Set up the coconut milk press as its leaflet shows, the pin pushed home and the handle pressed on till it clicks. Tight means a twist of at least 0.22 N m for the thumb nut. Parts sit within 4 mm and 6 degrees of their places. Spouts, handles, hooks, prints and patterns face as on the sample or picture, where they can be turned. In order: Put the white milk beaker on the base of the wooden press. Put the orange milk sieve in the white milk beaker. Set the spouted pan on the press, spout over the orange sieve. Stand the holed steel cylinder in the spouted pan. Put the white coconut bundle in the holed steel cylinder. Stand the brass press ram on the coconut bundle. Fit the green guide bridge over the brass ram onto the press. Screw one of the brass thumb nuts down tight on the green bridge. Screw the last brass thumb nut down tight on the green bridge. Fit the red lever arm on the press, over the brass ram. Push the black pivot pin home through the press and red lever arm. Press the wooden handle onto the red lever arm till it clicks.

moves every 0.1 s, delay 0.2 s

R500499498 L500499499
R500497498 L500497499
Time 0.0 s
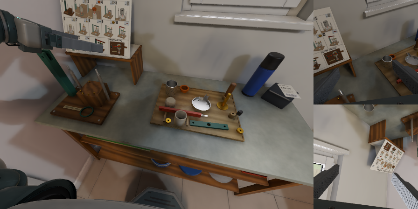C548 R563506341453540579414497450128e653539279 L442543358549548573583500444128e348567292 E510548

R500492498e500494501 L500492499e501494501
R500485499e500487501 L500485498e501486501
R501476499e500478500 L500476498e501478501
R501469498e499472501 L500469498e501472503
R501465498e498469502 L500465498e502469505
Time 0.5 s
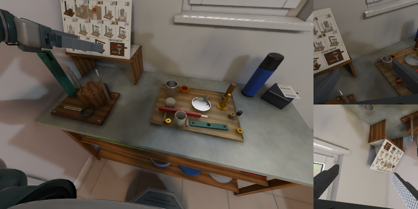C548 R562506341453540579414497450128e653539279 L442543358549548573583499444128e348567292 E510548

R500467498e498471502 L500467499e503471505
R500470499e499472502 L500470499e502473504
R500471499e499473501 L501471499e501473502
R500473499e500475501 L501472498e501474501
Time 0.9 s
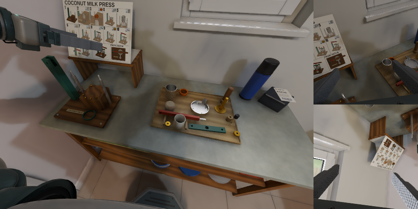C548 R563504341453540579414497450128e652538279 L442541358549548573583500444128e348566293 E510548

R501472498e500474500 L501471498e500473500
R501471498e500473500 L500470498e501473501
R501470498e500472500 L500469498e501472501
R500469498e500471501 L500469498e501471501
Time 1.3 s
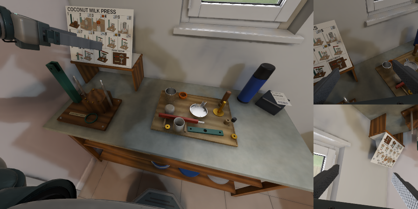C548 R562504341453540579414497450128e652538279 L442541358549548573583500444128e348566293 E510548

R500468498e500470501 L500468499e501470501
R500470498e500471500 L500470499e500471500
R500475498e501475499 L500475499e500474498
R500483498e502483498 L500483498e499482497
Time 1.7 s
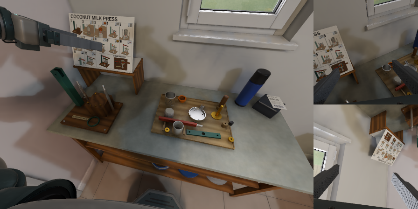C548 R562505341453540579414497450128e652538279 L442541358549548573583500444128e348566293 E510548

hold
hold
hold
hold
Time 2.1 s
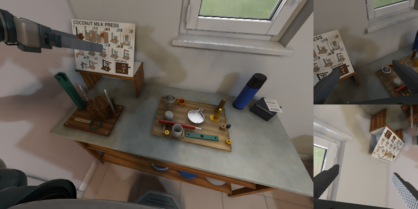C548 R562506341453540579413497450128e653539279 L442543358549548573583500444128e348567292 E510548

L508500499500502498500
L517501499500505495500
L532503498499509491500
R501499499 L544505497499513487500
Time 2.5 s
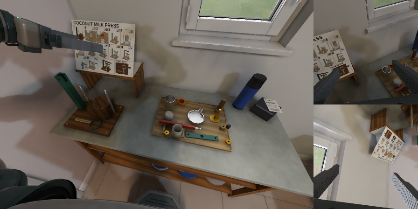C548 R562506341453540579414497450128e653539278 L442543358550548573583499444128e348567292 E510548

R501499499 L552505495499515484500
L555503493499516482500
L554501491499516481500
L551498489498515480500
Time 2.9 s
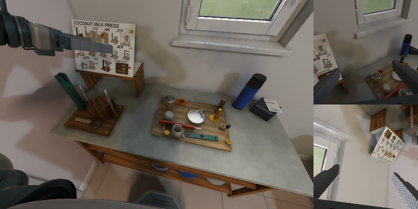C548 R562506341453540579414497450128e653539279 L453545358563542566575490435128e353575298 E510548

L548496488498514480500
L545494487498513479500
L542493486498513479500
L539491486498512478500
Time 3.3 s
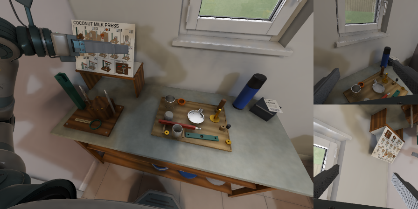C548 R562506341453540579414497450128e653539278 L469545356580528553560474424128e362589304 E510548

L535489486497511478500
L531487486497510477500
L527486486497510477500
L523485487496509477500
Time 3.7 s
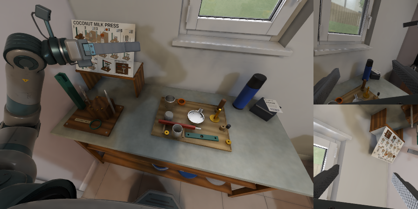C548 R563506341453540579413497450128e653539278 L482543352590510542542461418128e373603307 E510548

L519484488496508477500
L516483489496507477500
L512484491496506476500
L509483492495506476500
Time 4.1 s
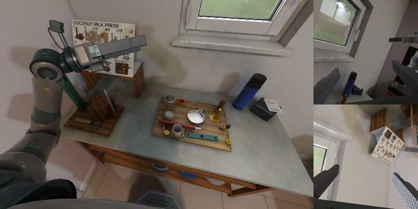C548 R562506340453540579414497450128e652539278 L490539349594489532523450417128e385617306 E510548

L505484493495505476500
L502484494494504476500
L498485496494503476500
L496486498494502476500
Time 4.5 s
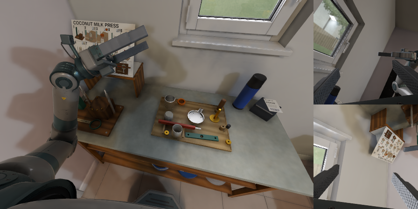C548 R562506340453540579414497450128e652539278 L493534346590467527504442419128e398630303 E510548

L494489499495502480500
L494492500496501485500
hold
L496497499499500495500
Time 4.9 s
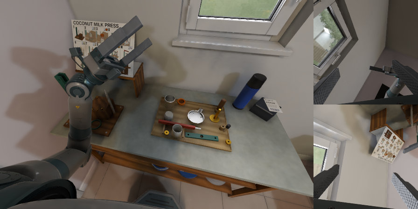C548 R562506340453540579414497450128e652539278 L493530346580447528486438422128e412640297 E510548

hold
hold
hold
hold
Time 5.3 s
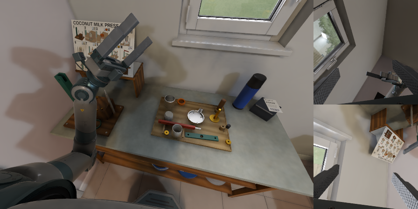C548 R562506341453540579414497450128e652539278 L492529346576442528481438424128e417643294 E510548

hold
hold
L499498497
hold
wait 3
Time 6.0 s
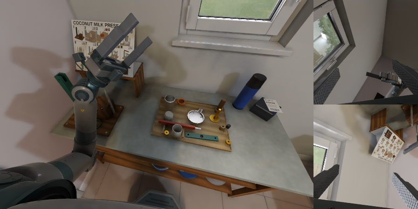C548 R562506341453540579414497450128e652539278 L492529346576441528481438424128e417643294 E510548

B500503503
B501512512
B501525525
B501539537
B501551548
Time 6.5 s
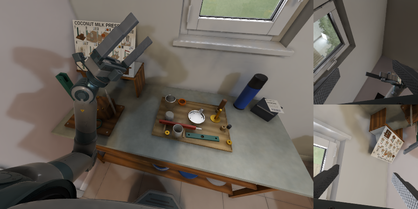C548 R562506341453540579414497450128e651539279 L492528346576442528481438424128e415643295 E510548

B501560557
B500565563
B500567565
B500565564
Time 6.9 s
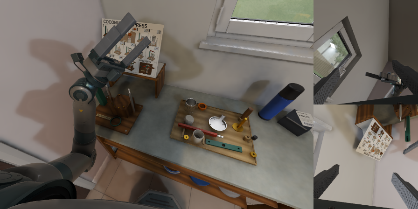C548 R561506341453540578414497450128e650538279 L490529346576441529481438424128e415643293 E510548

B500561560
B500554553
B500545544
B501533533
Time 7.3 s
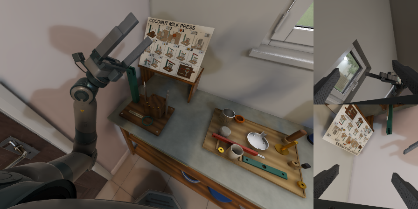C548 R563506340453540579414497450128e653539277 L492529345576441528481438424128e418643294 E510548

B501520520
hold
hold
hold
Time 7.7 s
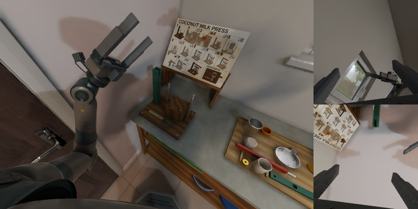C548 R563506340453541579413498450128e655539277 L492529345576441528481438424128e420643294 E510548

hold
hold
hold
hold
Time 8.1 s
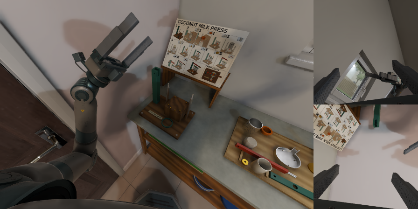C548 R563506341453540579414497450128e651539279 L492528346576442528481438424128e415643295 E510548

hold
hold
hold
hold
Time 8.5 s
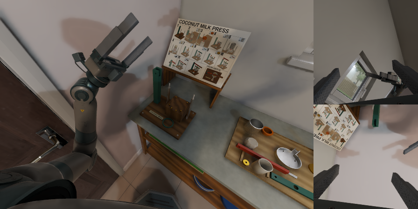C548 R562506341453540579414497450128e653539278 L492529346576441528481438424128e417643294 E510548

hold
hold
E495500
E474501
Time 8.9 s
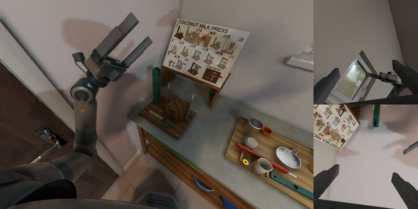C548 R562506341453540579414497450128e652539278 L492528346576442528481438424128e417643294 E510548

E441502
E407504
E384505
E379505
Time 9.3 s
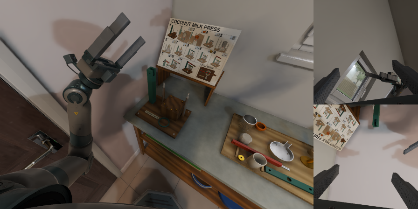C548 R553506345447540575418497443128e648539291 L482528344573441534487438422128e412643287 E505549

E394504
E426503
hold
hold
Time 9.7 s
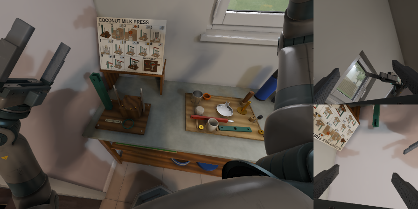C550 R489505356417540538457497410128e599538356 L428528320547441566527438426128e396642236 E475550

hold
hold
hold
hold
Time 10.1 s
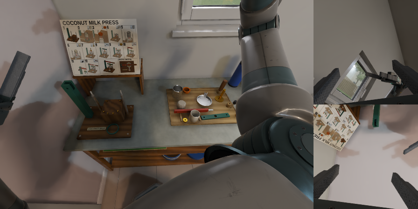C550 R478505355414540530466497406128e587538365 L420528313540442570534438429128e396642226 E470550

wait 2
R499500496499499500500
R497501494498498501500
R495502491496497502500
R493503487494496503500
R492504483491494504500
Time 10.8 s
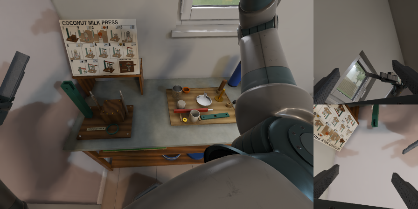C550 R477506354413540529467496406128e586539365 L420528313540442570534438429128e396642226 E470550

R490505480489493505500
R489505476487491506500e498517502
R488506473485490506500e498518502
R489505470482489507500e498519501
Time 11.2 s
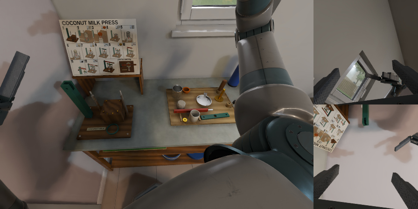C550 R475507350410539520473486405128e585541365 L420528313540442570534438429128e396642226 E470550

R489503467479488508500e498524502
R490501464476487509500e498526501
R492498462474486510500
R495495461471486510500
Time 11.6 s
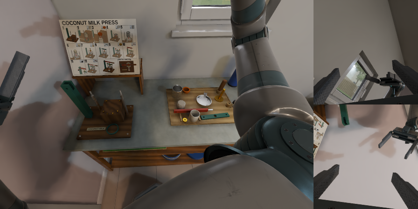C550 R471509341406534502486466407128e585547366 L420528313540442570534438429128e395642226 E470550

R498491462469485510500e498535500
R501487463466485511500e498536498
R505483466463484511500e500537496
R509478470460484511500e500540495
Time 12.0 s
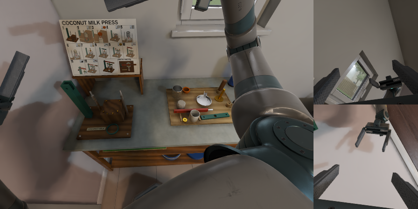C550 R469508330404521479504438421128e585556366 L420528313540442570534438429128e395642226 E470550

R513474476457484511500e501541493
R517470484455484512500e500543491
R521467493453484512500e501544489
R524465504451484512500e502546488
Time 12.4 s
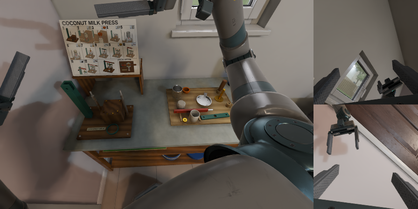C550 R473500320410492458525411462128e586570364 L420528313540442571534438429128e396642226 E470550

R528465515449484511500
R531467527447484511500
R533471540445485511500
R534477553444485512500
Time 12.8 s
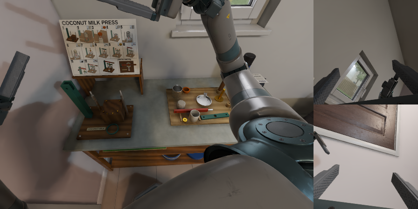C550 R479491322418463456537408510128e587580361 L420528313540442570534438429128e395642226 E470550

R535486564442486512500
R535496574441487512500
R535509583441488512500
R535523589440489513500
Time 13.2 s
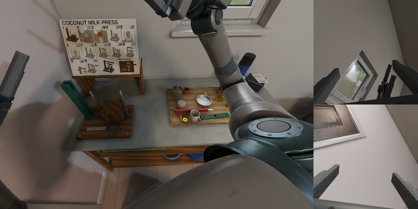C550 R490484339430432476540436565128e589594355 L420528313540442570534438429128e395642226 E470550

R534538593440490513500
R533553593439491514500
R533568591440493513500
R533583586440494513500
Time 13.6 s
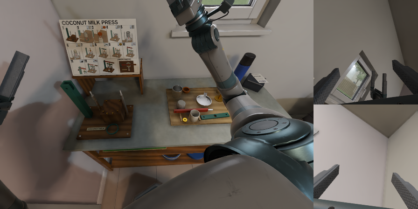C550 R501491367440422517534494594128e595606345 L420528313540442570534438429128e395642226 E470550

R533597578441496513500
R533609568441498513500
R533618556442501512500
R533625543443502511500e519521457
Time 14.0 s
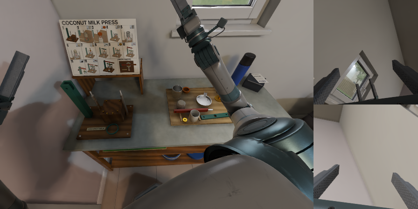C550 R511516394447439559524555580128e601616333 L420528313540442570534438429128e395642226 E470550

R534629529444504510500e521516457
R535632514445506509500e522512458
R539632503449509501500e524506461
R545629493456510486500e529497466
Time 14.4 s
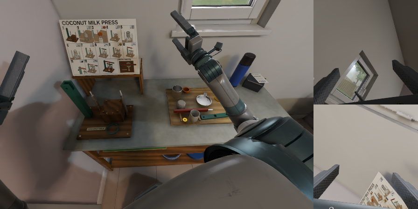C550 R521555408454478586516593532128e607624319 L420528313540442570534438429128e395642226 E470550

R552622485461508472500e534487473
R557613476465504464500e536480478
R559603466466500461500e534477483
R560593458467497462500e532474486
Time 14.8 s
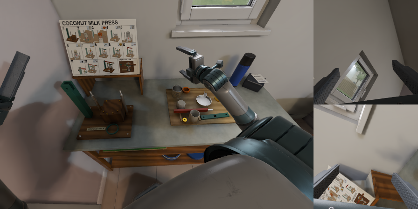C550 R535595407463526589530594485128e616625307 L420528313540442570534438429128e395642226 E470550

R559581451468494464500e530474488
R558569446469492466500e527473490
R555555447472490469500e524474492
R548537457477488471500e520473500
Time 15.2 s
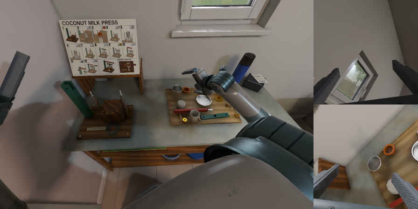C550 R553624395479566572563565458128e626618300 L420528313540442570534438429128e395642226 E470550

R541522470482486475500e517474505
R534511481486485478500e514474510
R529505486489486481500e512476510
R526502488490487483500e510478510
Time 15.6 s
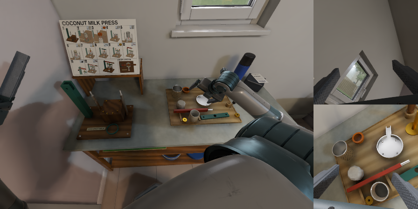C550 R568636382495585552584532456128e633610298 L420528314540442570534438429128e395642226 E470550

R522500489491488486500e508481508
R519499490492489488500e506483508
R516499491493491490500e506486506
R513498492494492492500e504488506
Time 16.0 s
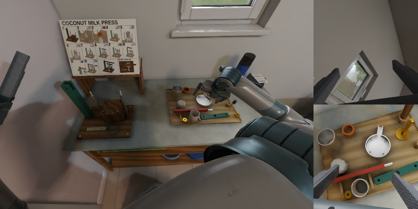C550 R576638379503590543593512467128e637603300 L420528314540442571534438429128e395642226 E470550

R510498494495494494500e503491505
R507498495497496495500
hold
hold
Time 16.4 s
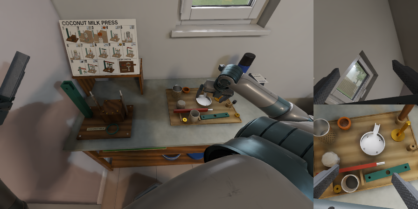C550 R580638377508593537597502474128e638600301 L420528314540442570534438429128e395642226 E470550

hold
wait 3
R500498497
hold
hold
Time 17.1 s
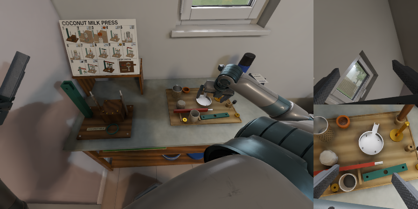C550 R581638377509593536597500475128e639598302 L420528313540442571534438429128e395642226 E470550

hold
hold
R495503497500498500493
R489510496500497500475
R480520493500496500500
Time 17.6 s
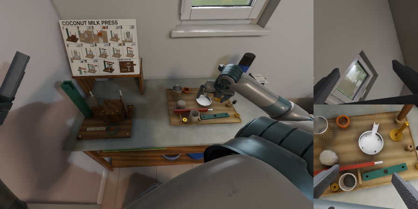C550 R581637376509593537597500475128e639599301 L420528313540442571534438429128e395642226 E470550

R472529491500495500483
R467534489500493500500
R465536489500493500493
R470530490500494501500
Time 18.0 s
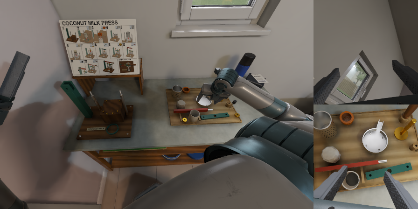C550 R576643375508593537598500479086e638600302 L420528314540442571534438429128e395642226 E470550

R477523492500495501500
R486513494
hold
hold
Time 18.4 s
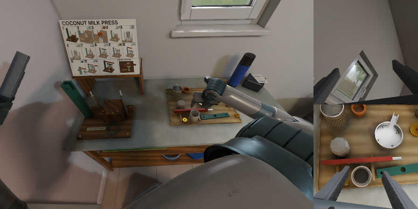C550 R567653372506593537599500485079e634605303 L420528314540442571534438429128e395642226 E470550

hold
hold
R500506499
R501513499
R501522499
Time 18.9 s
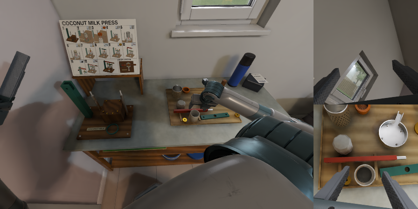C550 R565655372505593537599500487079e633606303 L420528313540442570534438429128e395642226 E470550

R501528499
R500532498
R500533499
R499532498
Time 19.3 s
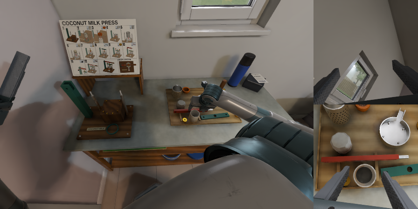C550 R566661372505593537599500487079e632610300 L420528314540442571534438429128e395642226 E470550

R500530498
R500525498
R500519499
R500511499
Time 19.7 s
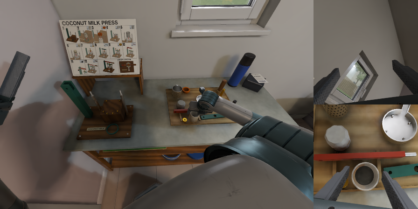C550 R566671372505593537599500487079e631613298 L420528314540442571534438429128e395642226 E470550

hold
hold
R500499499500500500478
hold
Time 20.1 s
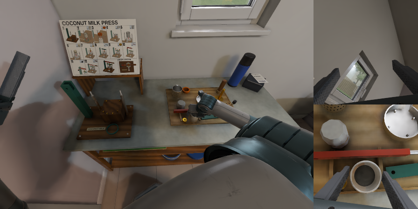C550 R566676372505593537599500487079e630615296 L420528314540442571534438429128e395642226 E470550

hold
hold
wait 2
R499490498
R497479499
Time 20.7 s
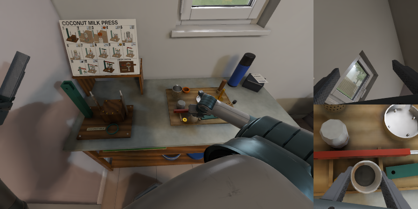C550 R566676372505593537599500487063e630615296 L420528314540442571534438429128e395642226 E470550

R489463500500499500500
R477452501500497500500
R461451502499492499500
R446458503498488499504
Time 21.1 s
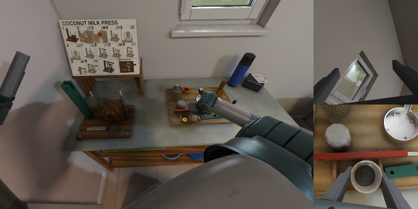C550 R563667372504593537599500488063e630613300 L420528314540442570534438429128e395642226 E470550

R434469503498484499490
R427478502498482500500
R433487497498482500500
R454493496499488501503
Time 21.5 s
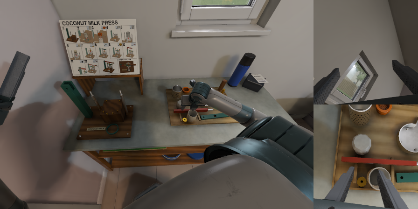C550 R548657373501593536600499499054e623615311 L420528314540442571534438429128e395642226 E470550

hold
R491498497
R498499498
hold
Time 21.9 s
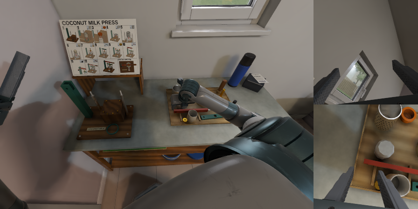C550 R534655372497594534599499512057e612620320 L420528313540441571534438429128e396642226 E470550

hold
R509499499500504500504e509491501
R520499498500508500512e519481501
R537498497501515500500e529476494
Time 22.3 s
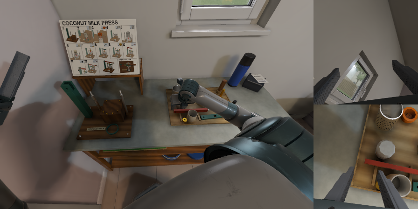C550 R534655373496594534599500512058e611620320 L420528313540442571534438429128e395642226 E470550

R549498497501519500507
R557498497502523500500
R559498497502524500503
R551498497502521500500
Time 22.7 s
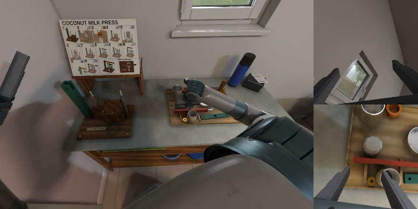C550 R545655372501594535600500497076e618614318 L420528313540442570534438429128e395642226 E470550

R540498498502516499500
R525498498501510499500
hold
hold
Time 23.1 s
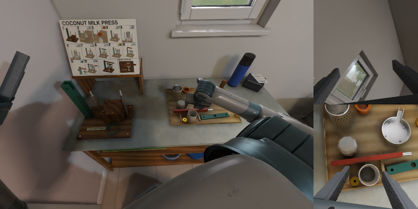C550 R561655372509593536597500475079e629608310 L420528313540442570534438429128e395642226 E470550

hold
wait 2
R500505498
R501513498
R501522498
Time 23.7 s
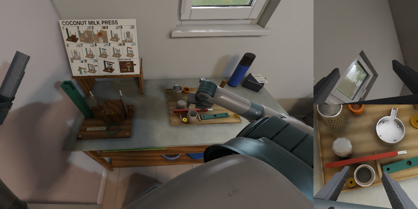C550 R562655372510593536596500473079e629608310 L420528313540442570534438429128e395642226 E470550

R501528498
R500532498
R500533498
R500532499501500500500
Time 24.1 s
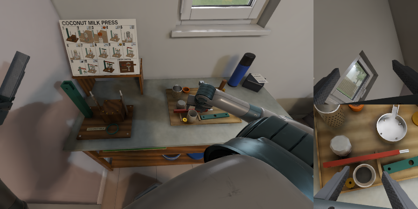C550 R562661372510593536596500473079e629611306 L420528313540442571534438429128e395642226 E470550

R499530499
R499525499
R499519499
R500511498
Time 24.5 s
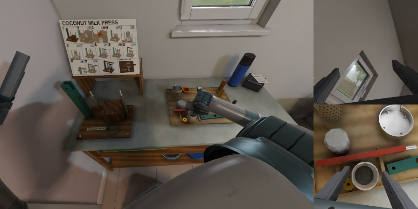C550 R562670372510593536596500473079e628614304 L420528313540442571534438429128e395642226 E470550

R500505498
hold
R500499499500500500476
R500499499
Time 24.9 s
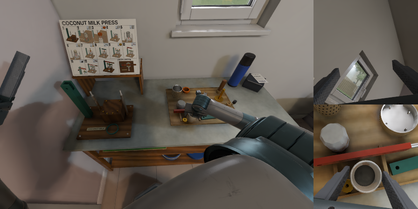C550 R562676372510593536596500473079e627616302 L420528313540442571534438429128e395642226 E470550

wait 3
R500499499500500500491
hold
hold
R499489499500499500500
R499478499500497500500
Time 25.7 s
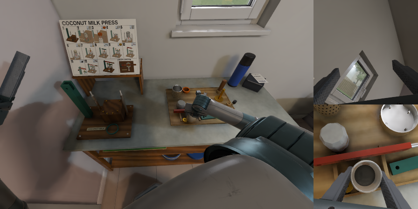C550 R562676372510593536596500473063e627616302 L420528314540442570534438429128e395642226 E470550

R496460499500493500500e511476516
R493446497499488500500
R484438496499483501500
R475439494498479501500
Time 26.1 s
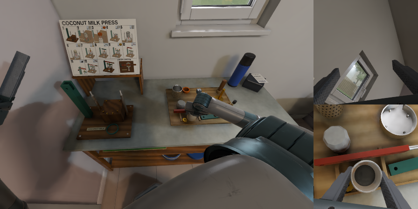C550 R562671372509593536597500475063e628613303 L420528313540442571534438429128e395642226 E470550

R462453492499476501500
R451470491499475501500
R441492488500474501500
R434508486501475501500
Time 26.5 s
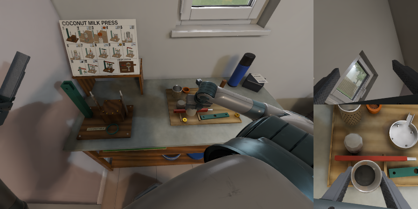C550 R555653371501593536600500495063e631603312 L420528313540441570534438429128e395642226 E470550

R429518481502476501500
R428521477502478502500
R428520472502479502500
R428518469502480502500
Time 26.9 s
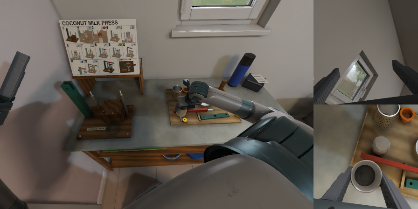C550 R534654366490593535597501525063e618614319 L420528313540442571534438429128e395642226 E470550

R429515466503482501500
R430514464503483501500
R431512462503485501500
R432511461502486501500
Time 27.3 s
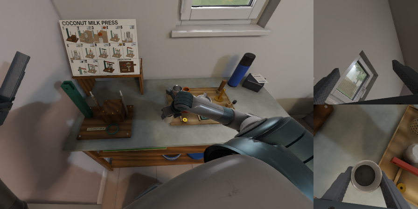C550 R515660359483592535591501542063e606623320 L420528313540442571534438429128e395642226 E470550

R432510461501488500500
R431508463500490500500
R430506466499491499500
R428504471499491499500
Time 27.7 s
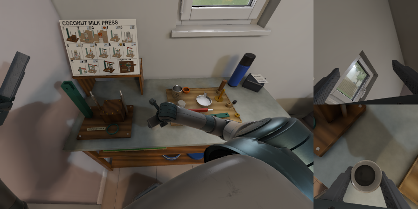C550 R494664347477591534583500555063e588634320 L420528313540441571534438429128e396642226 E470550

R426501478499491499500
R425497486499490500500
R425493496499490500500e429496514
R426489506499489500500
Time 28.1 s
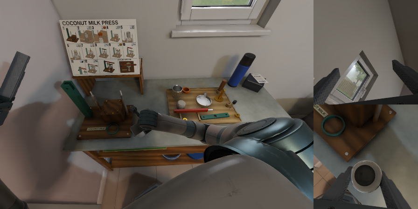C550 R472666338475592531578500563063e565642320 L420528313540441571534438429128e396642226 E470550

R428485516499490500500
R431484523499491500500
R436487526500492500500
R443492526500492500500
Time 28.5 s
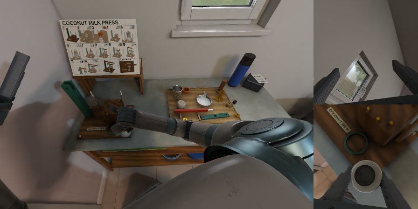C550 R449664338473592527570500571063e543639324 L420528313540441570534438429128e396642226 E470550

R457501520
R473508513500496501500
R487510506
hold
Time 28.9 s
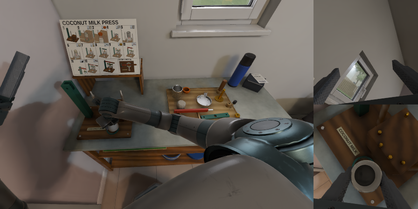C550 R429661347472593524563500577063e526632329 L420528313540441570534438429128e396642226 E470550

hold
hold
R501499500
hold
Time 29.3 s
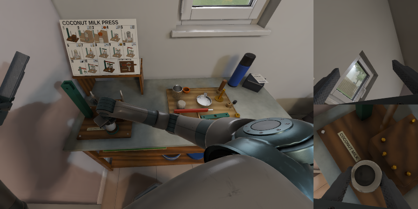C550 R427664348470593524563500578063e526633329 L420528313540441570534438429128e396642226 E470550

hold
hold
R502498500
hold
R502499501
R502499500
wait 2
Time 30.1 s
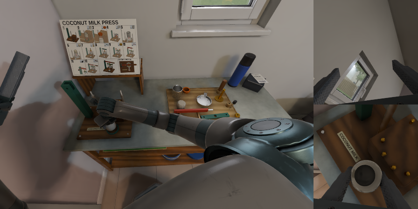C550 R427664348470593524563500578063e526633329 L420528313540441570534438429128e396642226 E470550

hold
R501501500
R501504500
R501506500
R501507499
R502507499
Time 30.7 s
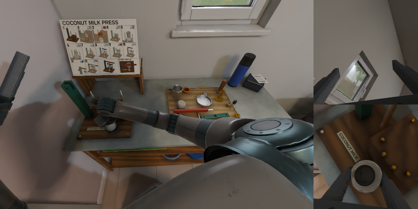C550 R427665348470593524563500578063e526633329 L420528313540441570534438429128e396642226 E470550

R502507499
R501507500
R501507500
R501507500
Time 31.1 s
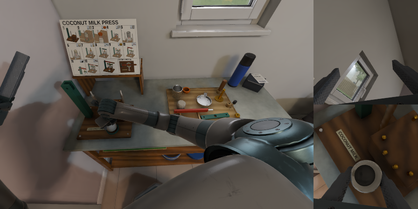C550 R427667348470593524563500578063e527633328 L420528313540441570534438429128e396642226 E470550

R501507499
R501507499
R501506499
R501506500
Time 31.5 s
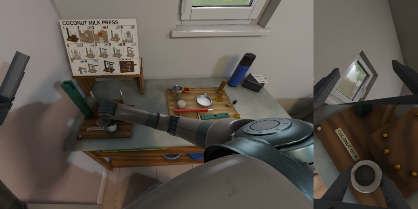C550 R427670348471593523563500578063e527634327 L420528313540441570534438429128e396642226 E470550

R502507500
R502506500
R502504499
hold
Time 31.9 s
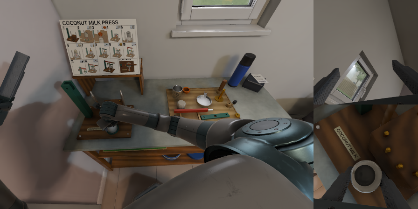C550 R427672348470593524563500578063e528635327 L420528313540441570534438429128e396642226 E470550

R501500499
hold
hold
R501499499500500500511
hold
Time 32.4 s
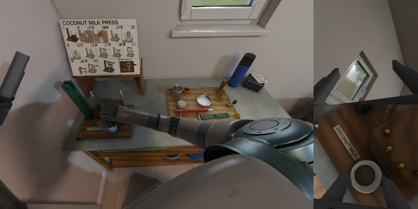C550 R427673348470593524563500578063e528635326 L420528313540441570534438429128e396642226 E470550

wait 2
R501496500
R501488500
R501477500
R501464500
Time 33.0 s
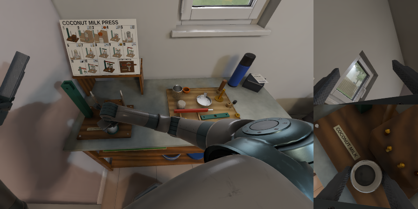C550 R427673348471593524563500578074e528635326 L420528313540441570534438429128e396642226 E470550

R503453500
R509444503e491481520
R518443507501502500500
R530452514504506501500
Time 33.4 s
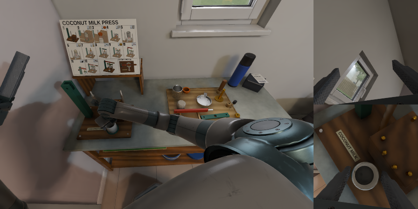C550 R427662348470593524563500578074e525632330 L420528313540441570534438429128e396642226 E470550

R541467520507512503500
R552484526510516505500
R560498530512518507500
R564506533513519508500
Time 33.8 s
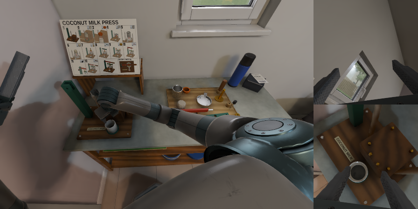C550 R434649352471591528566498575074e528629334 L420528313540441570534438429128e396642226 E470550

R565510535513520508500
R565509538513520509500
R565507541513519510500e570506487
R566504544513518510500e572502488
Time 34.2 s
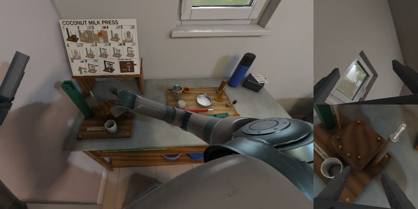C550 R452649362471584545580496560074e546633332 L420528313540441570534438429128e396642226 E470550

R565501546513517510503e570497487
R564498547513515510500e567494487
R563496548512514510500e564491486
R562494549512513510500e561488487
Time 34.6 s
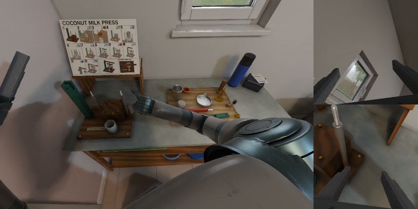C550 R474651377473573563592499540077e573635327 L420528313540441570534438429128e396642226 E470550

R562492549509513510500e555485489
R562492549504513507500e547480497
R562493548498513505500e538476505
R562493547493513502500
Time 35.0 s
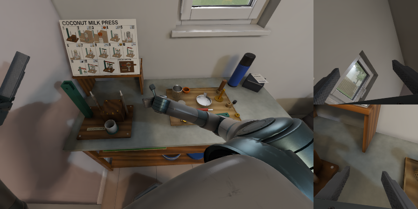C550 R493650392476563574596505527077e591630324 L420528313540442570534438429128e395642226 E470550

R562494546491513501500
R563494545490514501500
R563494545489515501500
R563494544489517501500e513475516
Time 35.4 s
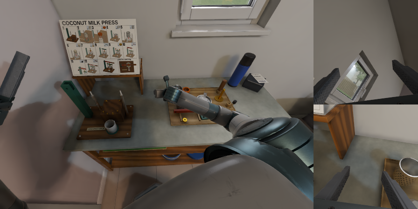C550 R510649406483566573598509515077e598624326 L420528313540442571534438429128e395642226 E470550

R563494543489518501500
R564494543489519500500
R565496541488520500500
R565500541488521499500
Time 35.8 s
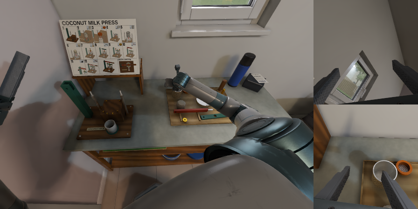C550 R529647420494574567599511497077e604616331 L420528313540442571534438429128e395642226 E470550

R562507538489522499503
R557521533489522498500
R549535527490523498500
R537549519491522497500
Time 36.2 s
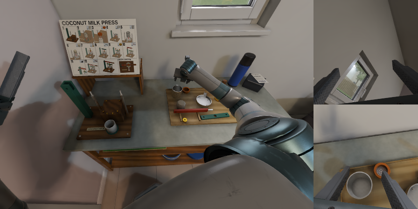C550 R549648433507582557596509474080e603611336 L420528313540442571534438429128e395642226 E470550

R525554511493520497500
R514549504495515497500e470511508
R507537500497511498500
R502521498
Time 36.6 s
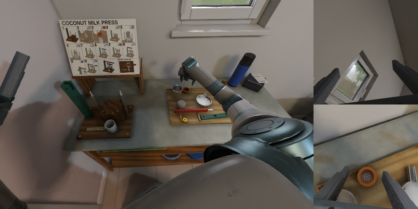C550 R562660441521587544588503452080e594612340 L420528313540442571534438429128e395642226 E470550

R500510498499503499500
R500503498
hold
hold
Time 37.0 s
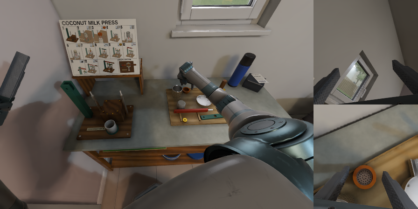C550 R564670441526588539583500444080e590614341 L420528313540442571534438429128e396642225 E470550

hold
hold
R499498498
R498498497
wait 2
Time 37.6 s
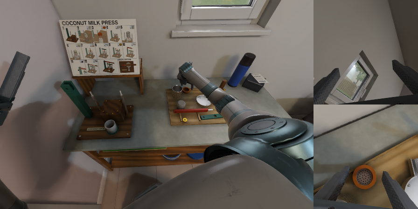C550 R564670441527588539583500444080e589614341 L420528313540442571534438429128e395642225 E470550

hold
R500504498
R500510498
R500517498
R500521499
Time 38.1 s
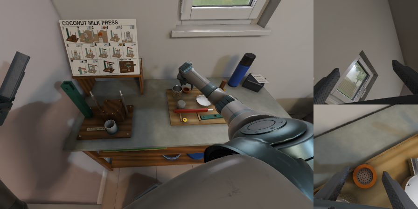C550 R564671441527588539583500444080e589615341 L420528313540442570534438429128e396642225 E470550

R500520499
R499516499
hold
hold
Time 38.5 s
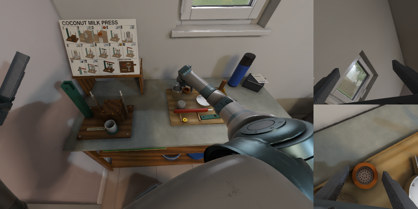C550 R564677441527588539583500444080e587617340 L420528313540442571534438429128e395642225 E470550

hold
R500499498500500500479
hold
hold
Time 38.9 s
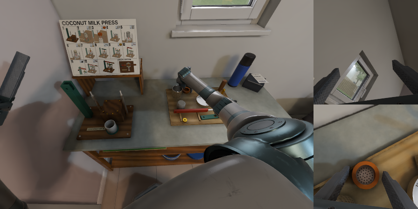C550 R564679441527588539583500444080e587617340 L420528313540442570534438429128e396642225 E470550

hold
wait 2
R500489499500498500500
R499477498499496500500
R498458497498492500500
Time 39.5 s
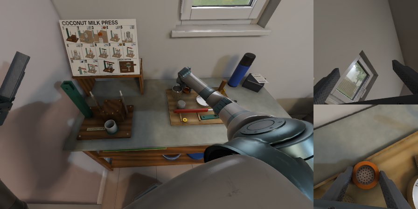C550 R564679441527588539583500444064e587617340 L420528313540442570534438429128e396642225 E470550

R495442494496487501500
R491432489495482501500e525473509
R488427484494478501500e527470508
R482431476494476501500e527471506
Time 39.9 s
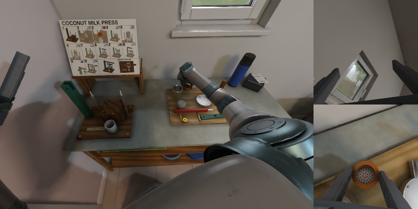C550 R563667440523589539587499451064e591614341 L420528313540442570534438429128e396642225 E470550

R478437469494474501500
R472448460495474502500
R467459453495473502500
R461471446496473502500
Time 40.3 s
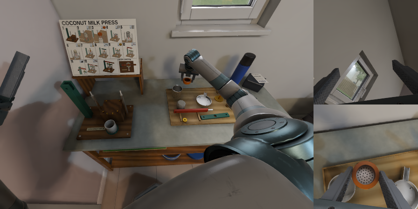C550 R557645432511592539598498478064e602604342 L420528313540441570534438429128e395642226 E470550

R457481441497473501500
R451489439498473502500
R447494438498474502500
R443499439498474502500
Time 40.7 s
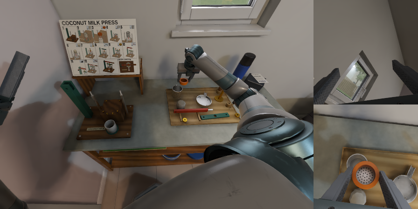C550 R546638418500593537600498503064e606602340 L420528313540441570534438429128e395642226 E470550

R440502441499475502500
R437505444500477502500
R435507446501478502500
R434509448501479503500
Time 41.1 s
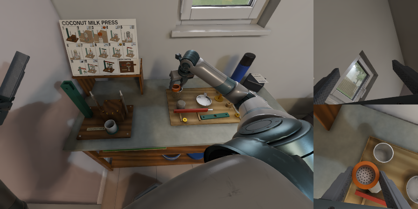C550 R527638398488593535595500533064e605606338 L420528313540441570534438429128e395642226 E470550

R434510450501480502500
R433511452501483502500
R433512454502486502500
R432512456502489502500
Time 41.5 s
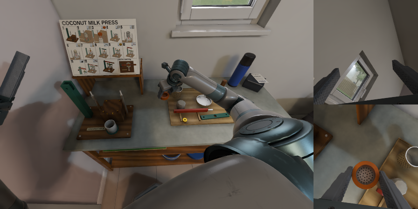C550 R509640385480592533587501550064e599611339 L420528313540441570534438429128e395642226 E470550

R432512457502491502500
R431511459501491502500
R430510460501491501500
R429509462502491501500
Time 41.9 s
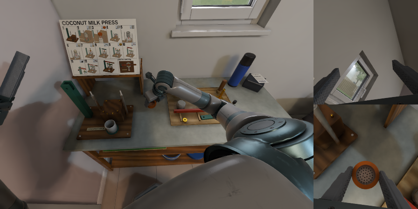C550 R489644372474591532580502560064e583620339 L420528313540441570534438429128e396642226 E470550

R428507464502490501500
R426505467502490502500
R425503470503489502500
R424503473503490502500
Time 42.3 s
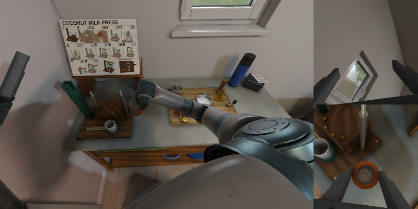C550 R467648360470591530574501568064e564627339 L420528313540441570534438429128e396642226 E470550

R424503476503491502500
R427508478502491502500
R434513480502491502500
R450519485502493502500
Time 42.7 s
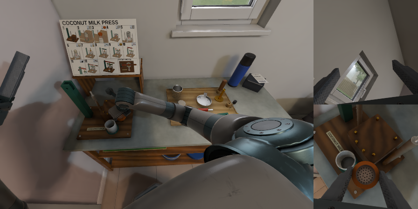C550 R443649352466589530566500575064e543629338 L420528313540441570534438429128e396642226 E470550

R469521490
R485517495
hold
hold
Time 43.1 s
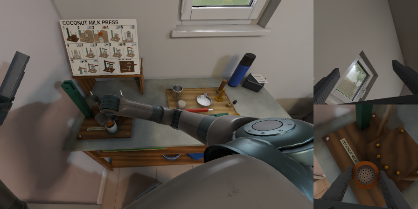C550 R428655348463588529561500579064e531630334 L420528313540441570534438429128e396642226 E470550

R501500499
hold
hold
hold
hold
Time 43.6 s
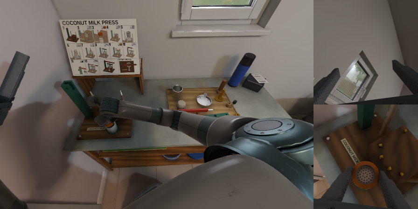C550 R427656348462588529561500580064e530630333 L420528313540441570534438429128e396642226 E470550

R503500500
hold
hold
R502499500
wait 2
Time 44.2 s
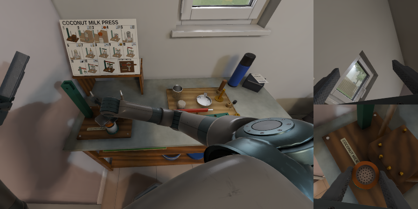C550 R427657348462588529561500580064e531631333 L420528313540441570534438429128e396642226 E470550

R501500500
R501503500500500499500
R501505500
R501507500
R501507500
R501507500
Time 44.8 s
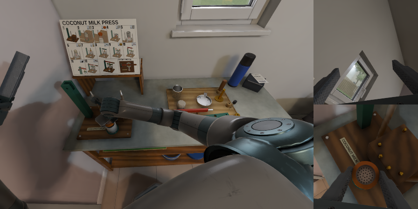C550 R427658348463588529561499580064e531631333 L420528313540441570534438429128e396642226 E470550

R501507500
R501507499
R501507499
R501507499
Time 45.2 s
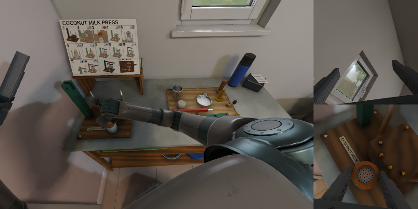C550 R427660348463588529561499580064e531631332 L420528313540441570534438429128e396642226 E470550

R501505500
hold
hold
hold
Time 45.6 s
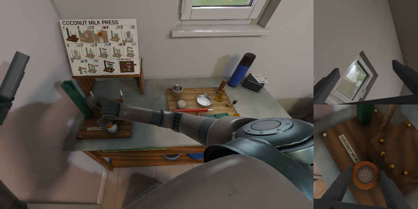C550 R427662348463588529561499580064e532632332 L420528313540441570534438429128e396642226 E470550

R501499499500500500510
hold
hold
hold
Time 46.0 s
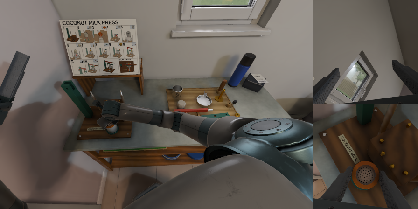C550 R427663348463588529561499580074e532632331 L420528313540441570534438429128e396642226 E470550

R501496500e498496504
R501488500499501500500e496493507
R504477501498502500500
R512466503496506500500
R525461507494509500506
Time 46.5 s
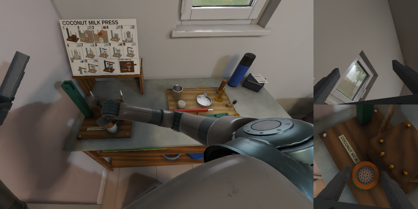C550 R427661348463589528561500579074e532632332 L420528313540441570534438429128e396642226 E470550

R543467514492511500500
R558478520492512500505
R569492525492512500500
R573502526493512500505
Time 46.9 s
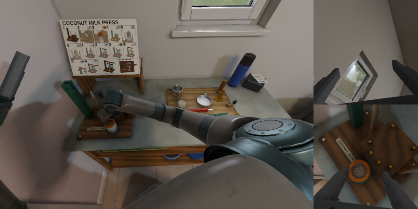C550 R435651351466590526568505573083e533629335 L420528313540441570534438429128e396642226 E470550

R575508527493512499500
R575510527493512499503
R574509527493512499500
R574509526493512499504
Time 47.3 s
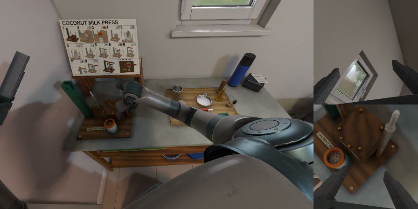C550 R457651359469592523576510564091e549630337 L420528313540441570534438429128e396642226 E470550

R575508526493512499500
R575507527494511499503
R575506527494511499500
R575506527495510499503
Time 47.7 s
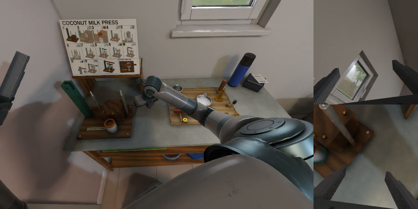C550 R479654368472594519584514552098e569629335 L420528313540442570534438429128e396642226 E470550

R574505526495510499500
R574505526495511498503
R574504527494515498500
R575505527493519498503
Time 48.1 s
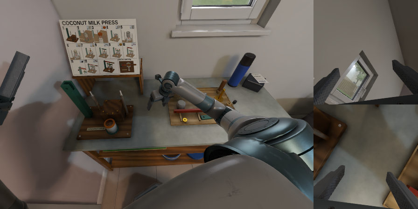C550 R502656376474595516589517542104e589624332 L420528313540442570534438429128e395642226 E470550

R575505527492522498500
R575505526492524498504
R573505525492525497500
R571506525492525497503
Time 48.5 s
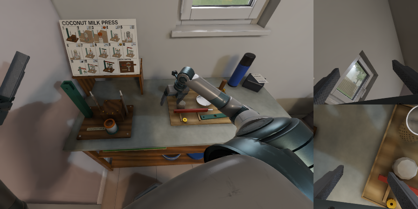C550 R525658385479597513596518522111e604618329 L420528313540442570534438429128e395642226 E470550

R568506524493525497500
R566506523493525497504
R564507521494525496500
R561507520494526496503
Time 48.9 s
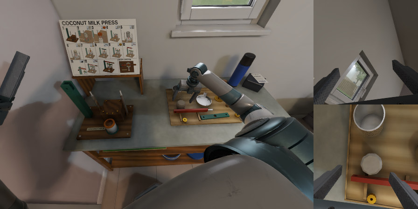C550 R547660393484598510599516495118e613613326 L420528313540442570534438429128e395642226 E470550

R558507519494526495500
R556507519494525495503
R558508520495525495500
R560510520495525495503
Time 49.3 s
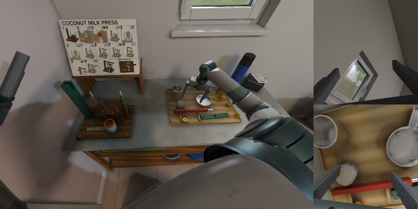C550 R568663401491599505593510464124e617608325 L420528313540442571534438429128e395642226 E470550

R562511520496524495500
R558512519497522495500
R545514514498519496500
R529514509498516496500
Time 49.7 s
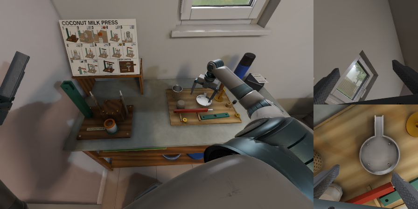C550 R586667408497600501581503441127e618606327 L420528313540442571534438429128e395642226 E470550

R515510504
hold
hold
hold
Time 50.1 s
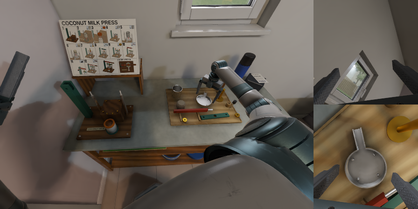C550 R593671410500600499572500431127e616606328 L420528313540442571534438429128e395642225 E470550

hold
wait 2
R498498498
hold
hold
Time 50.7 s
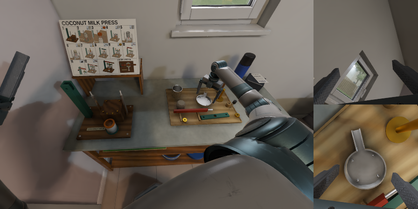C550 R594671410500600500572500430127e616606328 L420528313540442571534438429128e395642226 E470550

hold
R499504498
R499511499
R500519499
R500524499
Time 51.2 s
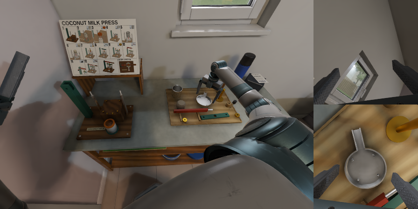C550 R593671410500600500572500430127e616606328 L420528313540442571534438429128e395642226 E470550

R499522498
R499517498
R500509498
R500504499
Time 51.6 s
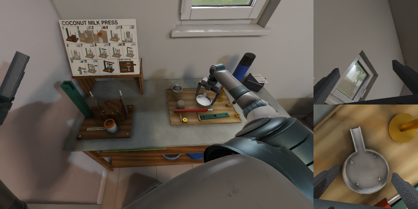C550 R593678410500600500572500430127e614609328 L420528313540442571534438429128e395642226 E470550

hold
R500499499500500500481
hold
hold
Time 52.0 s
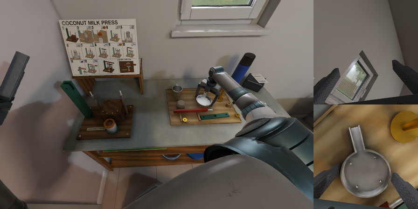C550 R593681410500600500572500430127e614610327 L420528313540442570534438429128e395642226 E470550

hold
hold
R500498498501500500493
hold
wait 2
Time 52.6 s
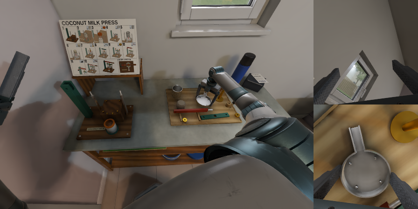C550 R593681410500600500572500430115e614610327 L420528313540442571534438429128e395642226 E470550

hold
R499489499501498500500
R498477499501495500500
R497459499504489501500
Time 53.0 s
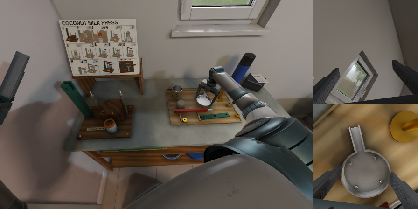C550 R594681410500600500572500430115e614610327 L420528313540442570534438429128e395642226 E470550

R494444499505484501500
R490434497507479501500
R485430496508477501500
R479432494509475501500
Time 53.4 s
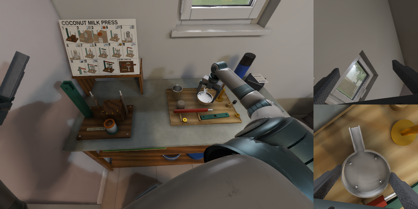C550 R592666410499600505581504441115e620604326 L420528313540442570534438429128e395642225 E470550

R473435493509475500500
R467440491509475500500
R462444490509475499500
R456449488509475499500
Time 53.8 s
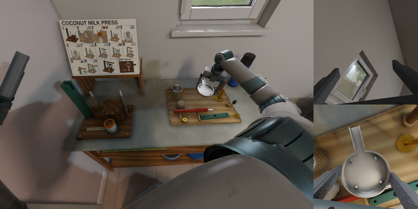C550 R586649409497599513592508462115e625598325 L420528313540441570534438429128e395642226 E470550

R453454487510475498500
R451460487510475497500
R450464489510475497500
R448467492510475496500
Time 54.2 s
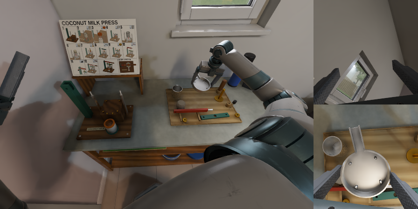C550 R573633406494597522599509489115e627592326 L420528313540441570534438429128e395642226 E470550

R445469496510476496500
R441471500510476496500
R438471504511476495500
R434471508511476495500e462499535
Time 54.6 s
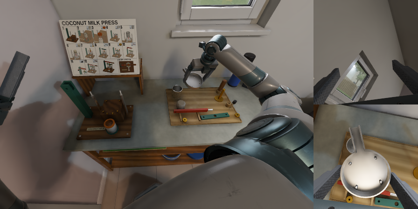C550 R557624404492595530599504516115e624591331 L420528313540441570534438429128e395642226 E470550

R432472511512477494500e457498537
R429472514512477493500
R428474517512478493500
R426475520511479493500
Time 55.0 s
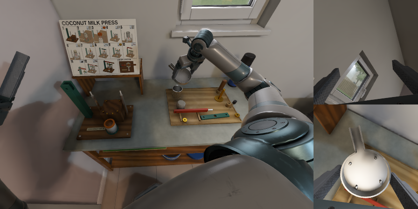C550 R537616407489592539592494540115e613591341 L420528313540441571534438429128e395642226 E470550

R426476523511479493500
R426477524509480492500
R427478524507480491500
R427480522504480489500
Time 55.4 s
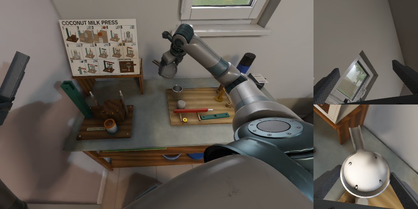C550 R515609414486588546579482558115e595592353 L420528313540441571534438429128e396642225 E470550

R427481519501479488500
R428482515499478488500
R430483510498477488500
R434484504498477488500
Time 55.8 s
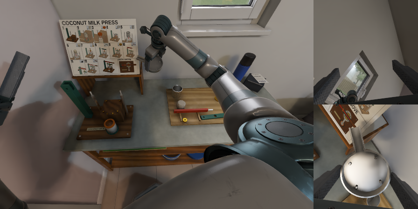C550 R493603421487588546562471573115e573587362 L420528313540441571534438429128e396642225 E470550

R437486498498476488500
R441487492497476488500
R444488486497476489500e448469505
R448489481497476489500e454465504
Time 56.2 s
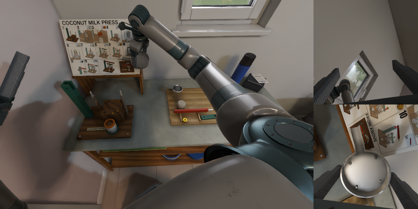C550 R472599422488591540537467587115e552579367 L420528313540441571534438429128e396642225 E470550

R451491475497476490500e458467502
R455492470496476490500e464467500
R458493464496476490500e465471498
R462494459496475491500e470471498
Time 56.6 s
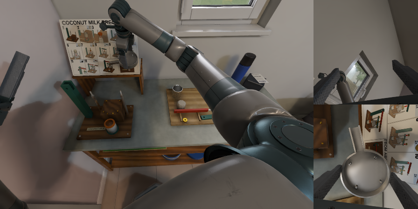C550 R456596417490594534510467594115e537569369 L420528313540441570534438429128e396642225 E470550

R465496455496475491500e472473497
R469500455495475492500e476474497
R472504456495475492500e477479496
R475510458495475492500
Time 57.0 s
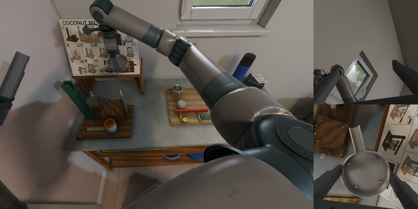C550 R444595405492596527481472594115e528560368 L420528313540441570534438429128e396642225 E470550

R477516461495475493500
R479523464495475493500
R481529467494475494500
R483535470494475494500
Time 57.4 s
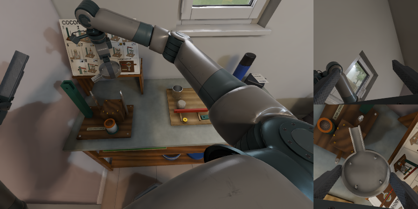C550 R435599391494598519451480585115e520556367 L420528313540441570534438429128e396642226 E470550

R485541473494475495500
R488548476494475495500
R490553479495475496500
R492560481494474496500
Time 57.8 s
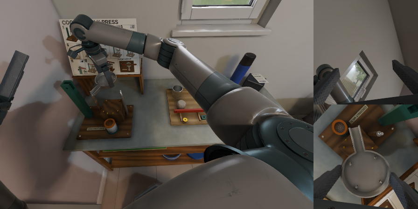C550 R430609384496599513432488572115e516560365 L420528313540441570534438429128e396642226 E470550

R494565485494474497500
R496569488494475497500
R498568491495477498500e490531489
R499557493496482498500e491526489
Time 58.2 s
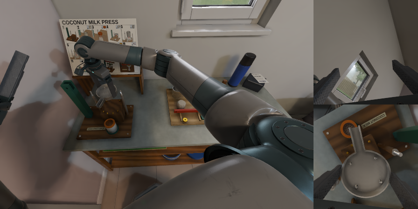C550 R427628378498600505414496551115e512569362 L420528313540441570534438429128e396642226 E470550

R500543496497487499500e493519491
R501526498498492500500e495510495
Re496505497
hold
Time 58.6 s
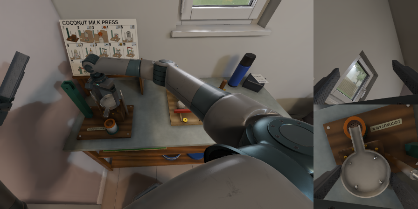C550 R426647376500600500406500533115e510579359 L420528313540441570534438429128e396642225 E470550

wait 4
R502498499
R503498499
hold
hold
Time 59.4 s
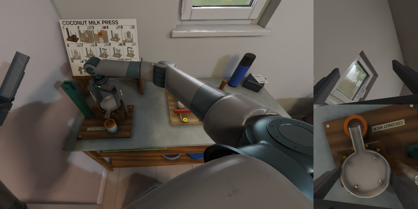C550 R426649376500600500405500531115e510579359 L420528313540441570534438429128e396642225 E470550

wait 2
R501500499
R501502499501500500500
R501505500
R501506500
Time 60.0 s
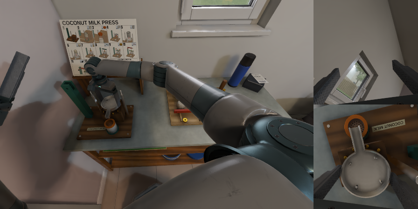C550 R427649377500600500405500531115e510580359 L420528313540441570534438429128e396642225 E470550

R501506500
R501506499
R501507499
R501507499
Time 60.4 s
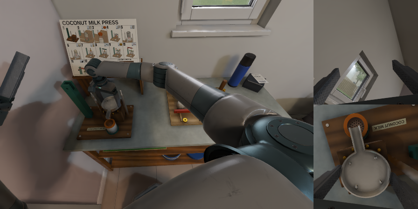C550 R427651377500600501405500531115e510580359 L420528313540441570534438429128e396642225 E470550

R502507499
R502506499
R502504499
hold
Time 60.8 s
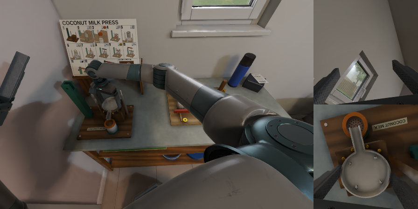C550 R426653377500600501405500531115e510582358 L420528313540441570534438429128e396642225 E470550

hold
R501499499500500500510
R501499499500500500507
hold
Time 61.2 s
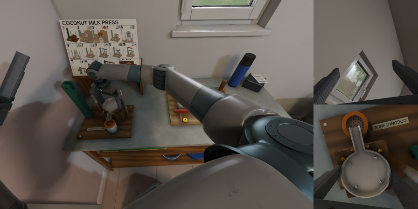C550 R427655377500600501405500531115e510583358 L420528313540441570534438429128e396642225 E470550

R501494499
R501486499
R503478500501505500500
R507474500502513501500
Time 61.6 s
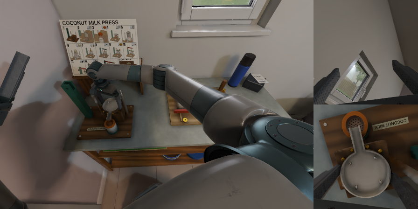C550 R427654377500600501405500531122e510582358 L420528313540441570534438429128e396642225 E470550

R515475500502520502497
R524478500502524503500
R536484501502525503500
R546490502502525503500
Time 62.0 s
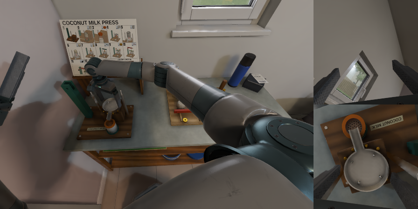C550 R428648377499600502409498541119e513580360 L420528313540441570534438429128e396642225 E470550

R551496502501524503500
R551500502501524503496e551508509
R548501503501524503500
R546502505501525503500
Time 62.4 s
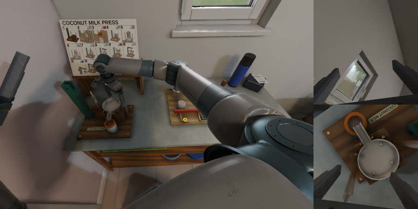C550 R440644377497600505423494563119e526582364 L420528313540441570534438429128e396642225 E470550

R545503507501525503500
R546503511501525504496
R548504513501525504500
R550504516501525504500
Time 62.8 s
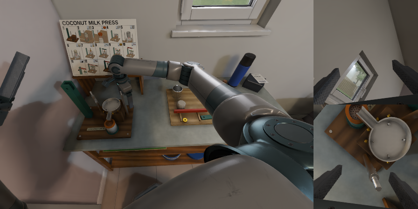C550 R454645379495600508442491581115e542584366 L420528313540441570534438429128e396642225 E470550

R551504519500526504500
R552504522500526505497
R553504525500526505500
R554504528501525505500
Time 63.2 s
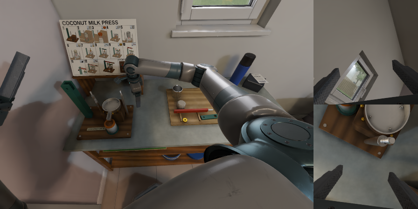C550 R468646384492599511467488593111e557586365 L420528313540441570534438429128e396642225 E470550

R556504531501525505500
R557504533502525506496e551496488
R557505534503525507500e552495486
R556504534504524508500
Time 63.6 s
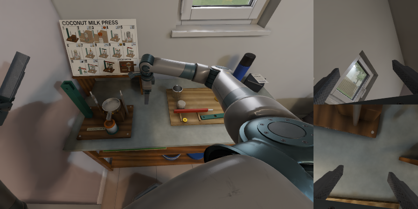C550 R487648394490599514498486599104e578587361 L420528313540442570534438429128e396642225 E470550

R554504533503524509500
R551503532503524509496
R549503530503524509500
R546503529503524509500
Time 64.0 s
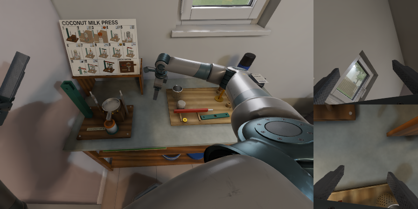C550 R502649403486597519521484596104e590586358 L420528313540442570534438429128e395642225 E470550

R544503528503524510500
R542502526502524511496
R541502525502523511500
R542501525502523511500
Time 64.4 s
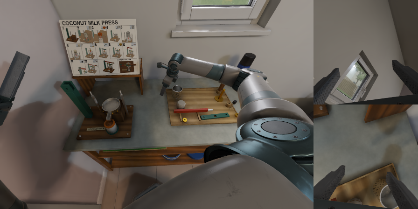C550 R516651413482595525547485587100e601584352 L420528313540442570534438429128e395642225 E470550

R543502526502522511500
R544504527501522511500
R539506524501520511500
R529510518501518510497
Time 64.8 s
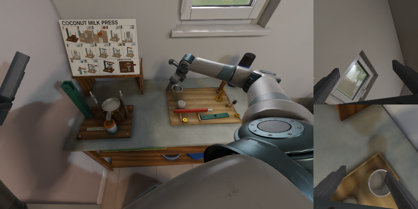C550 R529652421478592532568491572096e610583347 L420528313540442570534438429128e395642225 E470550

R518509511501513507497
hold
hold
R501499499
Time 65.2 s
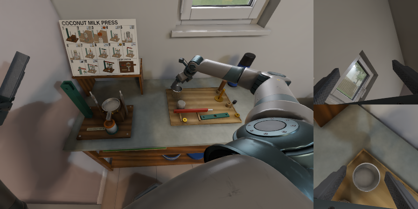C550 R540655429475589537583500556093e616582343 L420528313540442570534438429128e395642225 E470550

hold
hold
hold
hold
hold
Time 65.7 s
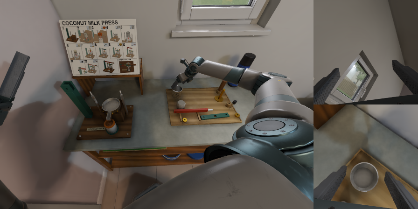C550 R540656429475589538584500555093e616582343 L420528313540442571534438429128e395642225 E470550

hold
hold
R498499498
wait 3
R499499498
R499505499e497501502
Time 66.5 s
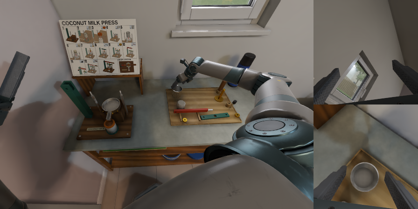C550 R540656429475589538584500555093e616582343 L420528313540442571534438429128e395642225 E470550

R500513499
R500522499
R500529498
R500532498
R499532498
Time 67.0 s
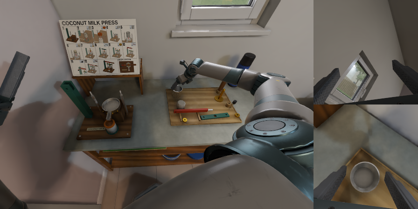C550 R540659429475589538584500555093e615583343 L420528313540442571534438429128e395642225 E470550

R500526499
R500519498
R500511498
hold
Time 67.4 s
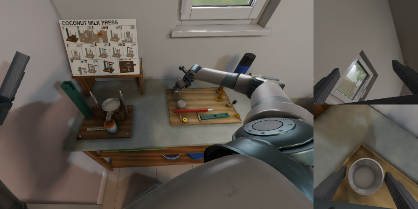C550 R540669429475589538583500555093e613588343 L420528313540442571534438429128e395642225 E470550

hold
R500499499500500500479
hold
hold
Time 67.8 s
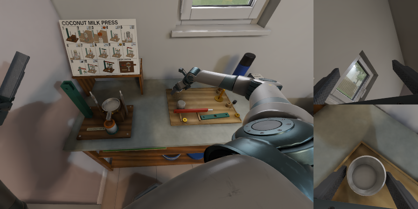C550 R540672429475589538584500555093e613589343 L420528313540442570534438429128e395642225 E470550

hold
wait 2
R499489498
R499478498
R496459497
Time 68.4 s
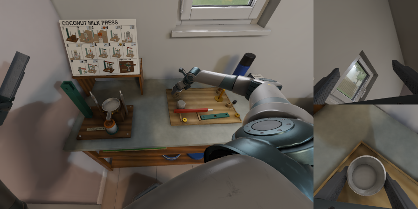C550 R540672429475589538583500555078e613589343 L420528313540442571534438429128e395642225 E470550

R493445495500501500500
R485434491
R477432487
R465437481
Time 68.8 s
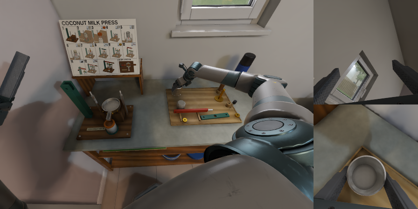C550 R538658428476589538584500554078e615584343 L420528313540441570534438429128e395642225 E470550

R455446476500501500500e485492515
R445456473
R438464472
R433469475
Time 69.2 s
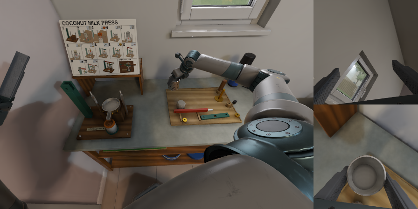C550 R529642423476589538584500554078e614580345 L420528313540441570534438429128e395642225 E470550

R430472478
R429473483500501500500
R428473486
R427473489
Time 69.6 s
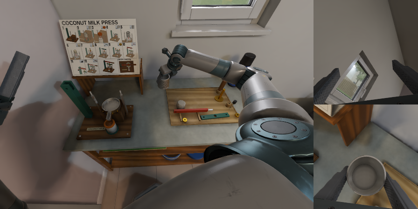C550 R506632415476589538585500553078e599583354 L420528313540441570534438429128e395642226 E470550

R426474491e431501525
R426474493
R427475493
R427476491
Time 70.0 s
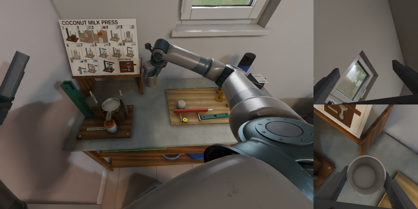C550 R486625413477589538585500552078e583585360 L420528313540441570534438429128e395642226 E470550

R427477488
R427480482500501501500
R429482476
R432486467e433494500
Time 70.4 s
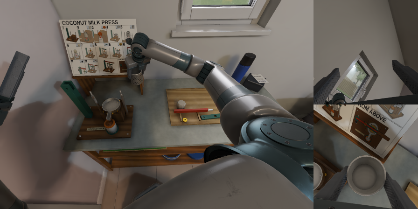C550 R464619410477589538585500552078e562583366 L420528313540441571534438429128e396642225 E470550

R437491459e438495497
R443497450
R450505444
R457518443500501500500
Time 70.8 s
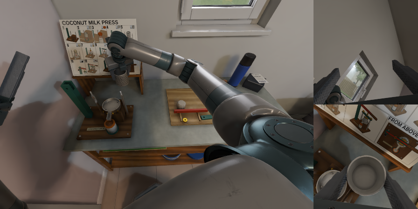C550 R443615401477589538586500552078e541582366 L420528313540441570534438429128e396642225 E470550

R464531447
R473545457
R481553469
R489549481
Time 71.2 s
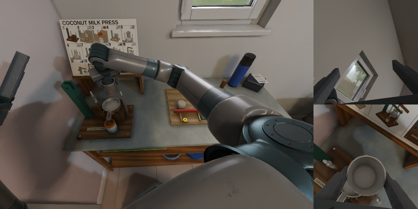C550 R430621384477589539586500551078e527585363 L420528313540441570534438429128e396642226 E470550

R495540490
R499524495
hold
hold
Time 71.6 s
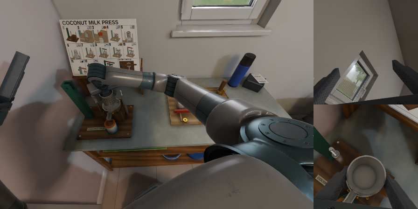C550 R425637378477589538586500551078e523596357 L420528313540441570534438429128e396642225 E470550

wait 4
R502499500
R503499500
hold
hold
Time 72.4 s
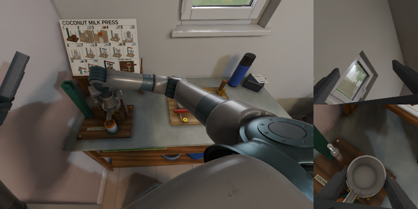C550 R425638378477589538586500551078e524597357 L420528313540441570534438429128e396642225 E470550

hold
hold
R501500499e499497501
R501502500
R501504500
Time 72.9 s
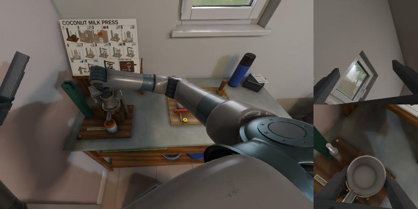C550 R426638378477589538586500551078e524597357 L420528313540441570534438429128e396642225 E470550

R502506500
R502506499
R501507499
R501506499
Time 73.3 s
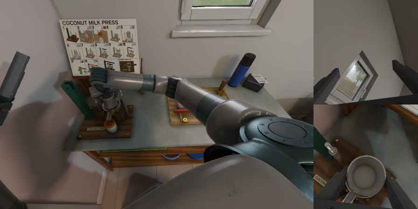C550 R426640378477589538586500551078e524597357 L420528313540441570534438429128e396642225 E470550

R501507499
R501507499
R501507499
R501507499
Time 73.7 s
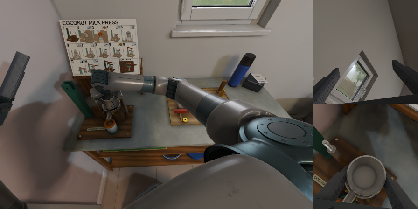C550 R426642378477589538586500551078e525598357 L420528313540441570534438429128e396642225 E470550

R501506499
R501504499
R501502499
hold
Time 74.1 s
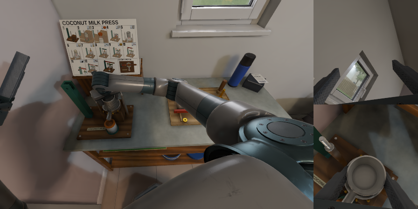C550 R426645378477589538586500551078e525599356 L420528313540441570534438429128e396642225 E470550

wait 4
R501500499
hold
hold
R501500499500500500511
hold
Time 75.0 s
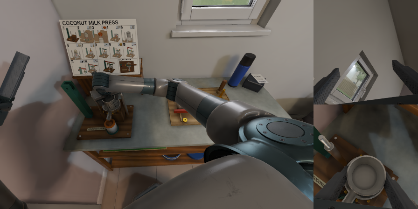C550 R426645378477589539586500551078e525600356 L420528313540441570534438429128e396642225 E470550

hold
hold
R501495499
R501486499
R501474499
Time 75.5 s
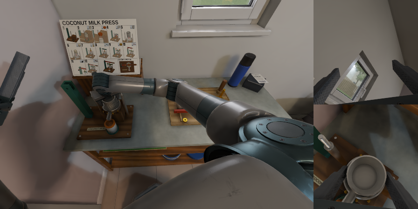C550 R426645378477589539586500551089e525600356 L420528313540441570534438429128e396642225 E470550

R501461500
R503450500e493474511
R506439502e495468513
R513434507500501500500e500465515
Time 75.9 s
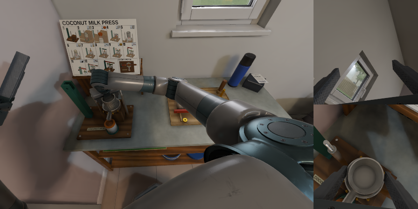C550 R426640378477589539586500551089e524597357 L420528313540441570534438429128e396642225 E470550

R524439513499504500500e508468515
R537454520499508500497
R550475528498512499500
R561494532498516499500e543492511
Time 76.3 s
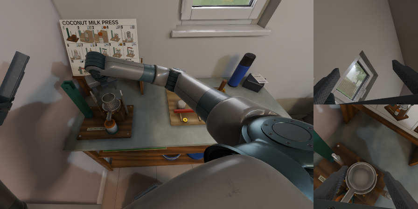C550 R429621380477589539587500550089e524587361 L420528313540441570534438429128e396642226 E470550

R568510532497518499500e553494510
R572519528498518500500e558498507
R573524522498517500500
R574526516498516500500
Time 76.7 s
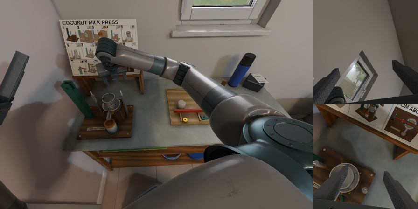C550 R445616389483590540593501537086e536584365 L420528313540441570534438429128e396642226 E470550

R574527511499515500500
R575528507499514499497
R575529503499513499500
R575529501499512499500e563508486
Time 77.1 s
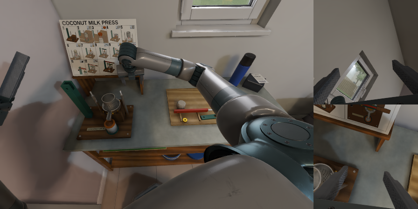C550 R467624395490591540598502520086e555587365 L420528313540442570534438429128e396642225 E470550

R575530499499512499500
R575530499500512499500
R574530499500512499500
R574530499500513499497
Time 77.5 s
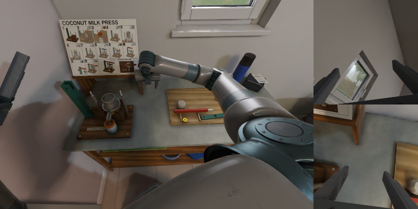C550 R493634397497591540600501505083e580590359 L420528313540442570534438429128e395642225 E470550

R573531499500513499500
R573532499500514499500
R573533500500514500500e552490474
R571533500500514500500
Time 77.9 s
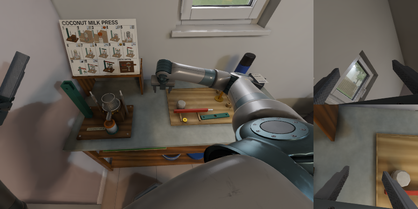C550 R512643397502591540600501493080e594591354 L420528313540442570534438429128e395642225 E470550

R569533501500513500500
R560531500501512499500
R545528500501510499500
R529522499501508499500
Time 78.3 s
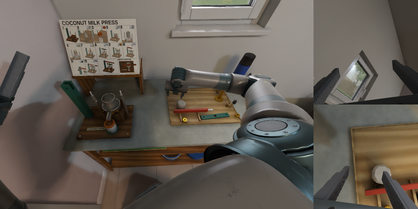C550 R534654397508592539598501478080e610587346 L420528313540442570534438429128e395642226 E470550

R515514499
hold
hold
hold
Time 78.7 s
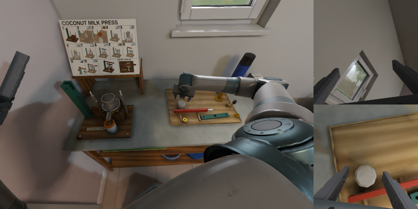C550 R546662398513591539595500469080e616586341 L420528313540442570534438429128e395642226 E470550

hold
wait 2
R498498499
hold
R498498498
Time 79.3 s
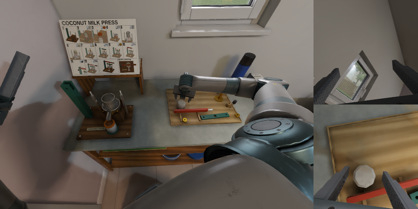C550 R547662398513591539595500468080e616587341 L420528313540442570534438429128e395642226 E470550

R499498498
hold
hold
R500506499
R500513499
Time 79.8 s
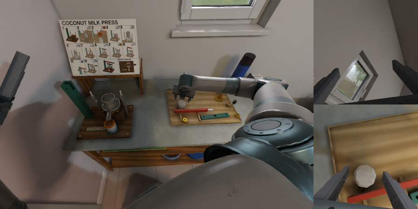C550 R546662398513591539595500468080e616587341 L420528313540442570534438429128e395642226 E470550

R499523498
R500527499
R500525498
R500520498
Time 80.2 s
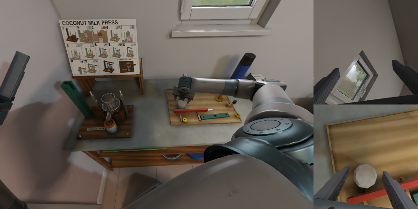C550 R546666398513591539595500468080e615588341 L420528313540442571534438429128e395642226 E470550

hold
hold
hold
R500500499500500500477
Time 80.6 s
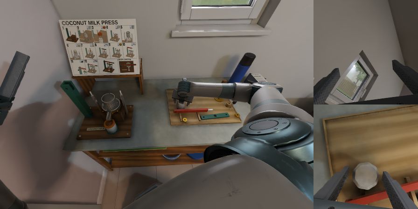C550 R546673398513591539595500468080e614592340 L420528313540442571534438429128e395642226 E470550

hold
R500499499
hold
hold
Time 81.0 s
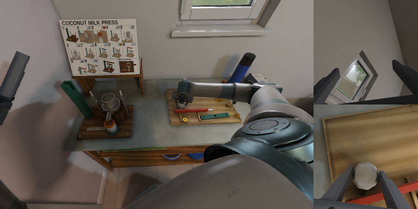C550 R546673398513591539595500468062e614592340 L420528313540442570534438429128e395642226 E470550

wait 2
R498490499500498500500
R494481500500496500500
R482468503499493500500e494490510
R468459505499491500500e484492517
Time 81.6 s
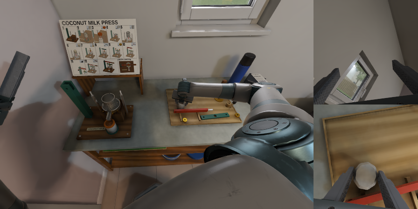C550 R546672398513591539595500469058e615591340 L420528313540442571534438429128e395642226 E470550

R454453508498489500500
R446451509498488500500
R442450510498486500500
R440451508498485500500
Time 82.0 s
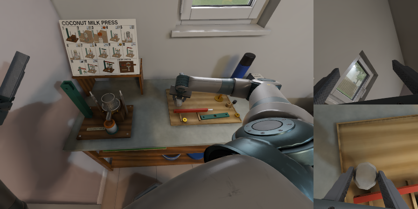C550 R537661400509592539598500478058e609589346 L420528313540441570534438429128e395642226 E470550

R440451506499484500500
R439452503499484501500
R439453500500485501500
R438453498500486501500
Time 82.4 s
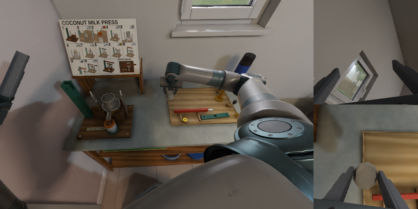C550 R519646402503593538600499494058e596588353 L420528313540441570534438429128e395642226 E470550

R437454496500486500500e448489524
R437454494500487500500
R437455493500487500500
R437455491500488501500
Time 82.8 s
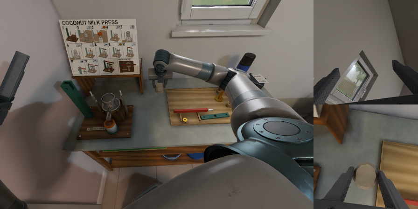C550 R502634402497593537600500508058e586587359 L420528313540441571534438429128e395642226 E470550

R437456489500488501500
R436458487500488501500e442480515
R435461485500487500500e445469515
R434464483501487501500e445468512
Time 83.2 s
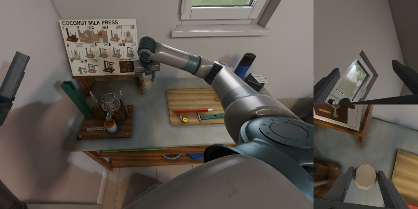C550 R483621400492593536598500521058e569583365 L420528313540441571534438429128e396642225 E470550

R433468480501486501500e444472508
R432473477501485501500e442482503
R431482472501483501500e442489499
R432492468502482501500e445495496
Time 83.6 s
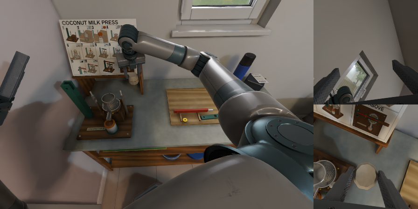C550 R463609396487593535594500534058e552574369 L420528313540441570534438429128e396642225 E470550

R434505465502482501500e450502493
R439517464502483502500e455509491
R448531468502484502500
R460541474502485502500
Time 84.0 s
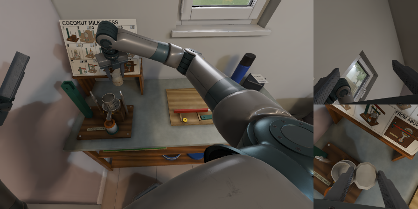C550 R439607386479592533585500553058e532572367 L420528313540441570534438429128e396642225 E470550

R474541483502487501500
R486534490502490501500
R495521495501494501500
R499511497
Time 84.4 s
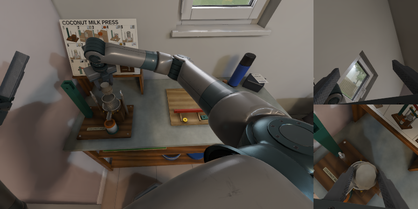C550 R426618378473591531576500565058e526578365 L420528313540441570534438429128e396642226 E470550

hold
hold
hold
hold
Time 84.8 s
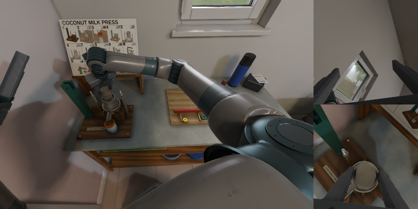C550 R425622377472591530573500568058e527580364 L420528313540441570534438429128e396642226 E470550

hold
hold
R503498500
hold
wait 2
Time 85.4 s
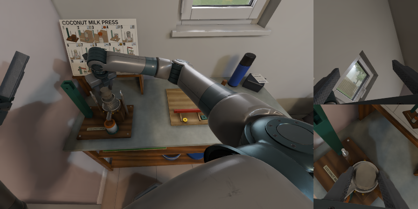C550 R425622378472591530573500568058e527580364 L420528313540441570534438429128e396642226 E470550

hold
R501499499
R501501499
R501504499
R502506499
R502507499
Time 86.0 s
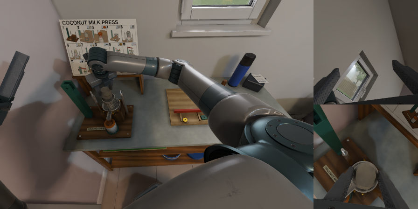C550 R426623378472591530573500568058e527581364 L420528313540441570534438429128e396642226 E470550

R502506499
R501507499
R501507499
R501507499
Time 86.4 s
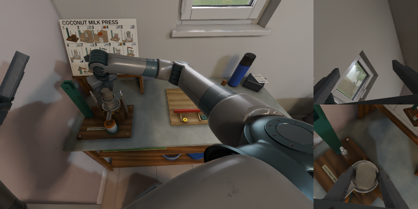C550 R426625378472591530573500568058e528582364 L420528313540441570534438429128e396642226 E470550

R501507499
R501507499
R501507499
R501507499
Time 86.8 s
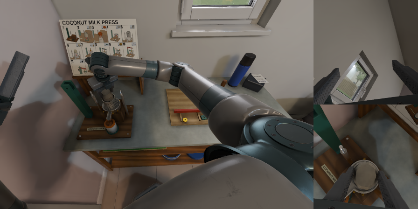C550 R426628378472591530573500568058e528583364 L420528313540441570534438429128e396642226 E470550

R501506499
R501506499
R501507499
R501507499
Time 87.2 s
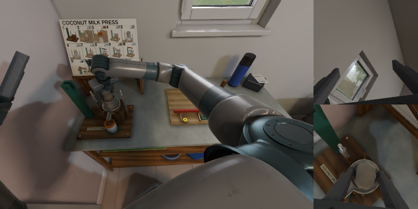C550 R426630378472591530573500568058e528585363 L420528313540441570534438429128e396642226 E470550

R501507499
R501506499
R501504499
R501502499500500500500
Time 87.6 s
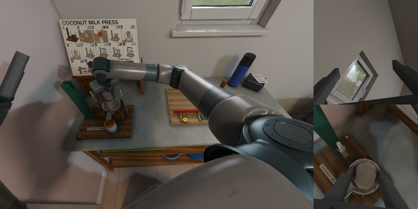C550 R426632378472591530573500568058e528586363 L420528313540441570534438429128e396642226 E470550

hold
hold
hold
R501499499500500500516
hold
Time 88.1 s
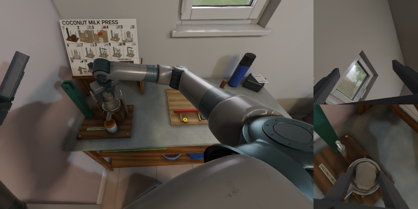C550 R426634378472591530573500568058e528587363 L420528313540441570534438429128e396642226 E470550

hold
hold
R502494499500501500500
R502485500499503500500
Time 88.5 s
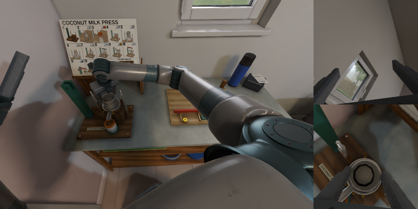C550 R426634378472591530573500568074e528587363 L420528313540441570534438429128e396642226 E470550

R508472503498507499500e497483505
R519461509497512499500
R533457517497516498497
R548461526497518498500
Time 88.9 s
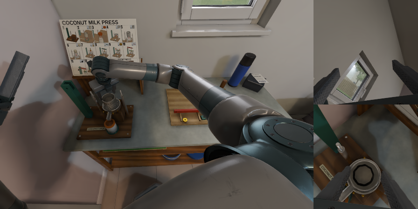C550 R426630378473591530575501566074e528585363 L420528313540441570534438429128e396642226 E470550

R559472532497518498500
R565482536497517498500
R569492537497516498496e549493507
R570497537498516498500e550494505
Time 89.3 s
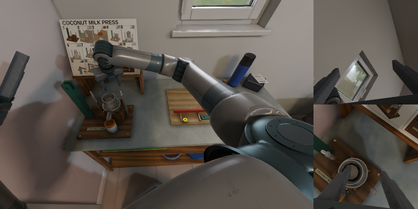C550 R438619385480593531585501552071e534579366 L420528313540441570534438429128e396642226 E470550

R572501534498517498500
R573503531499518498500
R574504527499518499496
R575505524499517499500
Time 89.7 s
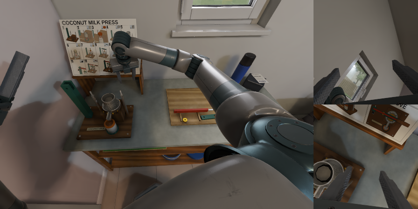C550 R461617398488594532594501534067e553577368 L420528313540442570534438429128e396642225 E470550

R576506522499516499500
R577507519499515498500e554497491
R577507517500515498496
R577507514500515498500
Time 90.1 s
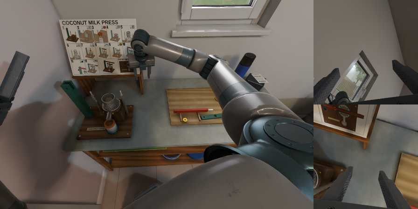C550 R481619405493594532598500519063e566577367 L420528313540442570534438429128e396642225 E470550

R577508512500514498500
R578508511500514499500
R578509509501513499500
R578509508501513499500
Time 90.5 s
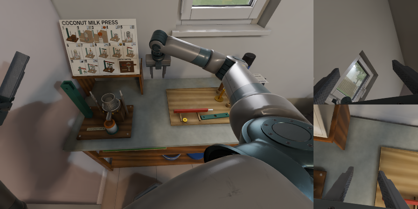C550 R505621410500595533600499503059e584576363 L420528313540442570534438429128e395642225 E470550

R578509507501513498496e551489476
R578510506501513498500
R577510506501513498496
R577511505502513499500
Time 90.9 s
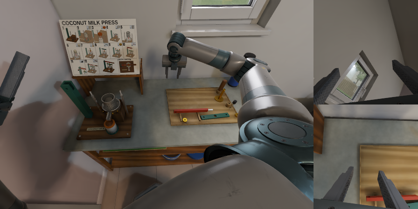C550 R529625414506594533599498489058e601575356 L420528313540442570534438429128e395642225 E470550

R577510505502514499500
R577511505502514499500
R577511505502515498496
R577512504503515498500
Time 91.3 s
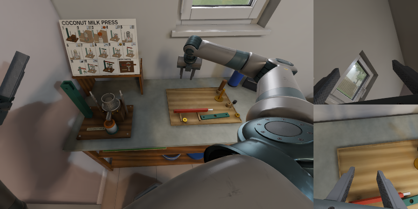C550 R553629416511594533597497475054e616570347 L420528313540442570534438429128e395642225 E470550

R577513504503516498500
R577514503504516499500
R577515502504517499496
R577517501504517498500
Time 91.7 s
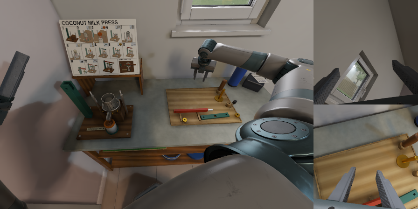C550 R576633418518593533591496460050e627565338 L420528313540442570534438429128e395642225 E470550

R577517500504517498500
R576518500504516498500
R574518500505515498496
R570518500505513499500
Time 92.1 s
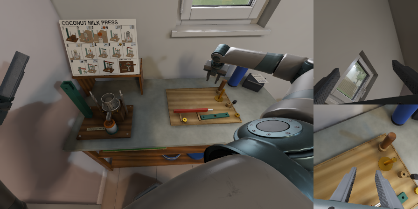C550 R600638419525591532583497444046e634560331 L420528313540442570534438429128e395642226 E470550

R559518499504512499500
R543517499504510499500
R525515499503507499500
R512509499
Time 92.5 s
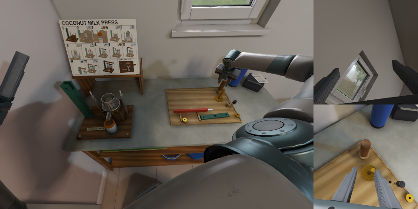C550 R624645420532589532572499431042e638555326 L420528313540442570534438429128e395642226 E470550

hold
R501500498
R500499498
hold
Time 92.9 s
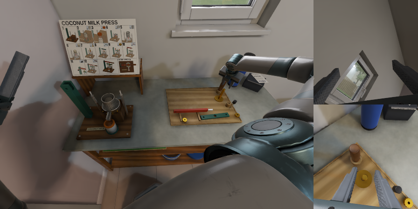C550 R629649420534588532569500428042e638556326 L420528313540442571534438429128e395642225 E470550

hold
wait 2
R498498498
hold
R498498498
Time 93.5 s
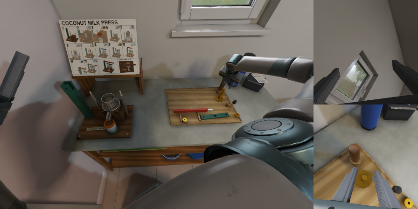C550 R629649420534588532569500427042e638556326 L420528313540442571534438429128e395642225 E470550

hold
hold
R499506499
R499514499
R499523498
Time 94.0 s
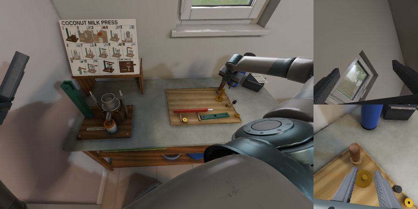C550 R628649420534588532569500427042e638556326 L420528313540442571534438429128e395642226 E470550

R499529498
R500532498
R500532498
R500527498
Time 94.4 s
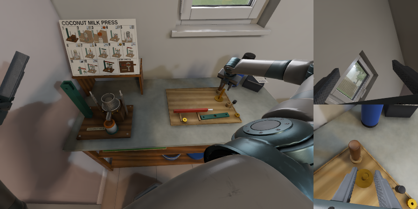C550 R628654420534588532569500428042e637559327 L420528313540442571534438429128e395642226 E470550

R500520499
hold
R499505498
hold
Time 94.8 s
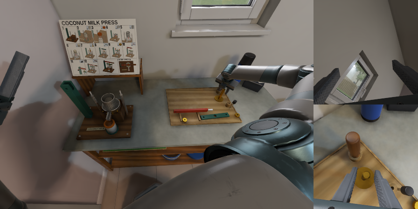C550 R628664420534588532569500427042e635563329 L420528313540442571534438429128e395642225 E470550

R500499498500500500469
hold
hold
hold
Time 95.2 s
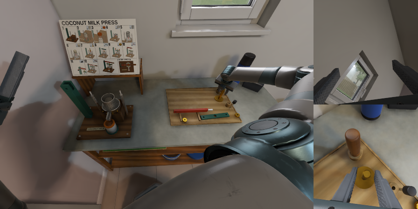C550 R628666420534588532569500428037e635564329 L420528313540442571534438429128e395642225 E470550

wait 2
R498489499499498500500
R495479499498495500500
R483464498497491501500
R468455496496487501500
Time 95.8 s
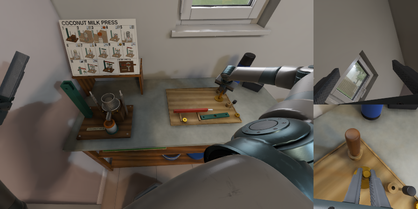C550 R628665420534589532570500428017e635564329 L420528313540442571534438429128e395642225 E470550

R452451494496485502500
R441453493496485502500
R433458494497485502500
R430463494497485501500e492503511
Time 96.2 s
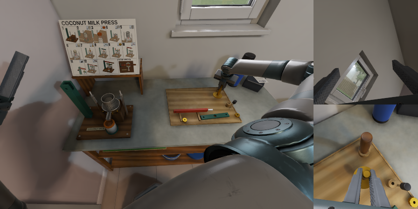C550 R619652419528590532578498438017e636559327 L420528313540441570534438429128e394642225 E470550

R427466493497484501500
R427467492497483502500
R426467492497482502500
R426468492497482502500
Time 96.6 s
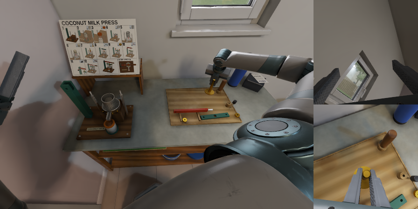C550 R597641417522592533587497451017e635559329 L420528313540442571534438429128e395642225 E470550

R426468491497482502500
R426469491498483502500
R426469491498484502500
R426469491499484502500
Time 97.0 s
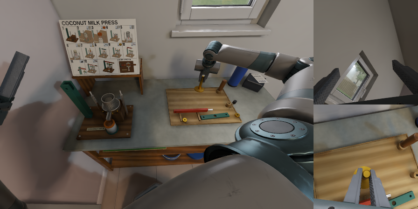C550 R575632415514593533595497469017e630562335 L420528313540442571534438429128e395642225 E470550

R426470490499485501500e462512532
R426470490499485501500
R426470490500486501500
R426470490500486502500
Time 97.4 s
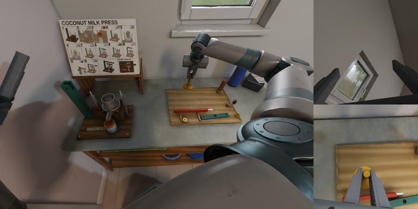C550 R549623412506594533599498487017e618568346 L420528313540442571534438429128e395642225 E470550

R426470489500486502500
R427470489500487501500
R427470489500487501500
R426471488500487501500
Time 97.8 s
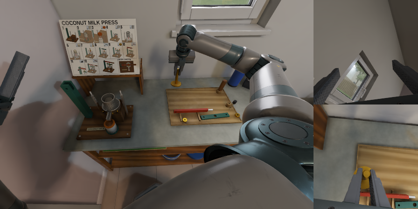C550 R530615410500594533600500500017e607570353 L420528313540442571534438429128e395642225 E470550

R425472487501487502500e441496526
R425473485501487502500
R425474484501486502500
R425476482501486502500e442483519
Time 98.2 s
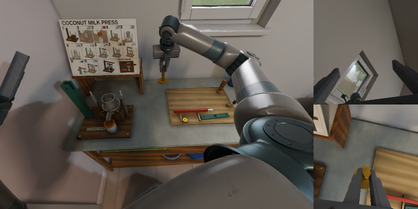C550 R504606406494594533599501516017e586570363 L420528313540441571534438429128e395642225 E470550

R425478481502485502500e444481516
R426480480502485502500e445483513
R426482477502484502500e443489510
R426484475502483502500e441494507
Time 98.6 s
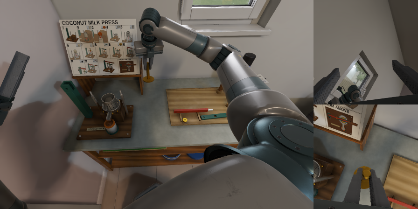C550 R484600402488594532596502529017e573567368 L420528313540441571534438429128e396642225 E470550

R426487472503482502500e442496504
R426490470504482502500e444496502
R428496467504482502500
R430502465504483502500
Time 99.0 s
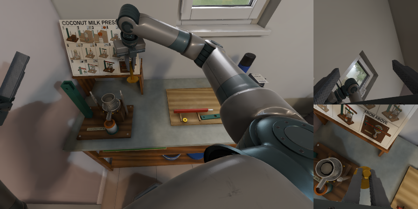C550 R461596395481593532589503546017e556564370 L420528313540441571534438429128e396642225 E470550

R432511465504484502500
R435521466504483503500
R445535471504482503500
R457544477505482503500
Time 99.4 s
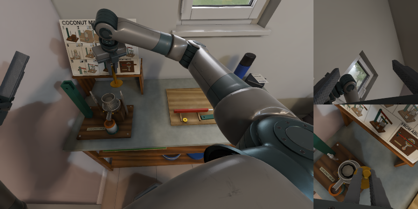C550 R439597385474591531579502561017e539564370 L420528313540441570534438429128e396642225 E470550

R474544485504485502500
R487536491503489502500e498530493
R496522496502493501500e502519496
R500511497
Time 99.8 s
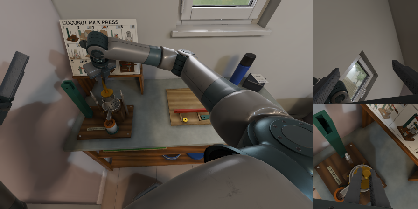C550 R426610378466589530567500574017e531572367 L420528313540441570534438429128e396642225 E470550

hold
hold
hold
hold
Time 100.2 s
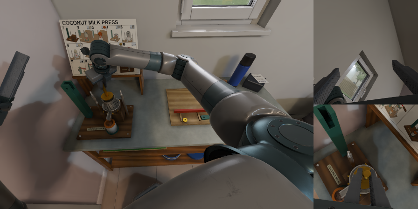C550 R425615377464588530564500577017e531576366 L420528313540441570534438429128e396642225 E470550

hold
hold
R502498500
R503498500
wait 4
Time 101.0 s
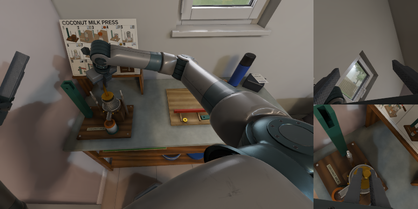C550 R425615378464589530564500577017e532576366 L420528313540441570534438429128e396642225 E470550

R501499498
R501502499
R501504499
R501505499
R501506499
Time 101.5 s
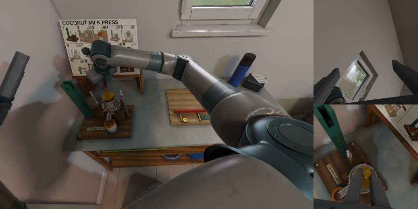C550 R426616378464589530564500577017e532577366 L420528313540441570534438429128e396642225 E470550

R501506499
R501506499
R501506499
R501506499
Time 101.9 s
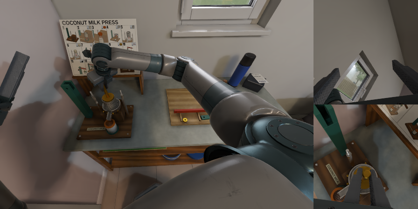C550 R425618378464588530564500577017e532578366 L420528313540441570534438429128e396642225 E470550

R501506499
R501506499
R501506498
R501506498
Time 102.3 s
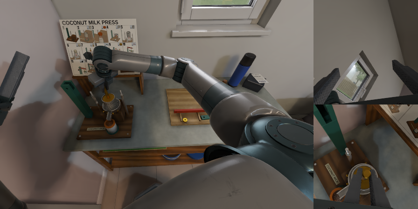C550 R425620378464589530564500577017e532579366 L420528313540441570534438429128e396642225 E470550

R501504499
R501502499
hold
hold
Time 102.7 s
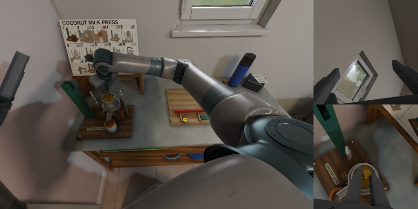C550 R425623378464589530564500577017e532581365 L420528313540441570534438429128e396642225 E470550

hold
R501499499500500500510
hold
hold
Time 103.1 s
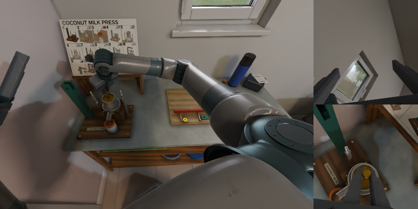C550 R425623378464588530564500577018e532581365 L420528313540441570534438429128e396642225 E470550

hold
R501498499
R501490499
R501479499
R502466499499502500500
R504459499498504500500
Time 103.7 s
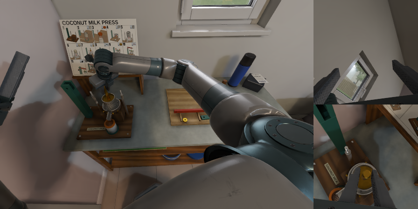C550 R425623378464589530564500577027e532581365 L420528313540441570534438429128e396642225 E470550

R515462498495510499500
R528472498493516499503
R547488499491520499500
R562503499491522499500e538505504
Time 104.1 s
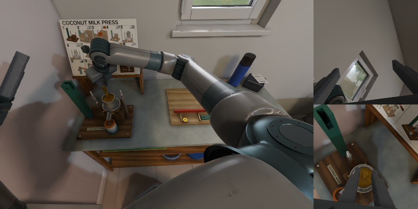C550 R426612378465589529566501575027e531576367 L420528313540441570534438429128e396642225 E470550

R570512499491522498500e547509503
R571517498491523498500
R569518498492524498500
R566519498492525497503e545508498
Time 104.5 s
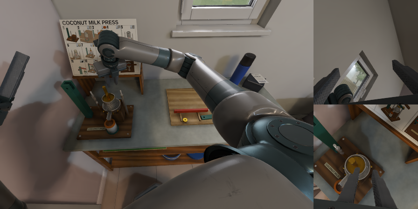C550 R442610378473592528581507558030e541576368 L420528313540441570534438429128e396642225 E470550

R566519498492525497500e548501498
R568520498493526497500e551492498
R572521498493526497500e556491496
R575522498494526497503
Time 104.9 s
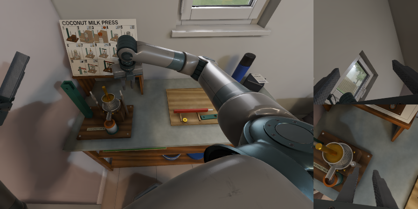C550 R465617377483595525595509531033e560578367 L420528313540441570534438429128e396642225 E470550

R577523498494526497500
R578524498495525496500
R578524497496524496500
R578524497497523496500
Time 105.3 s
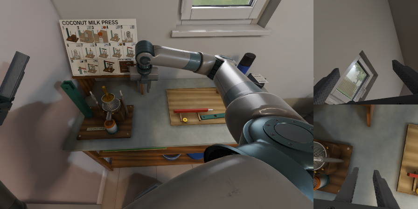C550 R488624377492597523600507503036e578577364 L420528313540442570534438429128e395642225 E470550

R578524497497523496500
R578524498498522496503
R578524498498522496500e559491471
R578525498499522496504e555487470
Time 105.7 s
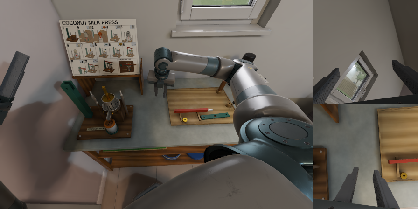C550 R512632377501598520598503478036e597578357 L420528313540442570534438429128e395642225 E470550

R577525497499522496500
R577524497500523496500
R577524497500523496500
R577524497501524495503
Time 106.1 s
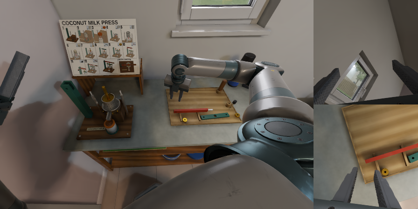C550 R533639377508598518591500459040e611575350 L420528313540442570534438429128e395642225 E470550

R576525497501525495500
R575525497502525494500
R573524498502526494500
R571523498503526494500
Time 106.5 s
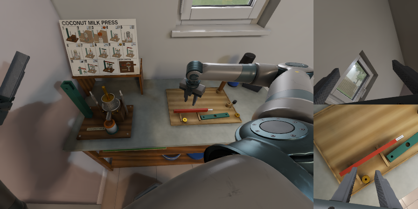C550 R556647377517597515578496437043e625569340 L420528313540442570534438429128e395642226 E470550

R567522498504526494500
R566521497505525494504
R567522497505525494500
R570524497505524494500
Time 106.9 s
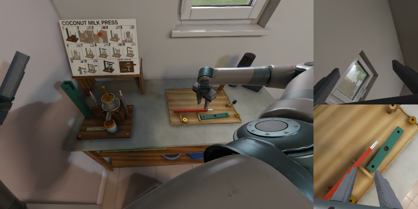C550 R581656377527596511554494416045e634563331 L420528313540442570534438429128e395642226 E470550

R570527497505523494500
R567528498506522493500
R551528498506519494500
R535524498505516495500
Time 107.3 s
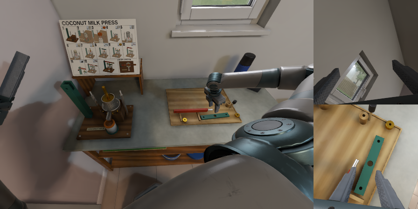C550 R600663377535593508533496406047e637559327 L420528313540442570534438429128e395642226 E470550

R518516498
R508508498502506498500
hold
hold
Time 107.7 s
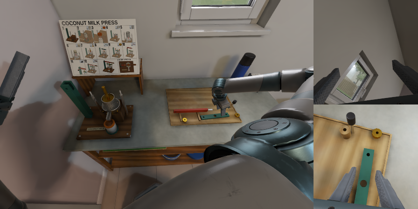C550 R613671376541591505515499401047e637560326 L420528313540442571534438429128e395642225 E470550

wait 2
R499499499
hold
R498499499
R497499499
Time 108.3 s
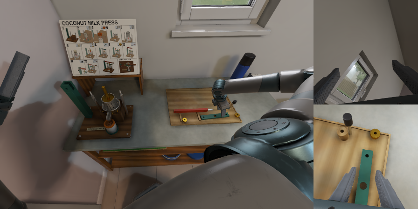C550 R614672376542591505513500401047e637561326 L420528313540442571534438429128e395642225 E470550

hold
hold
hold
hold
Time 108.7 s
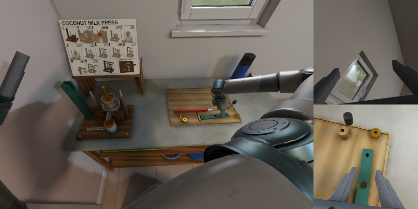C550 R613672376542591505513500401047e637561327 L420528313540442571534438429128e395642225 E470550

R500505498
R500511498
R500519498
R500523499
R500522499
R499518498
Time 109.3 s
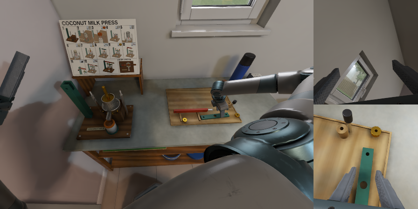C550 R613675376542591505513500401047e636563327 L420528313540442570534438429128e395642226 E470550

hold
R500504498
hold
R500499499500500500478
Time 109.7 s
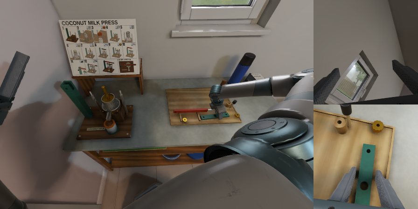C550 R613682376542591505513500401047e635567328 L420528313540442571534438429128e395642225 E470550

hold
hold
hold
R499499499500500500492
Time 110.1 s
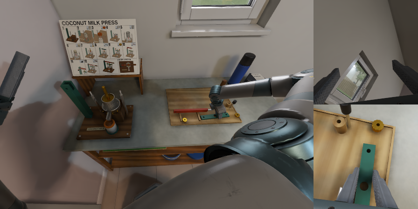C550 R613682376542591505513500401032e635567329 L420528313540442571534438429128e395642226 E470550

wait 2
R499490498499496501500
R497480498497492502500
R493468499494486503500
R487460499492482505500
R478456499491478506500
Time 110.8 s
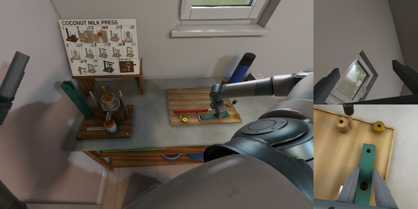C550 R612678376540591506519497402032e636564327 L420528313540442571534438429128e395642225 E470550

R471454499491477506500
R462454499491476506500
R454455499491476506500
R447456499492476506500
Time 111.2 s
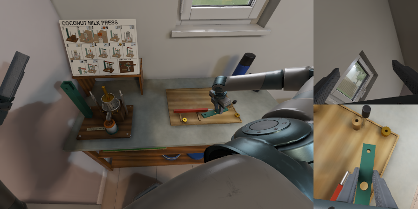C550 R606666376534594506539491408032e638558326 L420528313540441570534438429128e395642226 E470550

R443457499493476506500
R443461499493476506500
R446466499494476506500
R448470499494476506500e488508516
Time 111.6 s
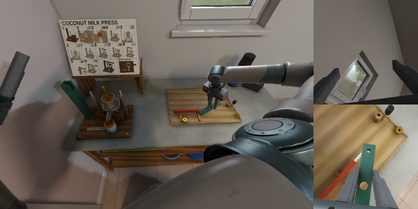C550 R590653376527596505562487423032e637557326 L420528313540442571534438429128e395642225 E470550

R448472499494475506500
R447472499495475506500
R445472499495474506500
R442471499496474506500
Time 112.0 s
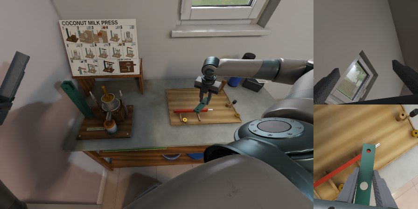C550 R574644376519598505581487442032e634560331 L420528313540442570534438429128e395642225 E470550

R440471499496474507500
R438471499497474507500
R436471500497474507500
R434471500498474506500
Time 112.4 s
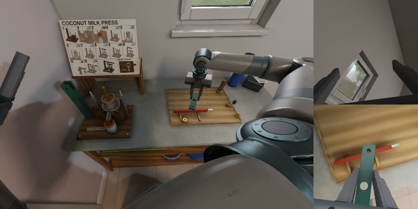C550 R556635376511599504594491468032e627564338 L420528313540442571534438429128e395642225 E470550

R432471500499474506500
R429471499499474506500
R427470499500474507500
R425470500500475507500
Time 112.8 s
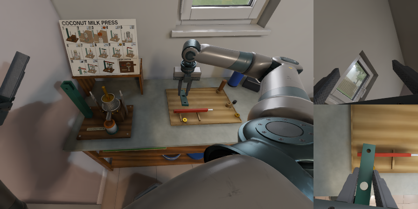C550 R536627377503600504600497495032e616569347 L420528313540442571534438429128e395642225 E470550

R425471500500475507500
R424471500501475506500e437501531
R424472499501474506500
R424473499502474507500e440490525
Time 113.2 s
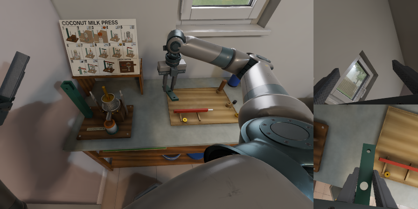C550 R514618377495600503597504522032e600572357 L420528313540441571534438429128e395642225 E470550

R425475499502474507500e442484522
R428477499503474507500e445485518
R430480499503474507500e446488515
R433482498503474508500e448494511
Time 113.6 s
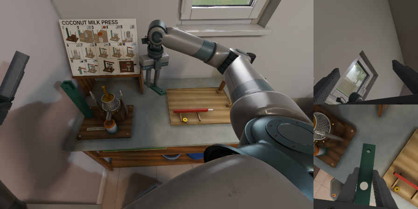C550 R488610377487599502585510551032e577568367 L420528313540441570534438429128e395642225 E470550

R435484498504475508500
R438486498505475508500
R440488498505475507500
R442490498506475507500
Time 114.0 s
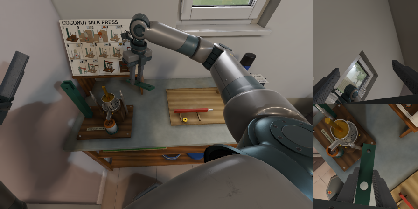C550 R470605377480598501569514571032e565567369 L420528313540441570534438429128e395642225 E470550

R444492498506475507500
R445495498507475508500
R444496498507476508500
R440498498507477508500
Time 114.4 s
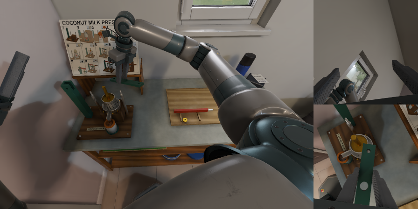C550 R452603377473596500547513587032e551566370 L420528313540441570534438429128e396642225 E470550

R435500497507477508500
R436505497508477508500
R443510497509477508500
R458515498509479507500
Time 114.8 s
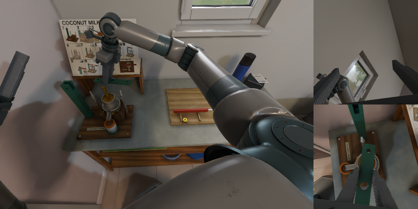C550 R433603376465594498522510597032e538567369 L420528313540441571534438429128e395642225 E470550

R473517498508481507500
R487513499506487505500
R495508499
hold
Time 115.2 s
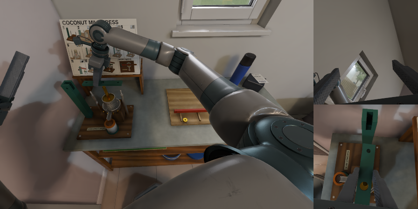C550 R419608376458591498497501600032e529571367 L420528313540441570534438429128e396642225 E470550

hold
hold
hold
hold
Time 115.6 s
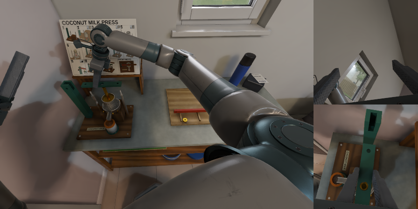C550 R418609376457590498495500600032e528571367 L420528313540441570534438429128e396642225 E470550

hold
R503498499
R504498499
hold
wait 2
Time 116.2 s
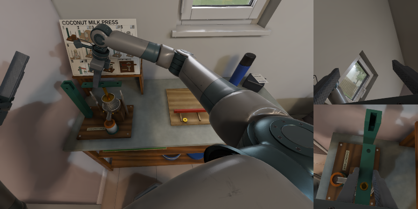C550 R419609376457590498495500600032e529571367 L420528313540441570534438429128e396642225 E470550

R501499499
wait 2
R501500499
R501502499500500499500
R500504500
R500505500
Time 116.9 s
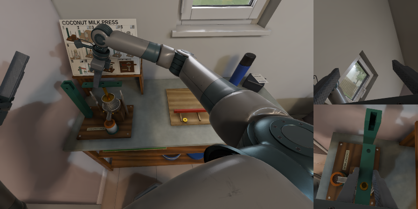C550 R419609376457590498495500600032e529572367 L420528313540441570534438429128e396642225 E470550

R500506500
R501507499
R501507499
R501507499
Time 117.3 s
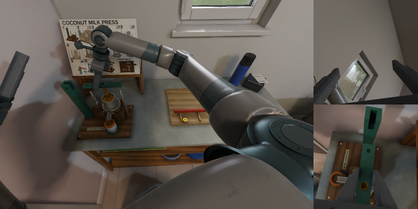C550 R419611376458591498495500600032e528572367 L420528313540441570534438429128e396642225 E470550

R501506499
R501506498
R501506498
R502507498
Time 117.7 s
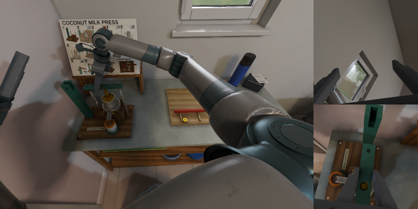C550 R419613376458591498495500600032e529574366 L420528313540441570534438429128e396642225 E470550

R502507498
R502507499
R501507499
R501507499
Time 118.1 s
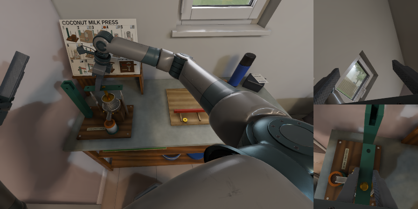C550 R419616376458591498495500600032e529575366 L420528313540441570534438429128e396642225 E470550

R501507499
R501506498
R501506499
R501506499
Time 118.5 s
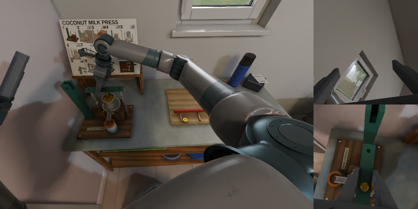C550 R419618376458591498495500600032e529577366 L420528313540441570534438429128e396642225 E470550

R501507499
R501507499
R501507498
R501507499
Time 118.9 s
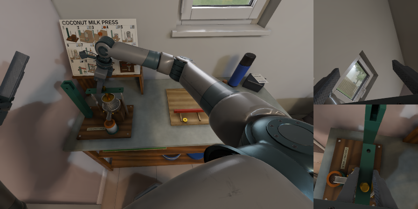C550 R419621376458591498495500600032e529578366 L420528313540441570534438429128e396642225 E470550

R501507499
R501507499
R501506499
R501506499
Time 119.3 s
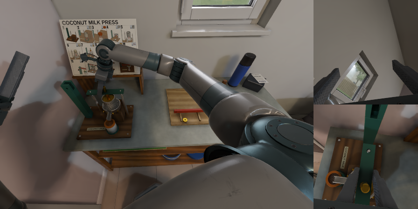C550 R419623376458591498495500600032e530579365 L420528313540441570534438429128e396642225 E470550

R501506499
R501507499
R501507499
R502506499
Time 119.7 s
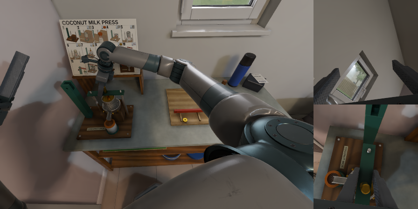C550 R419626376458591498495500600032e530581365 L420528313540441570534438429128e396642225 E470550

R502504499
hold
hold
hold
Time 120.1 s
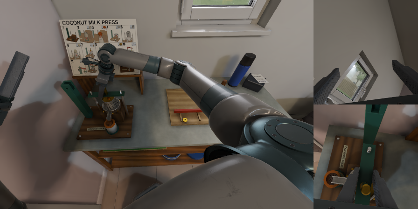C550 R419628376458591498495500600032e530582364 L420528313540441570534438429128e396642225 E470550

R501499499500500499511
hold
hold
hold
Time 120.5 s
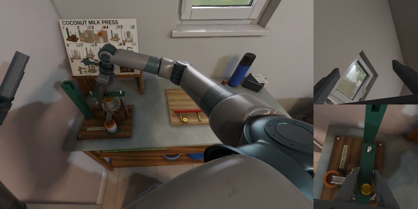C550 R419628376458591498495500600043e530582365 L420528313540441570534438429128e396642225 E470550

R501496499
R501488499
R501476499
R501463499
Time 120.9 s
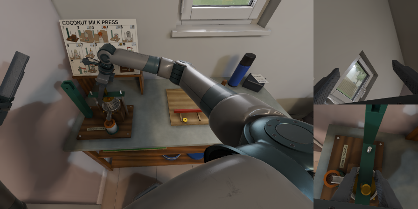C550 R419628376459591498495500600043e530581365 L420528313540441570534438429128e396642225 E470550

R501453499
R502447499
R506446498500500498500
R517450497500500496500
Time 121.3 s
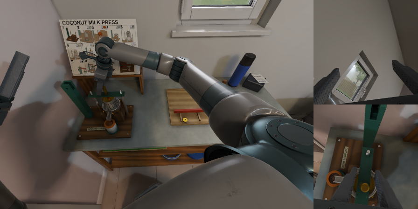C550 R419619376459591498495500600043e529577366 L420528313540441570534438429128e396642225 E470550

R530461496500501494500
R548478495500501494500
R561497494500501493500
R570512494500501493500
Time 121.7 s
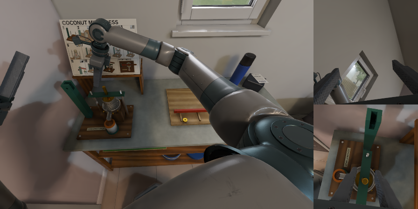C550 R423604376461592498495500600043e529569368 L420528313540441570534438429128e396642225 E470550

R572523494500500493500
R573529493499500493500e559513500
R572532493499500493500
R572533493499501494500
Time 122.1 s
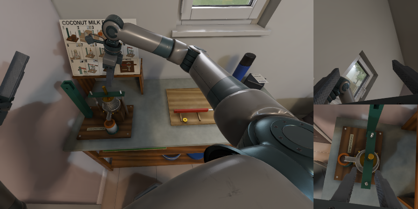C550 R442605374468595499496500600043e543569369 L420528313540441570534438429128e395642225 E470550

R571534493500501494500
R571534493500500494500
R570534493500500494500
R569535493500500495500
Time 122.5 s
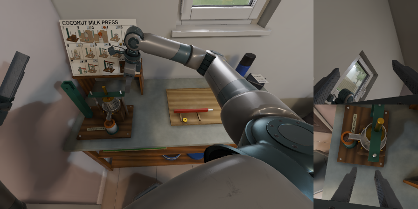C550 R463615373474597499497500600043e563574368 L420528313540442570534438429128e395642225 E470550

R569536493500500495500
R569536493500501495500
R568536493499501494503
R568537493500501494500
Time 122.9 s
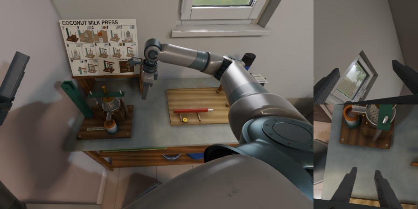C550 R485626371479598499497500600043e582577363 L420528313540442570534438429128e395642225 E470550

R567538493500500494500
R566540493500500494500
R566540492500500494500
R565542492500501494500
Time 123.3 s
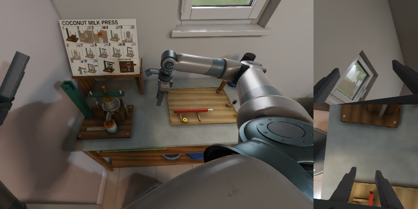C550 R508640369485599500498500600046e603578354 L420528313540442570534438429128e395642225 E470550

R564542492500501494500
R563544492500501493500
R562545492500501493500
R559544493501500494500
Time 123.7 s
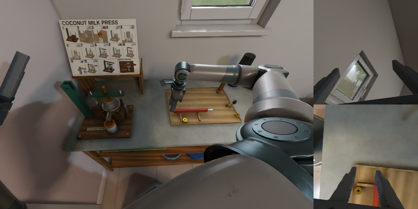C550 R526651368491600499499500600046e614576347 L420528313540442570534438429128e395642225 E470550

R551541493501500495500
R538535494501500496500
R524527496e505499495
R512516497500500498500
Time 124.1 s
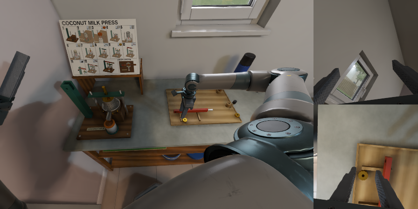C550 R546667366498600500499500600046e624574338 L420528313540442570534438429128e395642225 E470550

hold
hold
hold
R500499499
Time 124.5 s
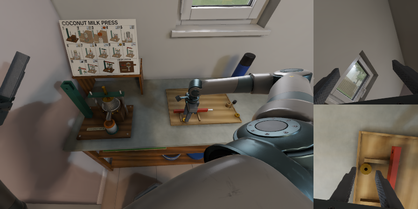C550 R550673365499600500499500600046e625574338 L420528313540442571534438429128e395642225 E470550

hold
R500501499
R500507499
R500514498
R500521498
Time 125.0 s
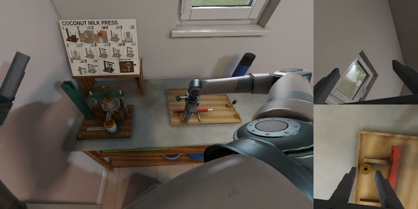C550 R550673366500600500499500600046e625574338 L420528313540442571534438429128e395642225 E470550

R500523499
R500520499
R499514499
R499507499
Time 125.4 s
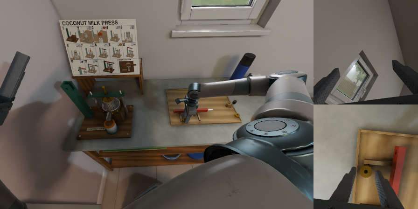C550 R550679365500600500499500600046e623577338 L420528313540442571534438429128e395642225 E470550

hold
hold
R500500498500500500480
hold
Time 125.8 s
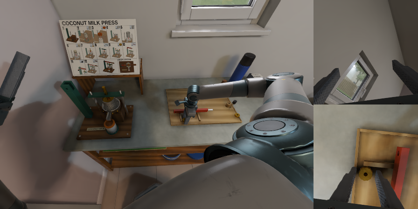C550 R550682366500600500499500600046e623579339 L420528313540442570534438429128e395642225 E470550

hold
hold
hold
hold
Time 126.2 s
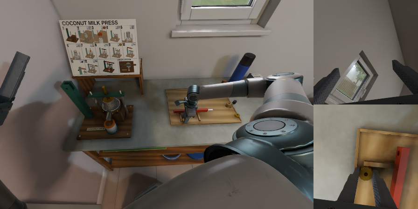C550 R550682366500600500499500600030e623579339 L420528313540442571534438429128e395642225 E470550

R500489499500499500500
R499478499500497499500
R497458500500492499500
R494442501499487499500
R488431502498482499500
R482427504498479499500
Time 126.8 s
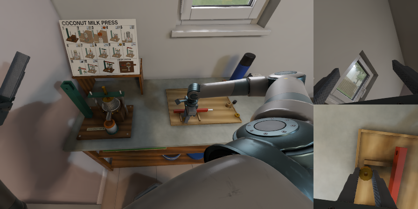C550 R550677365500600500497500600030e623577338 L420528313540442571534438429128e395642225 E470550

R473428508497478499500
R464432511497476499500
R454440515497475499500
R446447517497475499500e449504539
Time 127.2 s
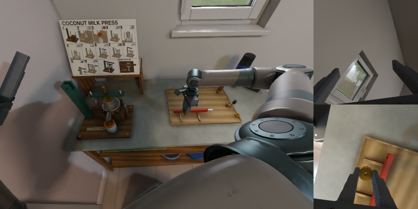C550 R545656367501600498477502597030e623571341 L420528313540441570534438429128e395642225 E470550

R439455519497475500500e440505541
R434460518497476500500e434503541
R431465517497477500500
R429467516498478500500
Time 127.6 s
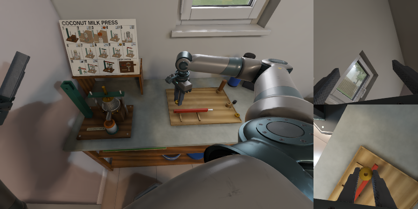C550 R530639372503600495452506588030e610572351 L420528313540442571534438429128e395642225 E470550

R428469514498479500500
R427470512498480501500e424485529
R427472510498480501500e426478525
R426473509498481501500e424467522
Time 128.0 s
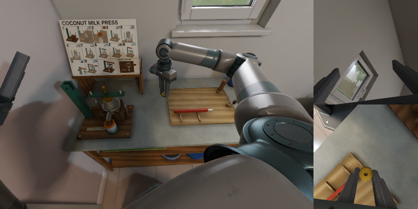C550 R509629378505600492432509573030e588572362 L420528313540441571534438429128e395642225 E470550

R426474509499482501500e423469517
R425474508500484501500
R425475507501485502500
R424476506501485503500
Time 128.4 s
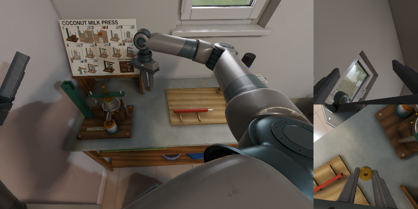C550 R487621381506599490419511557030e565564369 L420528313540441571534438429128e395642225 E470550

R424477504502484503500
R423479502502484503500
R423480499503483504500
R423483496503482504500
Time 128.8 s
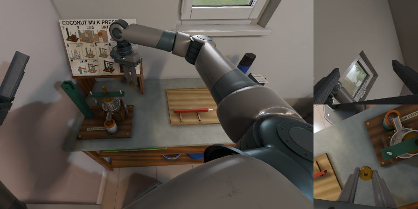C550 R460613384506599491409509541030e536557370 L420528313540441570534438429128e395642225 E470550

R423485492503481504500e424482479
R423488488503480503500
R423493485503481503500
R425499482503481503500
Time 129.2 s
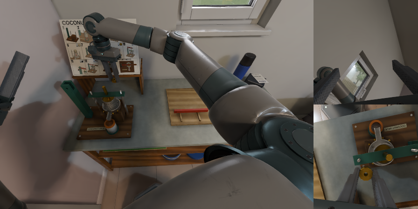C550 R440608383504600494403505525030e519554366 L420528313540441570534438429128e396642225 E470550

R432512482503481503500
R442523484503481503500
R460530489503483503500
R477530494503486503500
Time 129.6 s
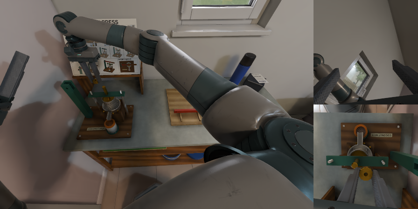C550 R416607379503600497400503505030e496550356 L420528313540441570534438429128e396642225 E470550

R491521498
hold
hold
hold
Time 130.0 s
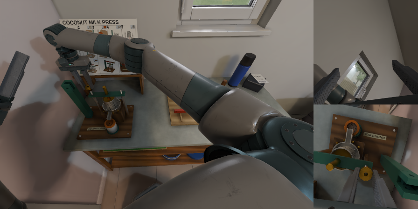C550 R406616376501600500401501489030e487554350 L420528313540441570534438429128e396642226 E470550

R502500498
hold
hold
hold
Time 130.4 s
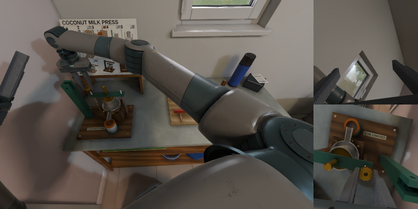C550 R405617376500600500401500487030e486555349 L420528313540441570534438429128e396642225 E470550

R503501500
R503503499
R503505499
R502507499
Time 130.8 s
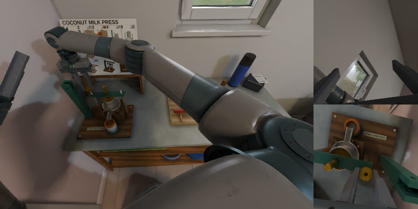C550 R405618376500600500401500488030e487555350 L420528313540441570534438429128e396642225 E470550

R502507499
R502507499
R502507499
R502507499500500500500
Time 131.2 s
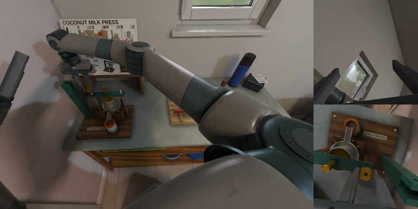C550 R405620376500600500401500488030e487557350 L420528313540441570534438429128e396642225 E470550

R502507499
R502506499
R502506499
R502506499
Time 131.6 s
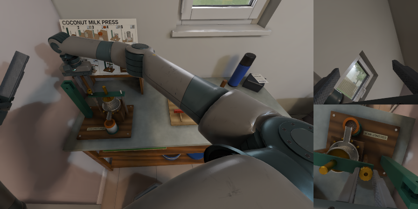C550 R405623376500600500401500488030e487558349 L420528313540441570534438429128e396642225 E470550

R502505499
hold
hold
hold
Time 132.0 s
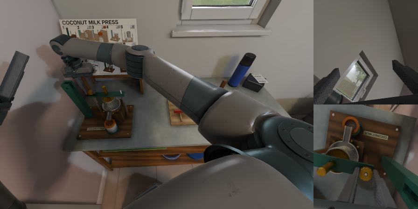C550 R405624376500600500401500488030e487559349 L420528313540441570534438429128e396642225 E470550

hold
R502500499500514500500
R502500499500529500500e495500497
R502500499500548500500
R502500499500561500500
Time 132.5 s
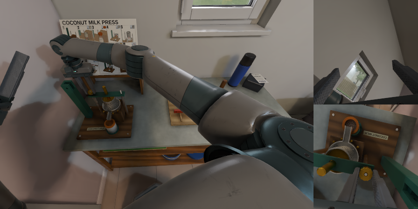C550 R405624376500600500401500490030e486559349 L420528313540441570534438429128e396642225 E470550

R501501499500569500500e497500497
R501501499500572500500
R501501499500573500500
R500501499500574500500
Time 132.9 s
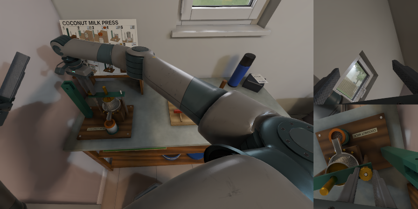C550 R405625376500600500410500544030e486560349 L420528313540441570534438429128e396642225 E470550

R500501500500574500500
R500501500500575500500
R500501500501575500500
R500501500501575500500e496502497
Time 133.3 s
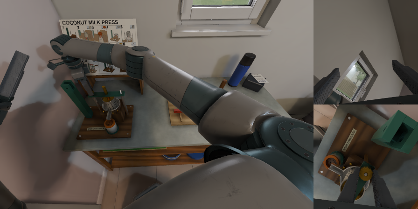C550 R405624376500600499467501594030e486560349 L420528313540441570534438429128e395642226 E470550

R500501501501574500500
R500501501501574500500
R500501501501574500500
R500501502501575500500
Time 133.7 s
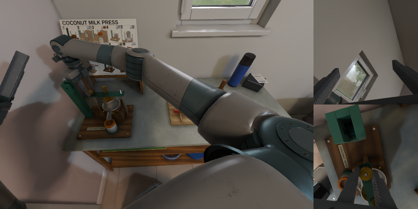C550 R405625376501600499544500590030e486561349 L420528313540441570534438429128e395642226 E470550

R500500502501575500500e497504496
R500500502501575500500
R501500502501574500500
R501500502501574500500e498502498
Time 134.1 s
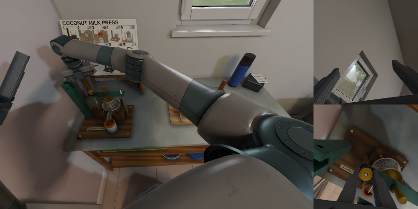C550 R405625376501600499594500533030e485563349 L420528313540441570534438429128e395642226 E470550

R501500502501574500500
R502500502501575500500
R502500502501575500500
R502500502501573499500
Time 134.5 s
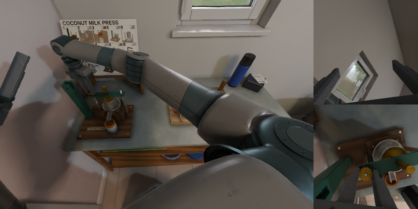C550 R405625376500600499590499457030e485564348 L420528313540441570534438429128e396642226 E470550

R502500502501567499500e496502495
R503500501501557499500
R503500501501539500500
R503500501501522500500
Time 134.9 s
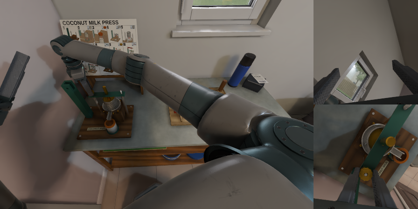C550 R405625376500600499527499404030e485566348 L420528313540441570534438429128e396642226 E470550

hold
hold
hold
hold
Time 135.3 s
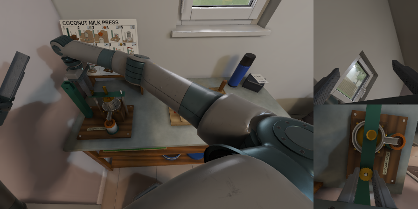C550 R405625376500600499502499400030e485566348 L420528313540441570534438429128e396642225 E470550

R502499499500500500500
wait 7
R502499499500500500510
hold
hold
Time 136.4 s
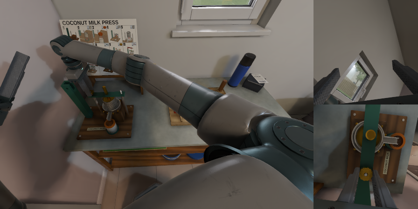C550 R405625376500600499501499400030e485566347 L420528313540441570534438429128e396642225 E470550

R502499500501491500500
R503500500501477500500
R503500501500458500500
R503500500500443500500
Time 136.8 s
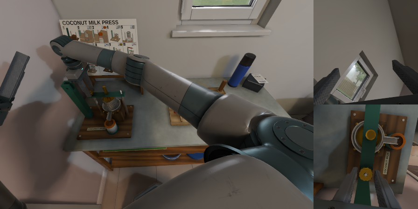C550 R405625376500600499502499400040e485566347 L420528313540441570534438429128e396642225 E470550

R503499500500432500500
R502499499500427500500e498493499
R502498499500425500500
R502498499499424500500
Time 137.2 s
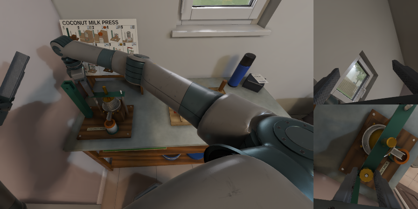C550 R405625376500600500551500414040e485566347 L420528313540441570534438429128e396642225 E470550

R502499499499424500500
R502499499499424500500
R502499499500424501500e498493501
R502499499500424501500
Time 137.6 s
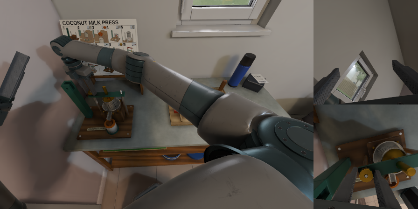C550 R405625376501600500597499477040e486564348 L420528313540441570534438429128e396642225 E470550

R502499499500424501500
R502499499500424500500
R503499499500424500500
R503499500500424500500
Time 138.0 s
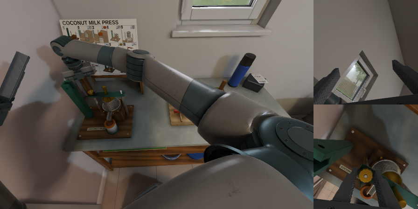C550 R405625376500600500584500555040e486562349 L420528313540441570534438429128e396642225 E470550

R502499499500424500500
R502499500500424500500e497493498
R502499499500424500500
R502498499500424500500
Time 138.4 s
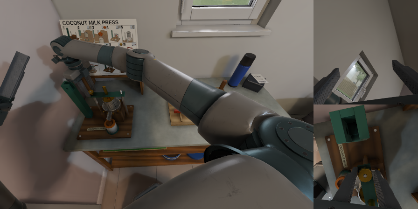C550 R405625376500600500518500598040e486562349 L420528313540441570534438429128e396642225 E470550

R502498499500424500500
R502498499500424500500
R502499499500423500500
R502499499499423500500
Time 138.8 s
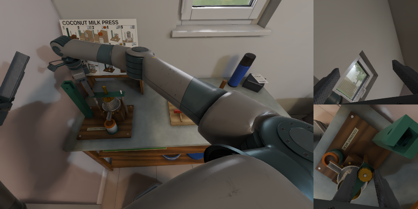C550 R405625376501600500434500575040e486560349 L420528313540441570534438429128e396642225 E470550

R502499499499428500500e497495497
R502499500499437501500
R502499500500453501500
R502499500500472501500
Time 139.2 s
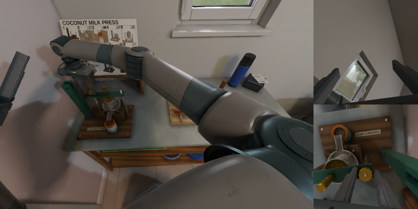C550 R405625376501600500401501513040e486560349 L420528313540441570534438429128e396642225 E470550

R502499499
R502499499500495500481
hold
hold
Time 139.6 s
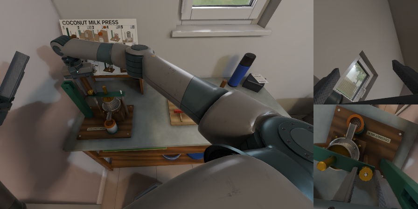C550 R405625376500600500404500473040e486559349 L420528313540441570534438429128e396642225 E470550

hold
hold
R502499499500510500500
R502499499500524500500
R502499499500542500500
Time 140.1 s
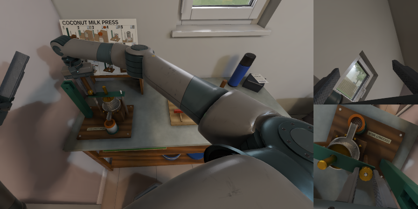C550 R405625376500600500404500472032e486559349 L420528313540441570534438429128e396642225 E470550

R502499499500556500500
R502499499500567500500
R501499499500572500500e496500497
R501499499500574500500
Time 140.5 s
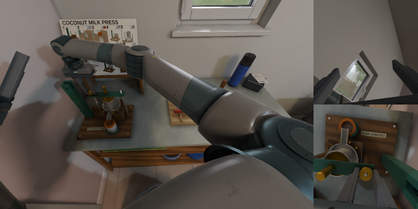C550 R405625376500600500400500506032e486559349 L420528313540441570534438429128e396642225 E470550

R501499499500575500500
R500499499500575500500
R500499499500576500500
R500499500500576500500
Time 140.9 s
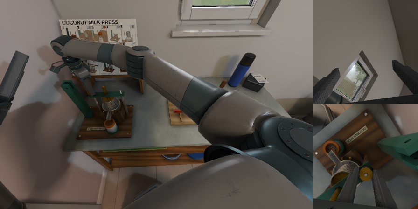C550 R405625376500600500432500574032e486560350 L420528313540441570534438429128e395642226 E470550

R500499500500576500500e493501496
R500499500500575500500
R499499501500575500500
R499499501501575500500
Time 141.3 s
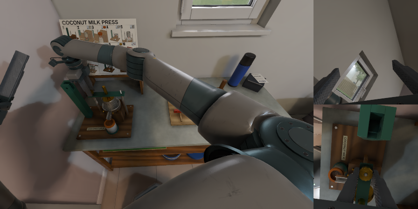C550 R405625376500600500506500600032e486561349 L420528313540441570534438429128e395642226 E470550

R500499502501576500500
R501499501501576500500e496503497
R502499500501576500500
R502499500501575500500
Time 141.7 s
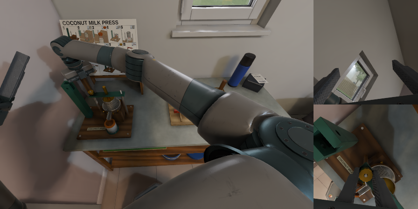C550 R405626376501600499576500565030e486563348 L420528313540441570534438429128e396642225 E470550

R501499500501575500500
R501499500501575500500e496501497
R501499500501575500500
R501499500501575500500
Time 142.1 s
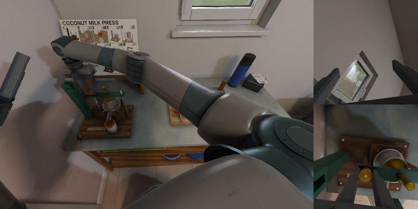C550 R405626376500600499600500491030e486564348 L420528313540441570534438429128e396642225 E470550

R501499500501575499500
R501499500501571499500
R501499500500563499500
R501499500500547500500
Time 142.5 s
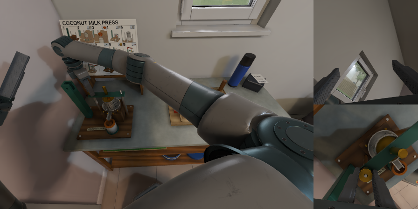C550 R405626376500600499563500422030e486565348 L420528313540441570534438429128e396642225 E470550

R501499501500528500500
hold
R501499501500505500500
hold
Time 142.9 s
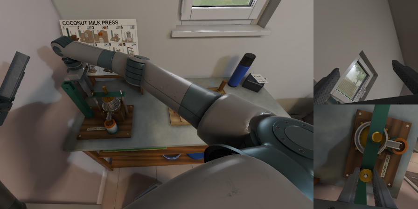C550 R405626376500600500511499401030e485567347 L420528313540441570534438429128e396642225 E470550

hold
R502499500
hold
hold
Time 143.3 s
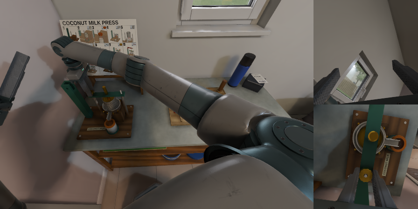C550 R405626376500600500506500400030e485567347 L420528313540441570534438429128e396642225 E470550

hold
hold
R502499499500500500500
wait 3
R502499499500500500510
hold
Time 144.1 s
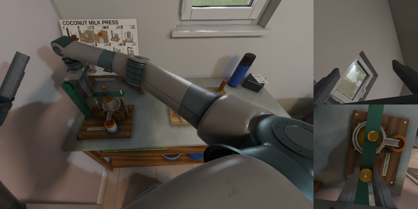C550 R405626376500600500506500400030e486567347 L420528313540441570534438429128e396642225 E470550

hold
hold
R502498499500495500500
R502498500500482500500
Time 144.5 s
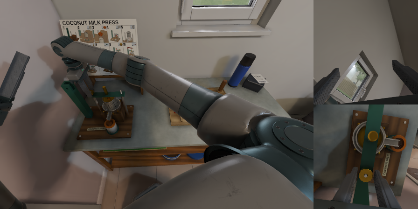C550 R406626376500600500506499400040e486567347 L420528313540441570534438429128e396642225 E470550

R501499501500466500500
R501499501500448501500
R501499500500436501500
R502499499500429501500
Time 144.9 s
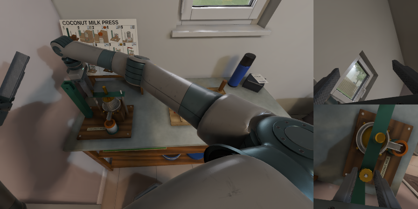C550 R405626376501600500526499403040e485567347 L420528313540441570534438429128e396642225 E470550

R502499499500427500500e498492499
R502499499500426500500
R502498499500425500500
R502498499500425500500
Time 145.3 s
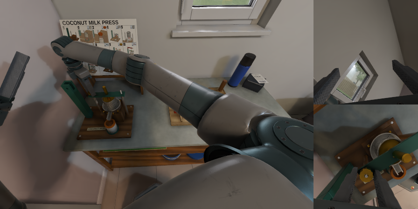C550 R405626376500600500584500446040e486566348 L420528313540441570534438429128e396642225 E470550

R502498499500425500500
R502499499500425500500e498493499
R502499499500425500500
R503499499500425500500
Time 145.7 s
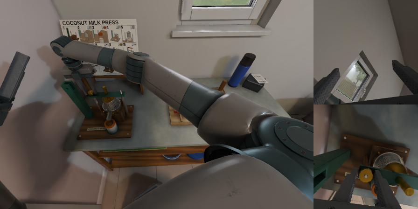C550 R405626376500600500597500522040e486564348 L420528313540441570534438429128e396642225 E470550

R502499499499425500500
R502499499499425500500
R502499500499424500500
R502499499500424500500e498496498
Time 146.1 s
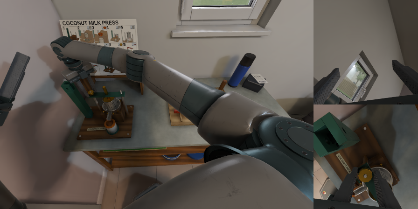C550 R405626376500600500552500585040e486563349 L420528313540441570534438429128e396642225 E470550

R502498499500424501500
R503498499500425501500
R502498499500425501500
R502499499500425500500e498494498
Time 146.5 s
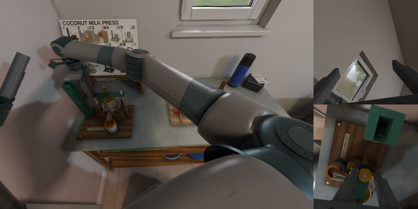C550 R405626376500600500465500594040e486562349 L420528313540441570534438429128e396642225 E470550

R502499500500425500500
R502499500500425500500
R502499499500427500500
R502499499500434501500
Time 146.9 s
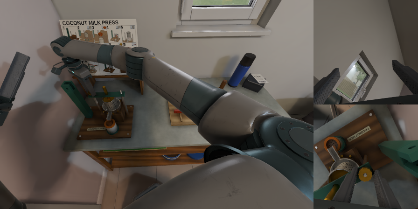C550 R405626376501600500413501549040e486560349 L420528313540441570534438429128e396642225 E470550

R502499499500446501500
R503499499500465500500
R502499499500481500500
hold
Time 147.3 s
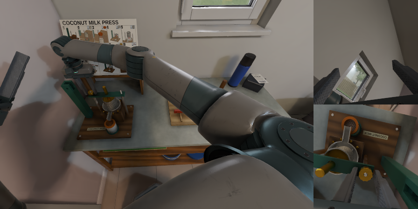C550 R405626376500600500401500483040e487560349 L420528313540441570534438429128e396642225 E470550

R502498499500498500481
hold
hold
hold
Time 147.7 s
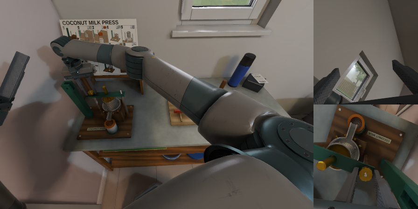C550 R405626376501600500404501472032e486560349 L420528313540441570534438429128e396642225 E470550

R502498499500504500500
R502498499500517500500
R502499499500534500500e496500496
R502498499500551500500
R502498499500563500500
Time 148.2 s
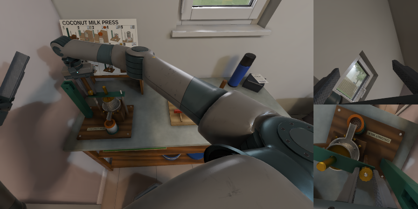C550 R405626376501600500403501477031e486560349 L420528313540441570534438429128e396642225 E470550

R502499499500570500500e496501497
R501499499500574500500
R501499499501575500500
R501499499501575500500
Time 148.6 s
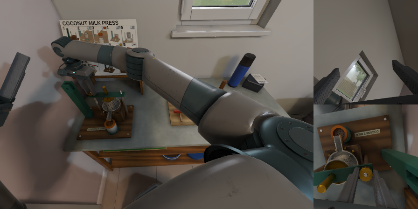C550 R405626376500600500410501544031e486561349 L420529313540441570534438429128e396642225 E470550

R501499500501575500500
R500499500500575500500e496500496
R500499500500575500500
R500499500501576500500
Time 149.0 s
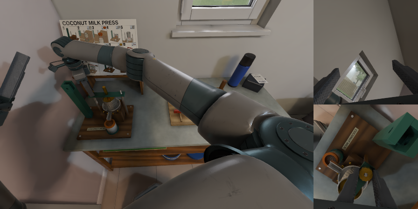C550 R405626376501600500459500591031e486562349 L420528313540441570534438429128e396642225 E470550

R500499501501576500500
R500499501501576500500
R501499501501575501500
R501499501501575500500e497502496
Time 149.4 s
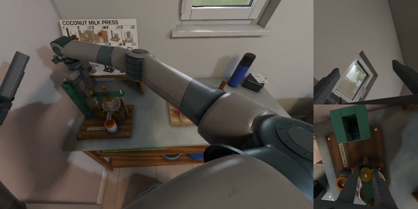C550 R405626376501600500538500593030e485562348 L420528313540441570534438429128e396642225 E470550

R501499501501575500500
R501499501501575500500
R501499501501575500500
R501499501501576500500
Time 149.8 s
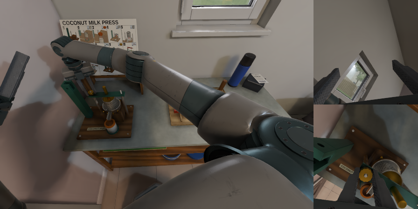C550 R405626376501600499593500538030e486563348 L420528313540441570534438429128e396642225 E470550

R501499501501576499500e496501495
R502499501501576499500
R502499501501575499500
R502499501501573499500
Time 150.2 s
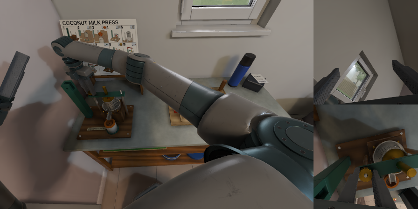C550 R405626376500600499591500459030e486566348 L420528313540441570534438429128e396642225 E470550

R502499501501566499500
R502499501501554499500
R502499501500536500500
hold
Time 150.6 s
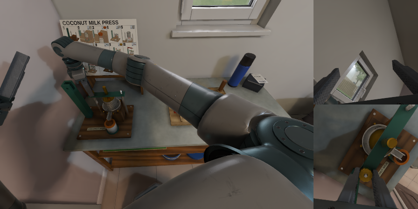C550 R405626376500600499529499404030e485567347 L420528313540441570534438429128e396642225 E470550

hold
hold
hold
hold
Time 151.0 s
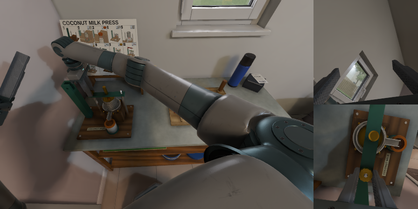C550 R405626376500600499506499400030e485568347 L420528313540441570534438429128e396642225 E470550

R502499499
hold
hold
hold
R502499500500500500510
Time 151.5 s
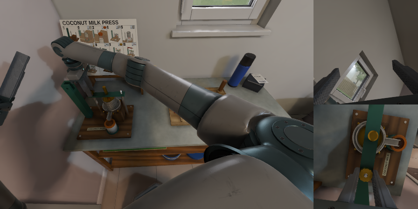C550 R405626376500600499506499400030e485568347 L420528313540441570534438429128e396642225 E470550

hold
hold
hold
R502499499500497500500
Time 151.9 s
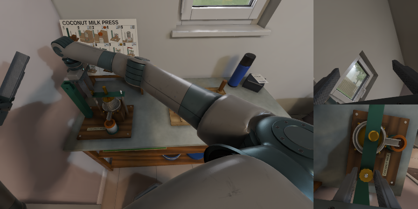C550 R405626376500600499506499400040e485568347 L420528313540441570534438429128e396642225 E470550

R502498499500485500500
R502498500500470500500
R502498500500452500500
R502499500500439500500
R502499499500430501500
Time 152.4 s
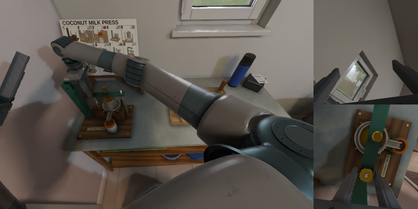C550 R405626376501600499517499402040e485568347 L420528313540441570534438429128e396642225 E470550

R502499499500427501500e499494501
R502499499500425500500
R502499499500425500500
R502499499500425500500
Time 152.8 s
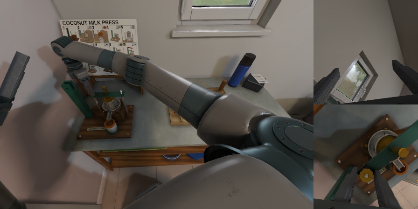C550 R405626376500600500582500442040e486566348 L420528313540441570534438429128e396642225 E470550

R502498499499425500500e498491499
R502498499500425500500
R502498499500425500500
R502499499500425500500
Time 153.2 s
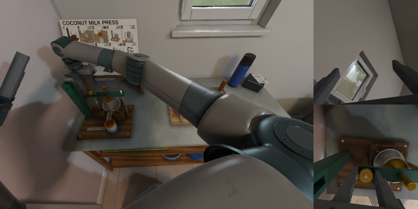C550 R405626376500600500600500508040e486565348 L420528313540441570534438429128e396642225 E470550

R502499499499425500500
R502499499499425500500
R502499499500424500500e498493499
R502499499500424501500
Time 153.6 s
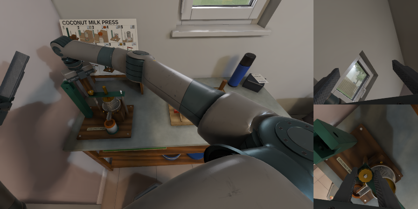C550 R405626376501600500563500577040e486563348 L420528313540441570534438429128e396642225 E470550

R503498499500424501500
R503499499500425500500
R502499499500425500500
R502499500500425500500
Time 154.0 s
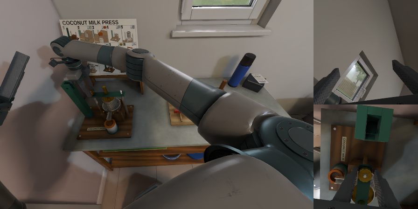C550 R405626376500600500488500599040e486562349 L420528313540441570534438429128e396642225 E470550

R502499499500425500500
R502499499500425500500e496496498
R502499499500426500500
R502498500499433500500
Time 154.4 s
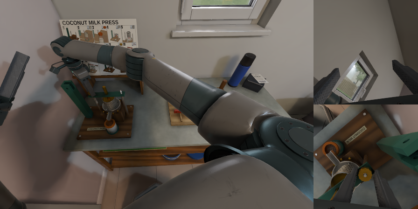C550 R405626376501600500420500561040e486561349 L420528313540441570534438429128e396642225 E470550

R502498500499443500500
R502498499500461501500
R502499499500478501500
hold
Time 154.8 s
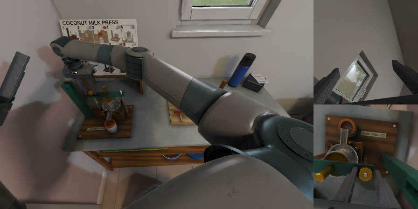C550 R405626376501600500401501485040e486560349 L420528313540441570534438429128e396642225 E470550

R502499499500497500481
R502499499
hold
hold
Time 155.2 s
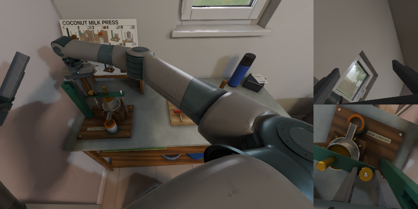C550 R405626376500600500404500473032e486560349 L420528313540441570534438429128e396642225 E470550

R502499499500502500500
R502499499500514500500
R502499499500529500500
R502499499500547500500e495500497
R502499499500560500500
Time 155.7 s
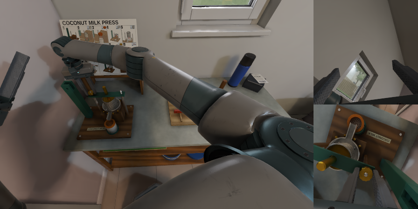C550 R405626376500600500403500475031e486560349 L420528313540441570534438429128e396642225 E470550

R502499499500568500500
R501499499500571500500
R501499499500573500500e495500497
R501499499500573500500
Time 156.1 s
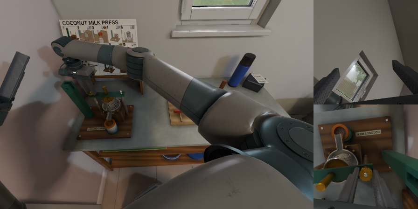C550 R405626376500600500405500530031e486561349 L420528313540441570534438429128e396642225 E470550

R501499499500573500500
R500499500500573500500
R500499500500573500500
R500499500500574500500
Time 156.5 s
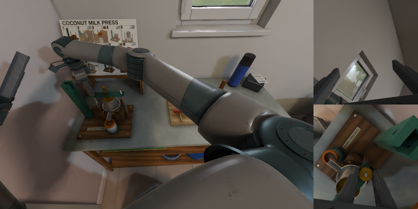C550 R405626376500600500453500588031e486562349 L420528313540441570534438429128e395642225 E470550

R500499501500574500500e494503495
R500499501501574500500
R501499501501573500500
R501499501501573500500e494502496
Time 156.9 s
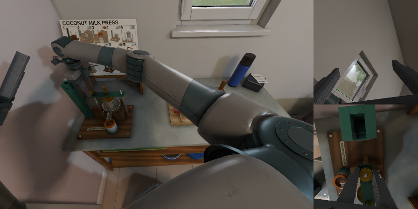C550 R405626376500600500528500596030e486563349 L420528313540441570534438429128e396642225 E470550

R501499501501573500500
R501499501501574500500
R501499501501574500500e496501497
R501499501500572499500
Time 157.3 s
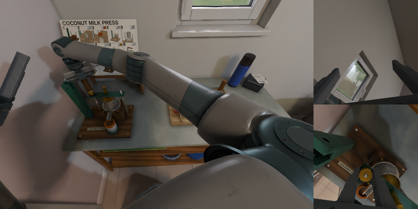C550 R405626376500600499587500548030e486564348 L420528313540441570534438429128e396642225 E470550

R502499501500566499500
R502499501500556499500
R502499501501538500500
R502499501501522500500
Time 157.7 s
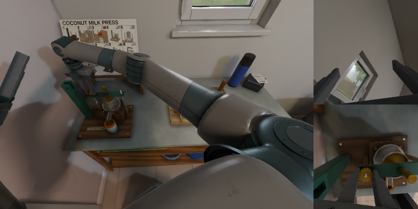C550 R405626376500600499597500474030e485565348 L420528313540441570534438429128e395642225 E470550

hold
hold
hold
hold
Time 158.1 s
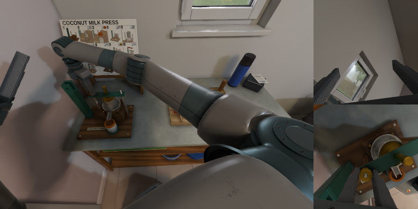C550 R405626376500600499583500444030e486566348 L420528313540441570534438429128e396642225 E470550

R502499501500504500500
R502499501500508500500
R502499501500512500500
R502499501501514500500
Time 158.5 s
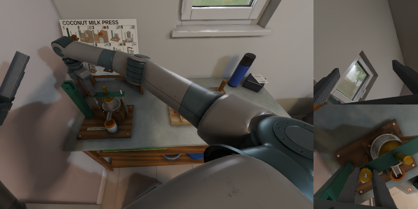C550 R405626376500600499581500442030e486566348 L420528313540441570534438429128e396642225 E470550

R502499501501515500500
R502499501500515500500
R502499501500515500500
R502499501501515500500
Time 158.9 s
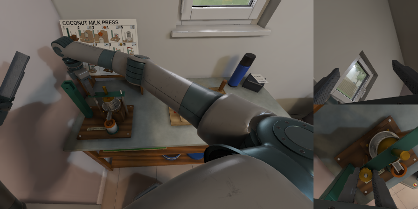C550 R405626376500600499572500430030e486567348 L420528313540441570534438429128e396642225 E470550

R502499501501516500500
R502499501500516500500
R502499501500515500500
R502499501501515500500
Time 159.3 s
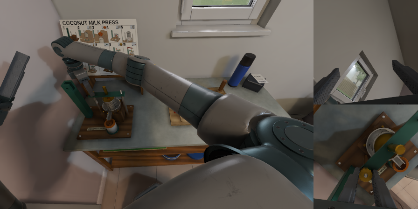C550 R405626376500600499559499419030e486567347 L420528313540441570534438429128e396642225 E470550

R502499501501515500500
R502499501501515500500e496496498
R502499501501515500500
R502499501500515500500
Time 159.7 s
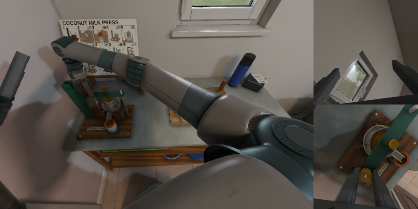C550 R405626376500600499547499412030e485568347 L420528313540441570534438429128e396642225 E470550

R502499501500515499500
R502499501501515499500
R502499501501515500500
R502499501501516500500
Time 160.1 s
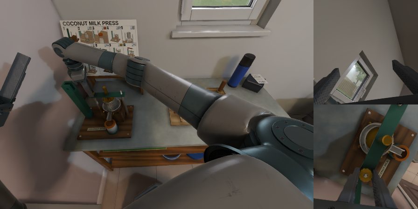C550 R405627376500600499532499405030e485568347 L420529313540441570534438429128e396642225 E470550

R502499501501516500500
R502499501500515500500
R502499501500511500500
hold
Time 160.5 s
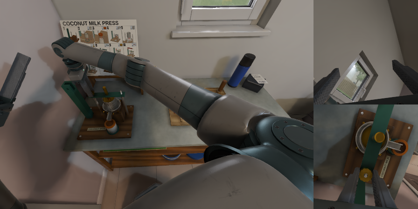C550 R405627376500600499516499401030e485569347 L420529313540441570534438429128e396642225 E470550

R502499499500498500500
hold
hold
hold
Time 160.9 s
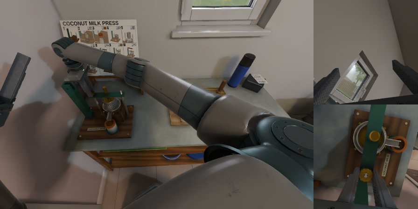C550 R405627376500600499509499400030e485569347 L420529313540441570534438429128e396642225 E470550

hold
R502499499500498500512
hold
hold
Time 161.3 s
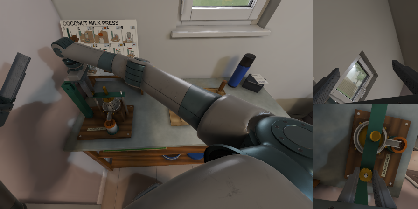C550 R405627376501600499510499401041e485569347 L420529313540441570534438429128e396642224 E470550

hold
R502495499
R502487499
R505474501500496501500
R511460504500489501500
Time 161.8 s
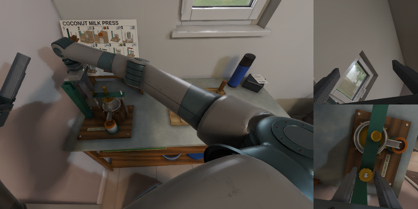C550 R405627375501600499512499401042e485569346 L420529313540441570534438429128e396642224 E470550

R521452509500483500500
R535452517500478500500
R548458524500477500500e536484527
R559469530500478500500e549487532
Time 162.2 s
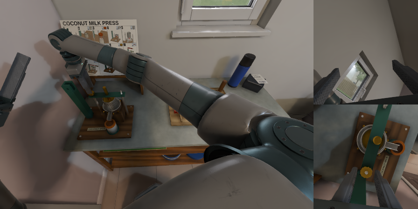C550 R407617377500600500520500402042e487565349 L420529313540441570534438429128e396642224 E470550

R565479534500480500500e558486533
R568487535499482500500e562481532
R570494535499483500500e564486528
R570498533499482500500e561491524
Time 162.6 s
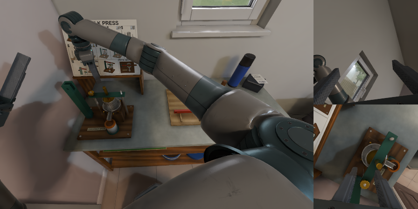C550 R422606385500600500543500409042e501560359 L420529313540441570534438429128e396642224 E470550

R571501531499481500500
R572504527500479500500e564501516
R574506523500479500500e566497514
R576507519500479499500e568497510
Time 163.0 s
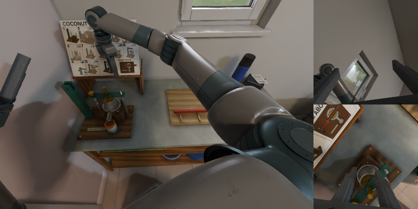C550 R446605397500600500561500421042e527557368 L420529313540441570534438429128e396642224 E470550

R577508515500480499500e569500506
R577509511499481500500
R576510508499482500500
R576511504499482500500
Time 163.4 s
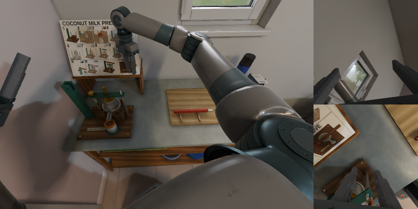C550 R466607403500600500576500435042e543556371 L420529313540442570534438429128e396642224 E470550

R576511501500482500500
R577511498500483499500
R577512496500483499503e568504484
R576512494500484499500e566503481
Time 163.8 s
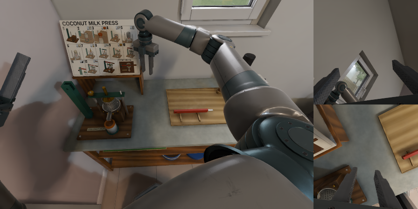C550 R489611406499600500587500451042e565559370 L420529313540442570534438429128e395642224 E470550

R575514492500485500500e565501478
R575514489500486500500
R575514488499487500500
R575515486499489499500
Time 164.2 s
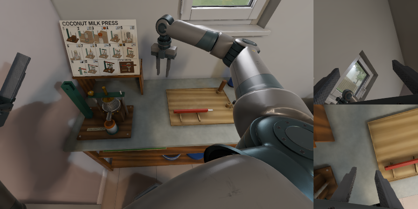C550 R515616405500600500595500469045e592560362 L420529313540442570534438429128e395642224 E470550

R574515486500490499500
R574517486500491499500
R573517486500491500500
R573518485500491500500
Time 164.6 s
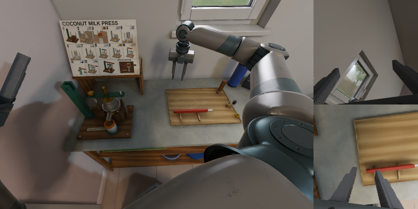C550 R536620402500600500598500480045e607560355 L420529313540442570534438429128e395642224 E470550

R572519485500491500500
R572520485500491500500
R572522484500491500500
R571523484500491499500
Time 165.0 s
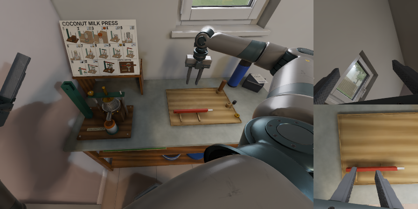C550 R561627397500600500600500490045e627558339 L420529313540442570534438429128e395642224 E470550

R571525483500491499500
R570526483500490499500
R569528483500490500500
R568530483500490500500
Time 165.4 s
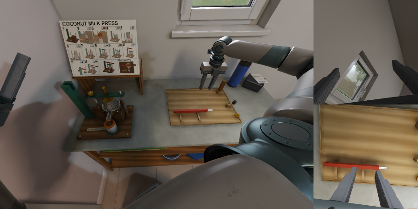C550 R580634394500600500600500499045e635554330 L420529313540442570534438429128e395642224 E470550

R567532482500490500500
R566533481500489500500
R565535481501489499500e512490479
R565536480501490499500e510495482
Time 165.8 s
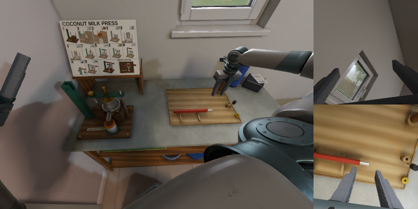C550 R601643389500600499600501510045e642549319 L420529313540442570534438429128e395642224 E470550

R564537480501490499500e507496486
R564538480500491500500e505498490
R563538481500491500503
R561537482500491500500
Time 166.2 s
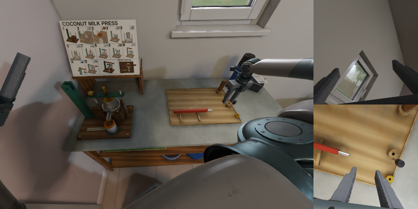C550 R621655384500600499598500521045e646546313 L420529313540442570534438429128e394642224 E470550

R553535484501492499500
R540530487501493499500
R525524491501495499500
R513514495
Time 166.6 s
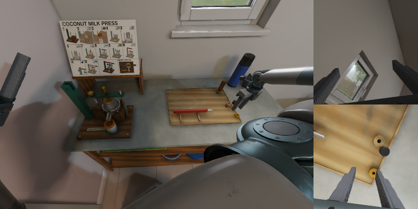C550 R640667379499600499595501530048e646547312 L420529313540442571534438429128e394642224 E470550

hold
hold
hold
hold
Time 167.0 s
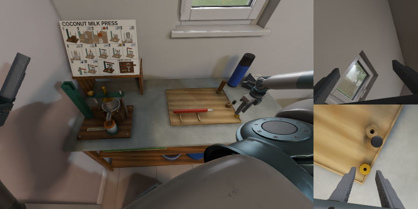C550 R646673377500600500594500534048e645548313 L420529313540442571534438429128e394642224 E470550

hold
hold
R497498499
hold
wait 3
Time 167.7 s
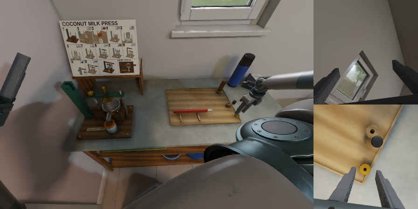C550 R646673377500600500594500535048e645548314 L420529313540442571534438429128e394642224 E470550

R499505498
R499511498
R499519498
R499523499
R500522498
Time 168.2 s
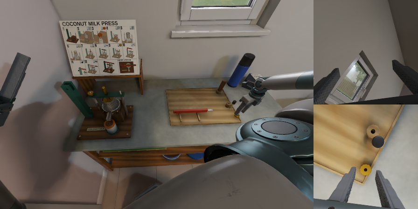C550 R646675376500600500594500535048e645549314 L420529313540442570534438429128e394642224 E470550

R500517498
R500509498
hold
hold
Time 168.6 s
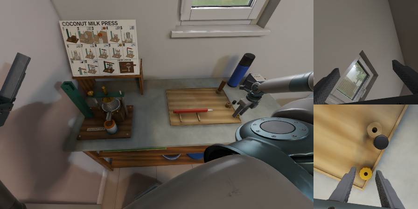C550 R646682376500600500594500534048e643553318 L420529313540442571534438429128e394642224 E470550

R500499498500499500478
R500499499
hold
hold
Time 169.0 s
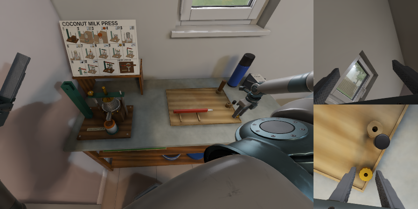C550 R646683376500600500594500535036e643553318 L420529313540442570534438429128e394642224 E470550

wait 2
R497491499500497500500
R491482499501493500500
R475473499501487500500
R457468499501482500500
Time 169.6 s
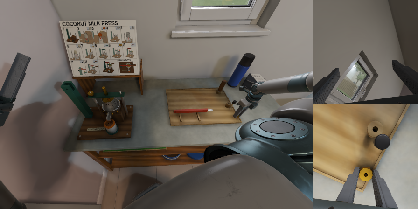C550 R646683376500600500593500536032e643553318 L420529313540442571534438429128e394642224 E470550

R441467499501478500500
R433469500501476500500
R432472501501474500500
R434474501501474500500
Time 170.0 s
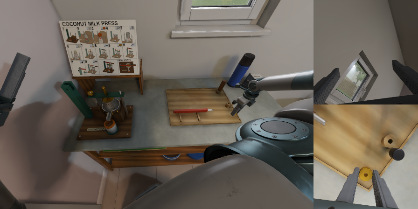C550 R636675376500600501586500550032e645549314 L420529313540441570534438429128e394642224 E470550

R436475500502474500500
R436476500502474500500
R435476499502473500500
R433476500501473500500
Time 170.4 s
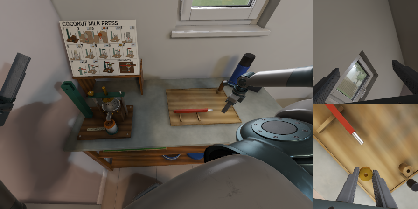C550 R615666377500600502569498572032e645547314 L420529313540442571534438429128e395642224 E470550

R430475500501473499500
R428475500501474499500
R425475500502474499500
R425475500502475500500
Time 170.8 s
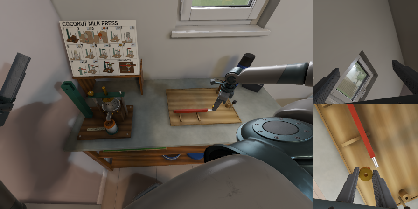C550 R595659377500600504546497589032e643550318 L420529313540441570534438429128e395642224 E470550

R424475499501475499500
R424475500501476499500e469520540
R424476500501477499500e463519543
R424476500501477499500e458516545
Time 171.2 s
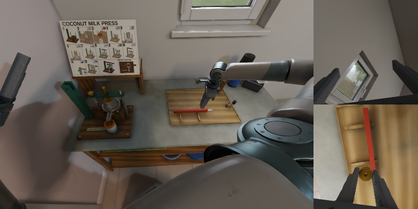C550 R572652377500600505520495598032e637555327 L420529313540442571534438429128e395642224 E470550

R424476500501478499500
R424476499500478499500
R423476499500478499500
R423476499499477499500
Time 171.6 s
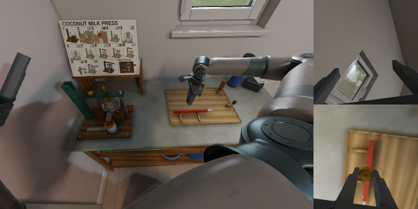C550 R549645378500600506495494600032e625561340 L420529313540442571534438429128e395642224 E470550

R423476499499476499500
R424476498499476499500
R424475498499475499500
R425475498499475499500e428497533
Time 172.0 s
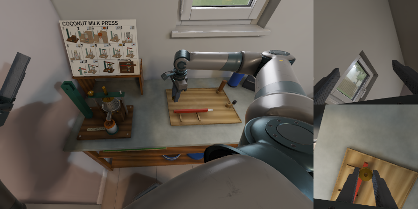C550 R525638378500600505471495596032e608565354 L420529313540442571534438429128e395642224 E470550

R426476499499474499500
R428476499500474499500
R431477499500473500500
R434478498500473500500
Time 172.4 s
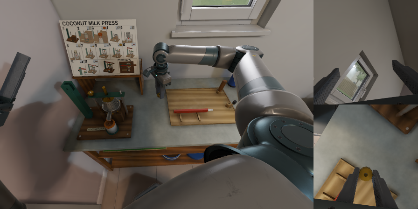C550 R500630378500600503444497583032e581564366 L420529313540441571534438429128e395642224 E470550

R436478498499473500500
R437478499499474500500
R435477499499474500500
R432477499499474500500
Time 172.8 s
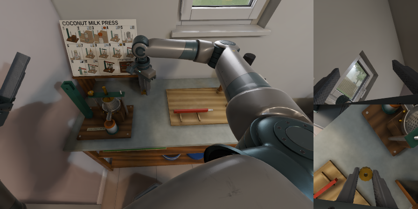C550 R482624378500600503425498566032e566563370 L420528313540441570534438429128e395642224 E470550

R431479499500475500500
R436485498500477500500e434488496
R450495498500479500500
R467503499500482501500
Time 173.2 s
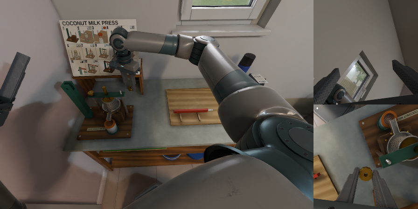C550 R461618378500600501410500543032e545559371 L420529313540441571534438429128e395642224 E470550

R484506499500488501500
hold
hold
hold
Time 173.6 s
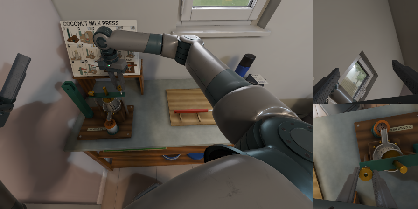C550 R448618378500600500403500523032e533559370 L420529313540441570534438429128e396642224 E470550

R500500499
hold
hold
R501501499
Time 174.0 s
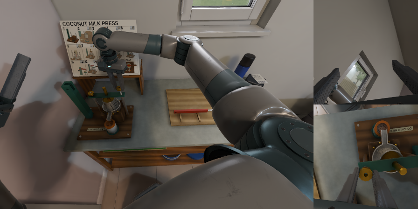C550 R447619378500600500402500522032e532559369 L420529313540441570534438429128e396642224 E470550

R502503500500500499500
R502506500
R502507500
R501507499
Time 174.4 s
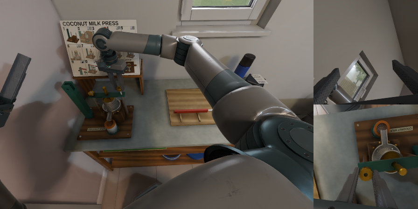C550 R447619378500600500402500522032e532559369 L420529313540441570534438429128e396642224 E470550

R501506499
R501506499
R501507499
R501508499
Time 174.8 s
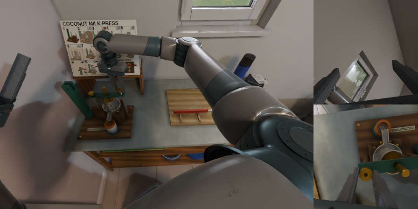C550 R448622378501600500402501522032e532560369 L420529313540441570534438429128e396642224 E470550

R501507499
R501507499
R501507499
hold
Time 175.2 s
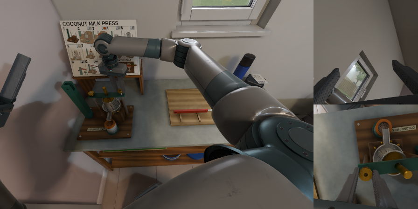C550 R448624378501600500402501522032e532562369 L420529313540441570534438429128e396642224 E470550

hold
hold
R500501499500515501500
R500501499500531501500
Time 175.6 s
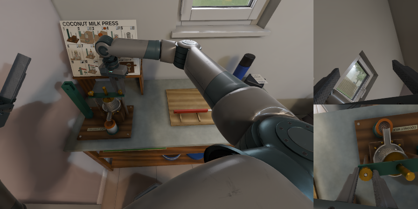C550 R448626378501600500402501522032e532563369 L420529313540441570534438429128e396642224 E470550

R500501499500551501500e498503500
R500501499500564500500
R500501499500572500500
R500501499500576500500
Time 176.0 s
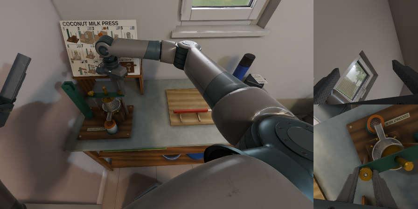C550 R448625378501600500414501552032e532563369 L420529313540441570534438429128e395642224 E470550

R499501499501577500500
R499501499501578500500
R499501499501578500500e497507498
R499501499501579501500
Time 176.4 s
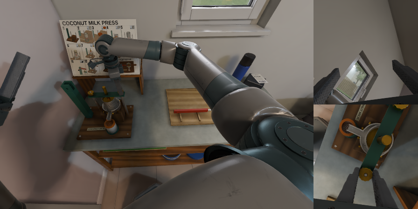C550 R448625378501600500487500599032e531565369 L420528313540441570534438429128e395642225 E470550

R499501500501579501500
R499500500501579501500
R499500500501578500500e497508498
R499500500501578500500
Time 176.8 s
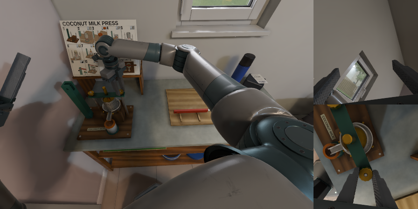C550 R448626378501600500556500583032e531567369 L420529313540441570534438429128e395642224 E470550

R500500500501578500500
R500500500501579500500
R500500500501579500500e497511497
R500500500501579500500
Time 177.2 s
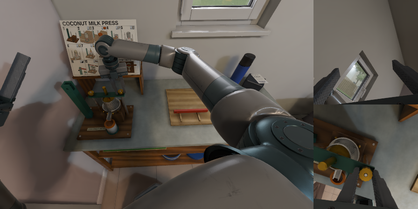C550 R448625378501600500599499515032e531569368 L420529313540441570534438429128e395642224 E470550

R500500500501578500500
R500500500501577500500e496510497
R500500500501570500500
R500500500501560500500
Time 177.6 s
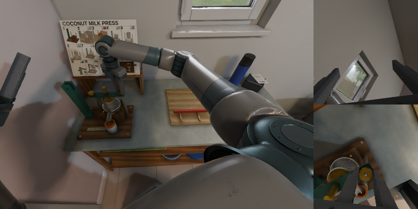C550 R448626378501600500578499438032e530573367 L420529313540441570534438429128e395642224 E470550

R500500500501541500500
R500500500501524500500
hold
hold
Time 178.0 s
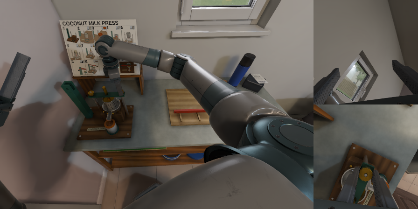C550 R448626378501600500529500404032e530575367 L420529313540441570534438429128e395642224 E470550

hold
hold
R501499499500500500500
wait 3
R501499499500500500510
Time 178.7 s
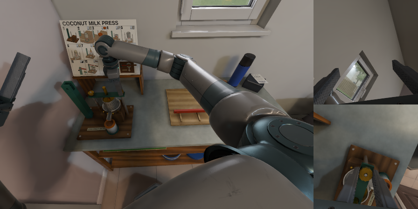C550 R448626378501600500524499403032e530576366 L420529313540441570534438429128e395642224 E470550

R501499499500500500508
hold
hold
R501499499500499500500
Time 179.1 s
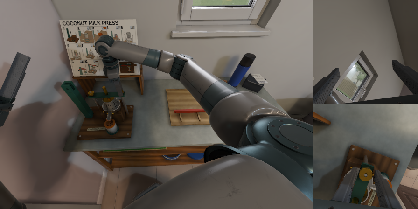C550 R448626378501600500524499403040e530576366 L420529313540441570534438429128e395642224 E470550

R500500499500489501500
R500500499500474501500
R500500500500457501500
R501499500500443500500
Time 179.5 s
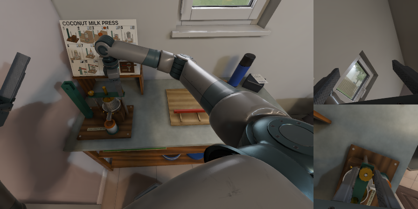C550 R448626378501600500528499404040e530576366 L420529313540441570534438429128e396642224 E470550

R501499499500434500500e501488503
R501499499500429500500
R501499499500428500500
R502499499500427500500
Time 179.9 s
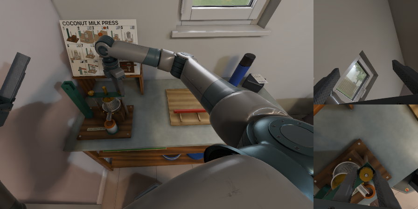C550 R448626378501600500577499436040e530574367 L420529313540441570534438429128e395642224 E470550

R501499499500427500500
R501499499500427500500
R501499499500427500500e499489502
R501499499499427500500
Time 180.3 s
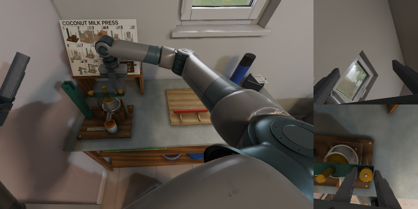C550 R448626378500600500600500508040e531571368 L420528313540441570534438429128e395642224 E470550

R501499499499427500500
R501499499500428500500
R501499499500428500500
R501499499500427500500
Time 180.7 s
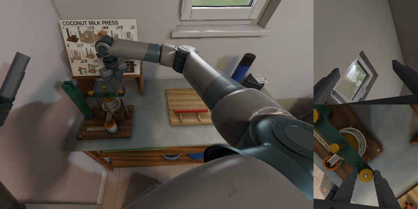C550 R448626378500600500566500576040e532568368 L420528313540441570534438429128e395642224 E470550

R501499499500427500500e498492501
R501499499500427500500
R501499499500427500500
R501499499500427500500
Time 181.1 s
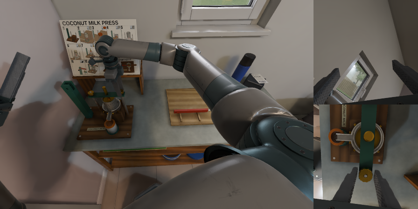C550 R448626378500600500484500599040e532565369 L420528313540441570534438429128e395642224 E470550

R501499499499427500500
R501499499499427500500e498494500
R501499499500428500500
R501499499500428500500
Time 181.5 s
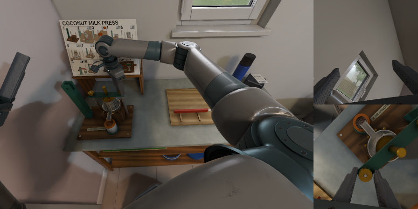C550 R448626378501600500420501560040e532564369 L420528313540441570534438429128e395642224 E470550

R501499499500427500500
R501498499500428500500
R500498499499433500500e498495500
R501499499499442500500
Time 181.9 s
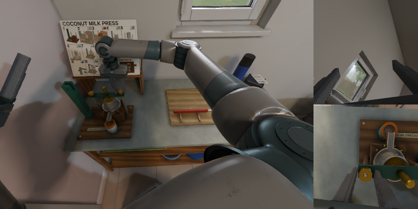C550 R448626378501600500400501496040e532563369 L420529313540441570534438429128e396642224 E470550

R501499499500458500500
hold
R501499499500489501500
R501499499500497501481
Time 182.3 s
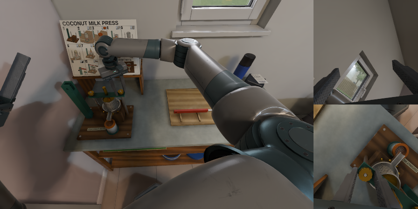C550 R448626378501600500419501441040e532561369 L420529313540441570534438429128e396642224 E470550

hold
R501499499500500500500
hold
R500499499500501500500
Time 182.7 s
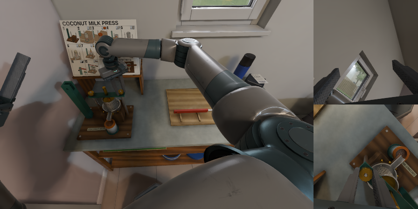C550 R448626378501600500423501437030e532561369 L420529313540441570534438429128e395642224 E470550

R500499499500511500500
R500499499500525500500
R500499499500543500500e497503499
R500499499500557500500
R500499499500566500500
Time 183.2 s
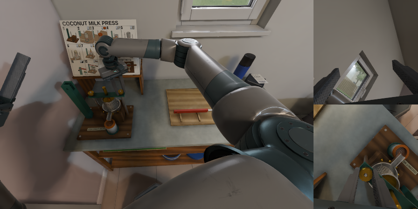C550 R448626378501600500417501444030e532561369 L420529313540441570534438429128e395642224 E470550

R500499499500570500500e498504499
R500499499500572500500
R500499499501573500500
R500499499501573500500
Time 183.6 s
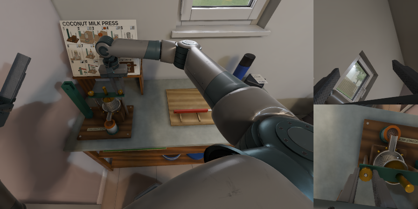C550 R448626378501600500400501503030e532563369 L420529313540441570534438429128e395642224 E470550

R500499499501573500500e497505499
R500499499501573500500
R499499499501573500500
R499499499501573500500
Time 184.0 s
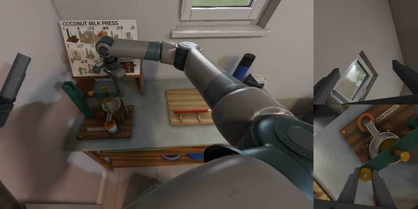C550 R448626378500600500431500572030e532565369 L420529313540441570534438429128e395642224 E470550

R499499499501572500500e496504499
R499499499501572500500
R499499499501572500500
R499499500501573500500
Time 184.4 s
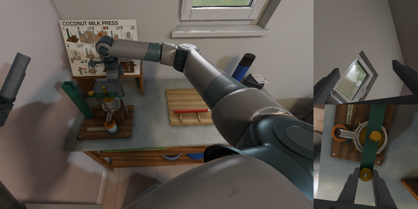C550 R448626378500600500500500600030e532566369 L420529313540441570534438429128e395642224 E470550

R499499500501573500500
R499499500501573500500
R499499500501573500500e495506498
R500499500501573500500
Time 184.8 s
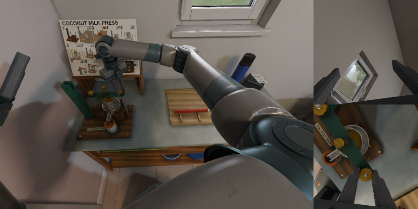C550 R448626378500600500570500572030e532568368 L420528313540441570534438429128e395642225 E470550

R500499500501573500500
R500499500501573499500
R500499500501573499500
R500499500501573499500e494508497
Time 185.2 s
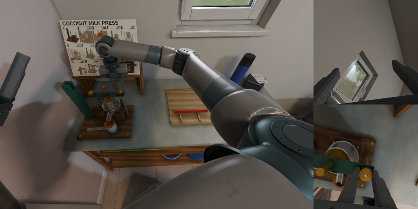C550 R448626378500600500600500503030e531571368 L420528313540441570534438429128e395642225 E470550

R500499500500572500500
R500499500500567500500
R500499500500558500500
R500499500500542500500
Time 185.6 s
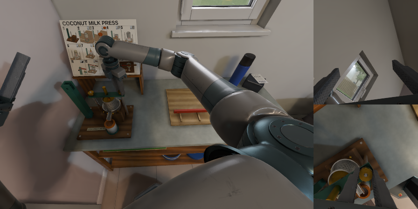C550 R448626378500600500567500426030e530574367 L420528313540441570534438429128e395642224 E470550

hold
hold
hold
hold
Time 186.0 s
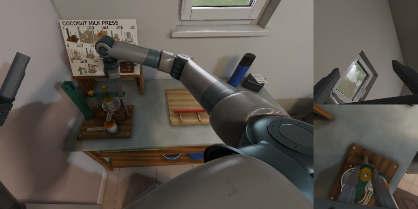C550 R448626378500600500531500405030e530576366 L420528313540441570534438429128e395642225 E470550

hold
R501499500500500500510
hold
hold
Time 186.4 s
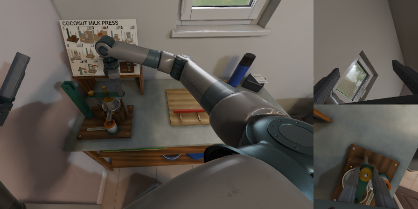C550 R448626378500600500528500404030e530576366 L420528313540441570534438429128e395642225 E470550

R501499499
hold
R501499498500489500500
R501499499500475500500e499494501
R501499499500457500500
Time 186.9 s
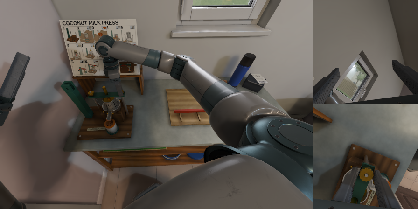C550 R448626378500600500528500404040e530576366 L420528313540441570534438429128e395642224 E470550

R501499499500443500500
R501499499500434500500
R501499499500430500500e500488503
R501498499500429500500
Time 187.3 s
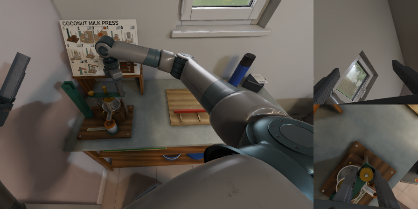C550 R448626378501600500559500420040e530575367 L420529313540441570534438429128e396642224 E470550

R501499499500428500500
R501499499500428500500
R501499499500428500500
R501499499500428500500e499489502
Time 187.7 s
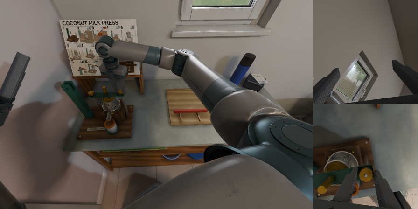C550 R448626378501600500598500482040e531571368 L420528313540441570534438429128e395642224 E470550

R501499499499428500500
R500498499499428500500
R501499499500428500500
R501499499500427500500
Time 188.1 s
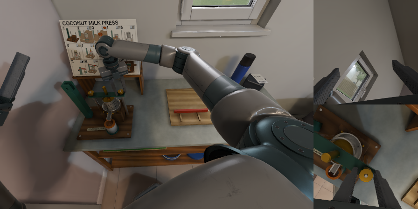C550 R448626378500600500583500555040e532568368 L420528313540441570534438429128e395642224 E470550

R501499499500427500500
R501499499500427500500
R501499499500428500500e498491501
R501499499500428500500
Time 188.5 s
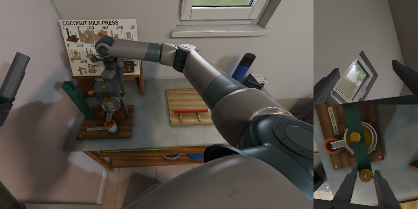C550 R448626378500600500521500598040e532566368 L420528313540441570534438429128e395642224 E470550

R501498499500428500500
R501499499500428500500
R501499499500428500500
R501499499500428500500
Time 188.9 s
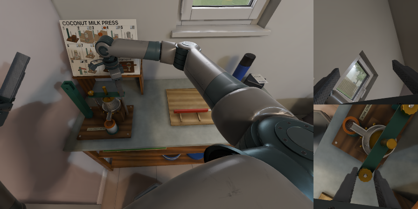C550 R448626378500600500439500580040e532564369 L420528313540441570534438429128e395642224 E470550

R501499499500428500500e498495500
R501499499499428500500
R501499499499428500500
R501499499499433500500
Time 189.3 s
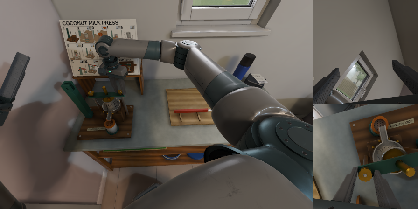C550 R448626378501600500403501525040e532563369 L420529313540441570534438429128e395642224 E470550

R501499499500442500500
R501499499500459500500
R501499499500476500500
hold
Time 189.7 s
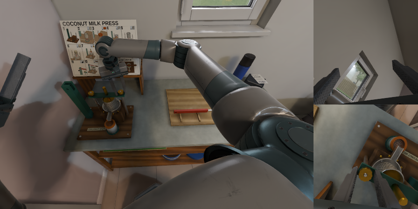C550 R448627378501600500414501448040e532562369 L420529313540441570534438429128e396642224 E470550

R501499499500496501481
Re500498500
hold
hold
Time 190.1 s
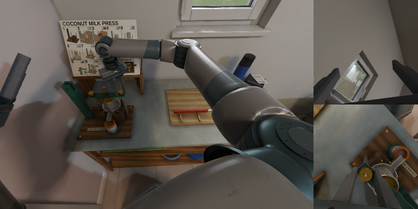C550 R448626378501600500423501437040e532562369 L420529313540441570534438429128e396642224 E470550

R500499499500501500500
R500499499500512500500
R500499499500526500500
R500499499500543500500
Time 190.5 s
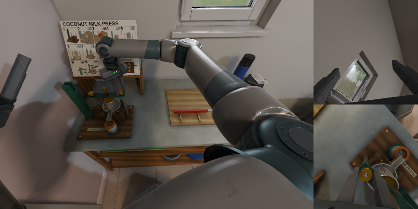C550 R448627378501600500423500437032e532562369 L420529313540441570534438429128e396643223 E470550

R500499499500557500500
R500499499500566500500e498505499
R500499499501570500500
R500499499501572500500
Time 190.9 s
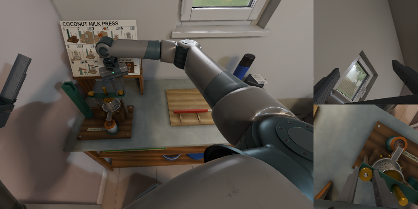C550 R448627378501600500405500468032e532563369 L420529313540441570534438429128e396643223 E470550

R500499499501572500500e497505499
R500499499501573500500
R500499499500573500500
R499499499500573500500e497505499
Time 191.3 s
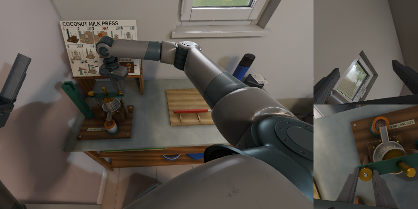C550 R448627378500600500409500541032e532564369 L420529313540441570534438429128e396643224 E470550

R499499499500572500500
R499499499501572500500
R499499499501572500500
R499499499501573500500e497504499
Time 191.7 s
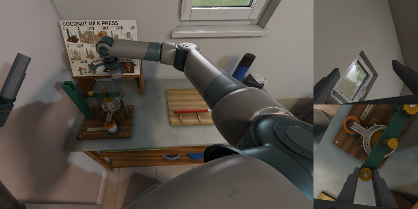C550 R448626378500600500463500593032e532565369 L420529313540441570534438429128e395642224 E470550

R499499499501573500500
R499499500501573500500
R499499500501573500500
R499499500501573500500
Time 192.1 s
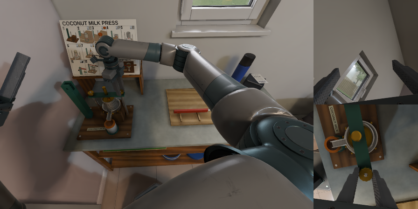C550 R448626378501600500538500593032e532566369 L420528313540441570534438429128e395642224 E470550

R499499500501573500500
R499499500501572500500e496506498
R499499500501572500500
R500499500501572500500
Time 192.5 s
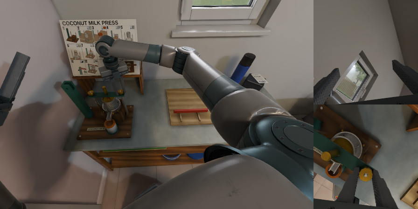C550 R448626378500600499592500540032e531569368 L420528313540441570534438429128e395642225 E470550

R500499500501573499500
R500499500501573499500
R500499500501572499500
R500499500501567500500e495508497
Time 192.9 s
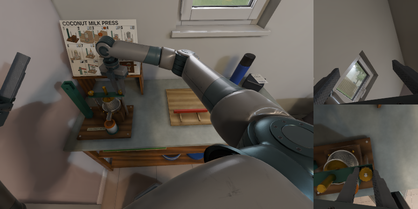C550 R448626378500600500594500465032e531572368 L420529313540441570534438429128e395642224 E470550

R500499500501558500500
R500499500500542500500
hold
hold
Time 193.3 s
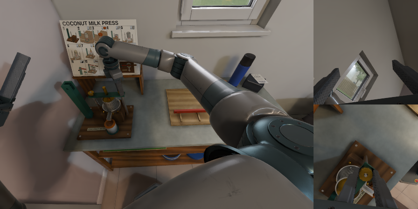C550 R448627378501600500547500412032e530575367 L420529313540441570534438429128e395642224 E470550

hold
hold
hold
R501499500500500500510
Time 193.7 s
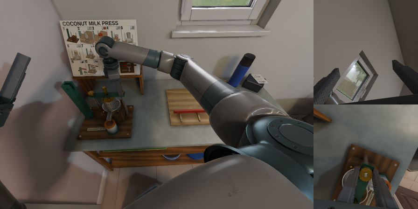C550 R448627378501600500527500404032e530576366 L420529313540441570534438429128e395642224 E470550

R501499500500500500508
R501499499500499500500
R501499499500488500500
R501499498500474500500
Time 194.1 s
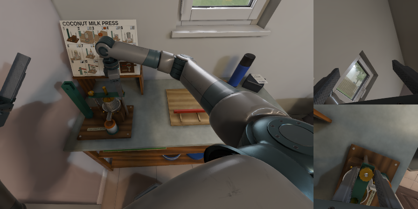C550 R448627378501600500527500404040e530576366 L420529313540441570534438429128e396642224 E470550

R501499499500457500500
R501499499500443500500
R501499499500434500500e501489503
R501499499500430500500
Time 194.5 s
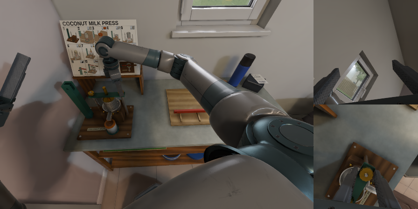C550 R448627378501600500546500411040e530575366 L420529313540441570534438429128e396642224 E470550

R501499499500429500500
R501499499500428500500
R501499499499428500500e500489502
R501498499499428500500
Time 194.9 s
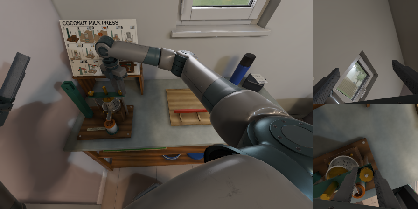C550 R448626378501600500593499463040e531572367 L420529313540441570534438429128e395642224 E470550

R501499499499428500500
R501499499500428500500
R501499499500428500500
R501499499500427500500
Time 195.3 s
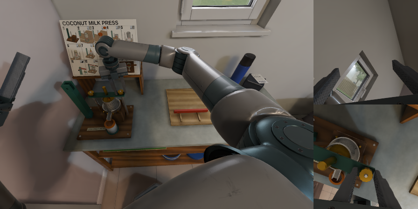C550 R448626378501600500592499538040e531569368 L420528313540441570534438429128e395642224 E470550

R501499499500427500500e499492501
R501499499499428500500
R501499499500428500500
R501499499500428500500
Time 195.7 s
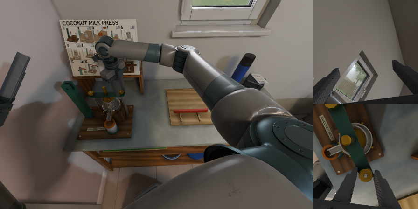C550 R448626378501600500540500592040e532567368 L420529313540441570534438429128e395642224 E470550

R501499499500428500500
R501499499500428500500e498492501
R501499499499428500500
R501498499499428500500
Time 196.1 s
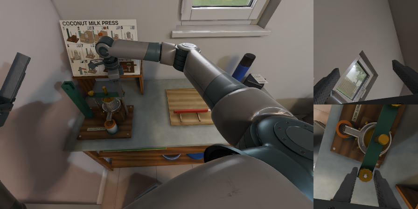C550 R448627378501600500465500594040e532565369 L420529313540441570534438429128e396642224 E470550

R501499499499427500500
R501498499500427500500
R501499499500427501500e498496500
R501499499500428501500 Le500499501
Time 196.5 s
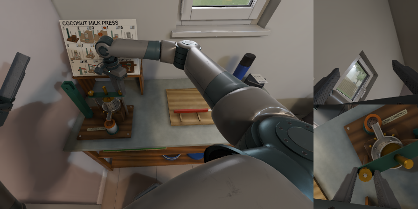C550 R448626378501600500410501543040e532563369 L420529313540441570534438429128e395642224 E470550

R501499499500434500500
R501500499500442500500
R501499499500459500500e497497500
hold
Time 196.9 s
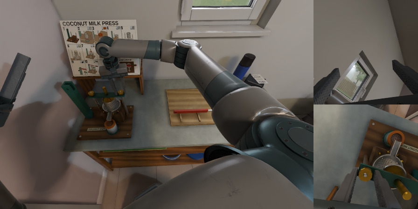C550 R448627378501600500405500468040e532562369 L420529313540441570534438429128e396642224 E470550

hold
R501499499500497500481
hold
hold
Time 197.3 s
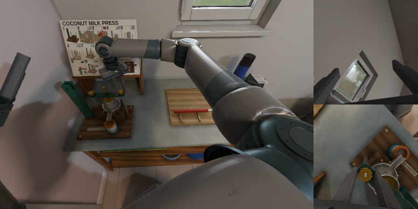C550 R448627378501600500422501437040e532561369 L420529313540441570534438429128e396642224 E470550

hold
R500499499500501500500
R500499499500512500500
R500499499500527500500
R500499499500545500500
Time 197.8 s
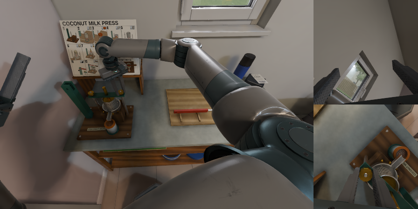C550 R448627378501600500422501437030e532561369 L420529313540441570534438429128e395642224 E470550

R500499499500560500500e499504499
R500499499500570500500
R500499499500575500500
R500499499501576500500e498504499
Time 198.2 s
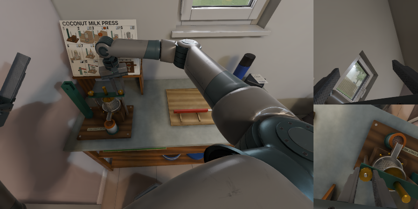C550 R448627378501600500402501479030e532562369 L420529313540441570534438429128e395642224 E470550

R500499499501577500500
R500499499501577500500
R500499499501577500500
R499499499501577500500e497505499
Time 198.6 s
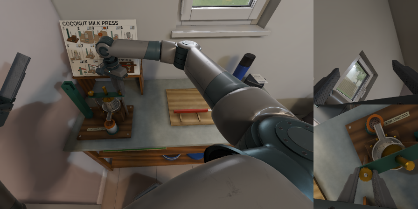C550 R448627378501600499417501556030e532563369 L420529313540441570534438429128e395642224 E470550

R499499499501577500500
R499499499501577500500
R499499499501577500500
R499499499501577500500
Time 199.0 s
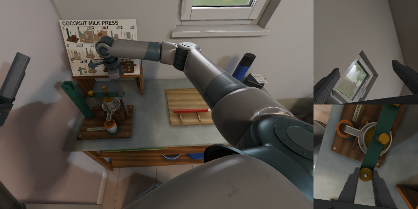C550 R448626378501600500484500599030e532565369 L420528313540441570534438429128e395642224 E470550

R499499500501578500500e497507498
R499499500501578500500
R499499500501577500500
R499499500501577500500
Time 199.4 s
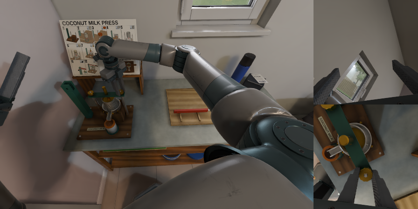C550 R448626378501600499561500579030e531567368 L420528313540441570534438429128e395642225 E470550

R499499500501577500500e496507498
R500499500501571500500
R500499500501562499500
R500499500501544499500
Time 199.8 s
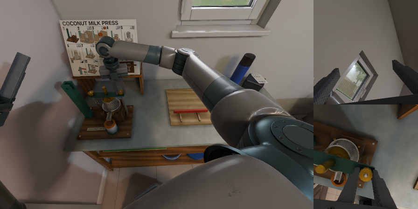C550 R448627378500600499599500510030e531570368 L420529313540441570534438429128e395642224 E470550

R500499500501526499500
hold
hold
hold
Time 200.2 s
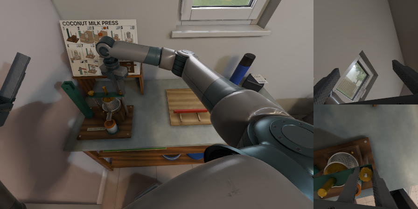C550 R448627378500600499594500465030e531572368 L420529313540441570534438429128e395642224 E470550

hold
R500499500501505499500
R500499500501509499500
R500499500501513499500
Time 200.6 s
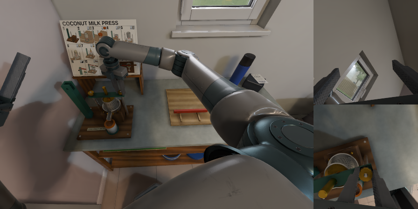C550 R448627378500600499593500462030e531572367 L420529313540441570534438429128e395642224 E470550

R500499500501514500500
R500499500501515500500
R500499500501516500500
R500499500501516500500
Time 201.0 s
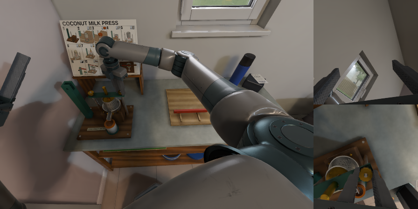C550 R448627378500600500587500451030e531573367 L420529313540441570534438429128e395642224 E470550

R500499500501516500500
R500499500500516500500
R500499500500516500500
R500499500500513500500
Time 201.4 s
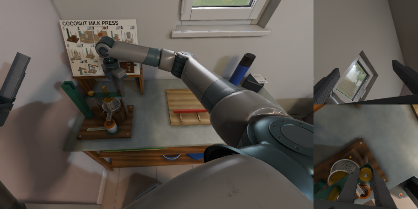C550 R448627378500600500578500438030e531573367 L420529313540441570534438429128e395642224 E470550

R501499499500497500500
hold
hold
hold
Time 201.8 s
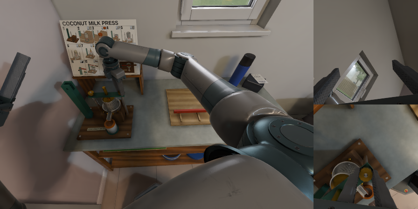C550 R448627378501600500573499432030e531574367 L420529313540441570534438429128e395642224 E470550

hold
R501499499500498500512
R501499499500499500500
hold
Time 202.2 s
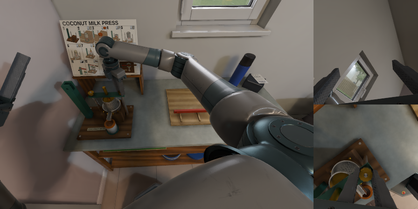C550 R448627378501600500575499434030e531574367 L420529313540441570534438429128e395642224 E470550

hold
R501496499
R501488499500499500500
R501478499500496501500e500480504
R503468499500489502500e504471506
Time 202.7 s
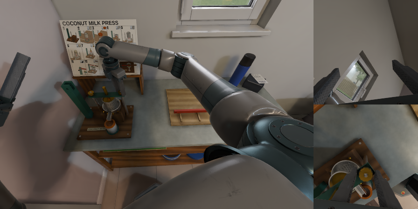C550 R448626378501600500576499435042e531574367 L420529313540441570534438429128e395642224 E470550

R508464499499482502500e508469507
R514465500499477503500e515474507
R521472501498475503500e520483506
R529481503498474503500
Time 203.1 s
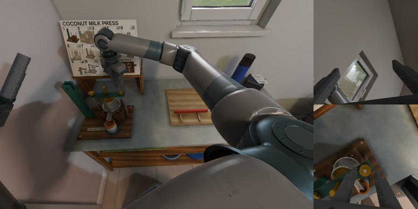C550 R449616378499600499585501447042e533565369 L420529313540441570534438429128e396642224 E470550

R535489504498474503500
R539498504499474503500
R541504504499474504497
R542509503499474504500
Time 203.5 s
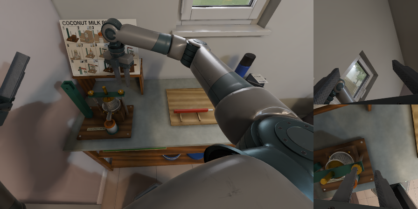C550 R457611379496600497595503469042e541562370 L420528313540441570534438429128e395642224 E470550

R542512502500474504500
R544514502500474504500
R545517502500474504500
R548520502500474504500
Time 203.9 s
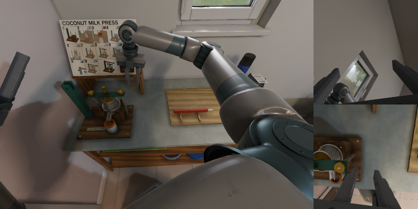C550 R469614380493600495600507497039e555565370 L420528313540441570534438429128e395642224 E470550

R550523502500474504500
R553526501501474504500
R555528501501474505497
R556530500502474505500e558507480
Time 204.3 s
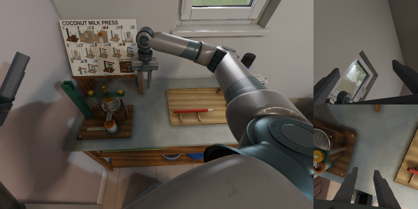C550 R484621381490599493596512524039e570568368 L420528313540442570534438429128e395642224 E470550

R556531500503475505500e557504478
R555531500504475505500
R553531500505475506500
R550529500505474506500
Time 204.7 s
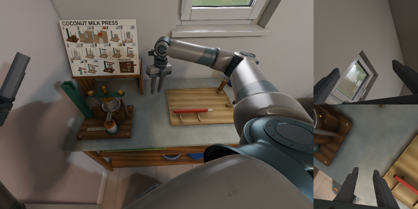C550 R501631382486599492585516550036e589572362 L420529313540442570534438429128e395642224 E470550

R548528501506474506500
R546528500506475506500
R544527500507475505497
R542527499507475505497
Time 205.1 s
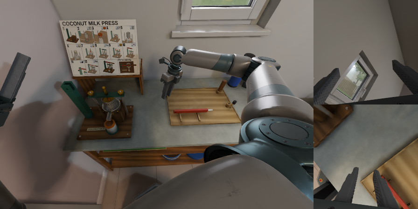C550 R518641383481598493565518574036e608572352 L420529313540442570534438429128e395642224 E470550

R540526499508475505500
R538525499508475505500
R536524499508475505500
R537525499508475505500
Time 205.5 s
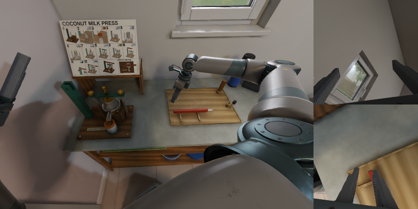C550 R529649383478597495545515588033e617571346 L420529313540442570534438429128e395642224 E470550

R538527499508475505500
R540530498508476505500
R539531498509477505500
R531529498508479504500
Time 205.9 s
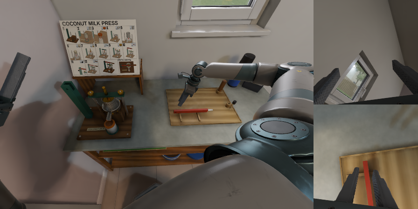C550 R541657383474596496519509598033e625569339 L420529313540442570534438429128e395642224 E470550

R522524499508482504500
R511515499505488502500
R505508499
hold
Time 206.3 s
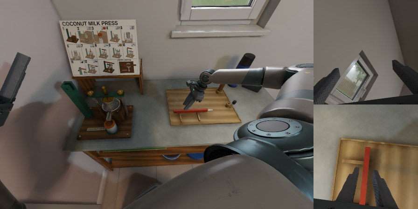C550 R550666383470595498497501600033e629567335 L420529313540442570534438429128e394642224 E470550

hold
hold
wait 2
R500506499
R500515499500501500500
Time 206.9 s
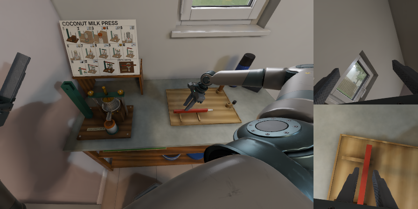C550 R551668383469595498493500600033e630567334 L420529313540442571534438429128e395642224 E470550

R500525498
R499529498
R499527498
R500521499
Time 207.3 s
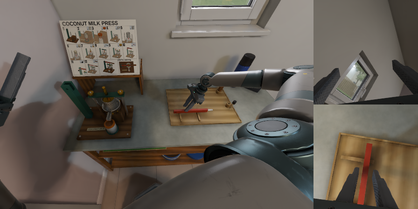C550 R551673383469595498494500600033e629570335 L420529313540442571534438429128e395642224 E470550

R500513499
hold
hold
R500499498500500500476
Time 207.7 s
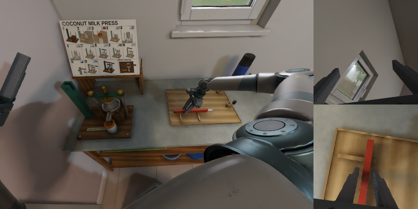C550 R551679383469595498494500600033e627573335 L420529313540442571534438429128e395642224 E470550

hold
hold
hold
hold
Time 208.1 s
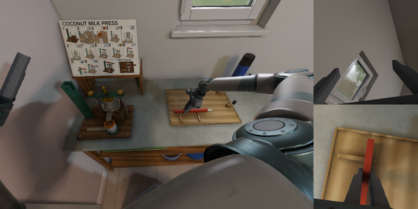C550 R551680383469595498494500600015e627573336 L420529313540442570534438429128e395642224 E470550

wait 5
R498489499
R493479500
R480466503
R465458505e490495512
R452453507
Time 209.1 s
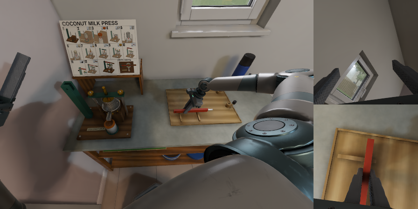C550 R550677383469595498494500600015e628572335 L420529313540442571534438429128e395642224 E470550

R444452509
R440452510
R438453510
R437453509501500500500
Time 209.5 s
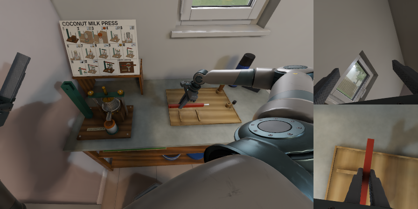C550 R539665385469595498494500600015e624571340 L420529313540441570534438429128e395642224 E470550

R436453508
R436454507
R436454506
R435455506e447499532
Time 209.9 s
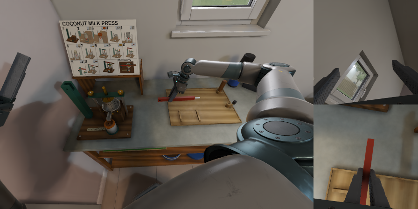C550 R519652388469595498494500600015e613574348 L420529313540442571534438429128e395642224 E470550

R435456505e444496531
R434456504e441493530
R434456504
R433456503
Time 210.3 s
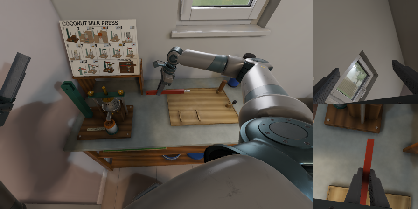C550 R500638391469595498494500600015e598574357 L420529313540442571534438429128e395642224 E470550

R433457503
R433458502
R433458501
R433459499
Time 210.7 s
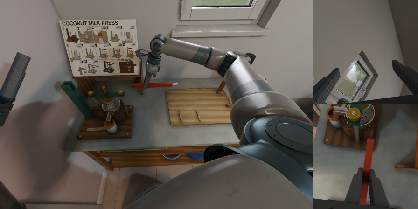C550 R479625392469595498494500600015e580571365 L420529313540441571534438429128e395642224 E470550

R432460497
R431462495e428477507
R430464493501501500500e428475503
R430467490
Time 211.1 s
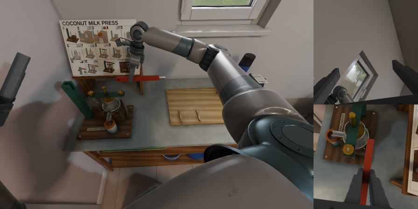C550 R459613393469595498494500600015e559567370 L420529313540441571534438429128e395642224 E470550

R429470486
R429474482
R429478477
R429483473
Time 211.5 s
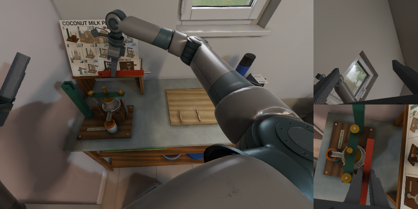C550 R437603391469595499495500600015e538559370 L420529313540441571534438429128e395642224 E470550

R431489469
R435496468e436489477
R441502470 Le500500501
R456510477
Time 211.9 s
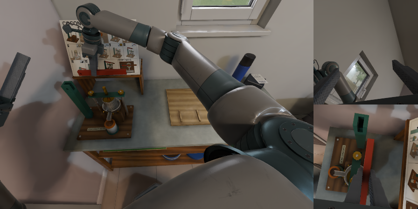C550 R415598383470595499495500600015e516555365 L420529313540441570534438429128e396642224 E470550

R472513485
R487512492
hold
hold
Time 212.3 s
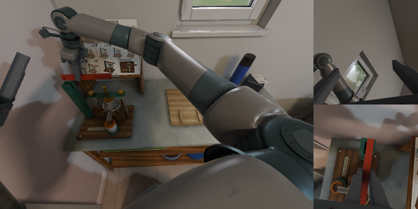C550 R399600376470595499495499600015e502553359 L420529313540441570534438429128e396642224 E470550

hold
hold
hold
hold
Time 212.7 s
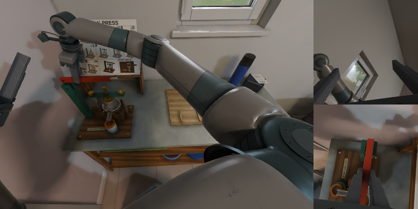C550 R397602375469595499495499600015e500554358 L420529313540441570534438429128e396642224 E470550

hold
R504499500
hold
hold
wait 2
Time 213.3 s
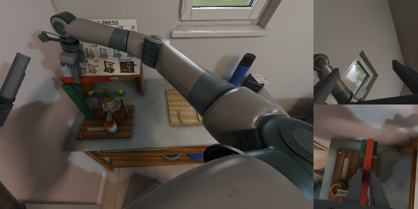C550 R398602375469595499495499600015e501554359 L420529313540441570534438429128e396642224 E470550

R502499499
R503501499
R504503499
R505505499499500500500
R504506499
R503506499
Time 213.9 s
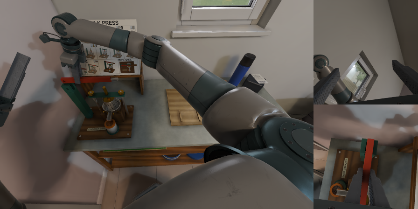C550 R398603375469595499495499600015e501555359 L420529313540441570534438429128e396642224 E470550

R502506499
R502506499
R502506499
R502506498
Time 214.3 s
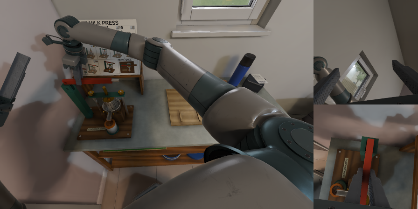C550 R399606375469595498495500600015e502557359 L420529313540441570534438429128e396642224 E470550

R502506499
R502507499
R502507499
R502507499
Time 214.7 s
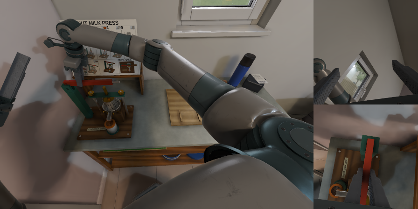C550 R399608375469595498495500600015e502558359 L420529313540441570534438429128e396642224 E470550

R502506499
R501506499
R500506499
R500506499
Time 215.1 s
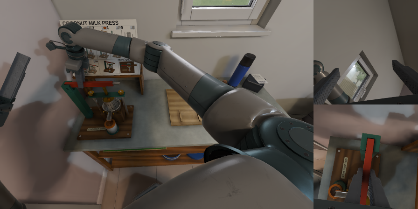C550 R399611375469595498495500600015e502560359 L420529313540441570534438429128e396642224 E470550

R500505499
hold
hold
hold
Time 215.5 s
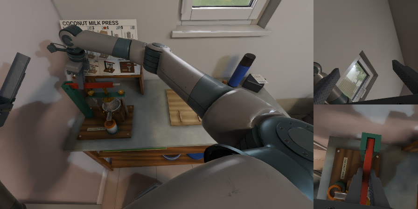C550 R398613375469595498495500600015e502561359 L420529313540441570534438429128e396642224 E470550

hold
R502499499500500500510
hold
hold
hold
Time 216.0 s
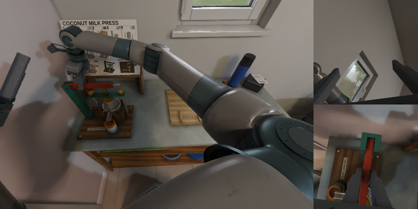C550 R398613375469595498495500600025e502561359 L420529313540441570534438429128e396642224 E470550

R502495499
R502486499
R503473500
R507460501
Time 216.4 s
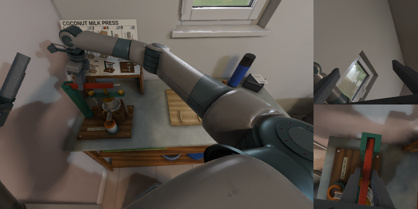C550 R398613375469595498495500600025e502561359 L420529313540441570534438429128e396642224 E470550

R516454503500502499500
R530458507499508498500
R545469512498513496500
R560482517497518495500e543492518
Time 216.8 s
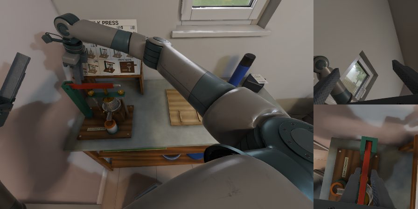C550 R400602376469595499496500600025e502556359 L420529313540441570534438429128e396642224 E470550

R570494520497520495500e552498520
R576503521498520495500
R577510520498520495503
R577515519498521494500
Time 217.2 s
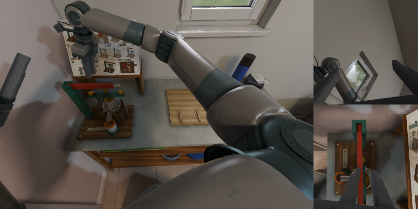C550 R417596381474596502514502599025e514553365 L420529313540441570534438429128e396642224 E470550

R577517517498522494500
R577517515498523494500
R578516513499523495500e562509505
R578517511499523495500e562508502
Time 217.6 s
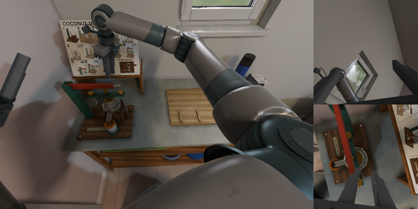C550 R440601387480598505536502593028e533556370 L420529313540441570534438429128e396642224 E470550

R579516509499522495500e561505500
R579516507500522496500
R578516505500521496503
R578515503500520496500
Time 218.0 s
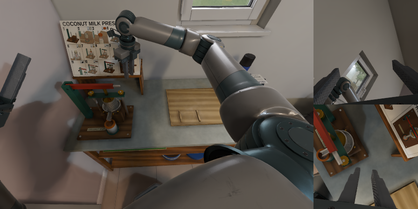C550 R464606391486599509558501582028e553559371 L420529313540442570534438429128e395642224 E470550

R578514502500519496500
R579514500501519497500
R579514499501518497500
R579514498502518497500
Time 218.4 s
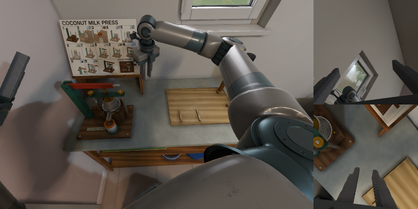C550 R488610393492599512574498567031e573560369 L420528313540442570534438429128e395642225 E470550

R578513497501517497500e561498475
R578513497502517497500
R578513496502518497500
R578514496502518498500
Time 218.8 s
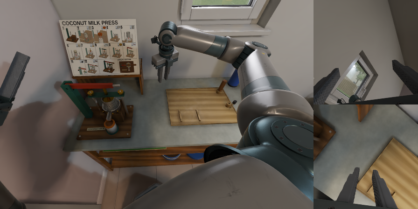C550 R512615393497599515585495552031e593562362 L420528313540442570534438429128e395642225 E470550

R578514496503519498500
R578514496503519498500
R577514496503519498503
R577515497504520498500
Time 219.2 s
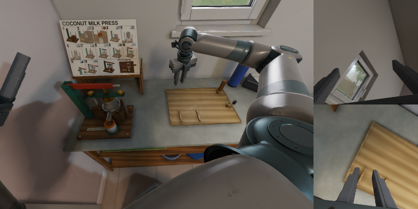C550 R539621392503598518595492532031e616560348 L420529313540442570534438429128e395642224 E470550

R577516497504520498500
R577517498505521498500
R577518498505522498500
R577519499506522498500
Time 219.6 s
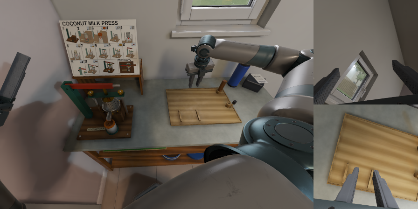C550 R560625392508598520599490513034e627557339 L420529313540442570534438429128e395642224 E470550

R577520499506523498503
R576521500507523499500
R575521500508524499500
R574523501508525499500
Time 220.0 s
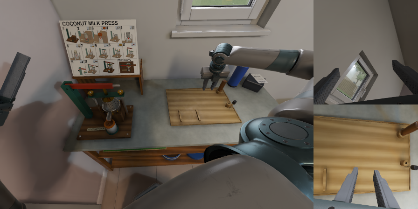C550 R584632393514596523599488489037e638552326 L420529313540442570534438429128e394642224 E470550

R573523502509524499500e514489476
R572525503509523500500e511492479
R572526503509522500500
R573527503509521500500
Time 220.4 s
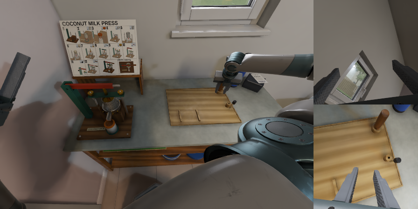C550 R607640394522594526592489463037e644547316 L420529313540442570534438429128e394642225 E470550

R572527503509521500500
R569527503509519500500
R559526502508517500500
R544524501507514500500
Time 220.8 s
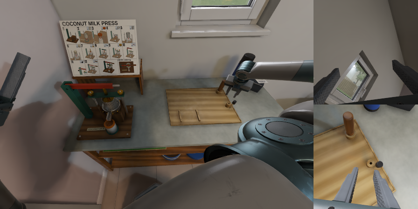C550 R629649395527592529581494442037e647545311 L420529313540442570534438429128e394642224 E470550

R527519500505510500500
R513511499503506500500
R505504499502503500500
hold
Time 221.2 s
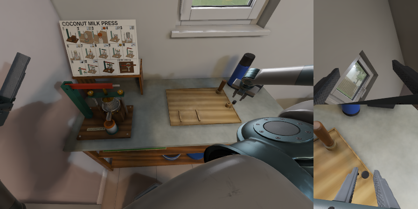C550 R643657396532590531571499430037e646545311 L420529313540442571534438429128e394642224 E470550

R500499499
hold
hold
hold
hold
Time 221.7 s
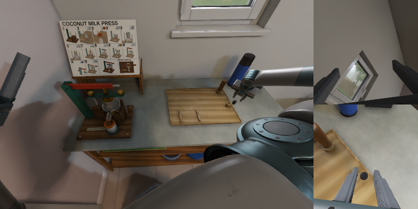C550 R643657396532589532570500429037e646546311 L420529313540442571534438429128e394642224 E470550

R498498498
R497498498
hold
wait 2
R499500499
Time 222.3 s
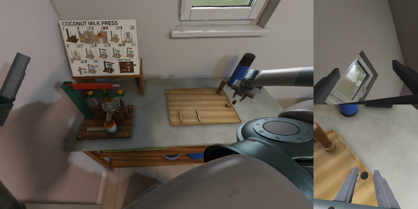C550 R643657396532589532570500429037e647546311 L420529313540442571534438429128e394642224 E470550

R499506499
R499513498
R499521498
R499526498
R499524498
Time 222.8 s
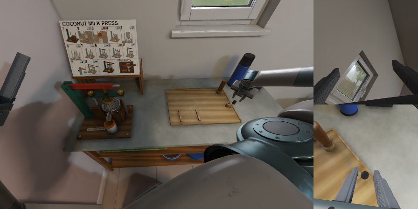C550 R643659396532589532571500429037e646546312 L420529313540442570534438429128e394642224 E470550

R500519498
R499511499
hold
R500501498
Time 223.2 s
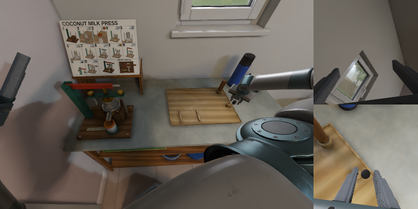C550 R642666396532589532571500429037e644549315 L420529313540442571534438429128e394642224 E470550

R500499498500500500463
hold
hold
hold
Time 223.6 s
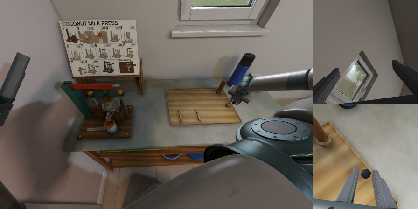C550 R642668396532589532571500429021e644550316 L420529313540442570534438429128e394642224 E470550

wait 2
R500489499
R499478499
R497463499
R493453499500499500500
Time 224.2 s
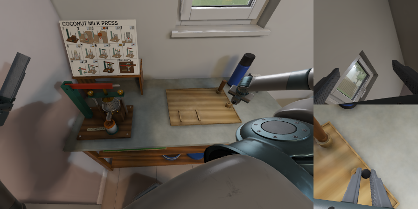C550 R643667396532589532571500429020e644550316 L420529313540442571534438429128e394642224 E470550

R485452500502494499500e510488479
R476455502505488498500e509488479
R464460504508482498500e508489480
R455462505510479497500e506490484
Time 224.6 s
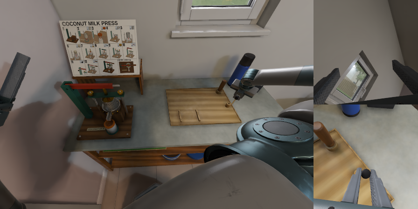C550 R640654396531589533572500431020e647545311 L420529313540441570534438429128e394642224 E470550

R445463506511477496500e505494487
R437464506511477496500
R434466506512477495500
R435469506512478494500
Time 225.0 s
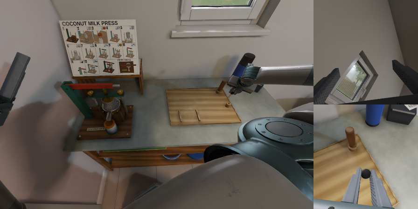C550 R626642398526584548586503449020e649542305 L420528313540441570534438429128e394642225 E470550

R439473505513478493500
R443475505513479493500
R446477504514479492500
R447477504514479491500
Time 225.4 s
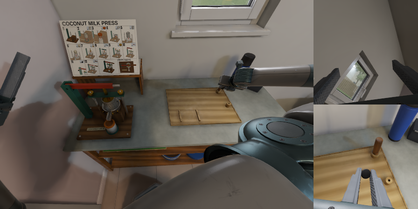C550 R607633400518575563596502471020e649542305 L420528314540442571534438429128e394642225 E470550

R447477504515479490500
R446477503515480490500
R445477503515481490500
R443477502516481489500
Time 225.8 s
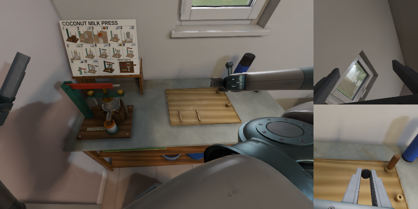C550 R591627402509564577600495492020e648544308 L420528313540442570534438429128e394642225 E470550

R442476502516482488500
R440476501517483488500
R439476500518484487500
R437476500518484487500
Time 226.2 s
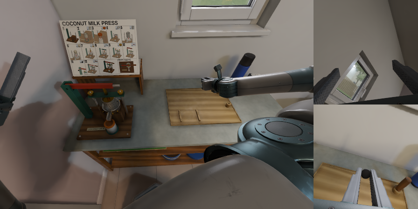C550 R573620403499550587598483511020e645548315 L420528313540442571534438429128e394642225 E470550

R436476499519485487500
R435475499519486487500
R433475498519487486500e467531540
R432474498520488486500e462532541
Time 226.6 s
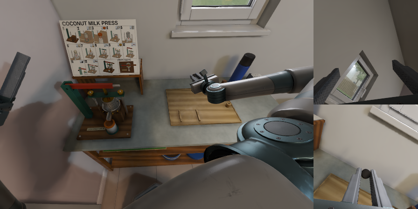C550 R554613404490533594592467522020e639556325 L420528313540442571534438429128e394642225 E470550

R430474497520489486500e457532542
R429474497521489486500e452531541
R427474496521490486500
R426474496521491486500
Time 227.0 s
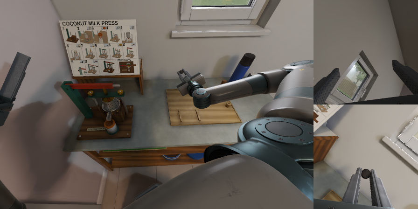C550 R534606403481516597582448525020e628566337 L420529313540442571534438429128e395642225 E470550

R425475495520492486500
R423475494518494487500
R423477493513495489500e433521534
R422479492508496490500e428515533
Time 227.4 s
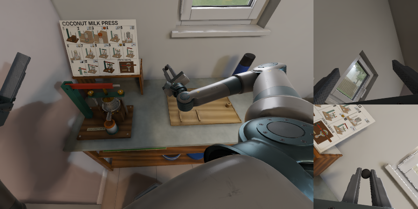C550 R511599403473498596571432519020e612575349 L420529313540442571534438429128e395642224 E470550

R422481491505497491500e425510531
R421483488503497491500e421508527
R422485485503498491500e420508523
R422487482502498490500e419505519
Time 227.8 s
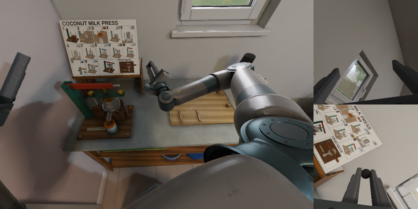C550 R484592400468492594561422514020e585582361 L420529313540441571534438429128e395642224 E470550

R423489479502498490500e419504514
R424492476502497490500e419502509
R425495472503497490500e420502504
R426498469503497490500e421503499
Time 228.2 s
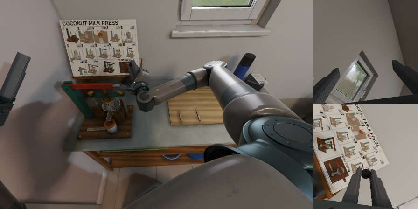C550 R463589396466493594554417514020e567583365 L420529313540441571534438429128e395642224 E470550

R428501465503497490500e421503494
R430504461503497490500e423504490
R433508457503497489500e425505485
R436511453503497489500e428507481
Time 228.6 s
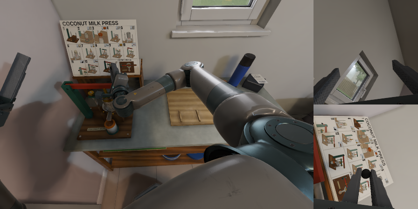C550 R441589387463494593544411512020e542584366 L420529313540441570534438429128e395642224 E470550

R440514450503497489500e431509476
R444517447503497490500e434510472
R447520444503497490500e438515468
R449522443503497491500e445529460
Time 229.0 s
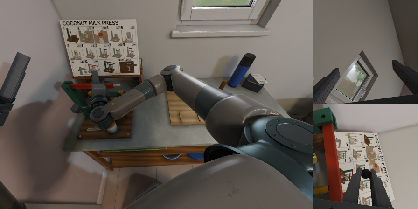C550 R421592373460495591533406510020e519586360 L420529313540441570534438429128e396642224 E470550

R449524443503497492500e453544452
R449525446503497492500e459552446
R447526451504497491500e460542447
R447526459505496489500e461525454
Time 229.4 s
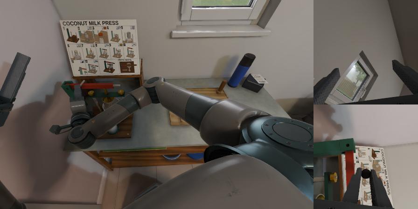C550 R404600356457497590524403508020e501593349 L420529313540441570534438429128e396642224 E470550

R451523477505496488500
R459520495505496487500
R472513512504496488500
R484507521503496490500
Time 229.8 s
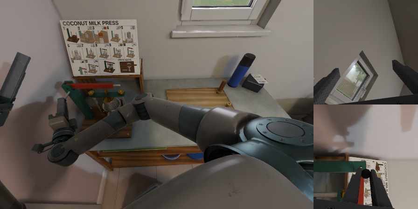C550 R388608344454497589512401503020e489604334 L420529313540441570534438429128e396642225 E470550

R494502519502497494500
R499500512
hold
hold
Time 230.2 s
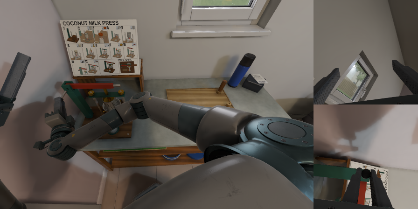C550 R382611349450499587502400500020e487601334 L420529313540441570534438429128e396642224 E470550

hold
hold
hold
hold
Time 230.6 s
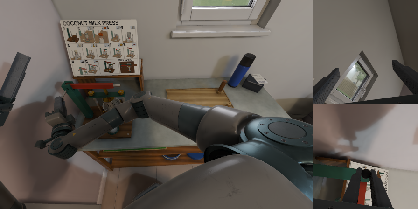C550 R382611350450499587501400500020e488601335 L420529313540441570534438429128e396642225 E470550

R503499500
R504499500
hold
hold
R503498500
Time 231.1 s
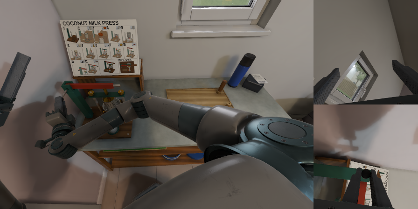C550 R382611350450499587502400500020e488601335 L420529313540441570534438429128e396642225 E470550

hold
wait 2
R501499503
R501499507
R501499509
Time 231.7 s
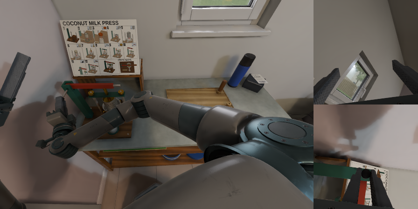C550 R382610350450499587502400500020e488601335 L420529313540441570534438429128e396642225 E470550

R501499508
R501499507
R501499507
R501498508
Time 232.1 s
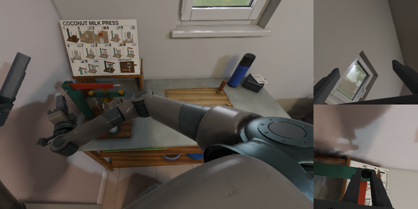C550 R382611352450499587502400500020e489601336 L420529313540441570534438429128e396642225 E470550

R501498510e501495504
R501499512e501494505
R501499513
R502499512
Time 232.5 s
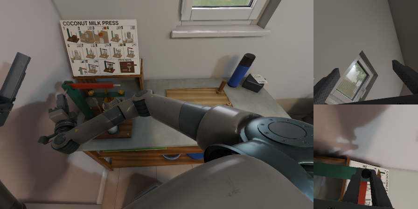C550 R382611355450499587502400500020e489601337 L420529313540441570534438429128e396642225 E470550

hold
hold
hold
hold
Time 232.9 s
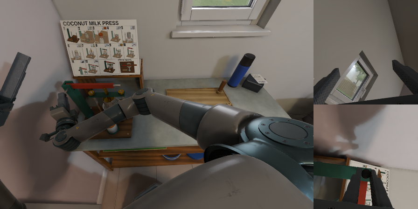C550 R382610357450499587502400500020e490599338 L420529313540441570534438429128e396642225 E470550

R502499503500501500500
R502499504
R501499509
R501499514
R501499519
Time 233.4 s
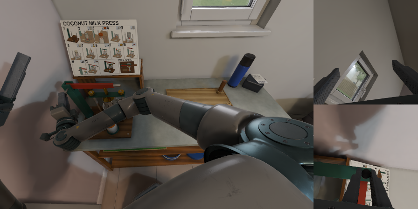C550 R382610357450499587502400500020e490599338 L420529313540441570534438429128e396642225 E470550

R501499522
R501499524
R501499524
R501499523
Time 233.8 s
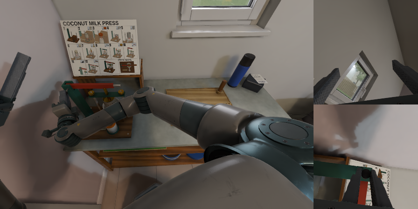C550 R381610362450499587502400500020e491599339 L420529313540441570534438429128e396642225 E470550

R501499521
R501499518
R502499516
R502499512
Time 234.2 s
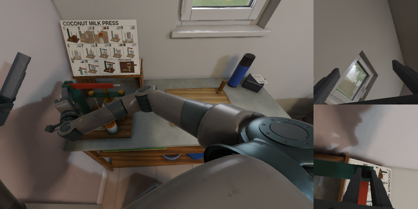C550 R381611367450499587502400500020e492598341 L420529313540441570534438429128e395642225 E470550

hold
hold
hold
R502499508
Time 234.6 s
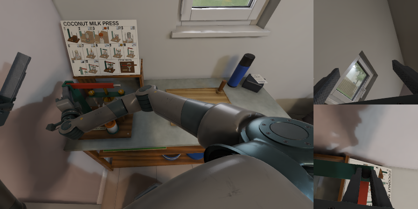C550 R381611369450499587502400500020e493598342 L420529314540441570534438429128e395642226 E470550

R502499505
R502499502
R502499500500501500510
hold
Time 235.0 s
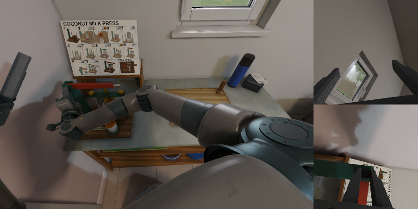C550 R381611368450499586502400500020e493598342 L420529314540441570534438429128e396642226 E470550

hold
hold
R502499497
R502499489e496499497
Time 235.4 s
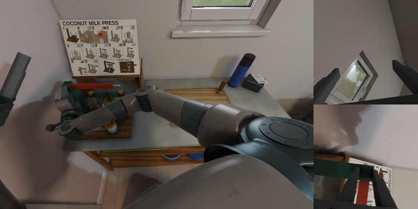C550 R381611367450499587502400500031e493598341 L420529313540441570534438429128e396642225 E470550

R504499479e494501495
R509500466e495505493
R517502458499501501500e498511491
R530506460494502504500e507518494
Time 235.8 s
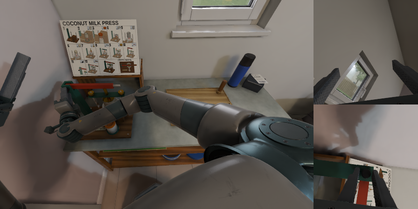C550 R382611363451499587502400500030e491598340 L420529313540441570534438429128e396642224 E470550

R544510469489504508503e518524497
R558515483485506511500e531528503
R568518495483507513500e543529508
R574520505483508513500e551528511
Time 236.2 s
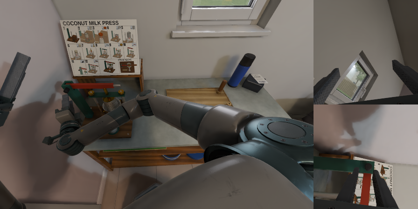C550 R390613353452503588506400507033e493602339 L420529313540441570534438429128e396642225 E470550

R577520511484508512500e560534508
R576519516484509512500e566545497
R574518519484510513503e570554485
R574515522484511514500e569547483
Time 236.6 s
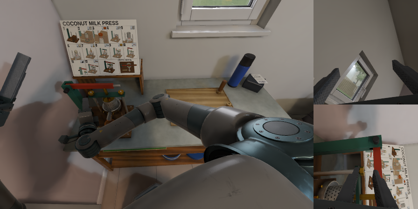C550 R414620354458515590521406526033e513615341 L420529313540441570534438429128e395642224 E470550

R575512524484512515500e566534489
R576509527484513515500e564520496
R576507529484513515500e563512500
R575504530485513514500e562506502
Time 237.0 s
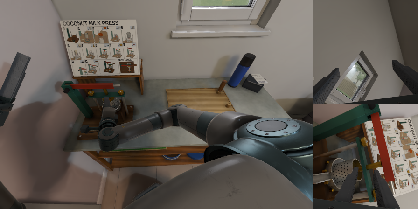C550 R434624360464525590536415537036e528626338 L420529313540441570534438429128e395642224 E470550

R574502531486513514503e562501503
R573500532486513513500e561497503
R573498533487513513500e561493503
R572496533488513512500e560490502
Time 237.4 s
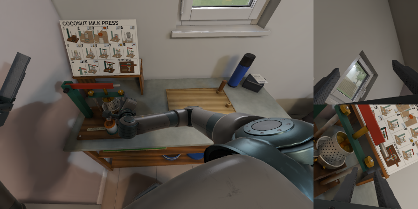C550 R456626370472535589554428545039e548629338 L420529313540441570534438429128e395642224 E470550

R572494534489513511500e560486502
R571491535490513511500e559482501
R570491535490513510500e559479501
R569489536490513510500e557476501
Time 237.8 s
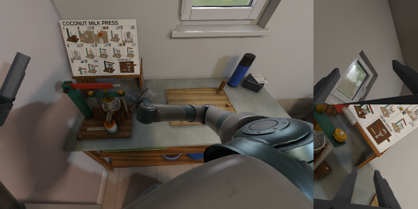C550 R478625381479544587568443545039e567626339 L420529313540441570534438429128e395642224 E470550

R569488536491513509503e556473500
R568487537491513509500e555470499
R569487537491513509500e554468496
R568487537491514509500e553467495
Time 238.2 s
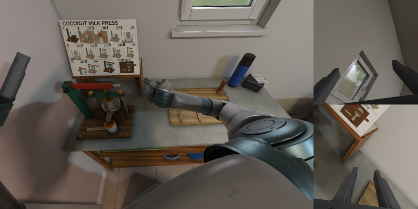C550 R499622392486551585579455541042e586619339 L420529313540442570534438429128e395642224 E470550

R569488536491514509500e550465493
R569488535492515509500e547464492
R569489534492515508500
R570491533492516508503
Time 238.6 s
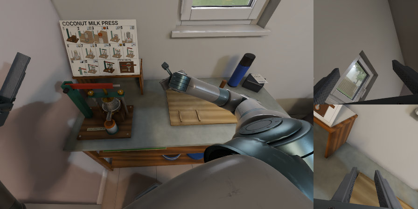C550 R520619404492559581589467533042e603609338 L420529313540442570534438429128e395642224 E470550

R571493533491516508500
R572495532491517509500
R572496531492518509500
R572498529492519509500
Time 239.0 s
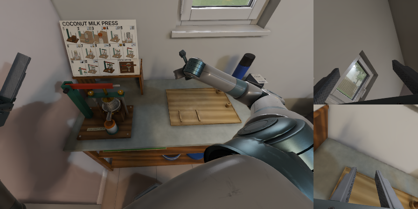C550 R542617415500566575595478520045e616598334 L420529313540442570534438429128e395642224 E470550

R573501527492520508500
R574504525492521508503
R574507523492522508500
R574510521492523508500e510487495
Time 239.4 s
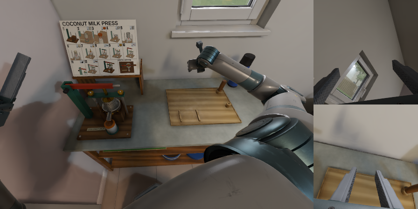C550 R567617426508574567599489499047e627588330 L420529313540442570534438429128e394642224 E470550

R573513518493524507500
R572517515493524507500
R571520512494524506500
R572522511495523505500
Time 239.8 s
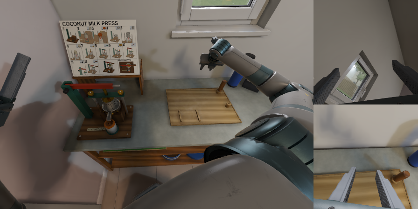C550 R587621432516579559598496479048e629585328 L420529313540442571534438429128e394642224 E470550

R572524510495522504503
R573526509496521503500
R572527509496521503500
R568531508497521502500
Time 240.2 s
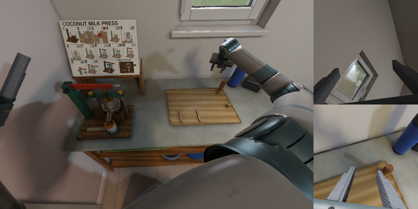C550 R609628436524584549590500456051e630585328 L420529313540442571534438429128e394642224 E470550

R561533507497520502500
R545533505497518501500
R529529502498515501500
R514519500499510500500
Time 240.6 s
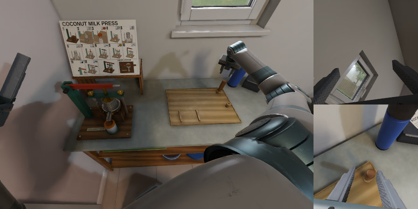C550 R630638439531587539578501437051e627587329 L420529313540442571534438429128e394642224 E470550

hold
hold
hold
hold
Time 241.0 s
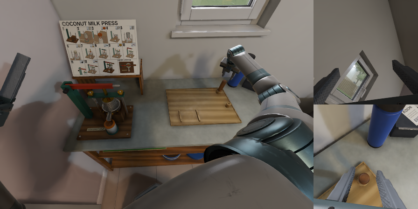C550 R635645440534588534570500429051e623590332 L420529313540442571534438429128e394642224 E470550

hold
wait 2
R499498498
R497498497
hold
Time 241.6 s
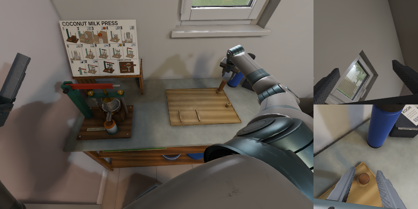C550 R635645440534588534570500429051e623591332 L420529313540442571534438429128e394642224 E470550

R498498497
hold
hold
R500507498
R500517498
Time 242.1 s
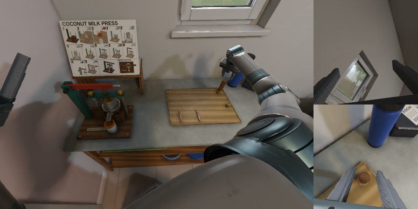C550 R635645440534588534570500429051e623591332 L420529313540442570534438429128e394642224 E470550

R499529498
R499536498
R499539498
R500539498
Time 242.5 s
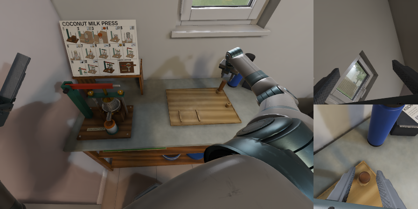C550 R635650440534588534570500429051e621594332 L420529313540442571534438429128e394642224 E470550

R499533498
R500525498
R499515498
hold
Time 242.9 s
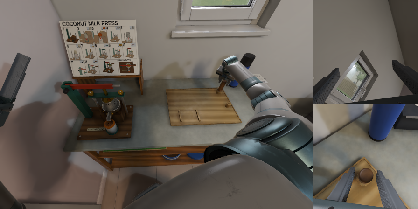C550 R635661439534588534570500429051e619598332 L420529313540442571534438429128e394642224 E470550

hold
R500499498500500500460
R500498498500500500460
R500498498500500500467
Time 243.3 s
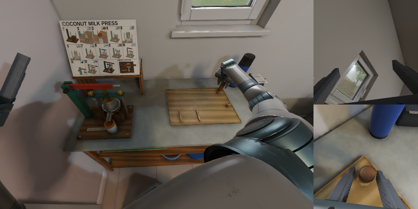C550 R635665439534588534570500429051e618600331 L420529313540442571534438429128e394642224 E470550

hold
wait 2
R500489499
R499478499
R496463498501500504500e513483499
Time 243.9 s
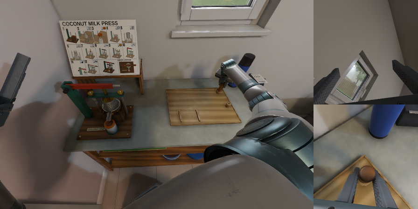C550 R635665439534588534570500429032e618600331 L420529313540442571534438429128e394642224 E470550

R489453496502500510500
R475449491503500516500
R458450485504500520500
R443458479504500521500
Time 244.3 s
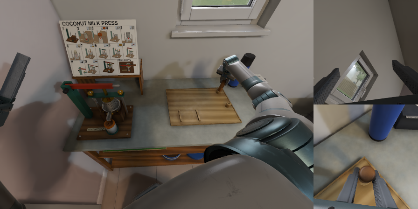C550 R634657439532588534570502429032e621596331 L420529313540442571534438429128e394642224 E470550

R433467476503500521500
R428476473503500521500
R425482472502500523500
R423485471502500523500
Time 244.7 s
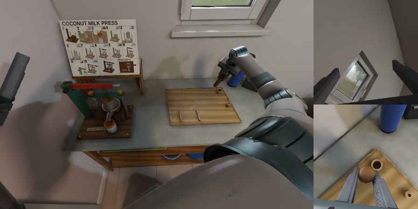C550 R619643435513591538568520429031e627592326 L420528313540441570534438429128e394642224 E470550

R423486471501500523500
R423486471500500522500
R423485471500500521500
R423485471500500520500e484527494
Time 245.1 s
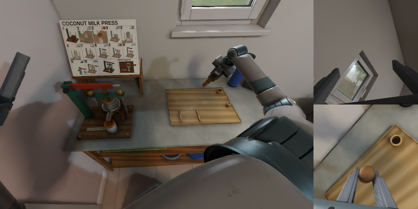C550 R594638426490591541560538430031e626602320 L420528313540442570534438429128e394642224 E470550

R423486471500500520500
R423486471500500519500
R423485471499499518500
R424485471499499517500
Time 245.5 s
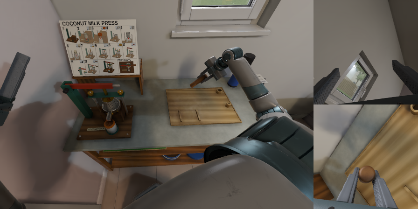C550 R573634418473587541552549430031e623608319 L420529313540441570534438429128e394642224 E470550

R425485471499499517500
R425486471498499517500
R425485471498499518500
R425484471498498518500
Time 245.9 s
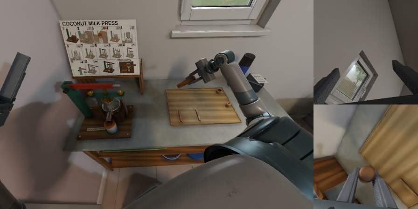C550 R550630410458581540542557429031e616617318 L420529313540442571534438429128e394642224 E470550

R424484470498498519500
R424483470497498520500
R425483470497498521500
R425482470496498522500
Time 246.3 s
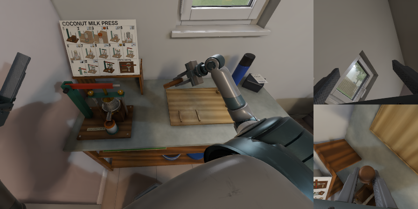C550 R527626401443573538532562428031e605625318 L420529313540442571534438429128e395642224 E470550

R425482470496497523500
R425481469496497522500
R427481470495496521500e445529488
R429482471496497519500e444526489
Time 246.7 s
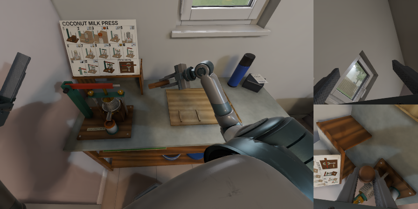C550 R504622392427560534519565426031e592635316 L420529313540442571534438429128e395642224 E470550

R433483473496497518500e446522489
R444487479497497515500e455517490
R458490485497497512500
R475494491
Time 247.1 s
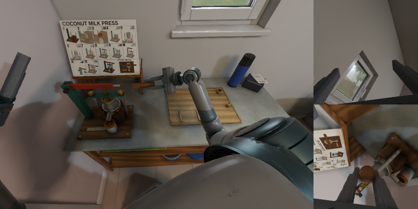C550 R482616384415544529508564424031e576643313 L420529313540441571534438429128e395642224 E470550

hold
hold
hold
hold
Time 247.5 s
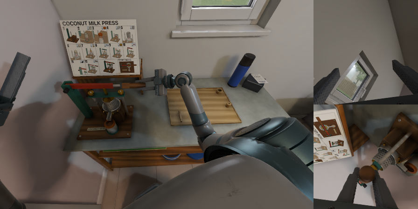C550 R471614380410536525503563422031e568646311 L420529313540441570534438429128e395642224 E470550

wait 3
R501499499
hold
hold
R500499499
R498499498
R495499498
R493498497
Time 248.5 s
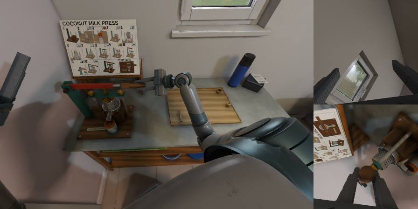C550 R471614380410536525503563422031e567646311 L420529313540441570534438429128e395642224 E470550

R492498498
R492498498
R492499498
R493499498
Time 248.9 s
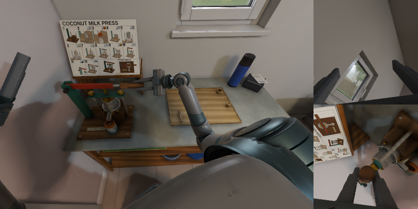C550 R469614380410536525503563422031e566646311 L420529313540441570534438429128e395642224 E470550

R493499498
R493499499
R493499499
R492499499
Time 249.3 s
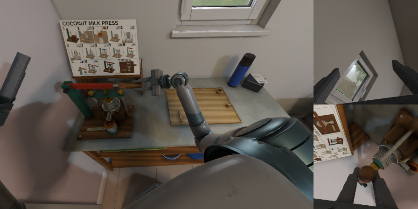C550 R466614380410536525503563422031e564646311 L420529313540441570534438429128e395642224 E470550

R492498498
R492498498
R492498498
R493498498
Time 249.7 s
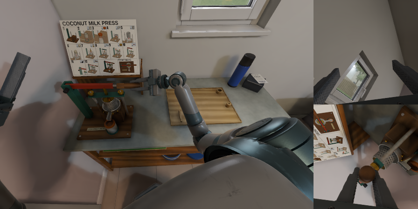C550 R464614380410536525503563422032e562646312 L420529313540441570534438429128e395642224 E470550

R493499499
R493499499
R493499499
R492499498
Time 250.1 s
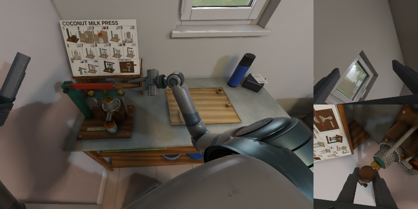C550 R462614379410536525503563422032e560646312 L420529313540441570534438429128e395642224 E470550

R492499498
R492499498
R493499499
R492499498
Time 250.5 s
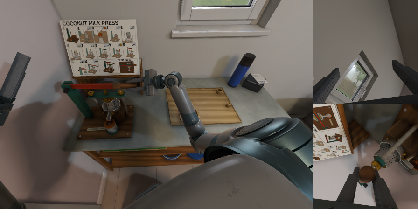C550 R459614379410536525503563422032e558646312 L420529313540441570534438429128e395642224 E470550

R491499498
hold
R499500498
hold
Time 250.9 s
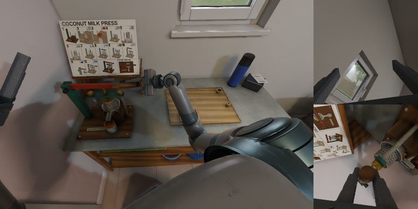C550 R458614380410536525503563422031e556646312 L420529313540442571534438429128e394642224 E470550

hold
hold
hold
R498499498
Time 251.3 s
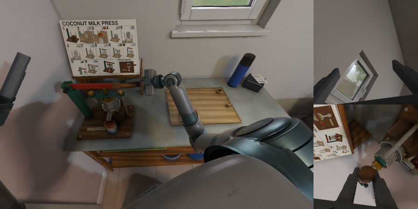C550 R459614380410536526503563422031e557647312 L420529313540442570534438429128e395642224 E470550

hold
R499499498
R501499499
R502500499
R503500499
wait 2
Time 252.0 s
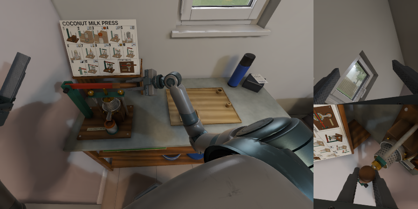C550 R459614380410536525503563422032e558647312 L420529313540441570534438429128e395642224 E470550

hold
R500499499
R498499499
R496499498
R495499498500500500511
hold
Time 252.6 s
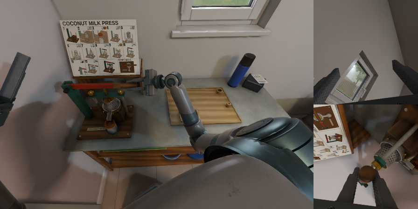C550 R459614380410535525503563422032e558647312 L420529313540441570534438429128e395642224 E470550

hold
hold
R501499499
R508499499
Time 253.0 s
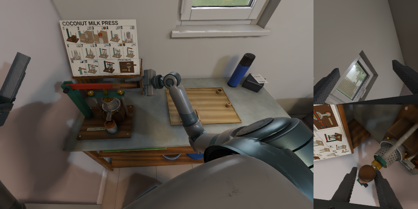C550 R458614379410535525503562422043e557647312 L420529313540441570534438429128e395642224 E470550

R516499500
R528499501
R537500501
R544500501
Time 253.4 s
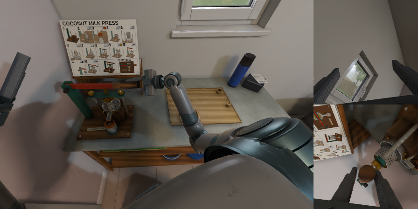C550 R459614379410536525503563422043e558647312 L420529313540441570534438429128e395642224 E470550

R548500501
R554500501
R558500502
R560500502e543493489
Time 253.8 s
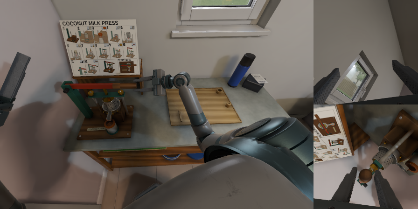C550 R471614380410536525503563422043e568646310 L420529313540441570534438429128e395642224 E470550

R557500502e539493488
R547500501e530494490
R534500500
R520500500
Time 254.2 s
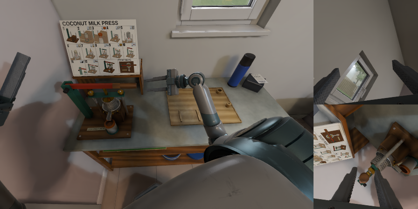C550 R489614381410535525503563422043e581644307 L420529313540442570534438429128e395642224 E470550

hold
hold
hold
hold
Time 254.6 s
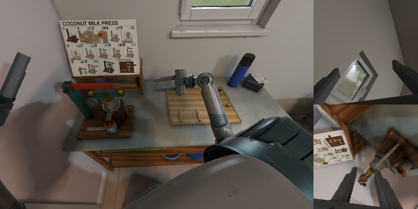C550 R498615382410535525503562422043e587643304 L420529313540442570534438429128e395642225 E470550

hold
hold
hold
hold
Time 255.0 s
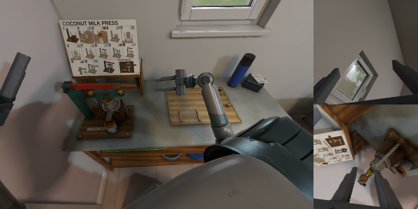C550 R498615382410535525503562422043e587643304 L420529313540441570534438429128e395642225 E470550

hold
hold
hold
hold
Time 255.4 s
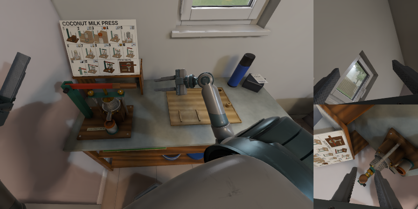C550 R498615382410535525503562422043e587643304 L420529313540441570534438429128e395642225 E470550

done
